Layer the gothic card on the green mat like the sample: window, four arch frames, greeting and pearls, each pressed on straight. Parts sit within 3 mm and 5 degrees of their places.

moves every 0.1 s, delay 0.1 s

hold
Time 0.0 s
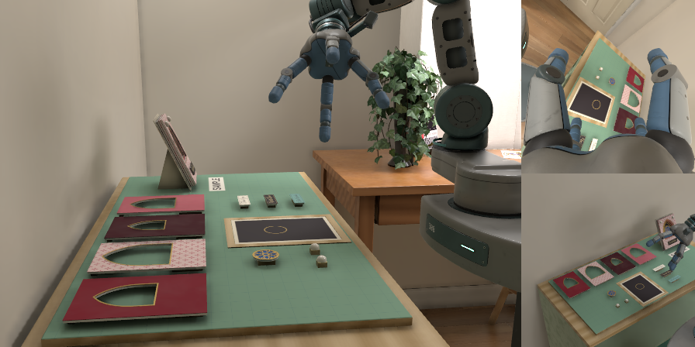C513 R532519485490562422401495509160t500407658i593500658m500593658r407500658e597464539

Ri503500499r497500499
Ri511500495r489500495
Ri518500490r482500490
Ri521500487r479500487
hold
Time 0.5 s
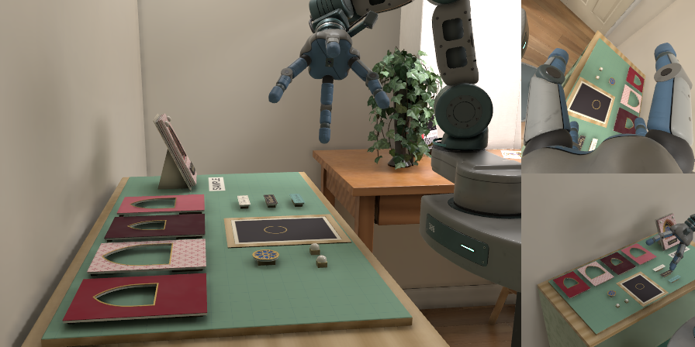C513 R532518485490562422401495509160t500407658i609500649m500593658r391500649e597464539

Ri512500491r488500491
Ri509500493r491500493
hold
Rt500501500i504500496m500499500r498500498
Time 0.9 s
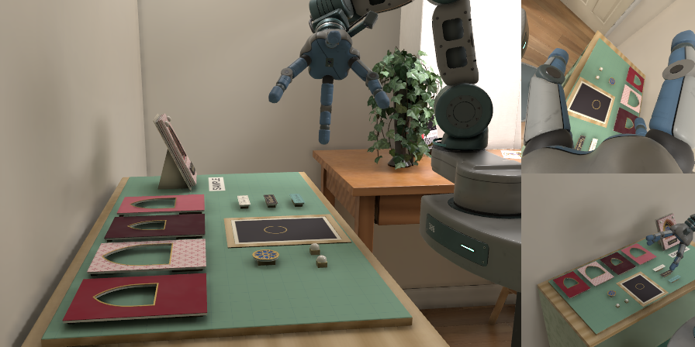C513 R532518485490562422401495509160t500407658i621500640m500593658r379500640e597464539

Rt500508501r512500509
Rt500529507i501500499m500482506r515500512
Rt500533506m500482505r516500511
Rt500533503m500482505r516500510
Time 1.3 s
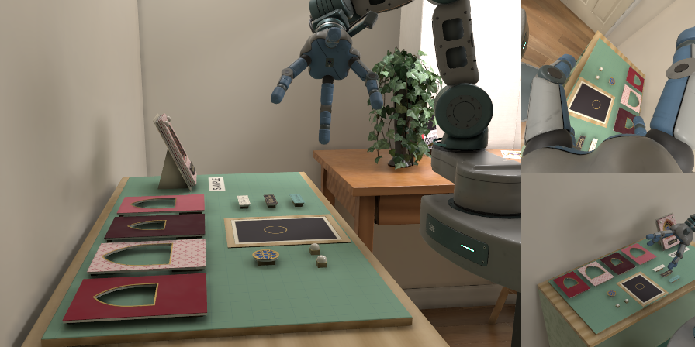C513 R532518485490562422401495509130t500432663i624500638m500581662r390500650e597464539

Rt500523499m500481503r517500509
Rt500518497m500481502r517500508
Rt500514495m500483501r518500507
Rt500511495m500487500r518500506
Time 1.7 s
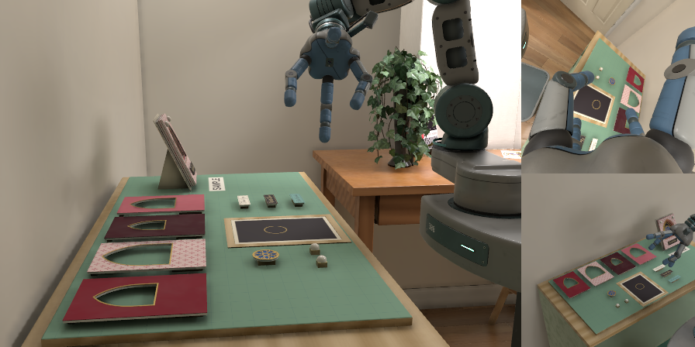C513 R532518485490562422401495509081t500459661i624500638m500560665r410500660e597464539

Rm500490499r518500505
Rm500492499r519500504
Rm500493499r519500503
Rm500494498r519500502
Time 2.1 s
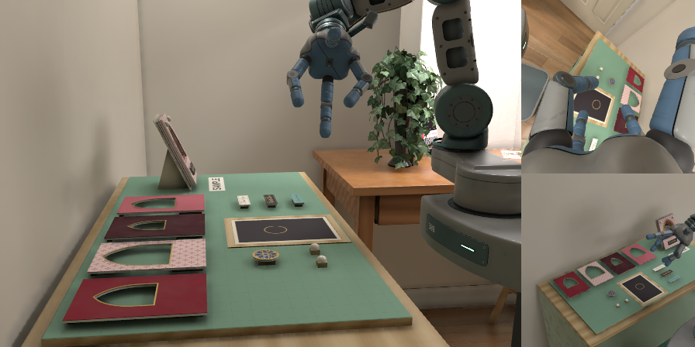C513 R532518485490562422401495509065t500465658i624500638m500550664r430500665e597464539

Rm500495498r519500501
R499500499500501499500m500495498r519500500
R497501493502503497500m500495498r519500499
R494503487505506494500m500494498r519500498
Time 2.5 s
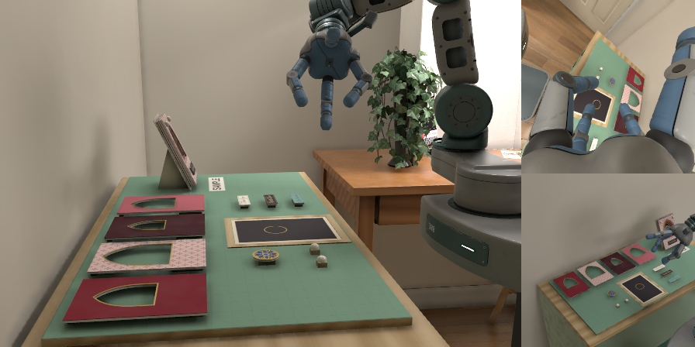C513 R532519485490562423401496510059t500465657i624500638m500543662r452500666e597464539

R490505480507509491500m500495497r518500497
R488506475508512490500m500495497r518500496
R487507474509514490500m500496498r518500495
R488508473509515490500r517500494
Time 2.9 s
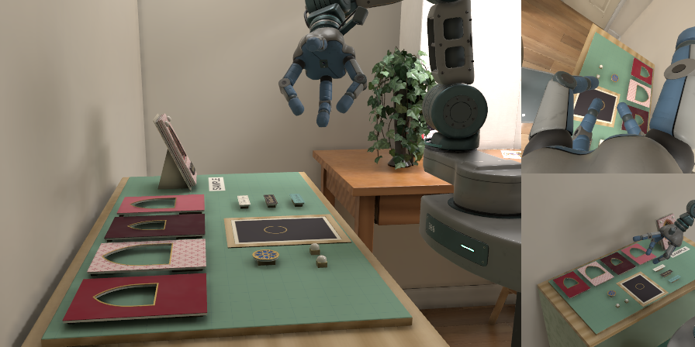C513 R527521475488573433404509527052t500465657i624500638m500536658r477500662e596464534

R487509474509515491500r517500493
R487509474509515492500r516500492
R488510474509516492500r516500491
R488511473509516493500r515500490
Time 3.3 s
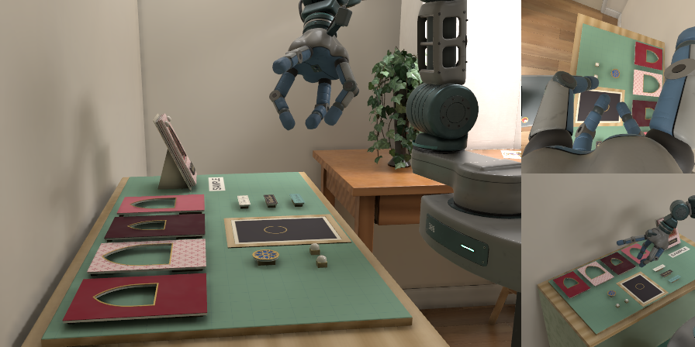C513 R521526464485583446414517549051t500465657i624500638m500535658r497500653e591463531

R487512473509517494500r515500490
R487513474509517495500r514500489
R488515475508517495500r513500489
R488516475508518496500r509500491
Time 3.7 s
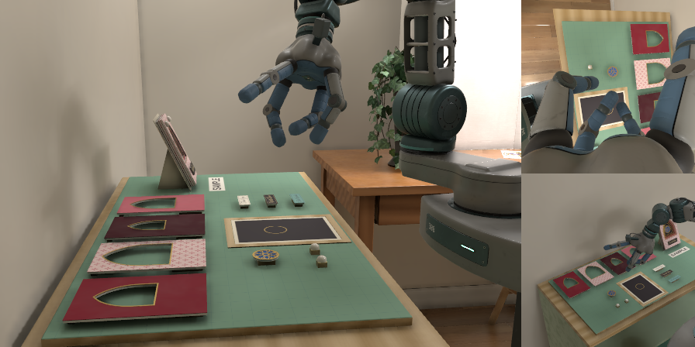C513 R516531455482589459428517567051t500465657i624500638m500535658r512500643e585464526

R489518475508518497500r506500493
R490520476507518498500r503500494
R490522478507518499500r502500495
R490523480507519500500r502500495
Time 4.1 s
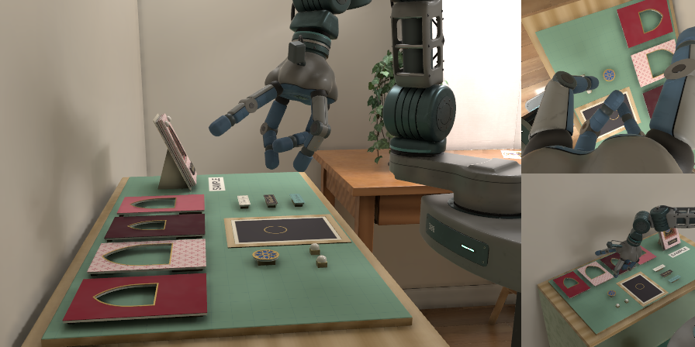C513 R511540444478594476452511587051t500465657i624500638m500535658r520500633e573465513

R491525482506519501500r502500495
R493527485505519502500r502500494
R495527489505518502500r502500494
R497525492504515502500r502500494e493511475
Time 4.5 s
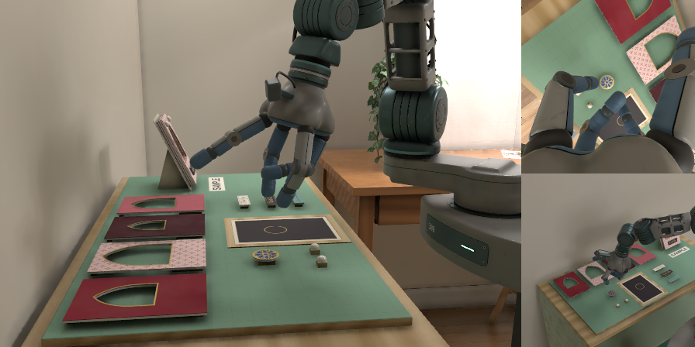C513 R508551438472596491478503597051t500465657i624500638m500535658r522500626e566467500

R499519496503511502500r501500494e496509482
R500511500501508502500r501500494
R500506499r501500494
R500504500500501500500r501500494
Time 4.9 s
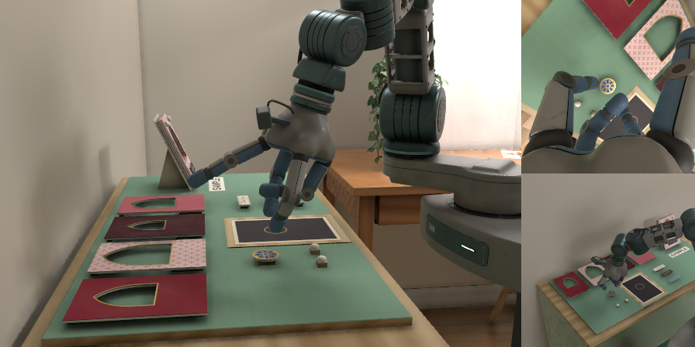C513 R507556437469595496490500599051t500465657i624500638m500535658r524500620e565470495

Rr501500494
Rr501500494
Rr500500494
Rr500500494
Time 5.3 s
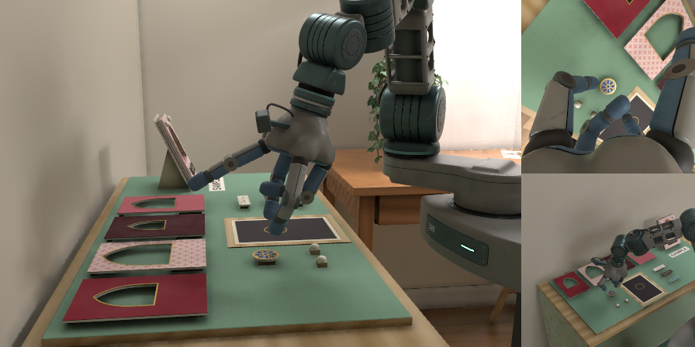C513 R507557437470595497490500599051t500465657i624500638m500535658r525500612e565470494

Rr500500494
Rr500500494
Rr500500494
Rr499500494
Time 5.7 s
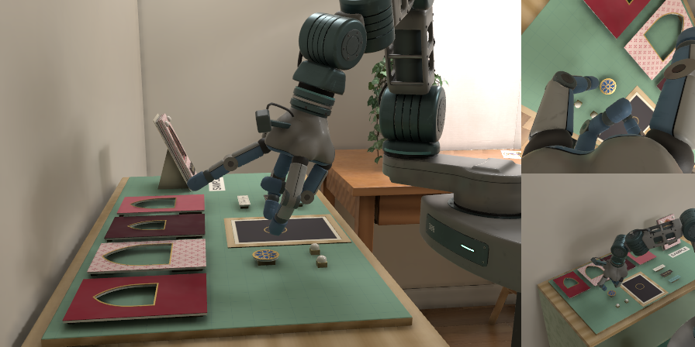C513 R507557438470595497490500599051t500465657i624500638m500535658r525500605e565470494

Rr499500494
hold
hold
R497506502
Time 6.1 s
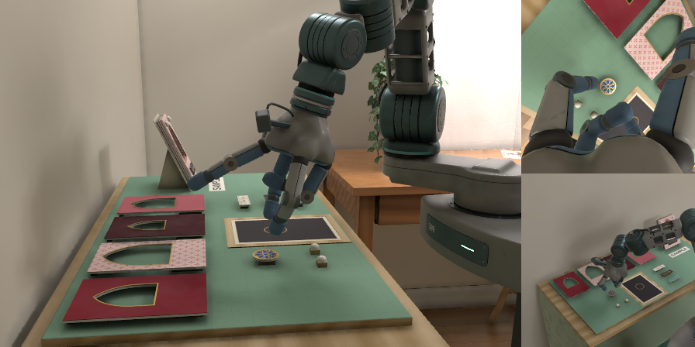C513 R507557437470595497490500599051t500465657i624500638m500535658r524500599e565470494

R493514505
R492521506
R495523504
R498520501500499500500
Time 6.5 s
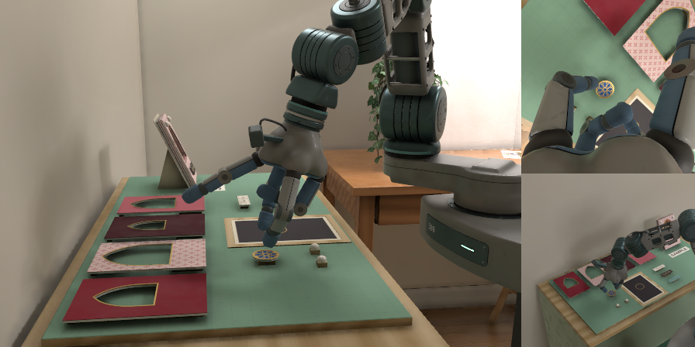C513 R505563439470595497490500599051t500465657i624500638m500535658r524500599e563471494

R500514501
R500508501
hold
hold
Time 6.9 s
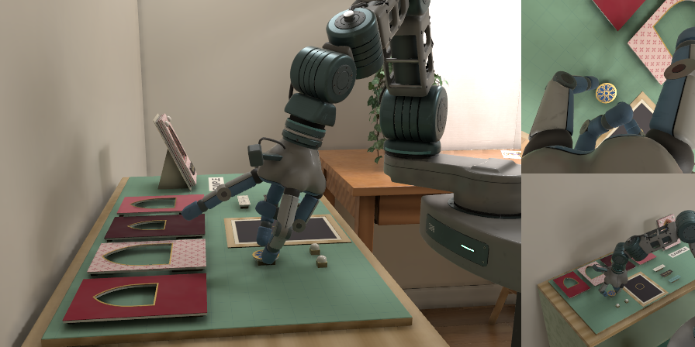C513 R505569439470595497489500599051t500465657i624500638m500535658r524500599e562472492

hold
Rt500513500m500491500
Rt500513501m500493501
Rt500514500m500493501
Rm500493501
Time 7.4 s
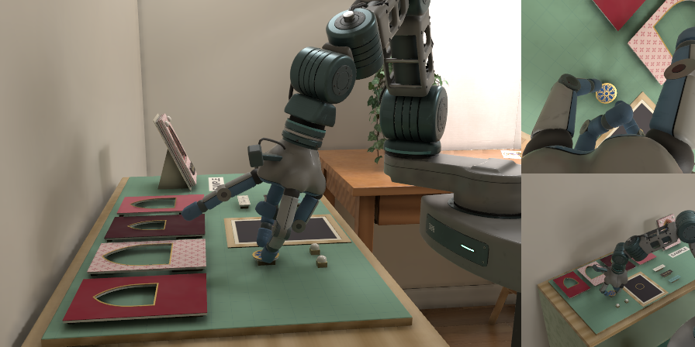C513 R505569439470595497489500599036t500475658i624500638m500530658r524500599e562472492

Rm500493501
Rt500504499m500492500
Rt500506498m500490498
Rt500507497m500489497
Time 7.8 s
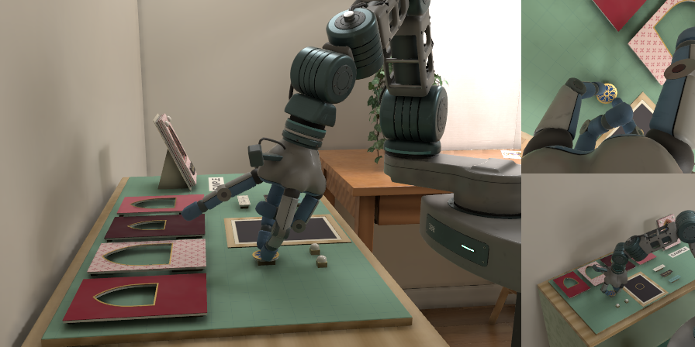C513 R505569439470595496489500599023t500480658i624500638m500522660r524500599e562472492

Rt500507496m500488497
Rt500508496m500488496
R500501500t500508495
hold
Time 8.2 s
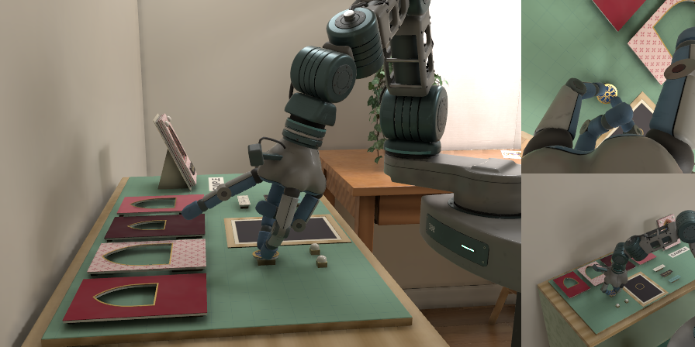C513 R505568439470595496489500599019t500482658i624500638m500520660r524500599e562472492

Rt500509495
R500498500
R500493501
R501488506
R502485515
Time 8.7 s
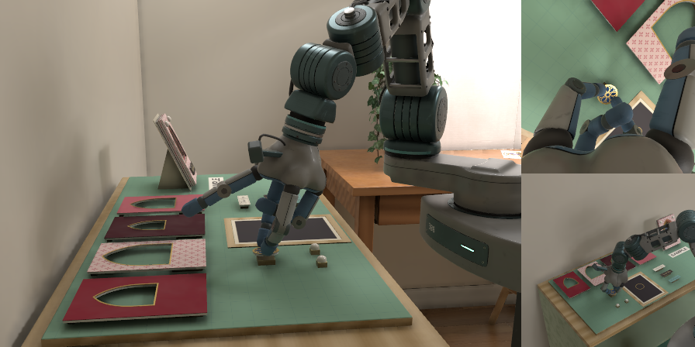C513 R505566440470595497489500599018t500483656i624500638m500521661r524500599e563471494

R504486527
R505490539
R506495546
R506500549
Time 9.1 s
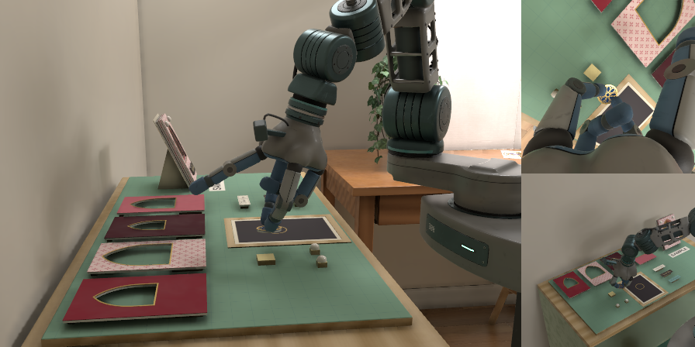C513 R507562453469595496489500599018t500483656i624500638m500521661r524500599e567468502

R506505546
R506509541
R504511530
R502511518
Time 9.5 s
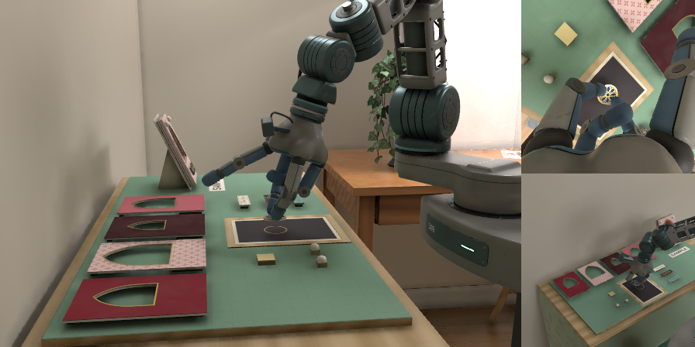C513 R509564471469595496489500599018t500483656i624500638m500521661r524500599e574466514

R501509508
R501505503
R500502502
R500501501
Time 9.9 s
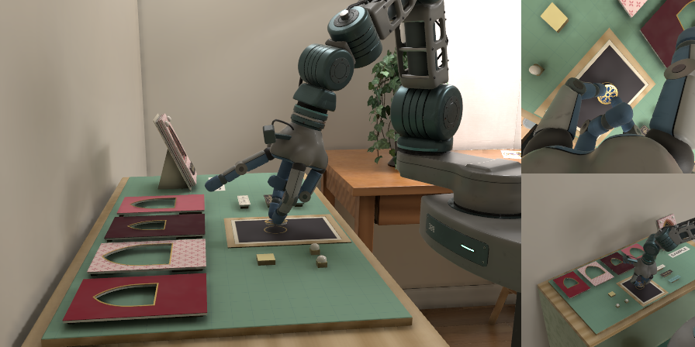C513 R510567474470595496489500599018t500483656i624500638m500521661r524500599e575466516

hold
hold
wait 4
R499500499500496500500
R499501499500492500500
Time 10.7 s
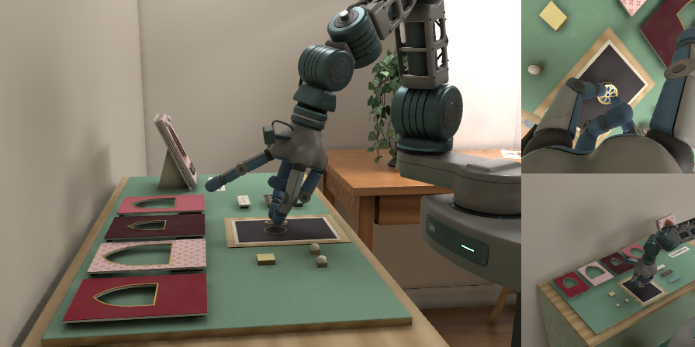C513 R510567474470595496488500599018t500483656i624500638m500521661r524500599e575466516

R499503500500493500500
R500505500
R500506500
R500506500
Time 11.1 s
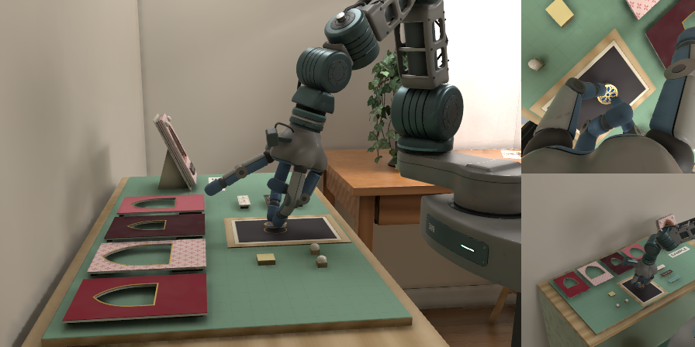C513 R509569474470595494481500598018t500483656i624500638m500521661r524500599e574466516

R500506500
R500506500
R500505500t500500502
R500503500t500499502
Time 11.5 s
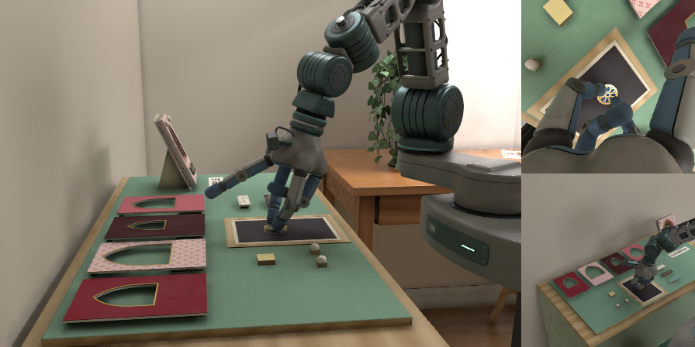C513 R509570474470595494481500598019t500482656i624500638m500520661r524500599e574466515

Rt500500502
Rt500502501
Rt500504499
Rt500505497
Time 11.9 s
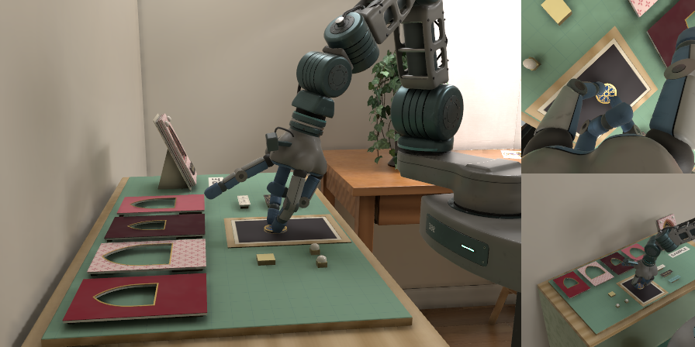C513 R509570475470595494481500598018t500481659i624500638m500518660r524500599e574466515

hold
Rt500489498m500507500
Rt500490497
Rt500490497m500507500
Rt500486501m500507499
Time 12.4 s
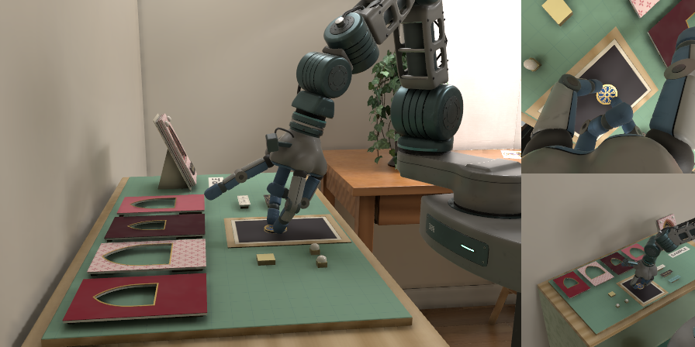C513 R509570474470595494481500598030t500472657i624500638m500521659r524500599e574466515

Rt500490503m500509500
Rt500494503m500512502
Rm500517504
Rt500499502m500515504
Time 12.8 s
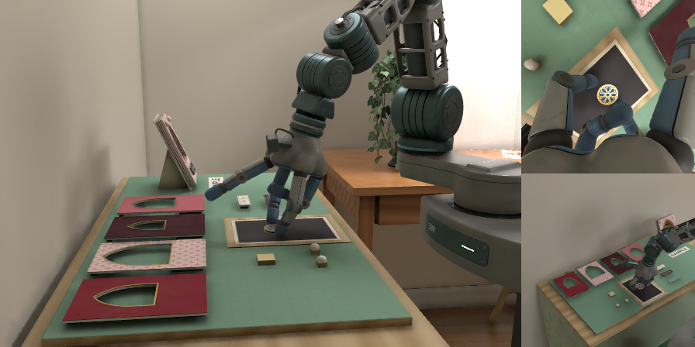C513 R509570474470595494481500598048t500462659i624500638m500529659r524500599e574466515

Rm500511503
Rt500501500m500506503
Rt500501499m500501502
Rm500496502
Rm500494501
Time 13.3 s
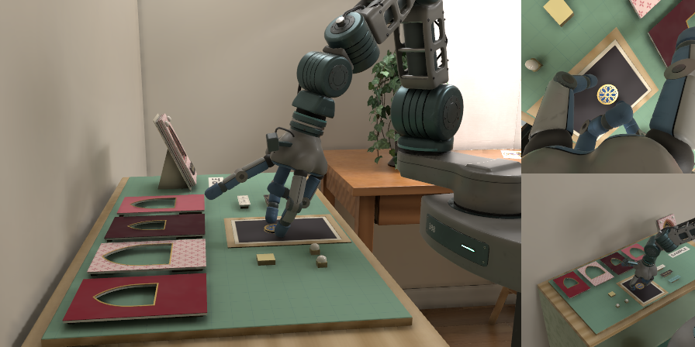C513 R509570474470595494481500598052t500462659i624500638m500534661r524500599e574466515

R500502499499500500500m500493501
R500497498m500493499
R500492501m500494498
R497492519m500503499
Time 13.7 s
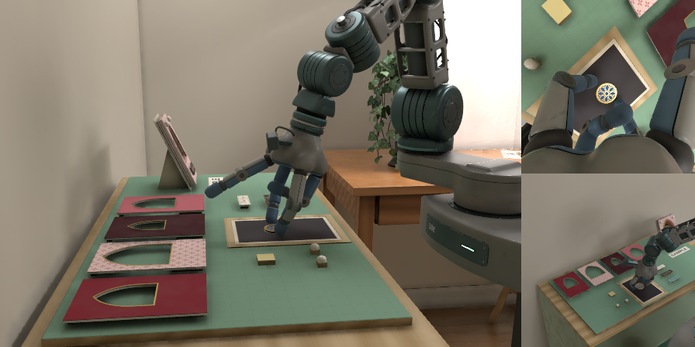C513 R509569474470595494481500598046t500462659i624500638m500527662r524500599e575466516

R496496535t500502499m500507499
R497501530m500507499
R499504514t500502499m500507499
R500507503m500504498
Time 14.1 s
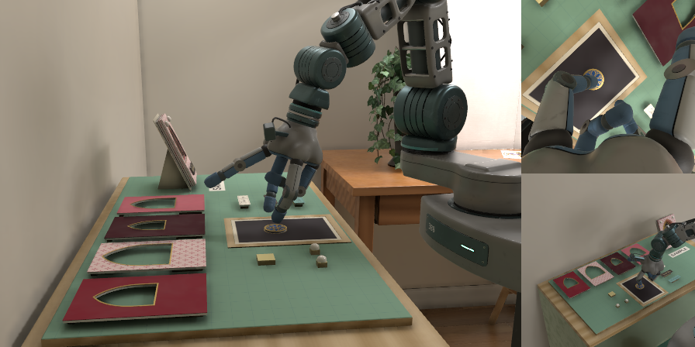C513 R508568485470595494481501598049t500464658i624500638m500532660r524500599e578465521

R500508500m500502498
R500506500t500501499m500500498
hold
hold
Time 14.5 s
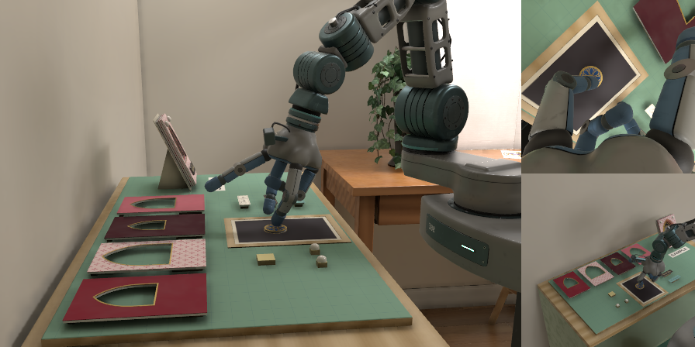C513 R508570485470595493481501598050t500465657i624500638m500535658r524500599e577465520

Rt500500501
hold
R500503501t500500502
R500504501
R500505501t500499502
Rt500498501
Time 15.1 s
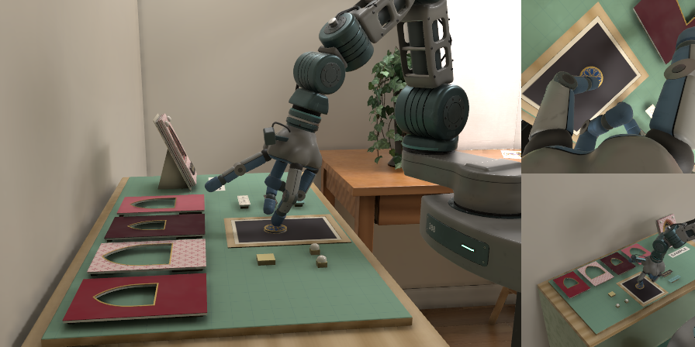C513 R508570485470595492481502598049t500466658i624500638m500535658r524500599e577465521

Rt500496501
Rt500495500
Rt500494499
R500504501
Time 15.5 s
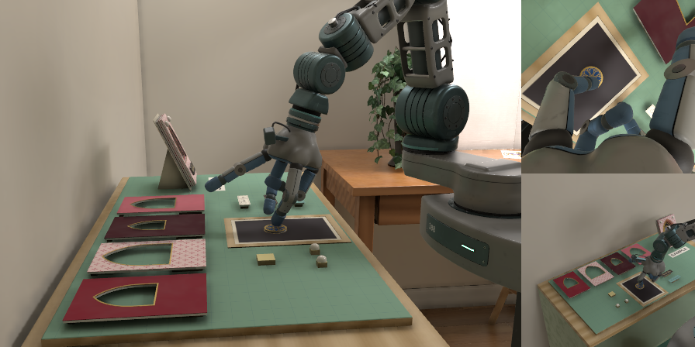C513 R508570485470595492481502598050t500465657i624500638m500535658r524500599e577466521

R500498500
R499491499t500497502
R490484497t500501502
R479482496501501500500t500504501
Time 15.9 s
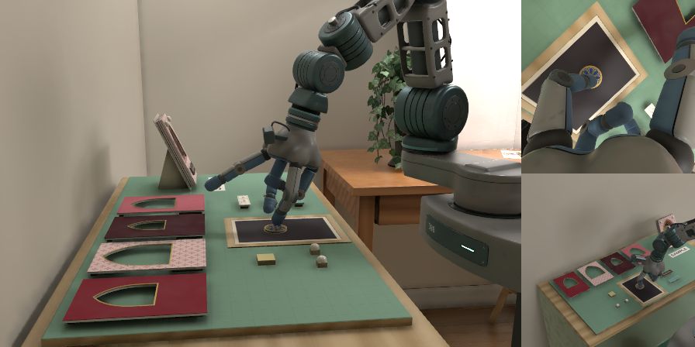C513 R508569485470595493481501598055t500461657i624500638m500535658r524500599e578465521

R464485493500502501500t500504500
R454489490500503501500
R449493489500503501500t500501499e464513482
R447495488500502501500e464515483
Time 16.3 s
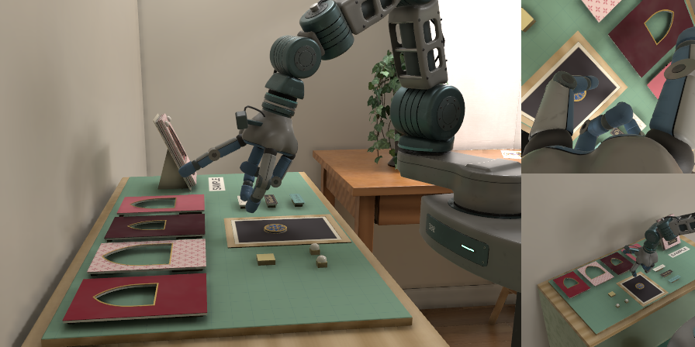C513 R492562482469595494484501599051t500465658i624500638m500535658r524500599e566468515

R447497489500503502500
R447499489
R451501489500502502500
R458502491500502502500
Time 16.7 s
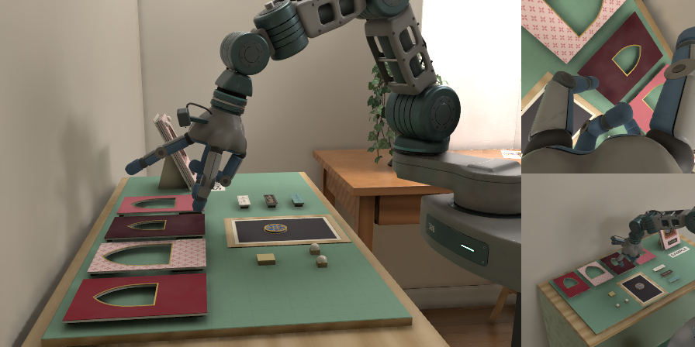C513 R470561477468595496487500599050t500465657i624500638m500535658r524500599e550475508

R470504493500502502500
R481505496
R491503499
R497501500
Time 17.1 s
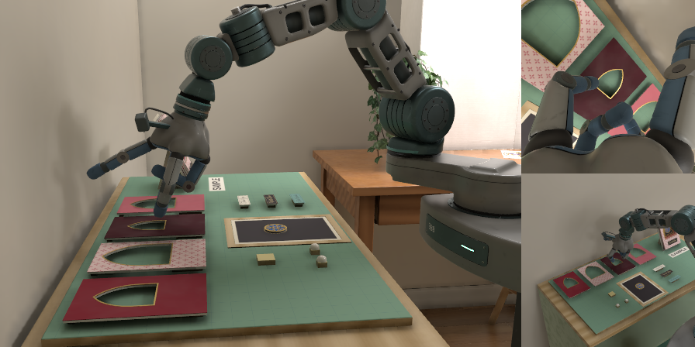C513 R458563475467594496489500599050t500465657i624500638m500535658r524500599e543479504

hold
hold
hold
Rt500478501m500513501
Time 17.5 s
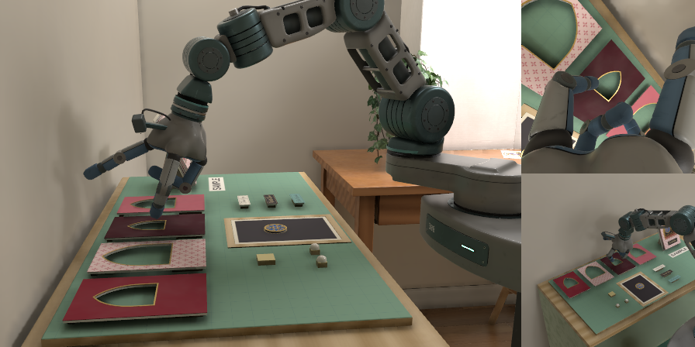C513 R458563475466594496489500599050t500465657i624500638m500535658r524500599e543478504

hold
Rt500478500m500513501
Rt500489499m500513500
Rm500513499
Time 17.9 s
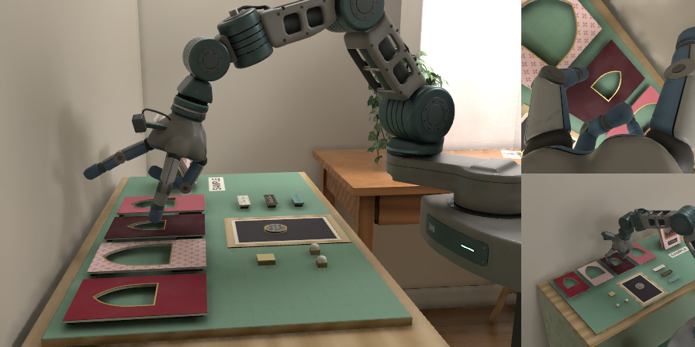C513 R458563475466594496489500599087t500441658i624500638m500548659r524500599e543478504

Rm500512499
Rm500508499
hold
hold
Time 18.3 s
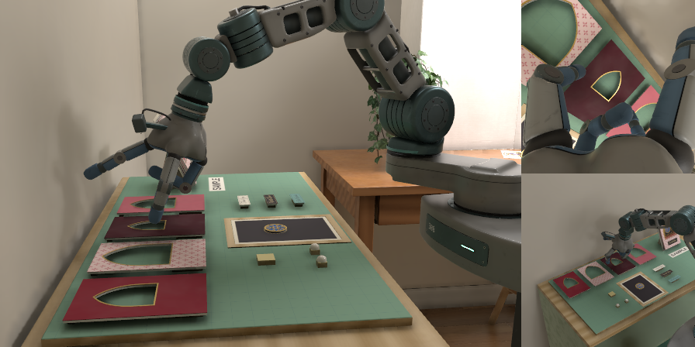C513 R458563475466594496489500599104t500438658i624500638m500561658r524500599e543478504

hold
R499508499
R499515499
R499516499
R500511500
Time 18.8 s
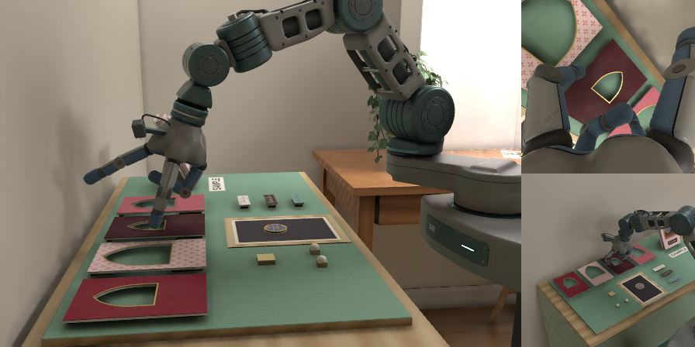C513 R458566475466594496489500599105t500438658i624500638m500562657r524500599e542479503

R501506500
hold
R500500500
hold
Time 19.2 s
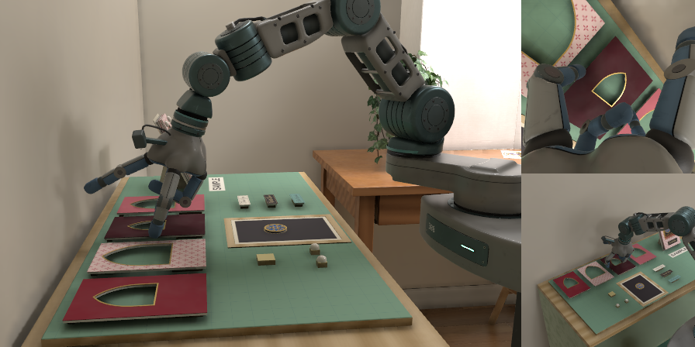C513 R458569475466594496489500599105t500438658i624500638m500562657r524500599e541480503

hold
Rt500508500m500485500
hold
Rt500507500m500486500
Rm500486499
Rm500484498
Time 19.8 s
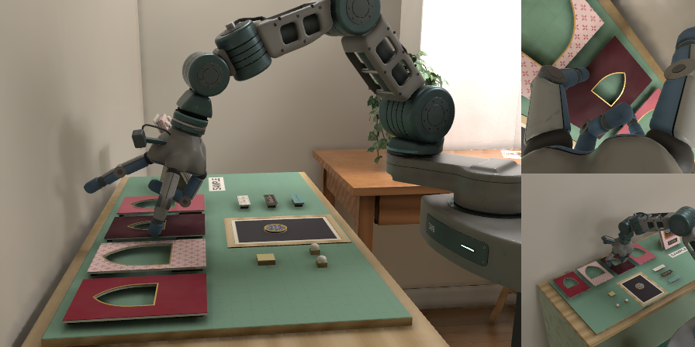C513 R458569475466594497489500599088t500444658i624500638m500551658r524500599e541480503

Rt500504500m500483497
Rt500507499m500483497
Rt500510499m500483497
Rt500512498
Rt500514498
hold
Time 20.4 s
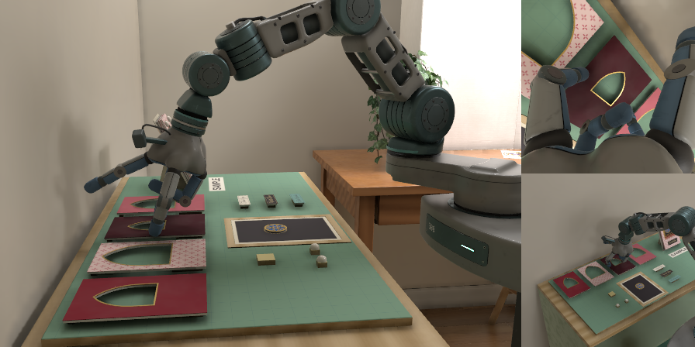C513 R458569475466594497489500599088t500444658i624500638m500551658r524500599e541480503

hold
hold
R501495500
R505489500
R516485501
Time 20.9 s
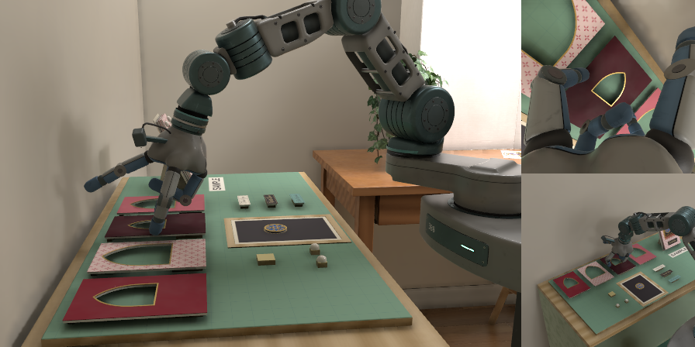C513 R458567474466594496489500599088t500445657i624500638m500552659r524500599e542479503

R529486501
R542489502
R551493501
R555497502
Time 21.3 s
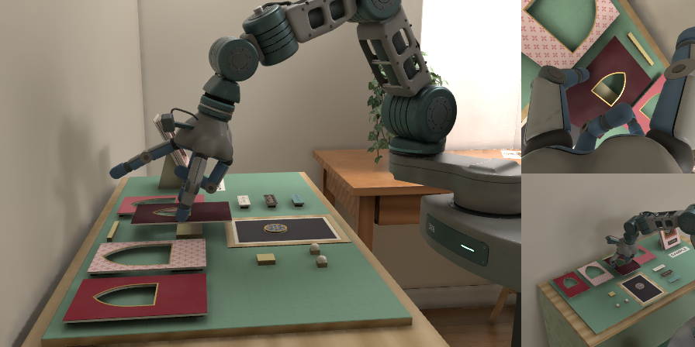C513 R472562475466594496489500599088t500445657i624500638m500552659r524500599e551474506

R556500502
R557503501500501499500
R556505501e536494515
R552508501e531495514
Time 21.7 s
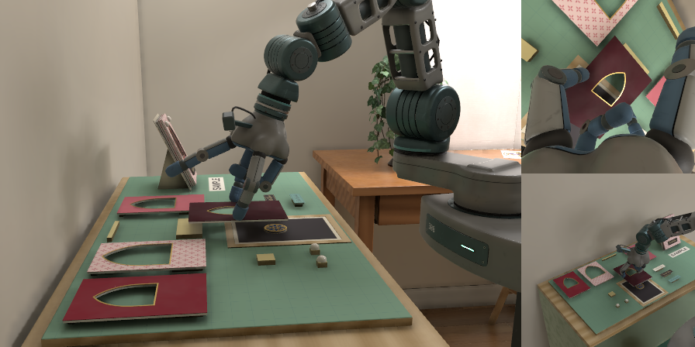C513 R495562475465594496490500599088t500445657i624500638m500552659r524500599e568467513

R546511502
R530512500
R517511500
R508507500
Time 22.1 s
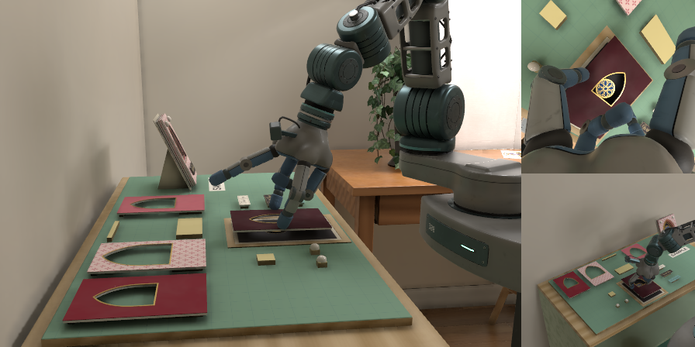C513 R511567476466594496490500600088t500445657i624500638m500552659r524500599e578465517

R503504500
hold
hold
hold
hold
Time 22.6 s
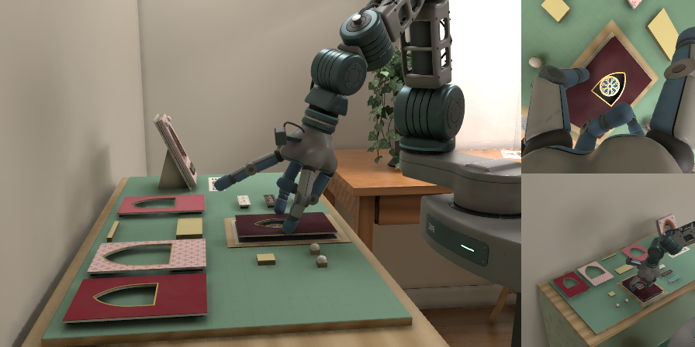C513 R513568476466594496490500599088t500445657i624500638m500552659r524500599e578465517

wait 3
R500502499
R500504499
R500505500
R500504500
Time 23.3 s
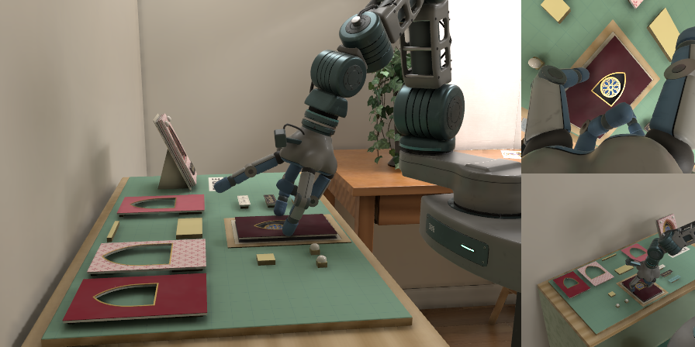C513 R513570475466594496490500599088t500445657i624500638m500552659r524500599e578466516

hold
R500501500
hold
hold
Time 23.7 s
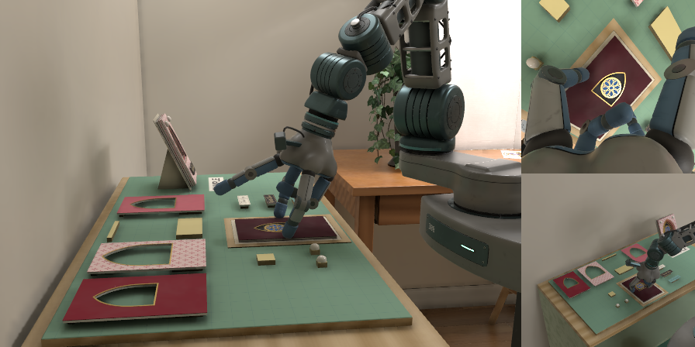C513 R513570475466594496490500599088t500445657i624500638m500552659r524500599e577466516

hold
Rt500492500m500510500
Rt500486499m500517499
Rt500481499m500518500
Rt500495500m500515499
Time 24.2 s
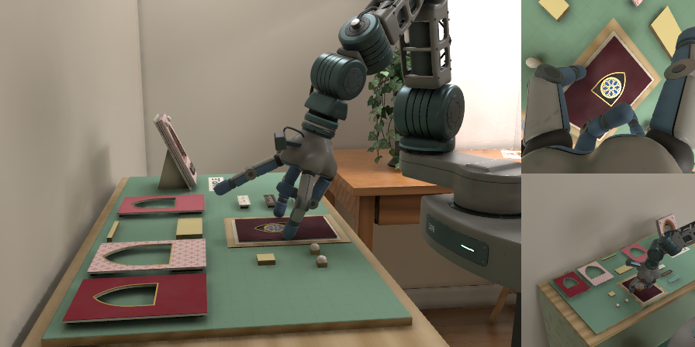C513 R513570475466594496490500599107t500435657i624500638m500562659r524500599e577466516

Rt500505500m500501499
Rm500494499
Rt500505500
Rm500495500
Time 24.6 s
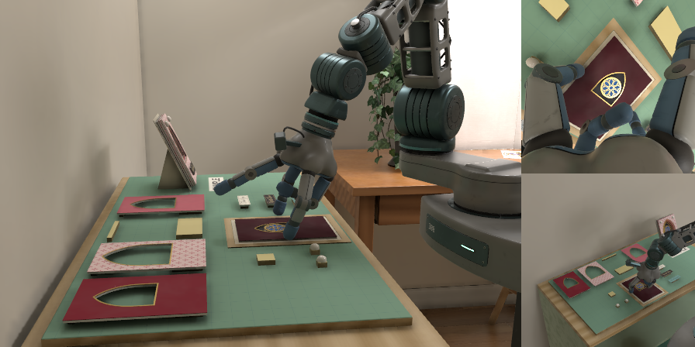C513 R513570475466594496490500599110t500437657i624500638m500566658r524500599e577466516

hold
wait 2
R500496500
R500493498
R502494485
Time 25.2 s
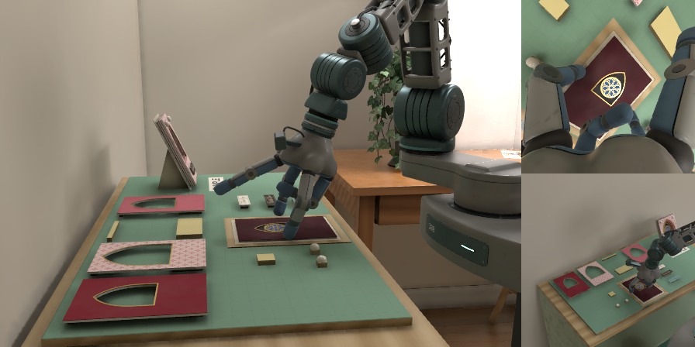C513 R513569475466594496490500599105t500438657i624500638m500562658r524500599e578466517

R503498473
R502502476
R501505489
R501507497
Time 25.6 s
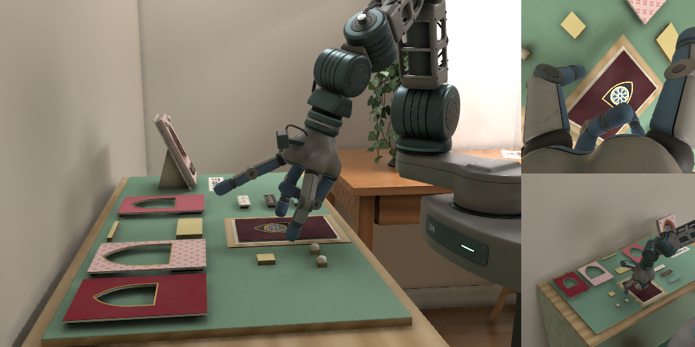C513 R514569467466594497490500599105t500438657i624500638m500562658r524500599e575466512

R501508499
hold
R500505500m500498500
Rm500497500
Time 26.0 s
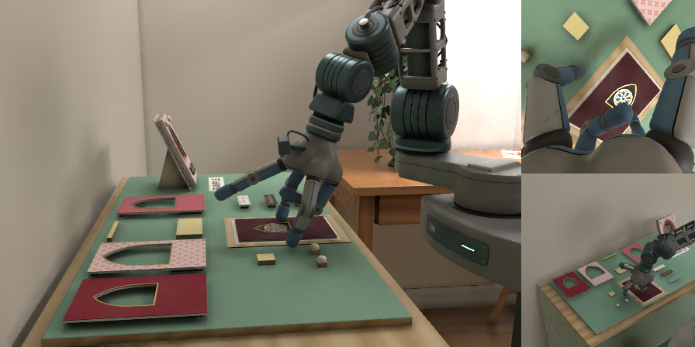C513 R514570467466594497490499599106t500438657i624500638m500563657r524500599e575466511

Rm500496501
Rm500495502
R500500501m500494502
R500495500m500493502
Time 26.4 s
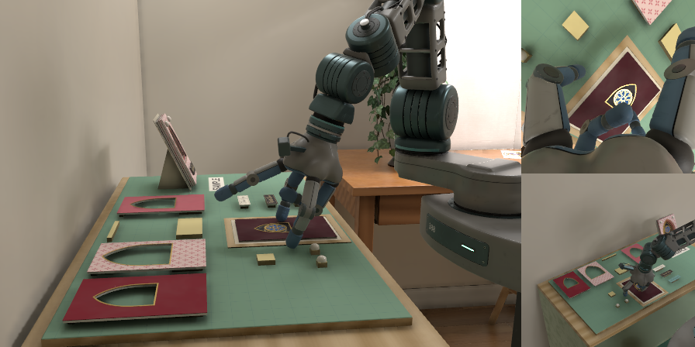C513 R514570467466594498490498599105t500438657i624500638m500563657r524500599e574467511

R496489495m500493502
R489484487m500499500
R480484476m500504499
R472488465
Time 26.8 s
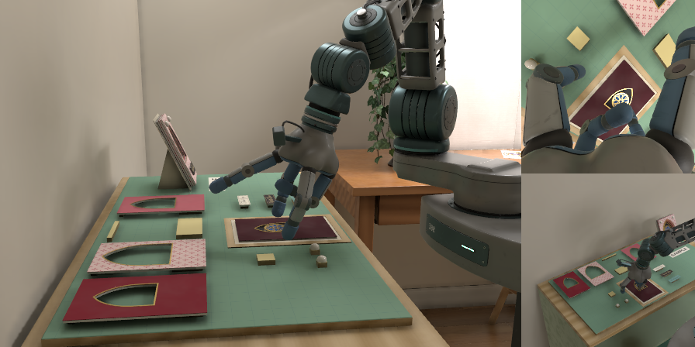C513 R509565462466594496490500599101t500438657i624500638m500558659r524500599e572467509

R467492458500500501500m500504499
R466494456
R466495456
R466496456
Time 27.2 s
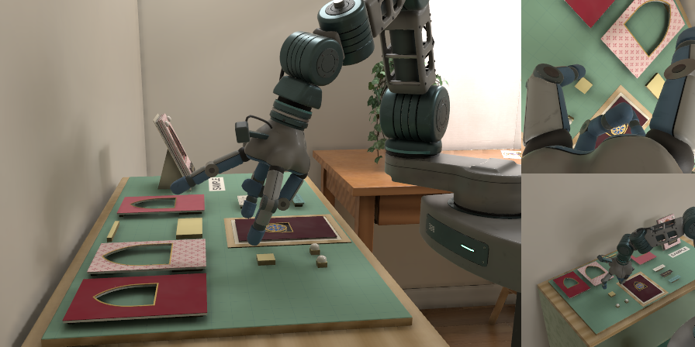C513 R495562444466594497490500600104t500438657i624500638m500562658r524500599e560471494

R466498456e473520462
R466499456
R465499457500499502500
R465500456
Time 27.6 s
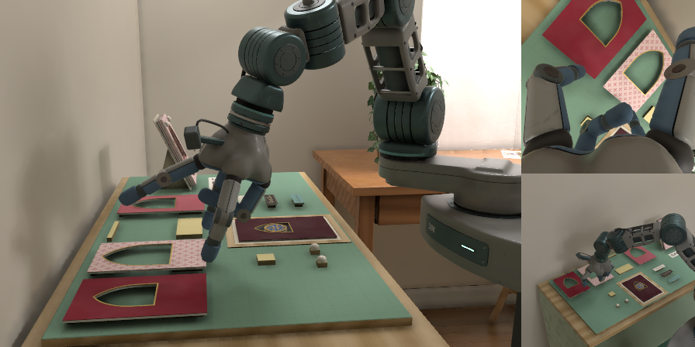C513 R481561425466594497490500599105t500438657i624500638m500562658r524500599e549479478

R467501458
R470502461
R476503469
R484504480
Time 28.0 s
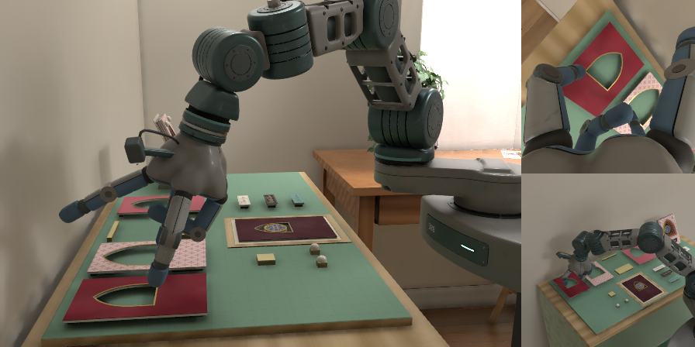C513 R468562409466594497489499599105t500438657i624500638m500562658r524500599e539488461

R491503490
R496502495
R498501497499500501500
hold
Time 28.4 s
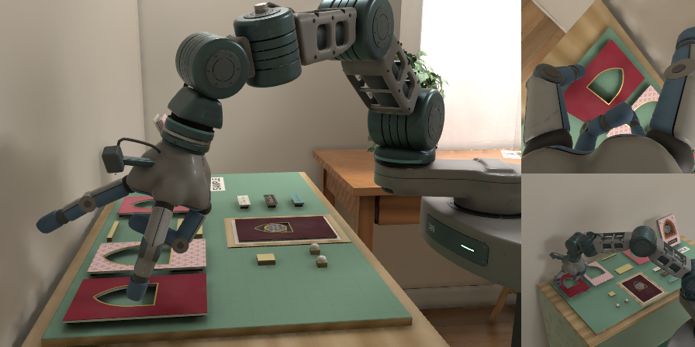C513 R465563406465594496489500599105t500438657i624500638m500562658r524500599e537490458

hold
hold
hold
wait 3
R500507501
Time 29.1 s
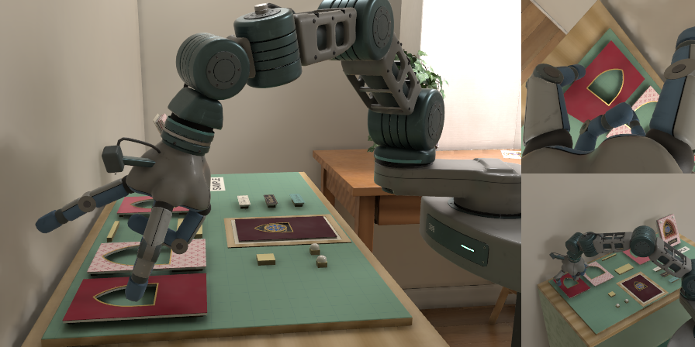C513 R465563406465593496489500599105t500438657i624500638m500562658r524500599e538490458

R500514501
R500515500
R500510500
R500505500
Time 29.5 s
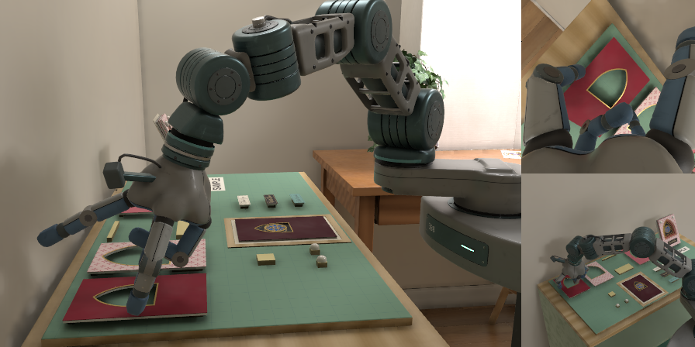C513 R465568406465593496489500599105t500438657i624500638m500562658r524500599e537491458

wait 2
R500500500
hold
Rt500508501m500484500
hold
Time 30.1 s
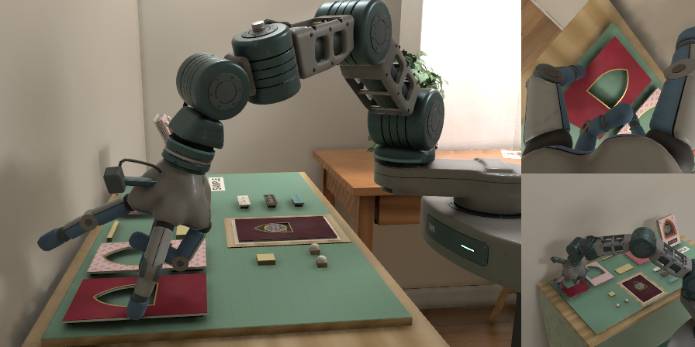C513 R465569406465593496489500599105t500438657i624500638m500562658r524500599e537492458

Rt500507500m500486499
Rm500492499
Rt500503499m500487498
Rt500506499m500483497
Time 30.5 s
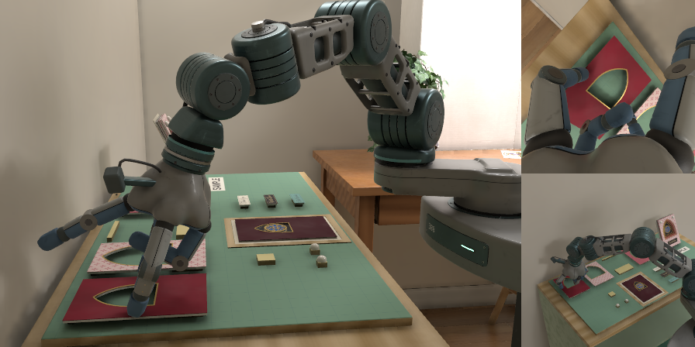C513 R465569406465593496489500599088t500444658i624500638m500551658r524500599e537492458

Rt500509499m500483497
Rt500513498m500483496
Rt500517498m500483497
Rt500520497
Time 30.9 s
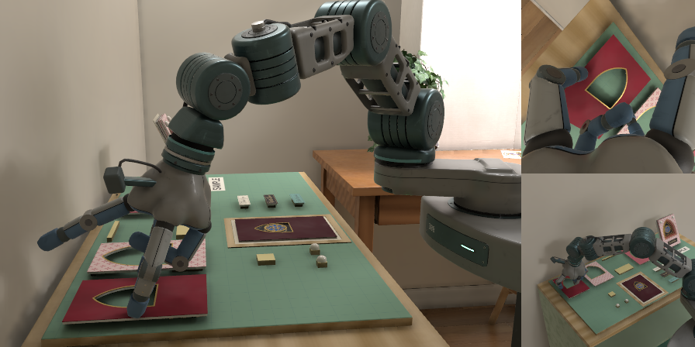C513 R465569406465593496489500599088t500443657i624500638m500550658r524500599e537492458

hold
hold
R501495501
R502490504
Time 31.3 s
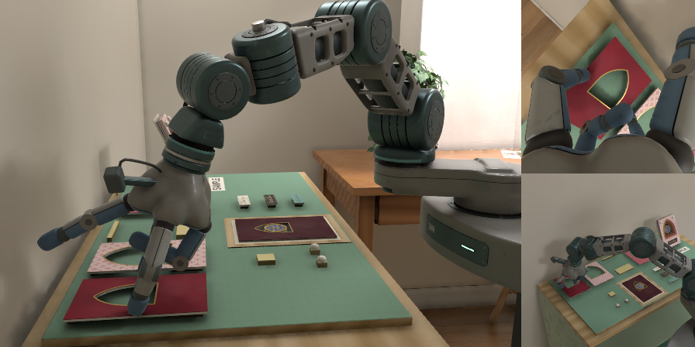C513 R465568406465593496489500599088t500447657i624500638m500554659r524500599e537492458

R508487512
R514488522
R521490532
R526492538
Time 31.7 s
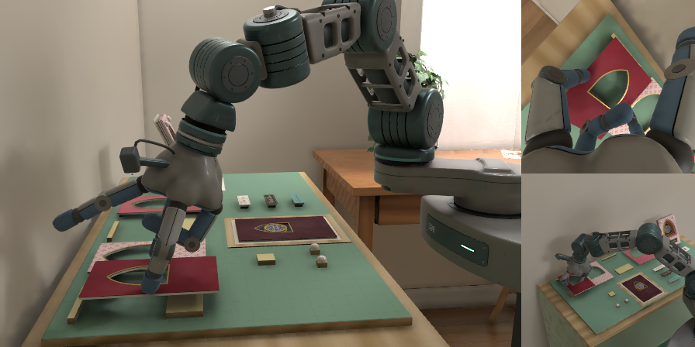C513 R470564413464593496489500599088t500447657i624500638m500554659r524500599e540487463

R529494542
R530496543
R530498544e525484541
R530499544
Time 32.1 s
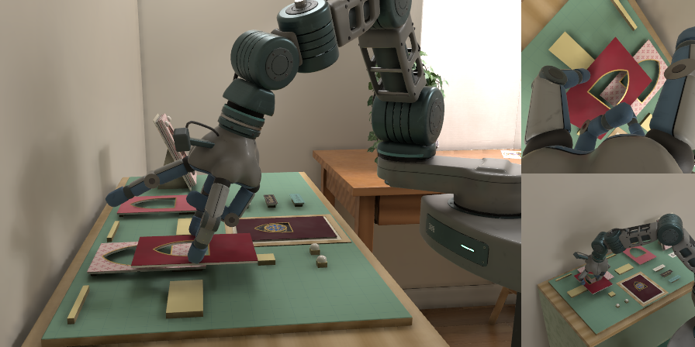C513 R482561430464593496489500599088t500447657i624500638m500554659r524500599e550478480

R530500544
R530501543
R530502543
R530502544
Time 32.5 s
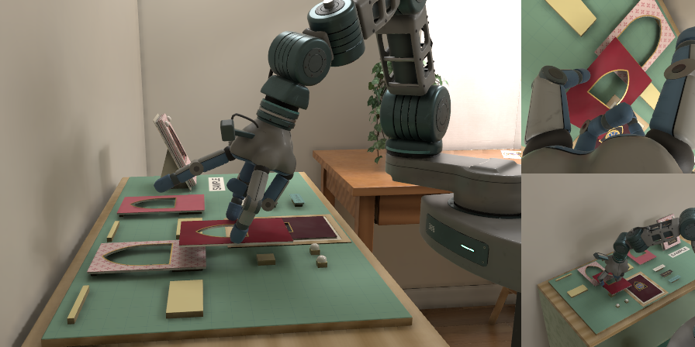C513 R496562451464593496489500599088t500447657i624500638m500554659r524500599e564470500

R529503544
R529505543
R527507539
R523508533
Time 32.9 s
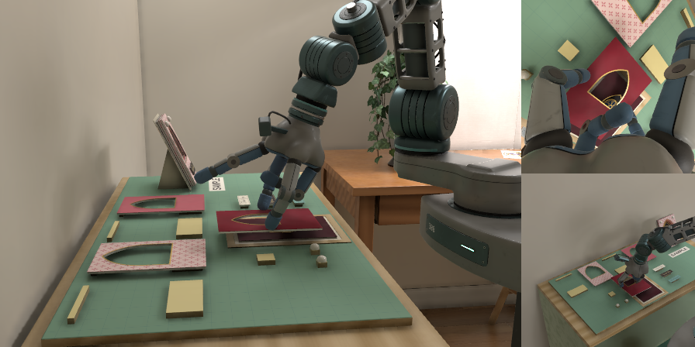C513 R507563467464593496489500599088t500447657i624500638m500554659r524500599e573467511

R515508522
R508507513
R504506506
R502503503
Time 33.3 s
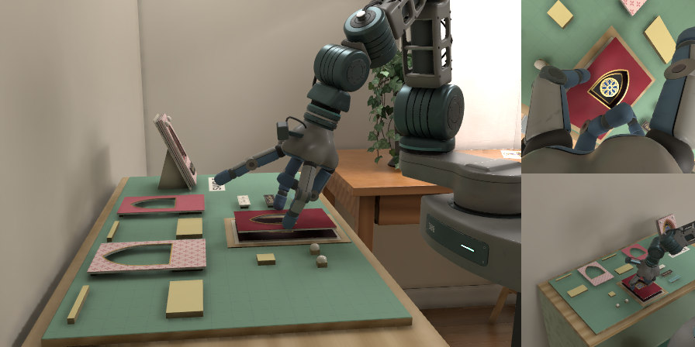C513 R513566475464593496489500599088t500447657i624500638m500554659r524500599e579465518

hold
hold
hold
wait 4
R499502499
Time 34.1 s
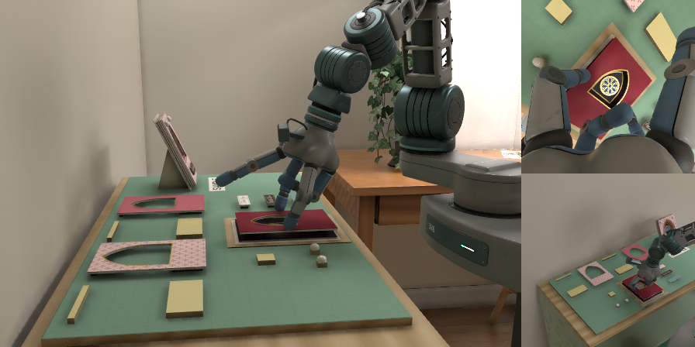C513 R513567475465593496489500599088t500447657i624500638m500554659r524500599e579465518

R499505499
R499506499
R500505500
R500503500
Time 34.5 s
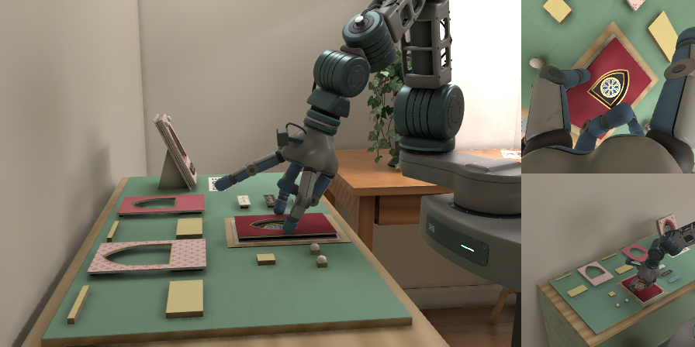C513 R513569475465593496489500599088t500447657i624500638m500554659r524500599e578465517

hold
hold
Rt500486500m500511500
Rt500479499m500517499
Rt500473497m500518499
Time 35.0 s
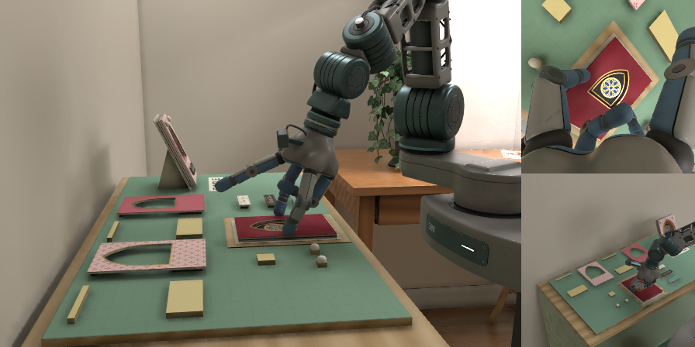C513 R513569475464593496489500599088t500447657i624500638m500554659r524500599e578465517

Rt500495499m500517498
Rt500508501m500501500
Rt500513502m500493500
Rm500490500
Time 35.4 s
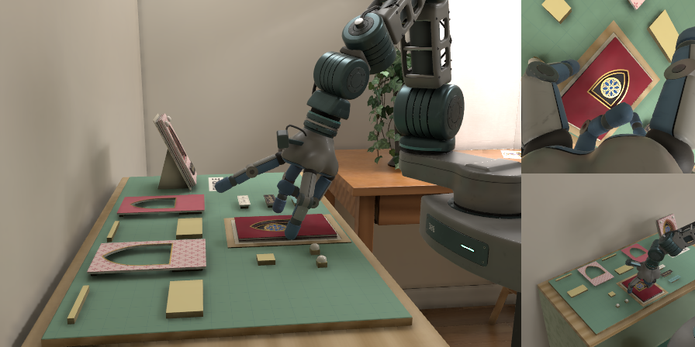C513 R513569475465593496489500599123t500430656i624500638m500573658r524500599e578465517

hold
Rm500496499
hold
hold
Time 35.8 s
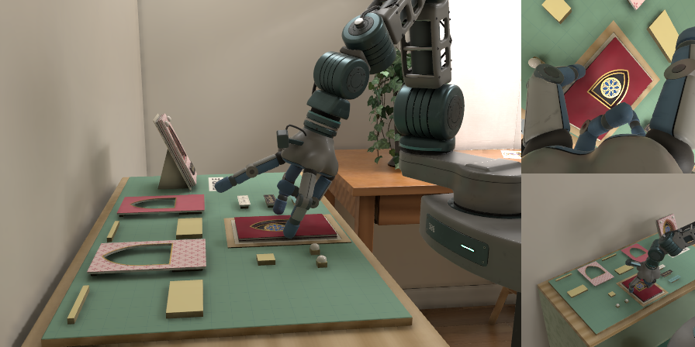C513 R513569475465593496489500599105t500438657i624500638m500562657r524500599e578465517

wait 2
R500496500
R500492502
R499493512
R497497523
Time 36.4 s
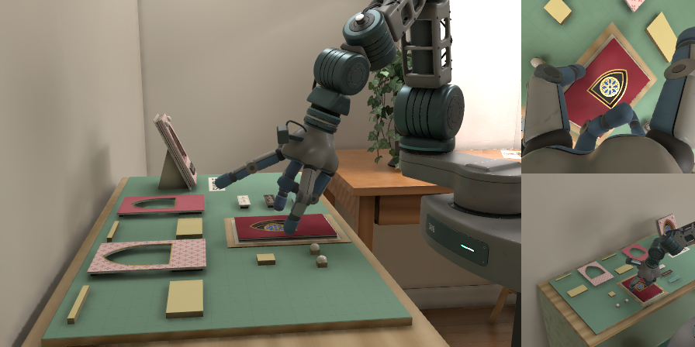C513 R513567476464593496489500599105t500438657i624500638m500562657r524500599e579465518

R498501520
R499504510
R500507502
R500509501
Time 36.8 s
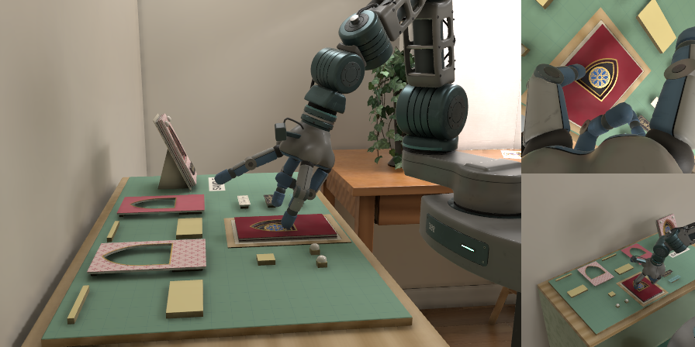C513 R512569482465593496489500599105t500438657i624500638m500562657r524500599e581465520

hold
R500504501
hold
Rt500500501
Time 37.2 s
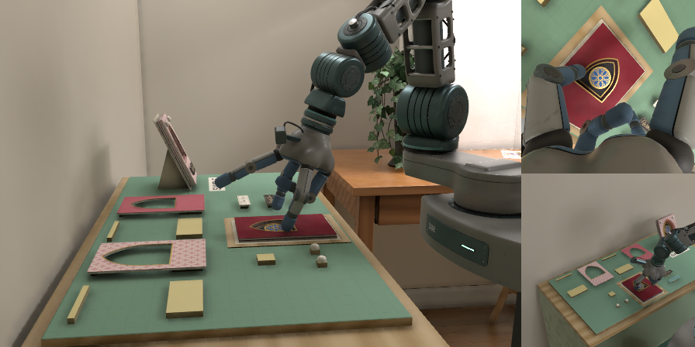C513 R512569482464593495489502599104t500438657i624500638m500562657r524500599e581465521

hold
R500499500
R500494500
R494488502
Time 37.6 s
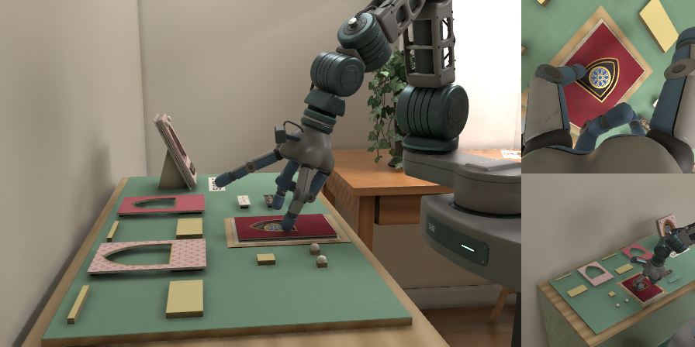C513 R512569482465593495489501599105t500438658i624500638m500562657r524500599e581465521

R485484507
R472485512t500500499
R460488517
R453492521
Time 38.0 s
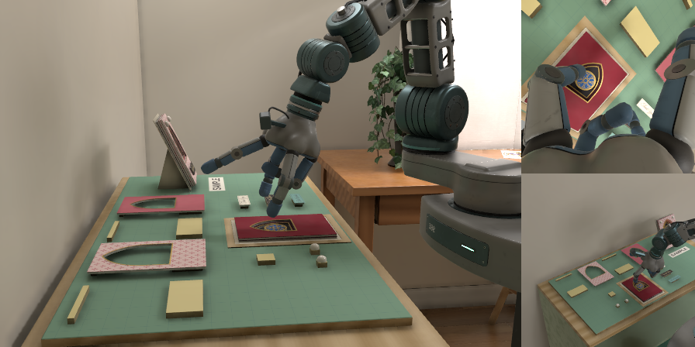C513 R504563486465593496489500599104t500438658i624500638m500562657r524500599e580465522

R450495523
R450497523500500500500
R450498522e467514499
R451499522
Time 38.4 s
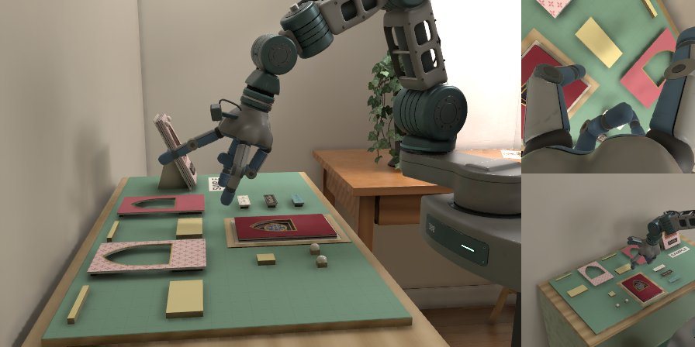C513 R483561495466594496489500599104t500438657i624500638m500562657r524500599e568467520

R451499523
R453501521501500500500
R457503519
R466504515
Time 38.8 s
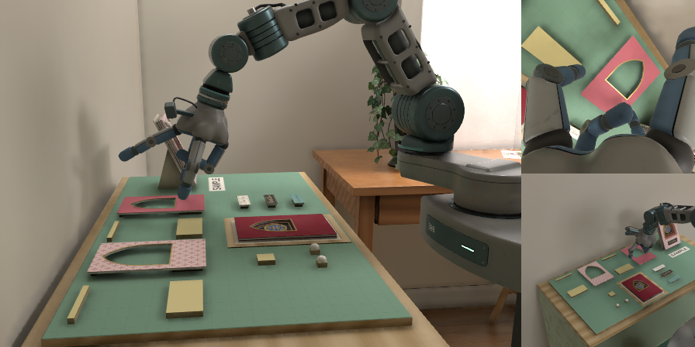C513 R461561506467594497489500599104t500438657i624500638m500562657r524500599e550476520

R478504510
R488503505
R494502502
hold
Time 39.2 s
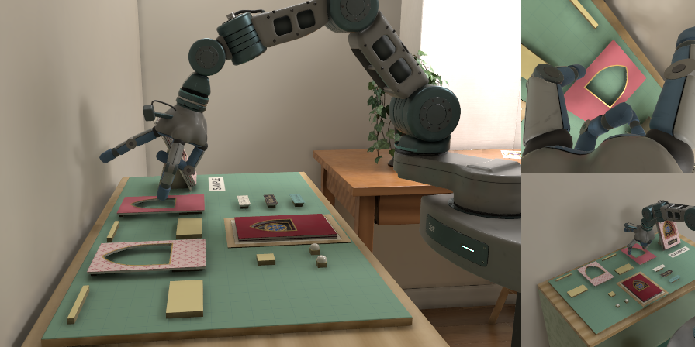C513 R454563509466594497489499599104t500438657i624500638m500562657r524500599e544479521

hold
hold
hold
hold
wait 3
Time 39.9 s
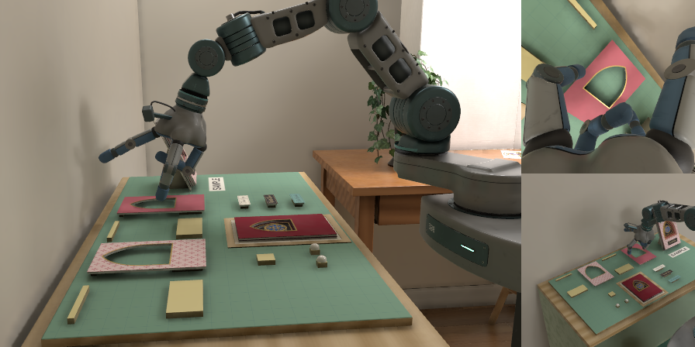C513 R454563509466594497489499599104t500438657i624500638m500562657r524500599e544479521

R499507501499501500500
R499514501
R499515501
R500510500
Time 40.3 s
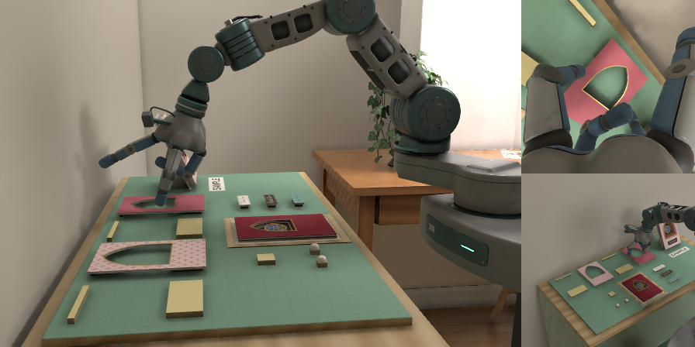C513 R454567509466594496490500599104t500438657i624500638m500562657r524500599e543479521

R500505499
hold
hold
hold
hold
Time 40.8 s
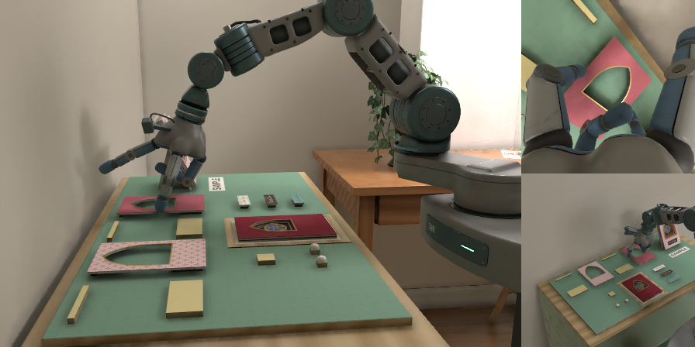C513 R454568509466594496490500599104t500438657i624500638m500562657r524500599e542480521

Rt500508500m500486500
hold
Rt500507500m500486500
Rm500491500
Rm500486499
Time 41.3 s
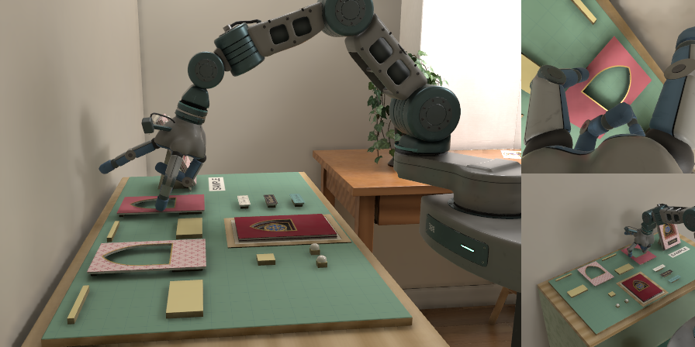C513 R454568509466594496490500599088t500445657i624500638m500552658r524500599e543480521

Rt500505500m500485498
Rt500508500m500483497
Rt500512500m500483497
Rt500515499
Rt500518498
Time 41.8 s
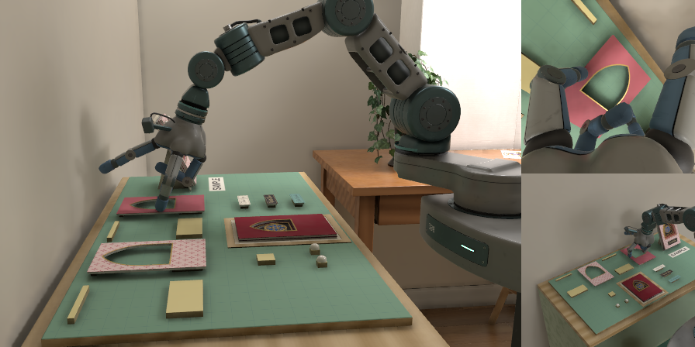C513 R454568509466594496490500599088t500443658i624500638m500550658r524500599e543480521

hold
hold
R501495500
R504490499
R514486492
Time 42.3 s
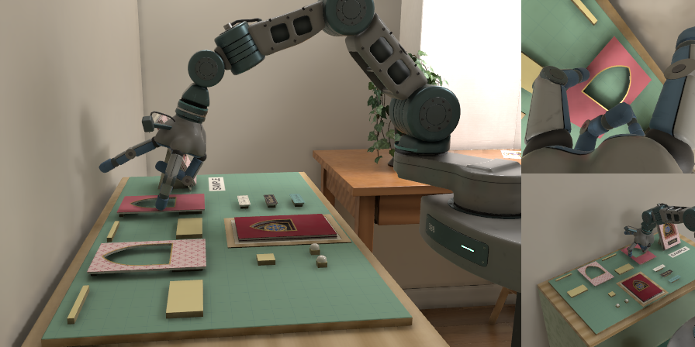C513 R455566509466594496490500599087t500446658i624500638m500553659r524500599e544479521

R526486485
R537488479
R544492476500500499500
R548495474
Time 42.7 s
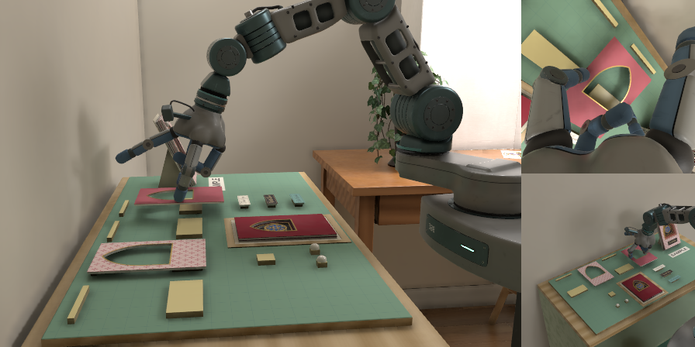C513 R469562501466594496490500599087t500446658i624500638m500553659r524500599e556472519

R549497472
R550499472
R549501472
R549502473
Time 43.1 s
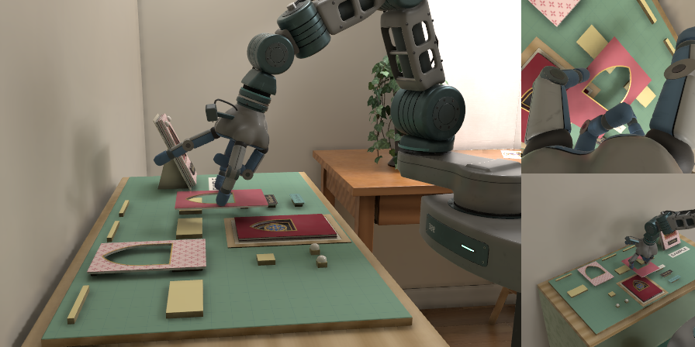C513 R490561489466594496490500599087t500446658i624500638m500553659r524500599e570467519

R548504473
R545506475
R539508478500501499500e515500499
R527509484
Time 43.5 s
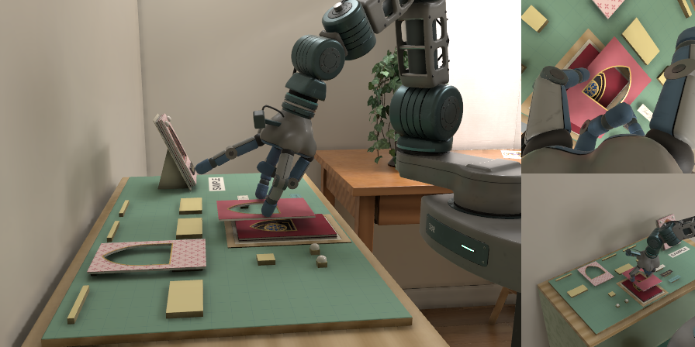C513 R508563478466594496490500600087t500446658i624500638m500553659r524500599e579465519

R516509491
R507507495
R503503498
hold
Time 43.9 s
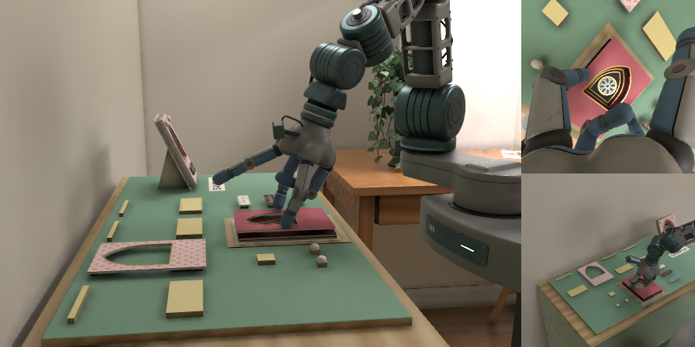C513 R513566476466594497491500600087t500446658i624500638m500553659r524500599e579465518

hold
hold
R500500500
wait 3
R501502499
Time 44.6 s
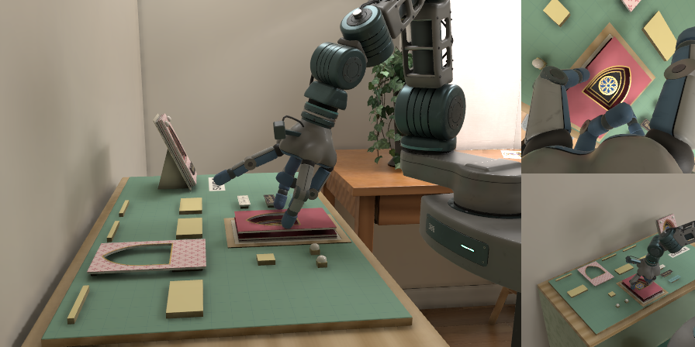C513 R513566476466594497491500600087t500446658i624500638m500553659r524500599e579465518

R501504498
R501504499
R500504500
hold
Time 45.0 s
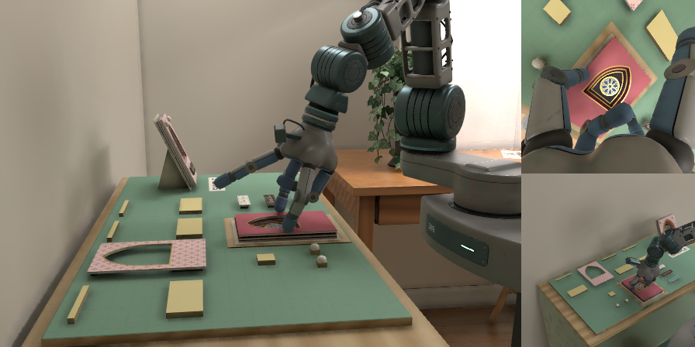C513 R513567475466594497491500600087t500446658i624500638m500553659r524500599e579465517

hold
hold
Rt500483499m500514500
Rt500473497m500518499
Rt500472497
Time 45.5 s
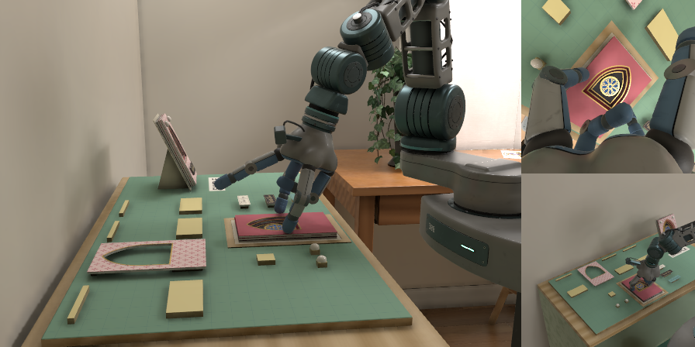C513 R513568475466594497491500600108t500433658i624500638m500560659r524500599e579466517

Rt500496499m500506499
Rt500512501m500497499
Rt500515501m500494499
Rt500510501
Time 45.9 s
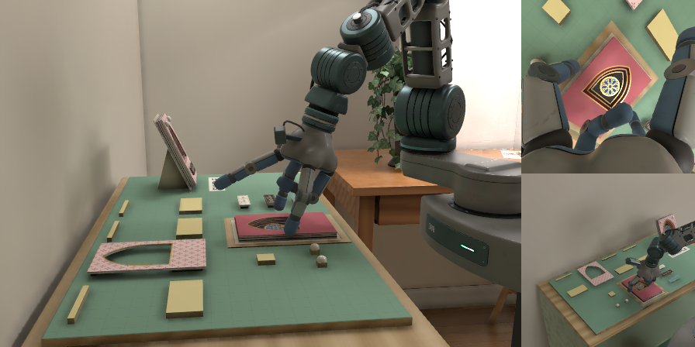C513 R513568475466594497491500600116t500431657i624500638m500566658r524500599e579466517

Rm500497500
hold
Rt500501500
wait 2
R500497500
R500495498
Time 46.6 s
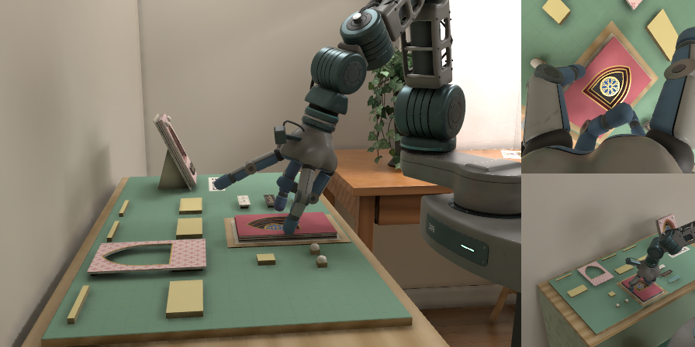C513 R513568475466594497491500600105t500438657i624500638m500562658r524500599e579466517

R501496490
R502498482
R502501485
R501504493
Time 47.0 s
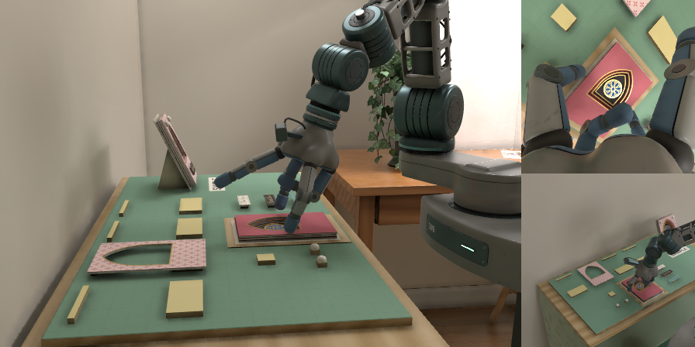C513 R513566471466594496490500600105t500438657i624500638m500562658r524500599e577466515

R500507498
R500509499
R500506500
hold
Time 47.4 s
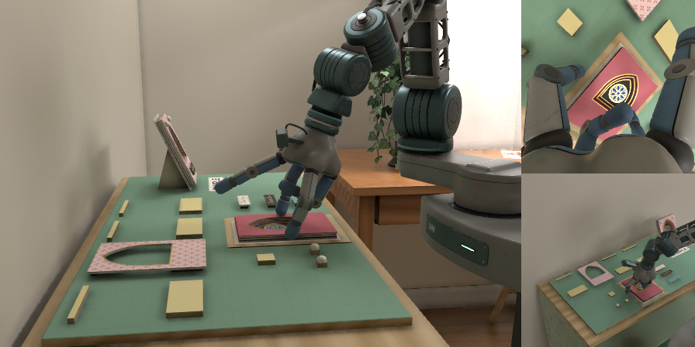C513 R514568470466594497491500600105t500438657i624500638m500563657r524500599e576466513

Rm500499501
Rm500498501
hold
R500501501m500498502
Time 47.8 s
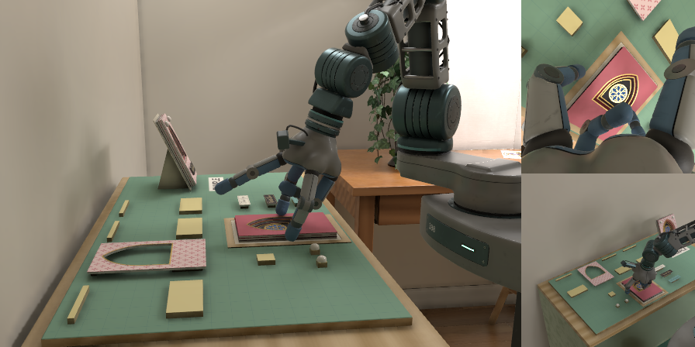C513 R514568470466594498491498600105t500438657i624500638m500562657r524500599e576466513

R500495500
R495489498
R487484493498500500500m500499500
R476486486m500501499
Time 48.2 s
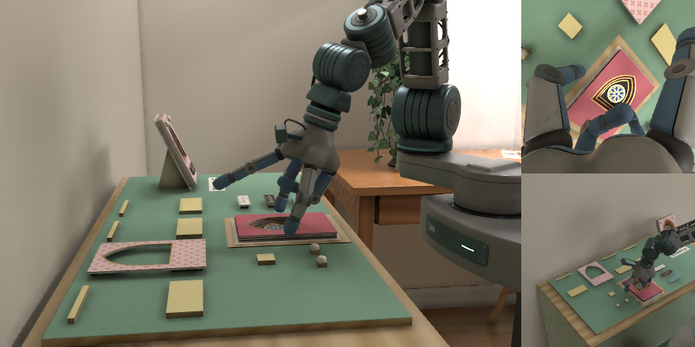C513 R511564469466594497491500600104t500438657i624500638m500561659r524500599e576466514

R465490479
R457493475500499500500
R455495474
R455497474
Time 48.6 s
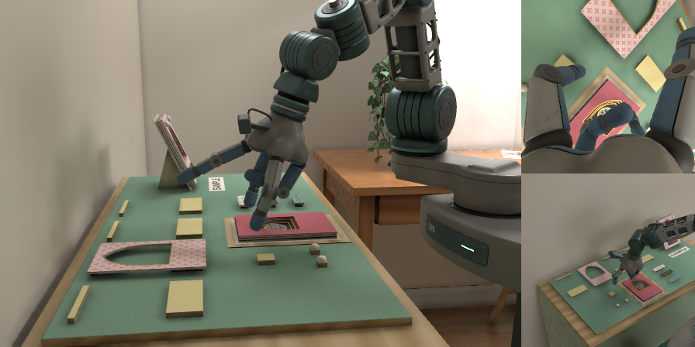C513 R497561460467594496490500599105t500438657i624500638m500562658r524500599e568468508

R456498474
R456499474
R455500474500500502500e469520473
R458502475
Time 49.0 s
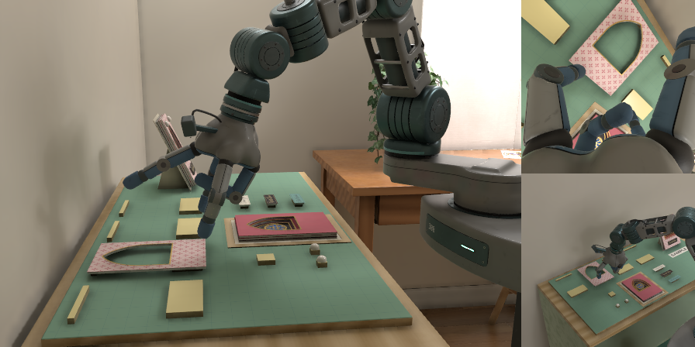C513 R478560449467594496490500599105t500438657i624500638m500562658r524500599e554473496

R463503478
R471504482500499501500
R481504489
R490503495
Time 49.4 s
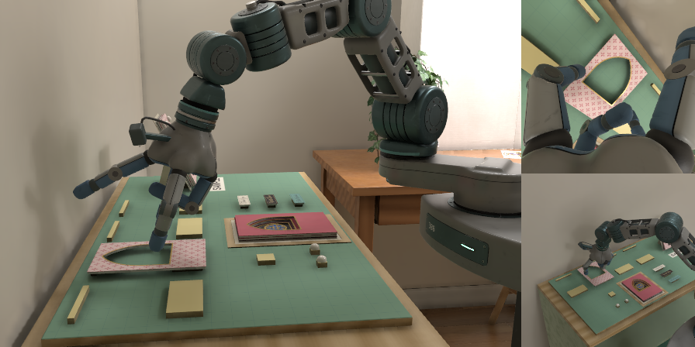C513 R463562441467594497489500599105t500438657i624500638m500562658r524500599e541482484

R495502497499500501500
R497501498
hold
hold
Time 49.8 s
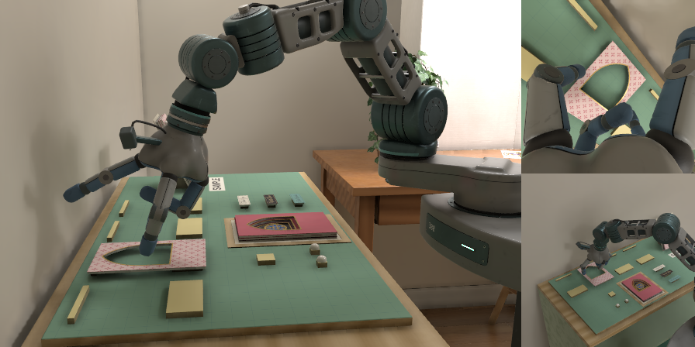C513 R462563440466594496489500599105t500438657i624500638m500562658r524500599e540483484

hold
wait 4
R500507501
R499515502
R499516502
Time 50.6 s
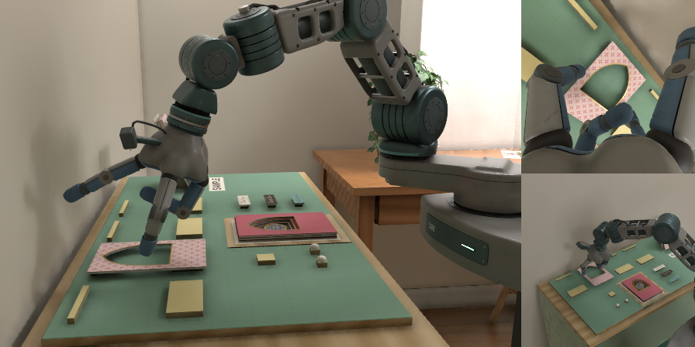C513 R462565440466594496489500599105t500438657i624500638m500562658r524500599e539484484

R500511501
R501505500
hold
hold
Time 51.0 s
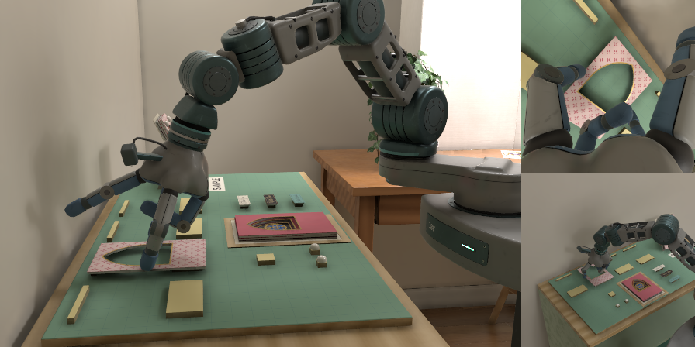C513 R462569440466594496489500599105t500438657i624500638m500562658r524500599e539484483

hold
Rt500509500m500484499
hold
hold
Rt500502500m500490500
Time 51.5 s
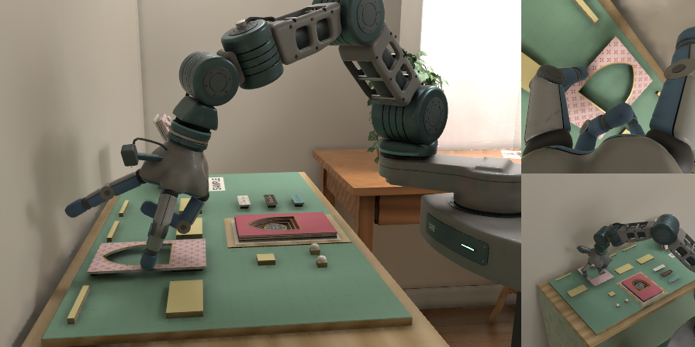C513 R462569440466594496489500599089t500444658i624500638m500553658r524500599e539484483

Rt500503500m500486499
Rt500504500m500485498
Rt500507499m500483497
Rt500511499m500483497
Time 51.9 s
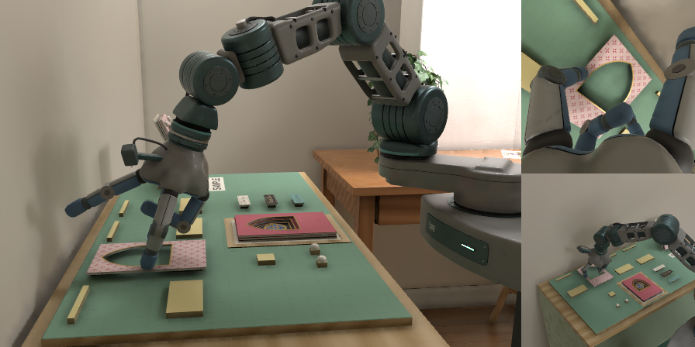C513 R462569440466594496489500599088t500443658i624500638m500550658r524500599e539484483

Rt500514498
Rt500517497
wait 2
R500495501
R503490503
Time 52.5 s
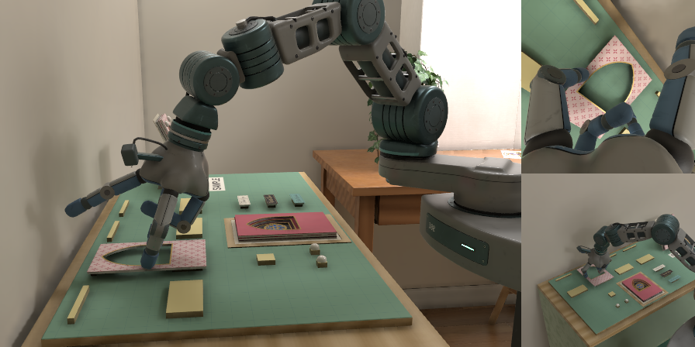C513 R462568440466594496489500599088t500445657i624500638m500552659r524500599e539484483

R511486508
R521486515
R531488522
R538491527
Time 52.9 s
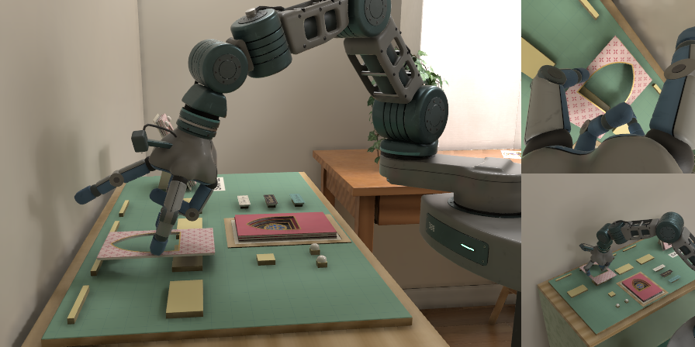C513 R468563445465594496489500599088t500446657i624500638m500553659r524500599e546478490

R542494529
R544496530
R544499531
R544500531
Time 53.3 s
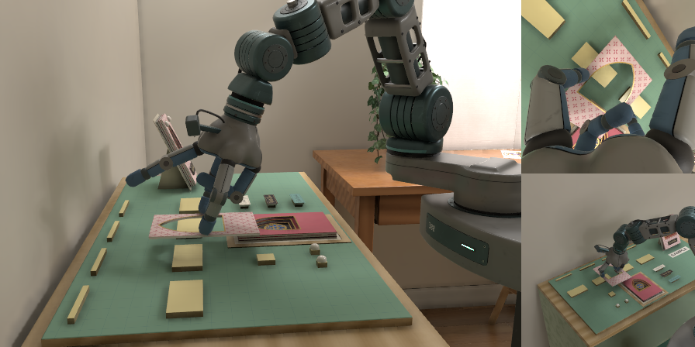C513 R485561457465594495489501599088t500446657i624500638m500553659r524500599e561470503

R544502531
R543503530
R539505527
R534507523
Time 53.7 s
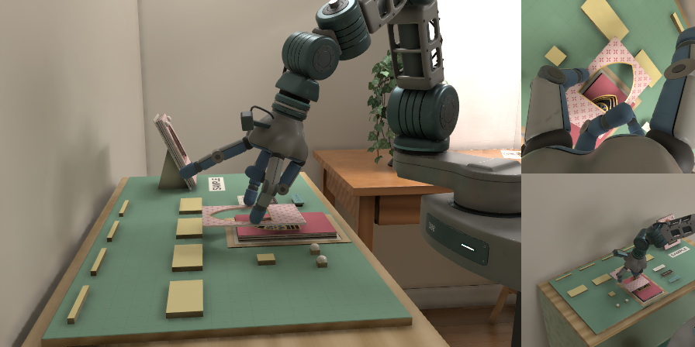C513 R502561468465594495489501599088t500446657i624500638m500553659r524500599e572466512

R523508516e518500513
R513508509
R506505504
R503503502
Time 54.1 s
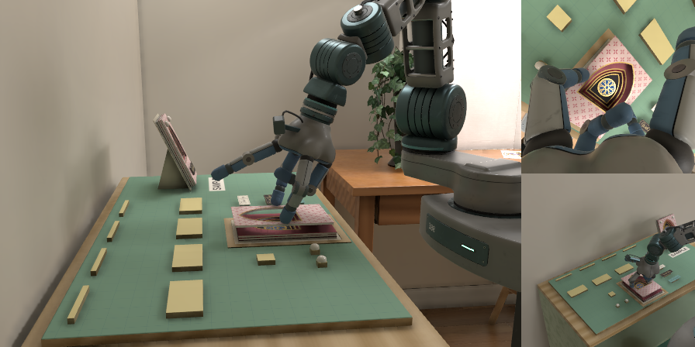C513 R512564475465594496489500599088t500446657i624500638m500553659r524500599e580465518

hold
hold
hold
hold
hold
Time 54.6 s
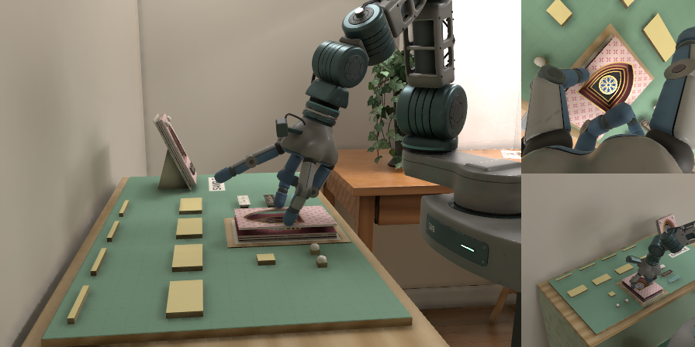C513 R513565476466594496489500599088t500446657i624500638m500553659r524500599e580465519

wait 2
R500502499
R501504499
R501505499
R501504500
R500503500
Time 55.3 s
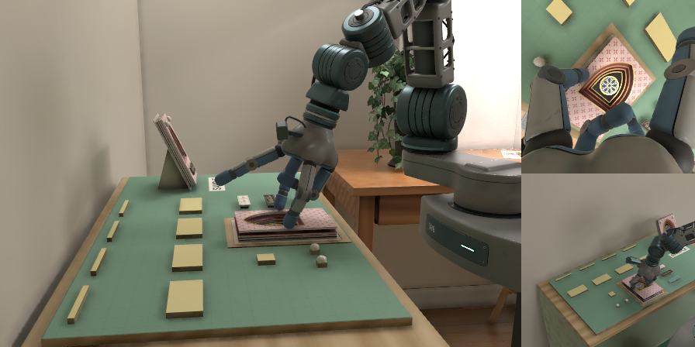C513 R513566476466594496489500599088t500446657i624500638m500553659r524500599e580465518

hold
hold
Rt500489500m500514500
Rt500484499m500518499
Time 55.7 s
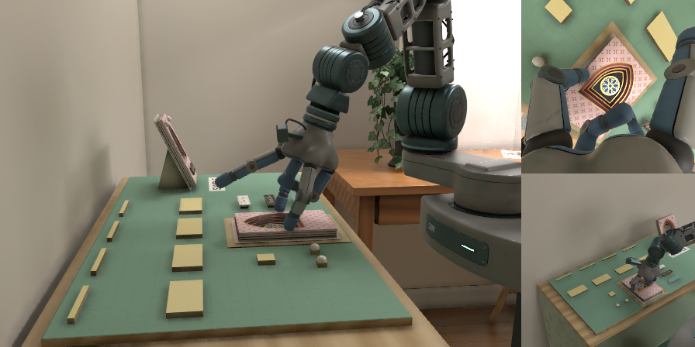C513 R513567476466594496489500599088t500446657i624500638m500553659r524500599e580465518

Rt500478498
Rt500496500m500511499
Rt500506501m500498499
Rt500510501m500494499
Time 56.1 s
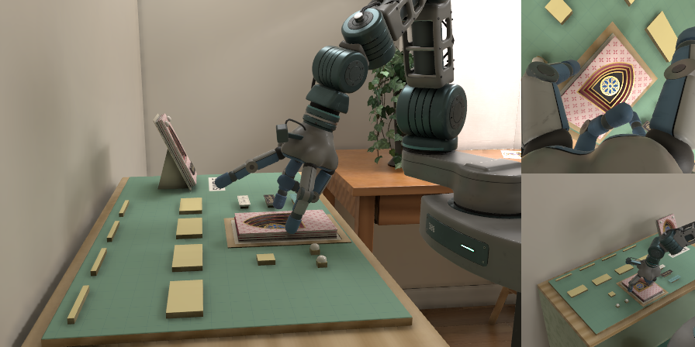C513 R513567476466594496489500599118t500432657i624500638m500569658r524500599e579465518

Rm500493500
Rm500496500
hold
hold
R500497500
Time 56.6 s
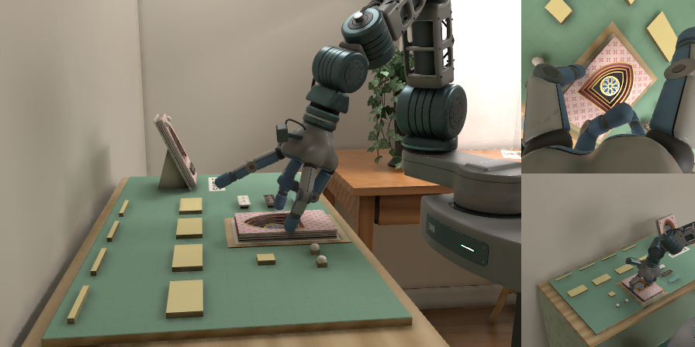C513 R513567476466594496489500599106t500438657i624500638m500563658r524500599e579465518

R500494501
R499495506
R499498512
R499501511
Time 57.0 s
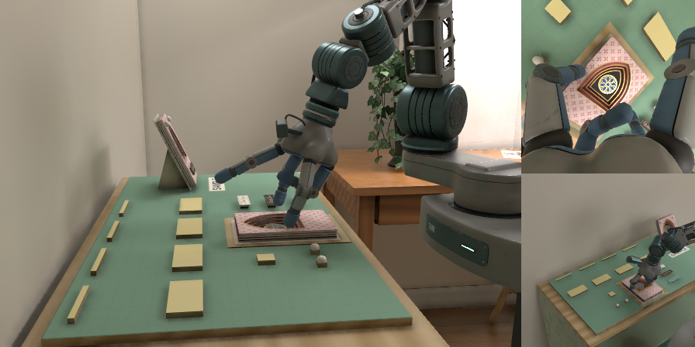C513 R513565477466594496489500599106t500438657i624500638m500563658r524500599e580465519

R499504506
R500507501
R500508500
R500506500
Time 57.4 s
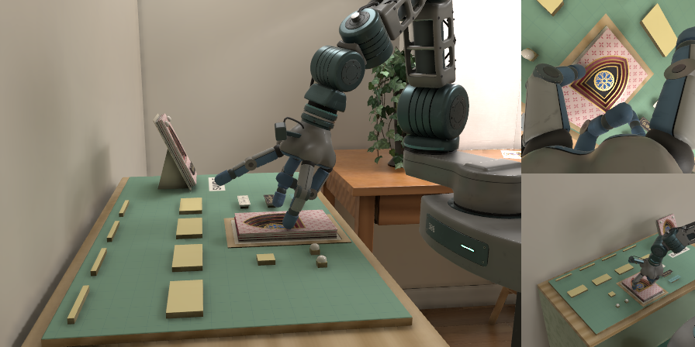C513 R513567479466594496489501599105t500438657i624500638m500563658r524500599e581465520

Rt500499501
Rt500499502
Rt500499503
hold
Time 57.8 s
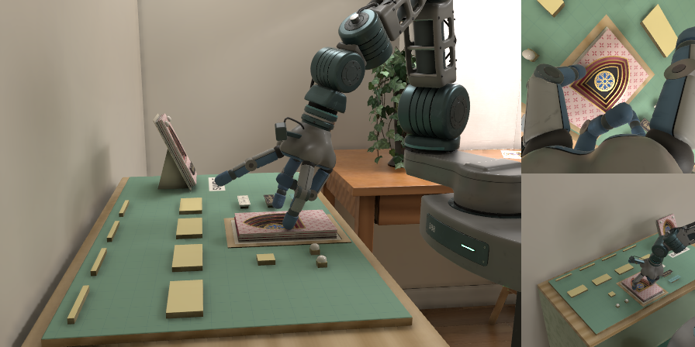C513 R513567479465594494489502599105t500438658i624500638m500563658r524500599e581465520

R500501500t500498502
R500496500t500497500
R499490504t500497498
R498484513t500498497
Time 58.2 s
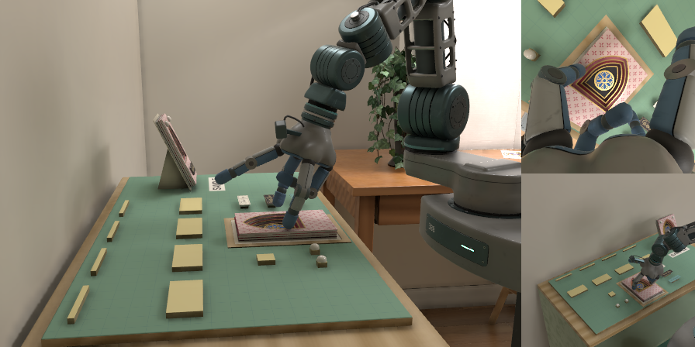C513 R513565480466594495489501599107t500436659i624500638m500563658r524500599e582465521

R496484526501501499500
R494489539
R493494547501500498500
R493497551
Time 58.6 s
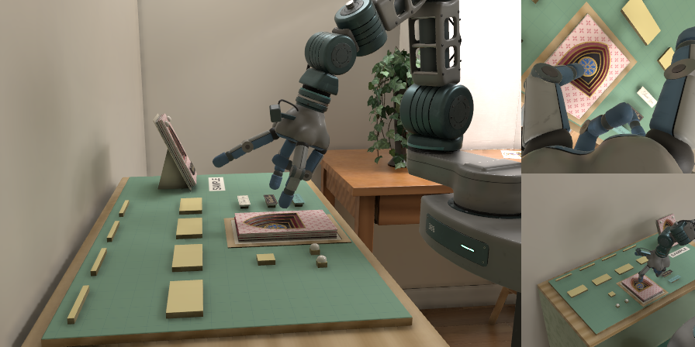C513 R511560495467594496489500599108t500435657i624500638m500563658r524500599e587464527

R494500548501500498500
R495502542
R495504532
R496505521
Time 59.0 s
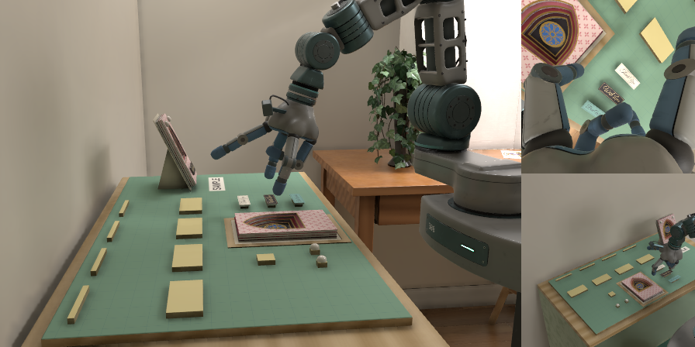C513 R509561511469595497489500599108t500435657i624500638m500563658r524500599e590464530

R498505511
R499503505
hold
hold
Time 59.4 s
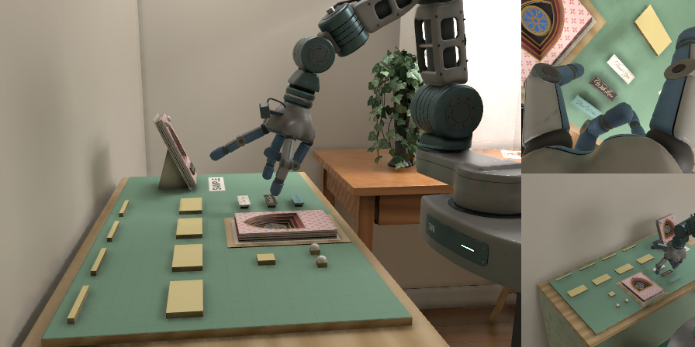C513 R508562516469595497489500599108t500435657i624500638m500563658r524500599e589464531

R500500500
R500500500500500499500
hold
hold
hold
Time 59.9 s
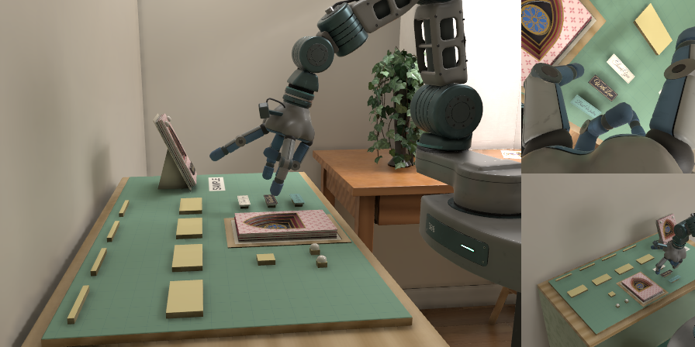C513 R508562516470595497489500599108t500435657i624500638m500563658r524500599e589464531

hold
R500508499
R500515498
R500515498
R500511499
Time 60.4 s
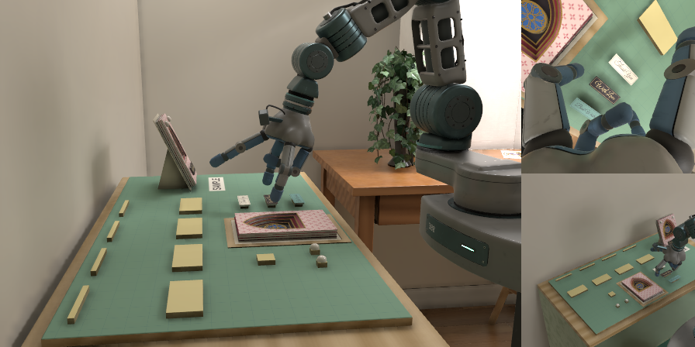C513 R508567515470595497489500599108t500435657i624500638m500563658r524500599e586465530

R500506500
hold
hold
hold
Rt500522501m500484500
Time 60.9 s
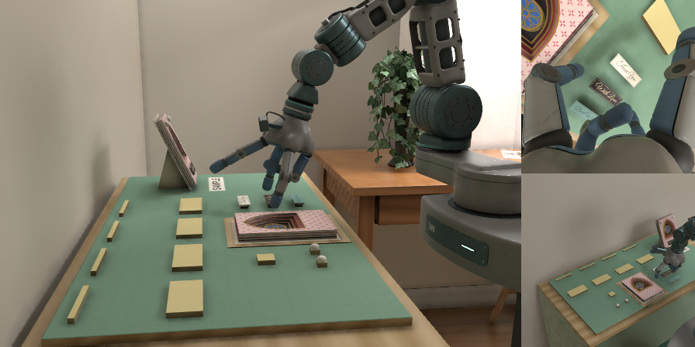C513 R508569515470595497489500599108t500435657i624500638m500563658r524500599e585465530

Rt500520502m500489502
Rt500520501m500490502
Rt500516499m500490501
Rt500512499m500488500
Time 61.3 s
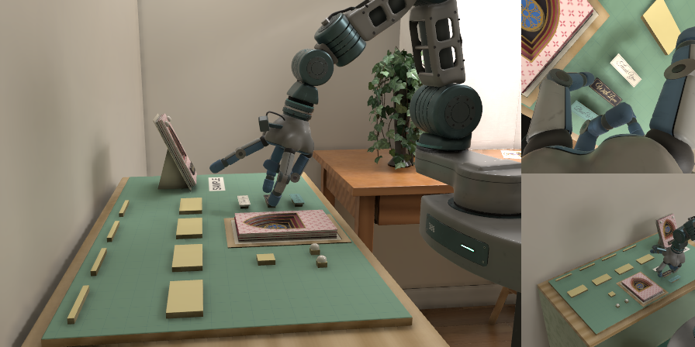C513 R508569515470595497489500599070t500460658i624500638m500549660r524500599e585465530

Rm500488500
Rm500488499
Rm500488499
Rt500502500m500488499
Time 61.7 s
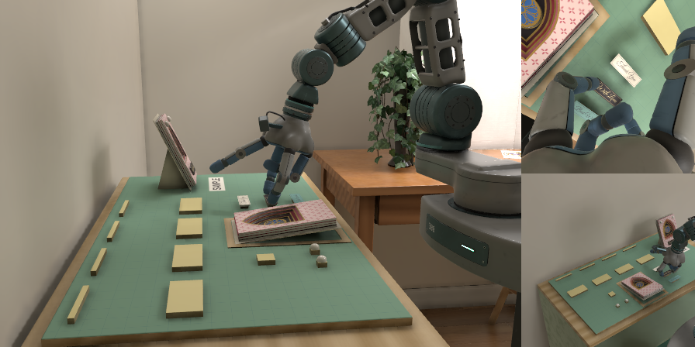C513 R508569515470595497489500599049t500467658i624500638m500535659r524500599e585465530

Rt500503499m500488498
Rt500504499m500488497
Rt500505499m500486496
Rt500506498m500485495
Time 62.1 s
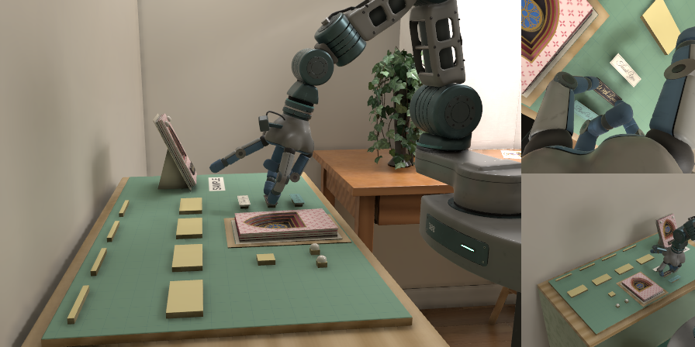C513 R508568515470595497489500599046t500466658i624500638m500530659r524500599e585465530

R500497499t500508498m500483494
R501492498t500510497
R504487492t500513496
R509484481t500515494
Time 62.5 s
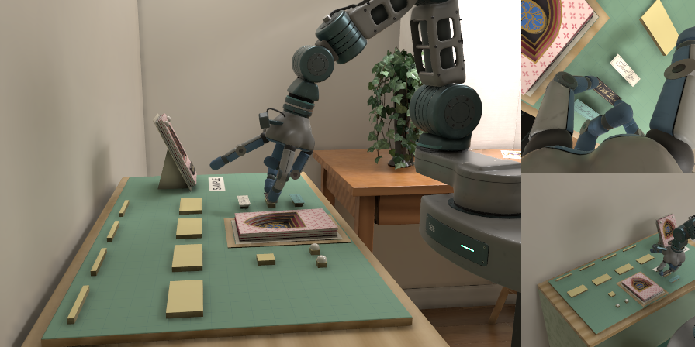C513 R508566515470595497489500599045t500465658i624500638m500530659r524500599e586465530

R515485469
R520489459
R524494453
R525497451
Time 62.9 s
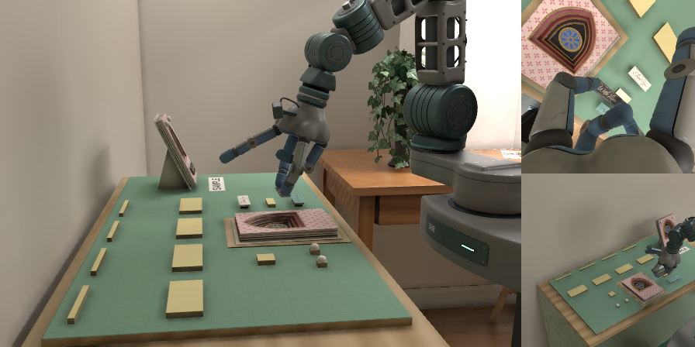C513 R516561498470595497489500599045t500468657i624500638m500532660r524500599e591463530

R524501452e496501492
R522505456
R518507466
R510508478
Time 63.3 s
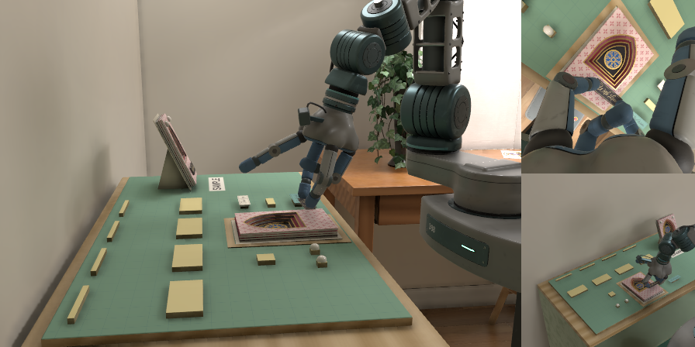C513 R525561481469595497489499599045t500468657i624500638m500532660r524500599e590464527

R505507489
R503504495
R501502498
hold
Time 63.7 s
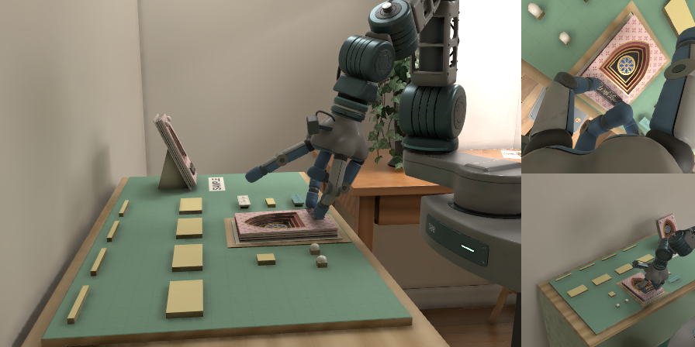C513 R527564477470595497489500599045t500468657i624500638m500532660r524500599e587464524

hold
hold
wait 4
R501502499
R501504499
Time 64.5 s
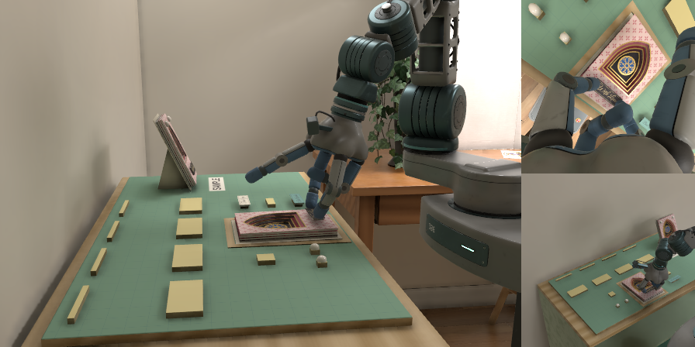C513 R527564477470595497489500599045t500468657i624500638m500532660r524500599e587464524

R500505499
R500504500
hold
hold
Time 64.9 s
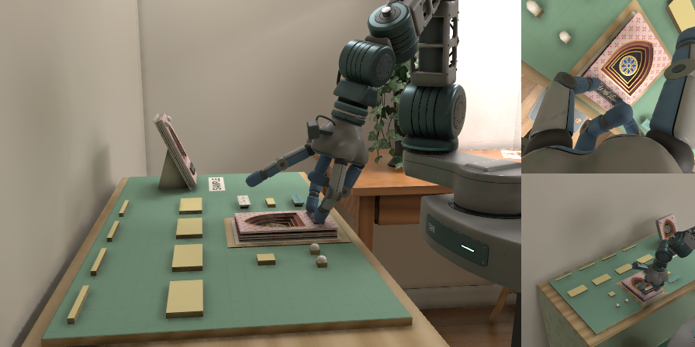C513 R527566476470595497489500599045t500468657i624500638m500532660r524500599e586464523

R500501500t500486500m500507500
Rt500484499m500510500
Rt500483499m500510500
Rt500490500m500512501
Rt500498501m500511500
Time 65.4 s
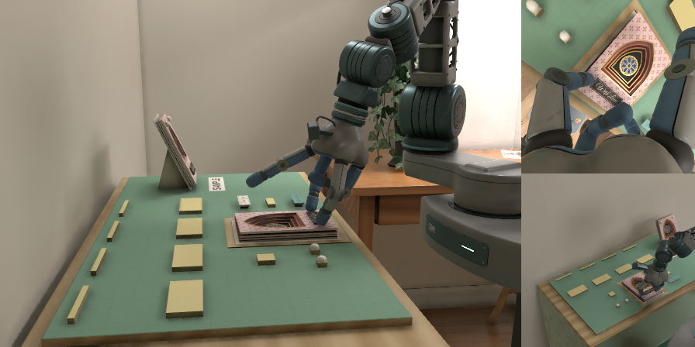C513 R527566476470595497489500599067t500453656i624500638m500539660r524500599e586464523

Rt500502501m500507499
Rm500502498
hold
Rm500499498
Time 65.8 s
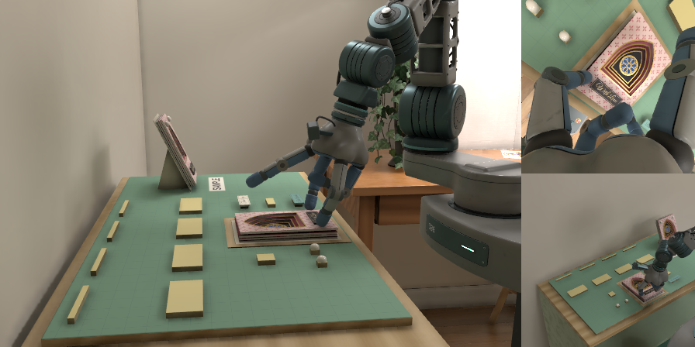C513 R527566476470595497489500599075t500452657i624500638m500547658r524500599e586464523

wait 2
R500496500
R500492497
R502493479
R504497463
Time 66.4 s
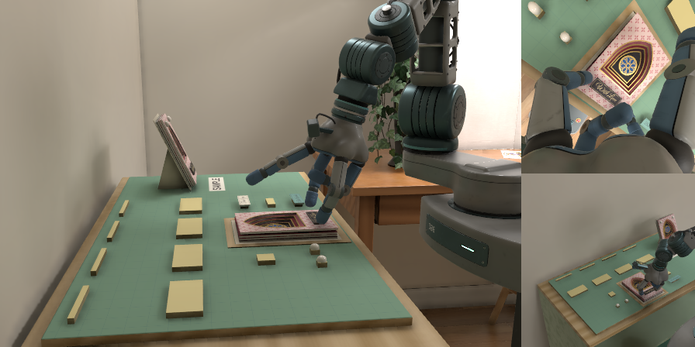C513 R527564476470595497489500599075t500452657i624500638m500547658r524500599e587464524

R504502468
R502504484
R501507496
R500508499
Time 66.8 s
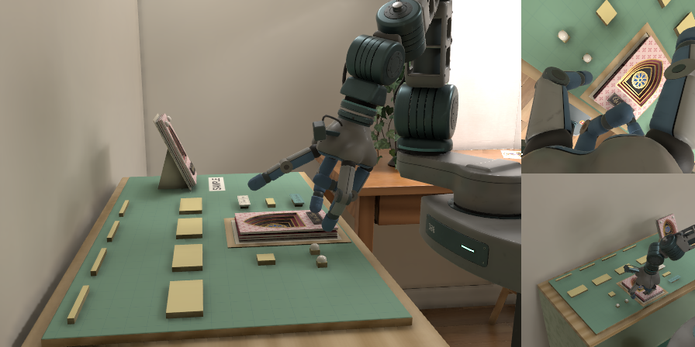C513 R528564465470595497489500599075t500452657i624500638m500547658r524500599e582465517

R500506500
Rm500501500
Rm500501501
Rm500502502
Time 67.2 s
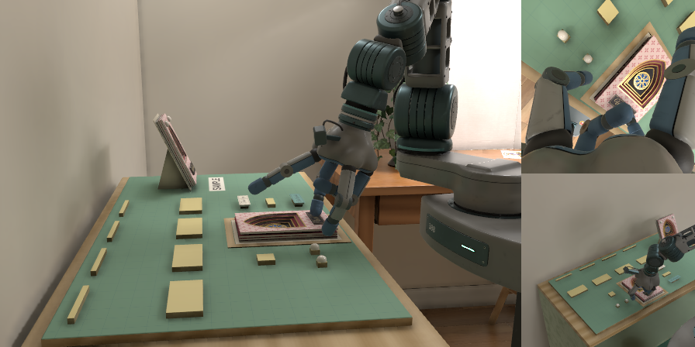C513 R528566464469595498489499599075t500452657i624500638m500547657r524500599e581465516

hold
R500494500499501500500t500507490m500490482r457500556
R499478500t500511478m500488474r378500557
R497469493499504497500t500513473m500488472r356500526
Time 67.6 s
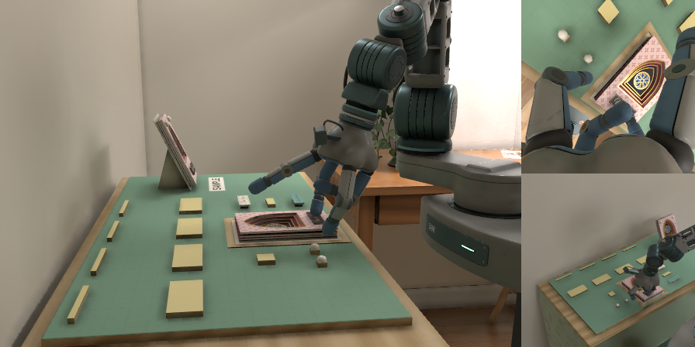C513 R528564464469595498490499599065t500457651i624500638m500541650r510500631e582464518

R494473482499509491500t500511481m500490483
R491489473499512487500t500511491m500490492
R490505470499514487500t500510497m500490497
R491520473500513488500t500504497i498500502m500494496r496500497
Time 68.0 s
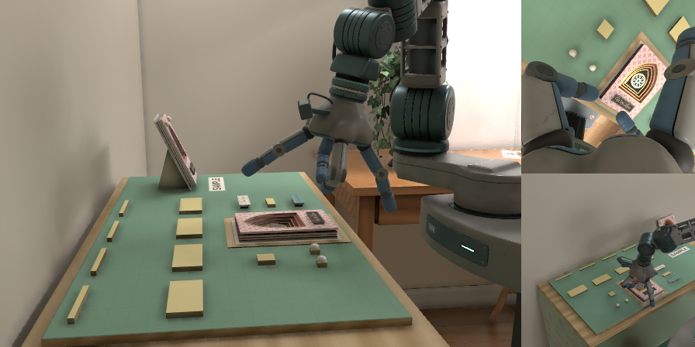C513 R526555458480598499501501600040t500471628i624500638m500530628r382500642e578465513

R493531477500511489500t500503500i500500501m500496500r498500499
R495533485499507492500t500504498i498500502m500495497
R497525493499504497500t500502501i501500499m500499502r499500499
R499515498t500503498i499500501m500495497r503500502
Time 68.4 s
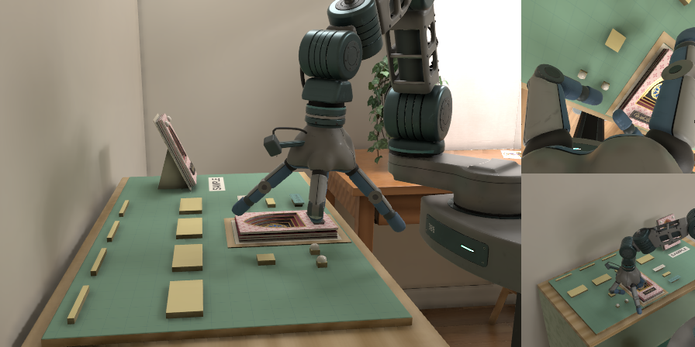C513 R523568448496600502517499599024t500478626i623500639m500521626r376500638e565471499

R501508499499500500500t500499501i501500499m500501502r500500499
Rt500499501r499500499
R500501501r498500499
Rr500500501
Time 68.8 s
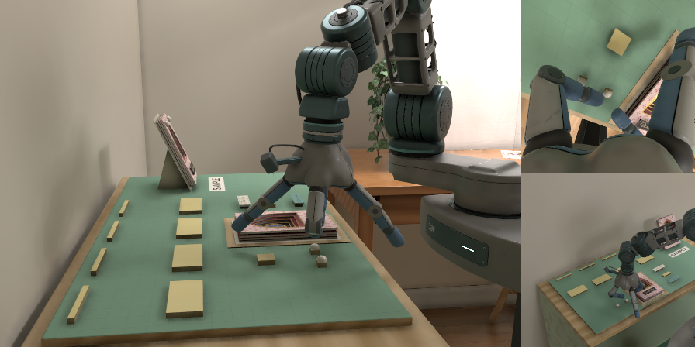C513 R524571448496600501518500598023t500478627i623500639m500521626r377500638e564471498

Rr500500501
hold
hold
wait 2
R500507499
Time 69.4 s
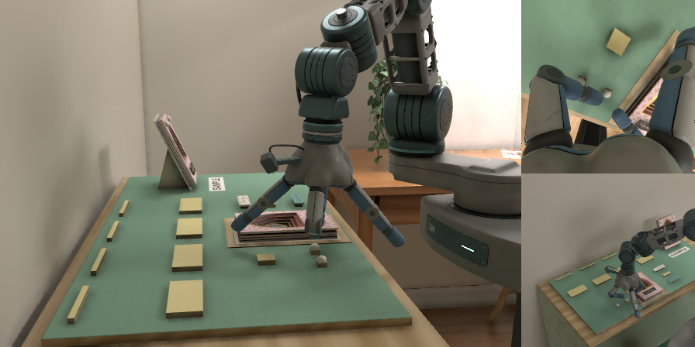C513 R524571448496600501518500598025t500478627i624500639m500522627r376500638e564471498

R500513498
R500514498
R500510500
hold
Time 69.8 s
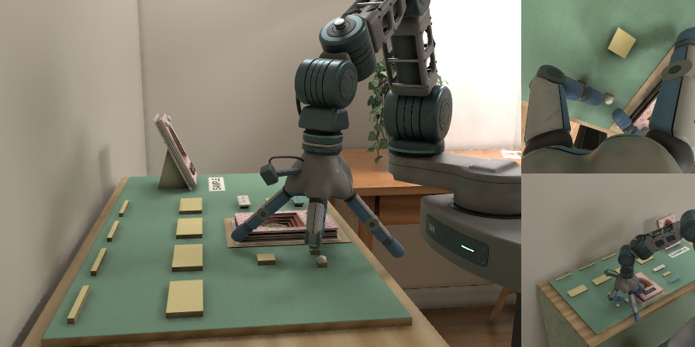C513 R524576447496600501518500598025t500478627i624500639m500522627r376500638e563473496

hold
R500500500
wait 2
Rt500505500m500495500
hold
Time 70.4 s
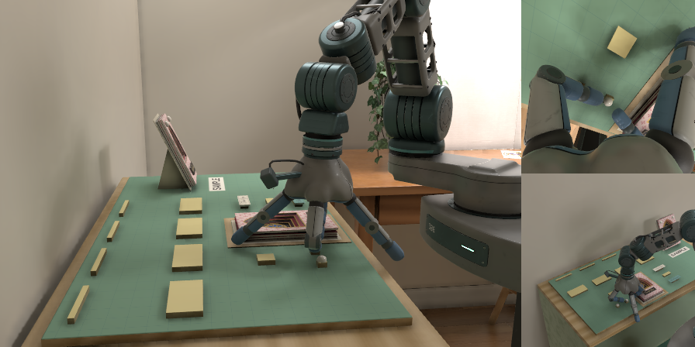C513 R524576448496600501518500598025t500478627i624500639m500522627r376500638e563473496

Rt500505500m500495500
Rt500505500m500495500
Rt500505500m500495500
Rt500505500m500495500
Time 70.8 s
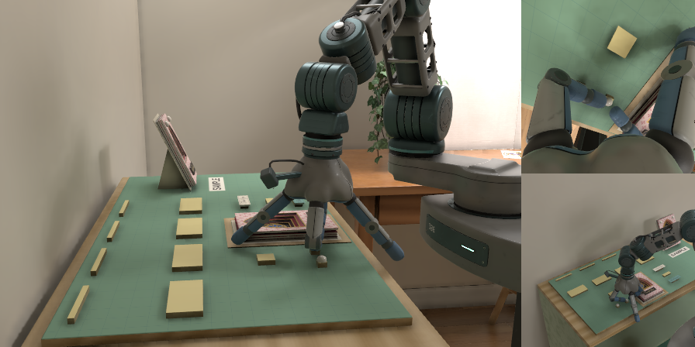C513 R524576448496600501518500598011t500485627i624500639m500516627r376500638e563473496

Rt500505500m500495500
Rt500505500m500495500
Rt500499500m500495500
Rt500501498m500497497
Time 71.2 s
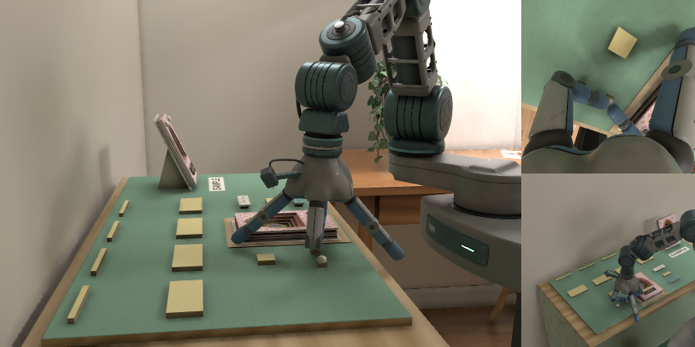C513 R523576447496600501518500598003t500489629i624500639m500512629r376500638e563473496

Rt500504495i497500503m500495494r503500502
Rt500507494i494500506m500493492r506500506
Rt500507494i493500506m500492492r507500506
R500500500i493500506r507500505
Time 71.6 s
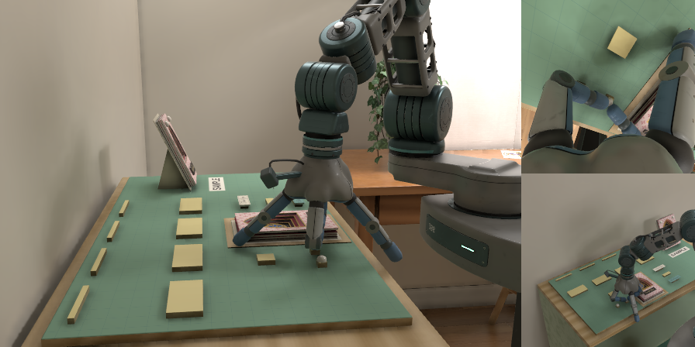C513 R524576448496600501518500598003t500488628i620500642m500511628r380500642e563473496

Ri493500506r507500505
R500499500i493500505r507500505
Rr507500505
R500499500r507500505
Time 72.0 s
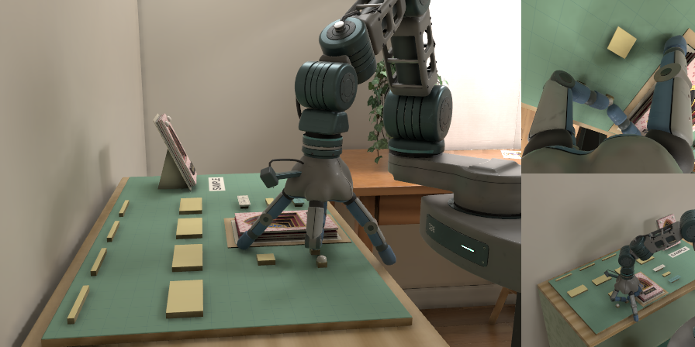C513 R523576448495600501518500598003t500488628i612500648m500511628r390500649e563473496

Ri494500504r507500504
hold
Ri494500504r505500503
Rr506500503
hold
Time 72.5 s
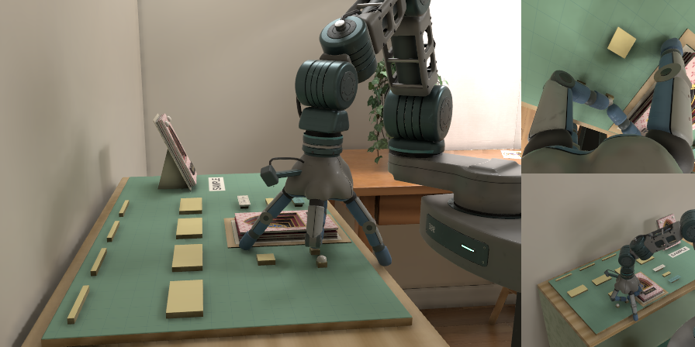C513 R523575447495600501518500598003t500488628i610500650m500511628r394500652e563472496

Rt500506495i507500495m500491491r492500495
Ri508500494r492500495
Ri508500494r492500495
Ri507500495r492500494
Ri506500495r492500494
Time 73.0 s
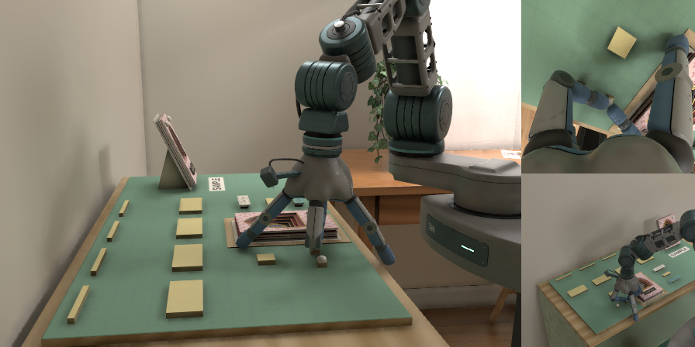C513 R523576448496600501518500598003t500488628i616500645m500511628r388500648e563473496

Ri505500495r492500494
Ri505500496r494500495
hold
hold
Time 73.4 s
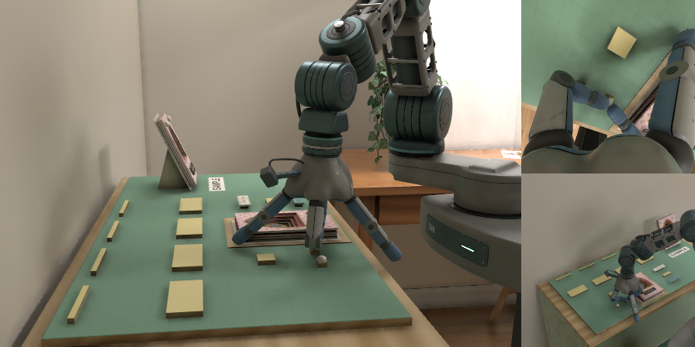C513 R523576448496600501518500598003t500488628i622500640m500511628r379500641e563473496

hold
R500498500
R500497500
R500495500
R500493500
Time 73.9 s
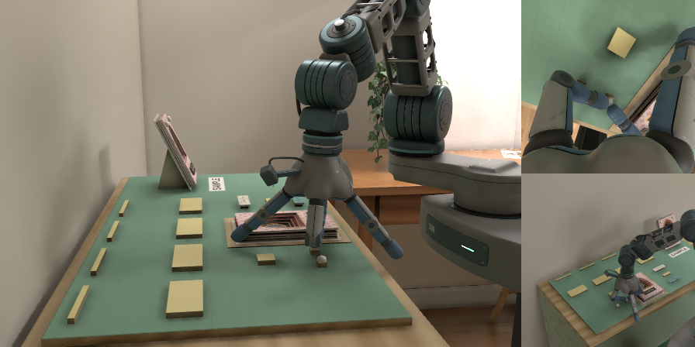C513 R523575447496600501518500598003t500488628i624500638m500511628r378500640e563472497

R498487501
R493482504
R481483511500500499500
R468488517e490506506
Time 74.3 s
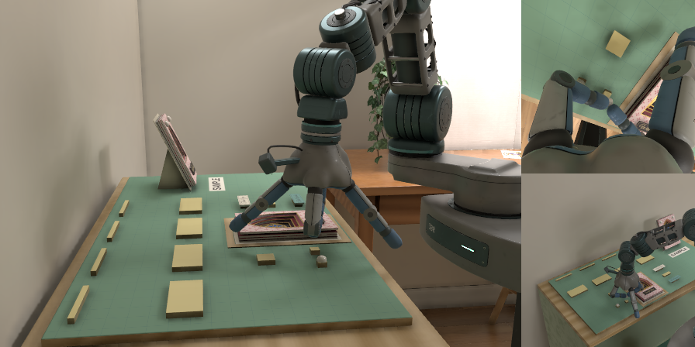C513 R521569449496600500517500598003t500488628i624500638m500511628r378500640e563471499

R459495522500500498500
R458500524
R461505522500500499500
R467508518500500499500
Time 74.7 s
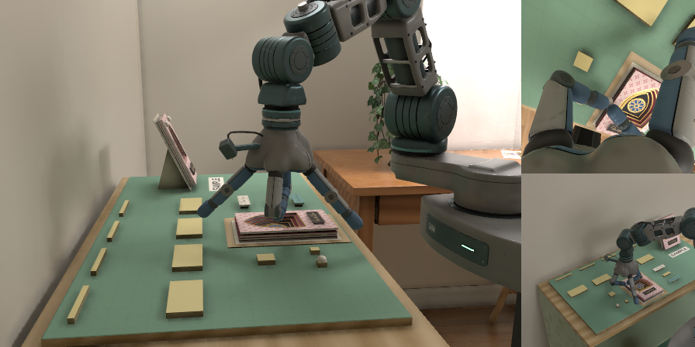C513 R507567457498600500517500598003t500488628i624500638m500511628r378500640e558474501

R478509512
R488509506
R496506502
R498503501
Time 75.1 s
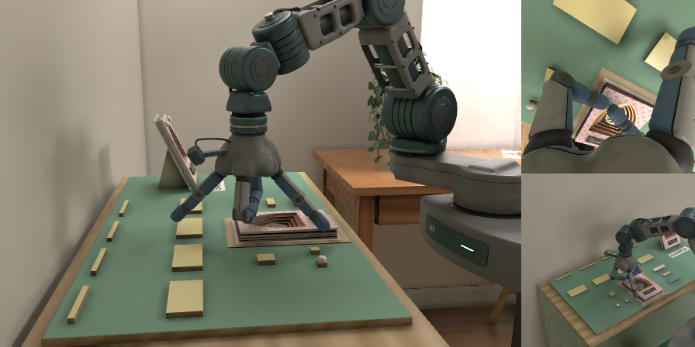C513 R497571462499600500517500598003t500488628i624500638m500511628r378500640e551477501

hold
hold
hold
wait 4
R501502500
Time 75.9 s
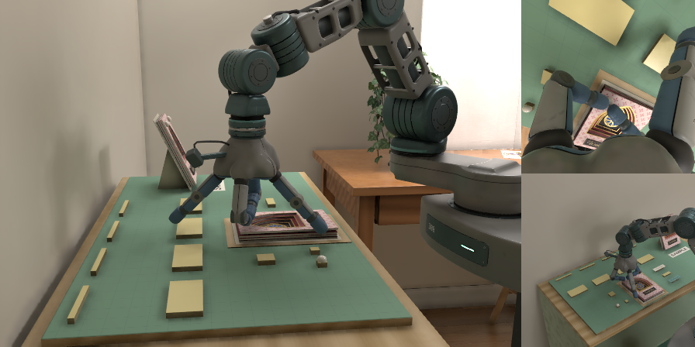C513 R497571463499600500517500598003t500488628i624500638m500511628r378500640e551477501

R501504500
R501505500
R500505500
R500506501
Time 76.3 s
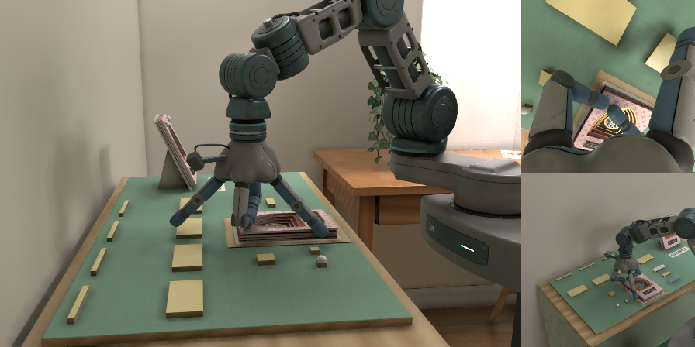C513 R497573463499600500517500598003t500488628i624500638m500511628r378500640e550477501

R500506501
hold
Rt500505496r497500497
R500502500m500492493
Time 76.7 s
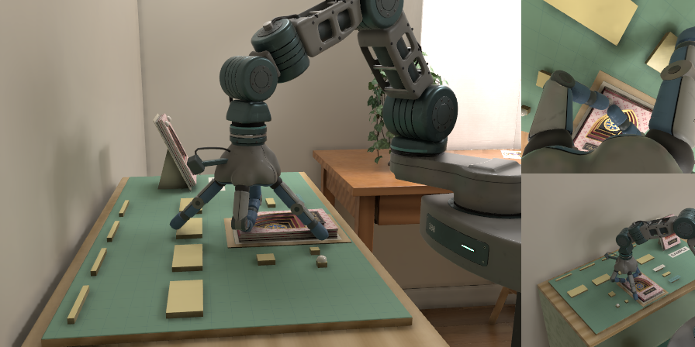C513 R497574463499600500517500598004t500489627i624500638m500511627r378500640e550478501

R500501500
Rr498500498
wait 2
Rt500502498m500496497
Rt500501500m500500501r501500501
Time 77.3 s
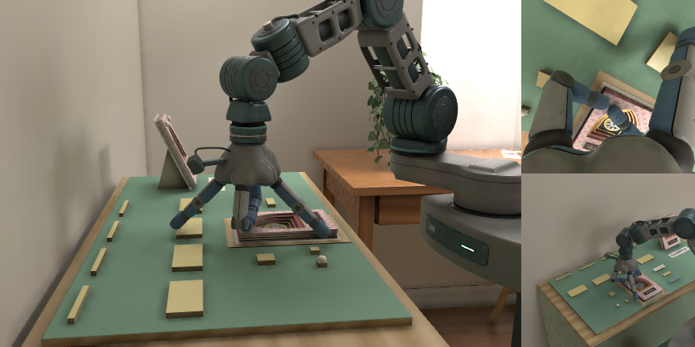C513 R497574463499600500517500598004t500488627i624500638m500511627r374500636e550478501

Rt500498500m500502500
Rt500495500m500505500
Rt500489500m500511500
hold
Rr501500501
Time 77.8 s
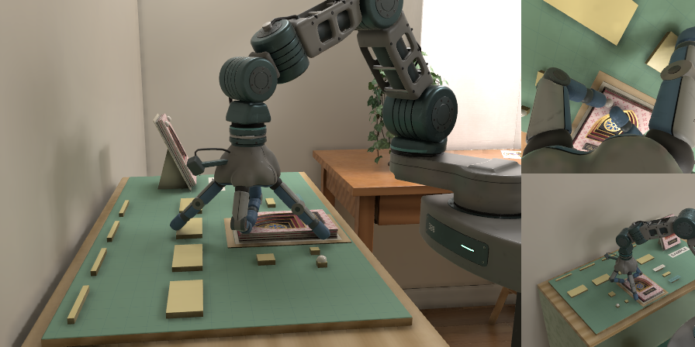C513 R497574463499600500517500598022t500479627i624500638m500520627r375500637e550478501

hold
R500495500
R500489500
R504485497500498500500
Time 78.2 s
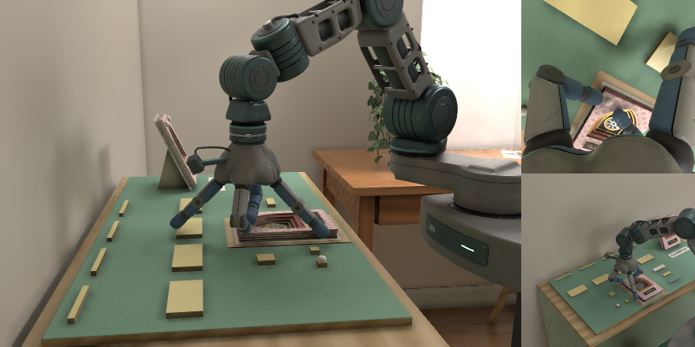C513 R497572463499600500517500598026t500477627i624500638m500523628r376500638e551477501

R510485491500494500500
R518489484500490500500
R525493477500486500500
R528496474500484501500
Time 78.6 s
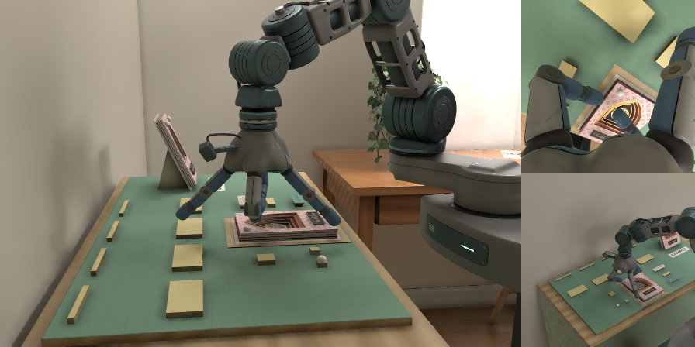C513 R502568458499600500507500600026t500477627i624500638m500523628r376500638e554475501

R530499472500483501500
R530501472500483501500
R530502473500483500500
R528503475500484500500
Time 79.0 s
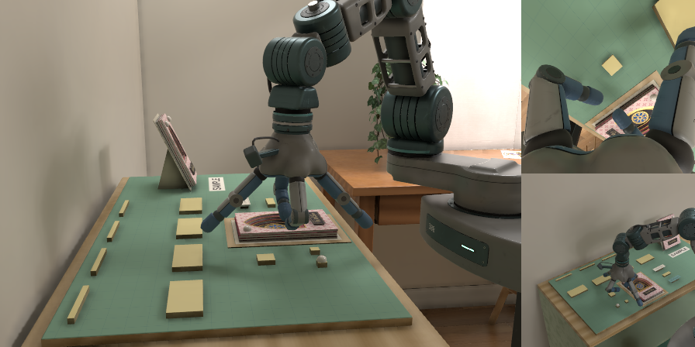C513 R515567446497600500482500598026t500477627i624500638m500523628r376500638e559473497

R525505477499486501500
R519506482499489501500e506505492
R512506489500493500500e504505495
R506505495500496499500e501502498
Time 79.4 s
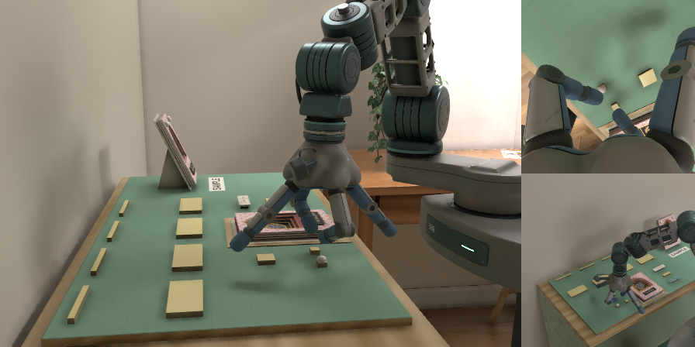C513 R524569437496600499464500593026t500477627i624500638m500523628r376500638e562473493

R503504497
hold
hold
hold
hold
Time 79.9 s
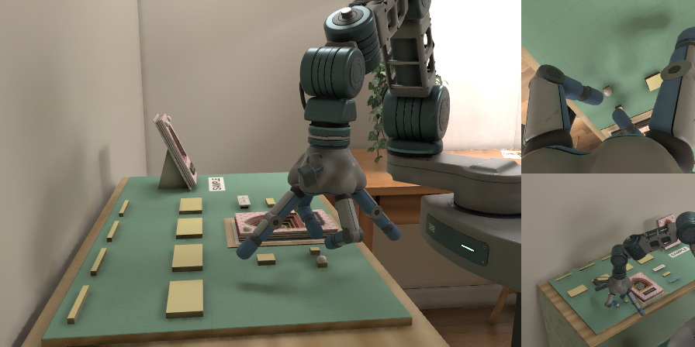C513 R525571436497600499462500592026t500477627i624500638m500523628r376500638e562474492

R500500500
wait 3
R499507498
R498513496
R499514496
R500510498
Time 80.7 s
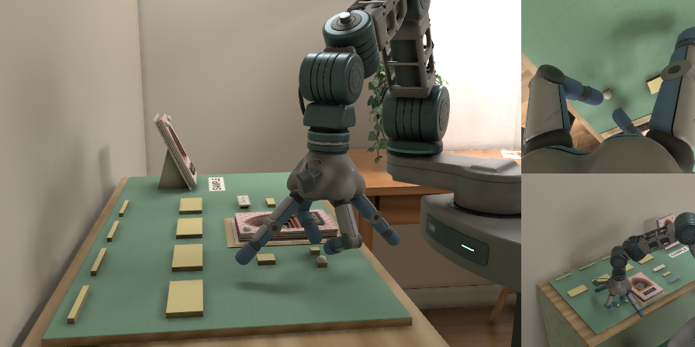C513 R525573436497600498462500593026t500477627i624500638m500523628r376500638e561475491

R500505500
R500502500
hold
hold
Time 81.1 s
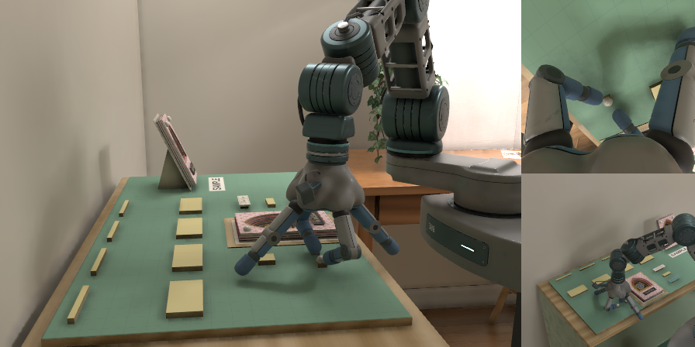C513 R525576435497600498462500593026t500477627i624500638m500523628r376500638e560476489

Rt500505500m500495500
hold
Rt500505500m500495500
Rt500505500m500495500
Rt500505500m500495500
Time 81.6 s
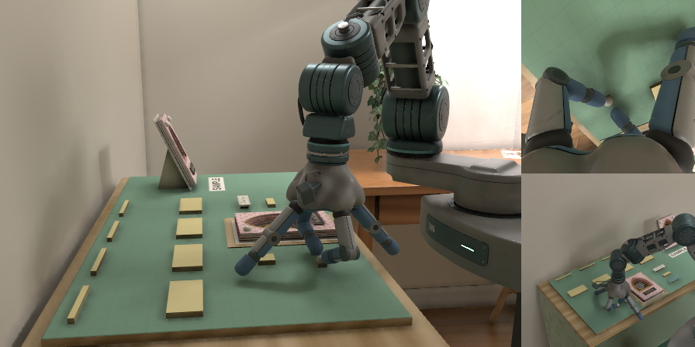C513 R525576435497600498462500593014t500483628i624500638m500517628r376500638e560476489

Rt500505500m500495500
Rt500505500m500495500
Rt500505500m500495500
Rt500501500m500495500
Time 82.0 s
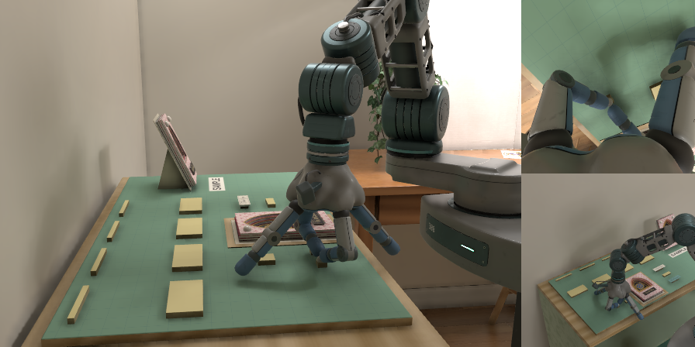C513 R525576435497600498462500592004t500489628i624500638m500512628r376500638e560476489

Rt500501498m500498498
Rt500504495i497500502m500495494r503500502
Rt500506494i494500505m500492492r506500505
Rt500507494i493500506m500491491r507500506
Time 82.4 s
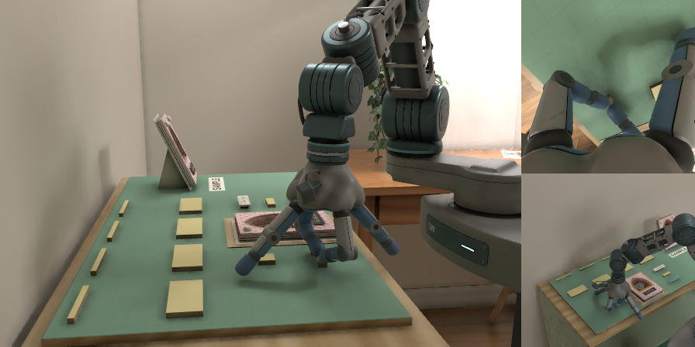C513 R525576435497600498462500592004t500489628i621500640m500511628r379500640e560476489

Ri493500505m500491492r507500505
Ri493500505r507500505
R500499501i493500505r507500505
Ri493500505r507500505
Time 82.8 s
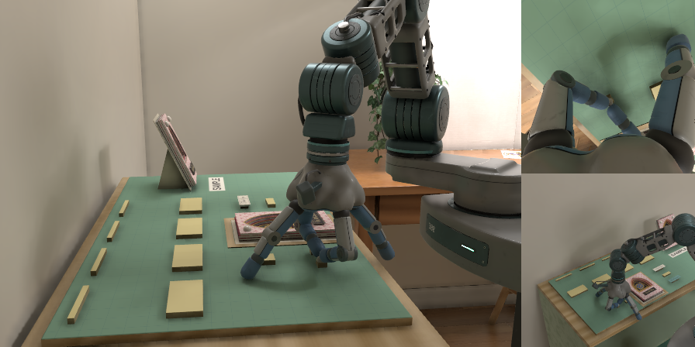C513 R525576435497600498462500593003t500489628i615500645m500511628r386500646e560476489

R500499500i493500505r507500505
R500500500500500500500i493500505m500491491r507500504
Ri493500505r507500504
Ri493500505r508500504
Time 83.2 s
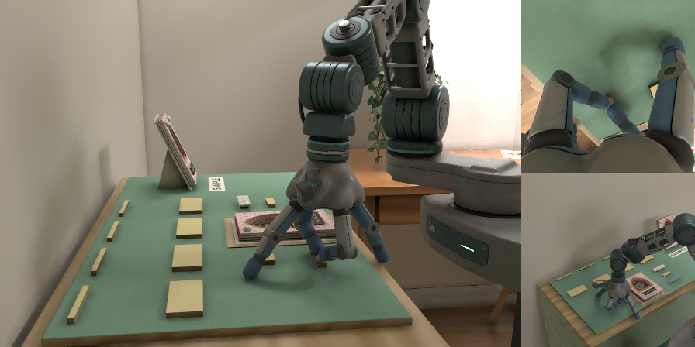C513 R525575435496600498462500593003t500489628i611500649m500511628r393500651e561475490

hold
R500501500i495500503r508500504
Rt500506495i507500495r492500495
Ri508500494
Ri508500494
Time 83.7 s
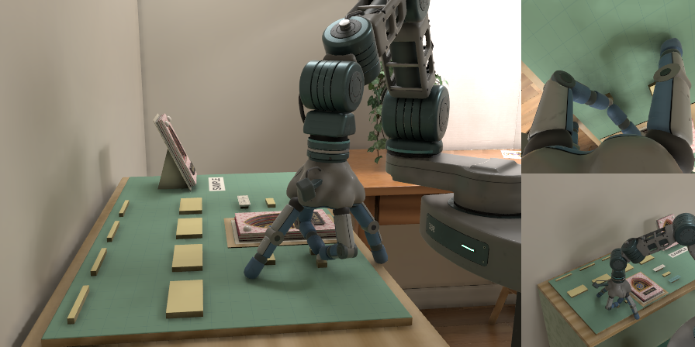C513 R525575435497600498462500593003t500489628i612500648m500511628r394500651e561475490

Ri507500494r492500494
Ri506500495r492500494
Ri505500495r492500494
Ri504500496r492500494
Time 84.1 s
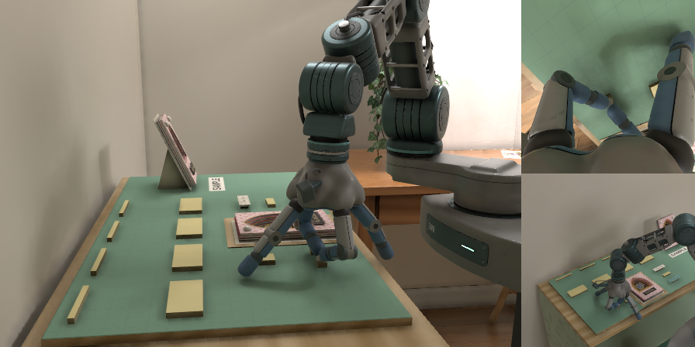C513 R525576435497600498462500593003t500489628i620500642m500511628r385500645e561475490

Rr493500494
hold
hold
R500499500
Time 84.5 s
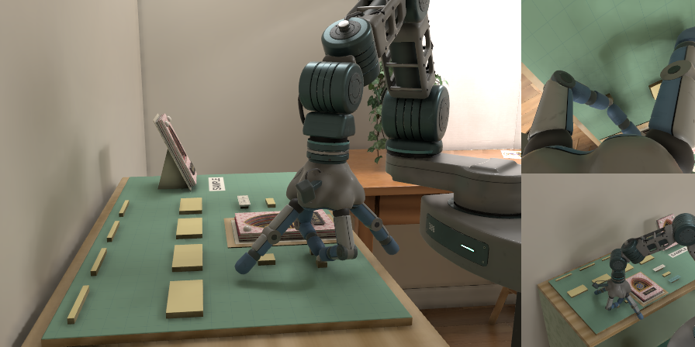C513 R525576435497600498462500593003t500489628i624500638m500511628r376500638e561475490

R500497500
R500495500
R500492500
R498487503
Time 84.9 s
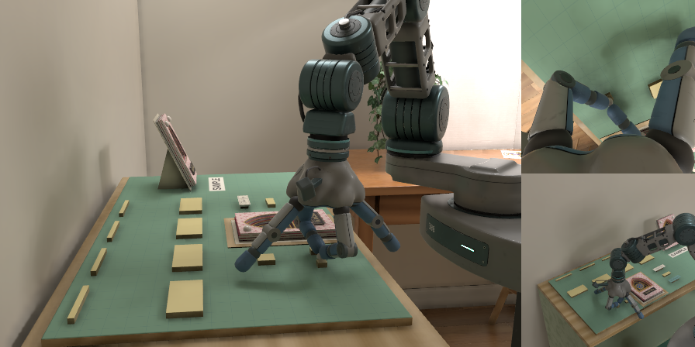C513 R525574435497600498462500593003t500489628i624500638m500511628r376500637e561475490

R495483508
R487484522
R478488534
R473494543501500499500
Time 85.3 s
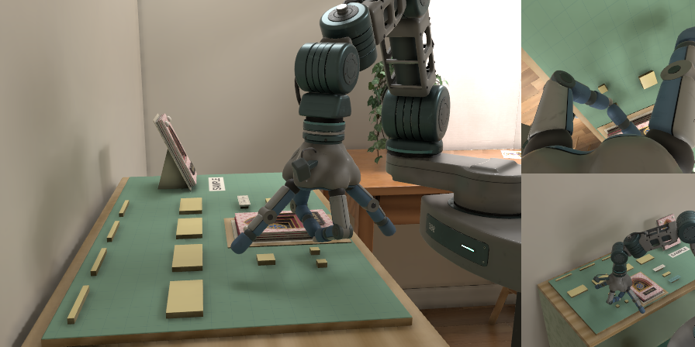C513 R522568439496600498462500592003t500489628i624500638m500511628r376500637e562473494

R472497545
R472499545
R472500545500501499500
R471502545
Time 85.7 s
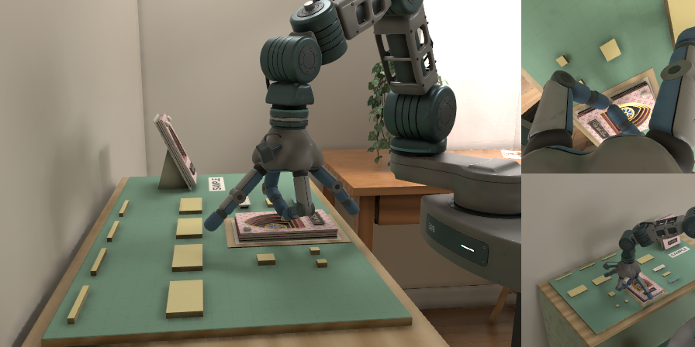C513 R509567460498600499462500592003t500489628i624500638m500511628r376500637e560472505

R471503544
R474505541501500500500e490507513
R479507535e491508511
R485508524
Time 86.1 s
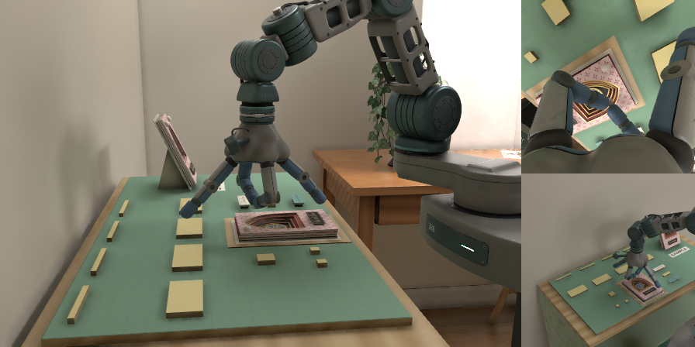C513 R498568478499600499462501593003t500489628i624500638m500511628r376500637e556474511

R491507514
R496506506
R498503503
hold
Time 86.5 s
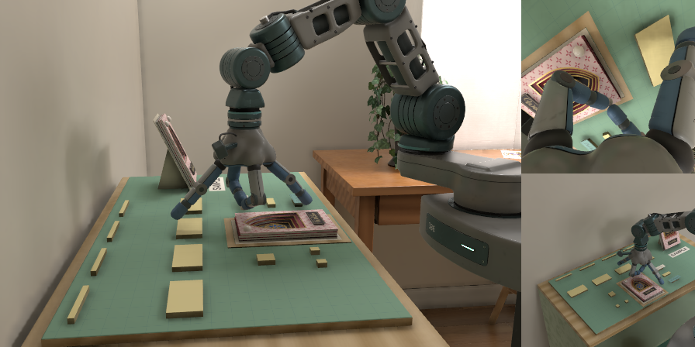C513 R495571483499600499462500593003t500489628i624500638m500511628r376500637e554475512

hold
hold
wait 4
R500502500
R499504501
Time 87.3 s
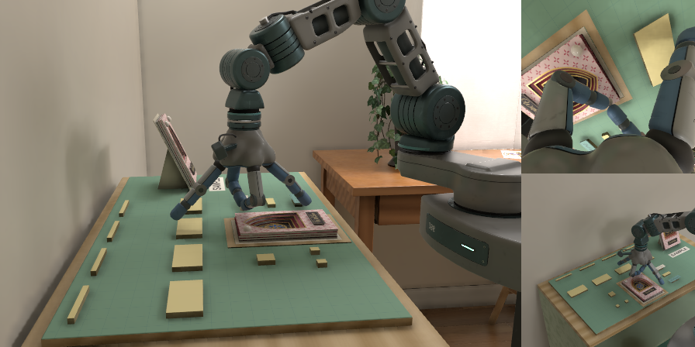C513 R495571484499600499462500593003t500489628i624500638m500511628r376500637e554475512

R499506501
R500506500
R501506500
R500505500
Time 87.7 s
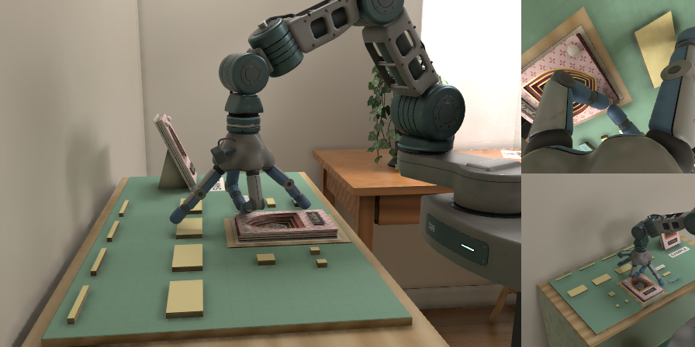C513 R494573484499600499462500593003t500489628i624500638m500511628r376500637e553475512

hold
hold
R500502500t500505496r499500499
R500501500
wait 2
Rt500503498m500495496
Rt500501500m500501500
Rt500498500m500502500
Rt500495500m500505500
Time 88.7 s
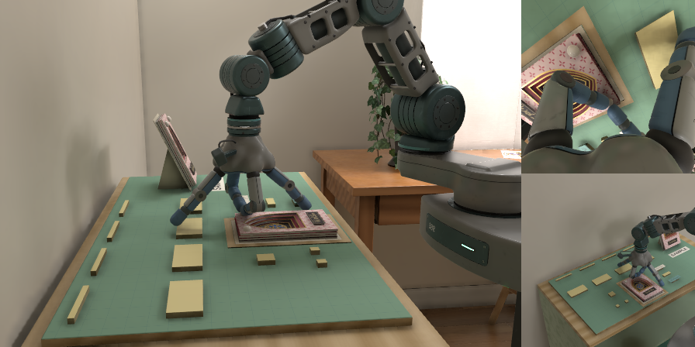C513 R494574484499600499462500593004t500489628i624500638m500512627r375500636e553476512

Rt500488500m500510500r500500501
Rt500482500m500517500r501500501
hold
Rr501500501
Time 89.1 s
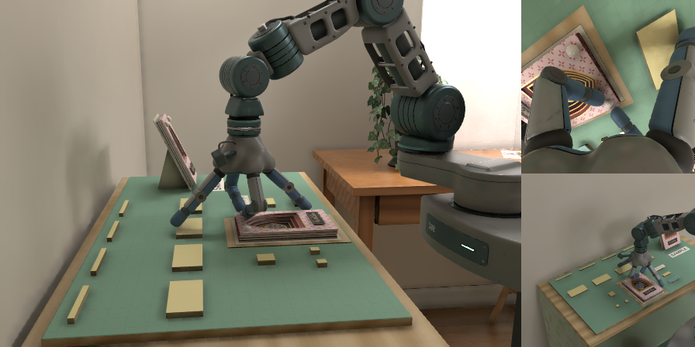C513 R494574484499600499462500593032t500474628i624500638m500525627r375500637e553476512

Rm500504500
hold
R500494500
R500484500
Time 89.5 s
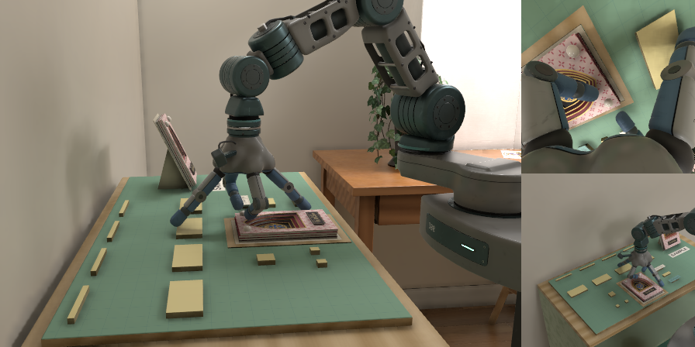C513 R494574484499600499462500593043t500469628i624500638m500531628r376500638e553475512

R503472500
R509462501500500502500
R519458502499500504500
R530461504497500506500
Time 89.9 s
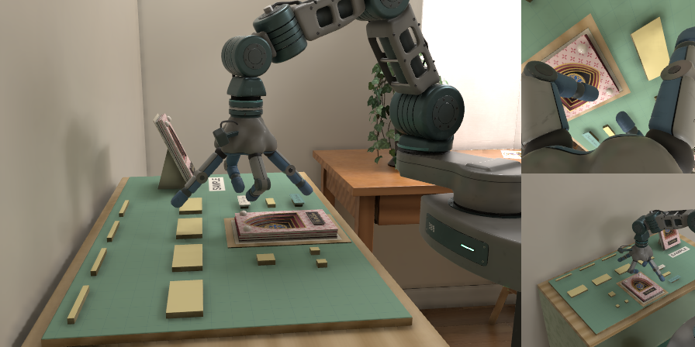C513 R497561484496600499462500593043t500469628i624500638m500531628r376500638e562470515

R535469504496500508500
R536477504497500508500
R531485504497500506500
R522492503498500505500
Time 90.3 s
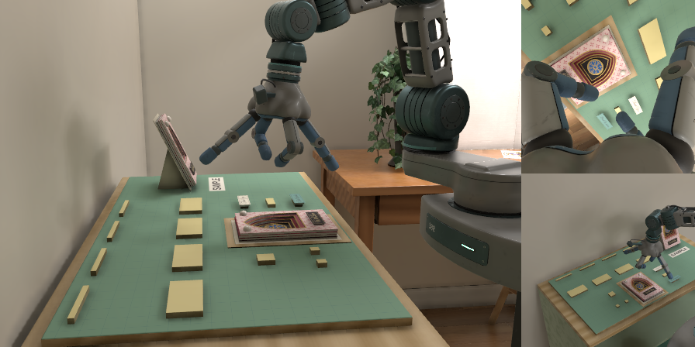C513 R509550485486599495463500593043t500469628i624500638m500531628r376500638e578465523

R513496502
hold
hold
hold
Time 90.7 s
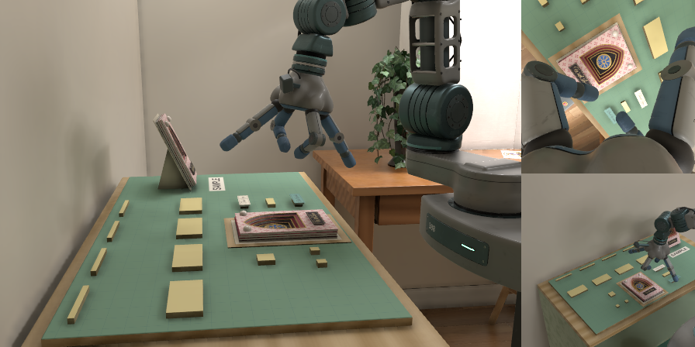C513 R515547486481598493463499593043t500469628i624500638m500531628r376500638e587464527

hold
hold
hold
hold
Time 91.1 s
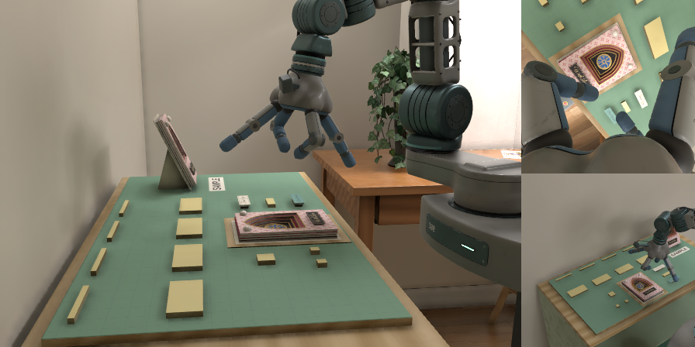C513 R515547486481598493463500593043t500469628i624500638m500531628r376500638e587464527

hold
hold
hold
hold
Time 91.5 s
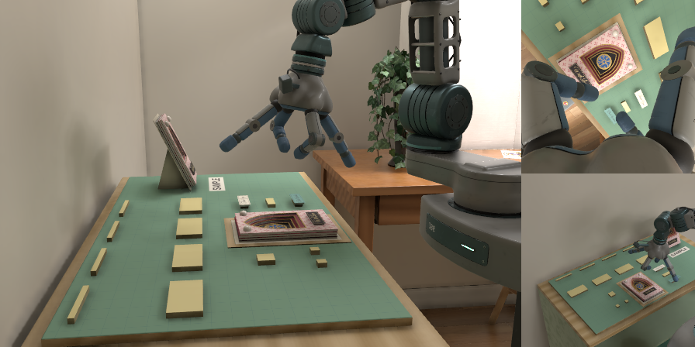C513 R515547486482598493463500593043t500469628i624500638m500531628r376500638e586464527

done
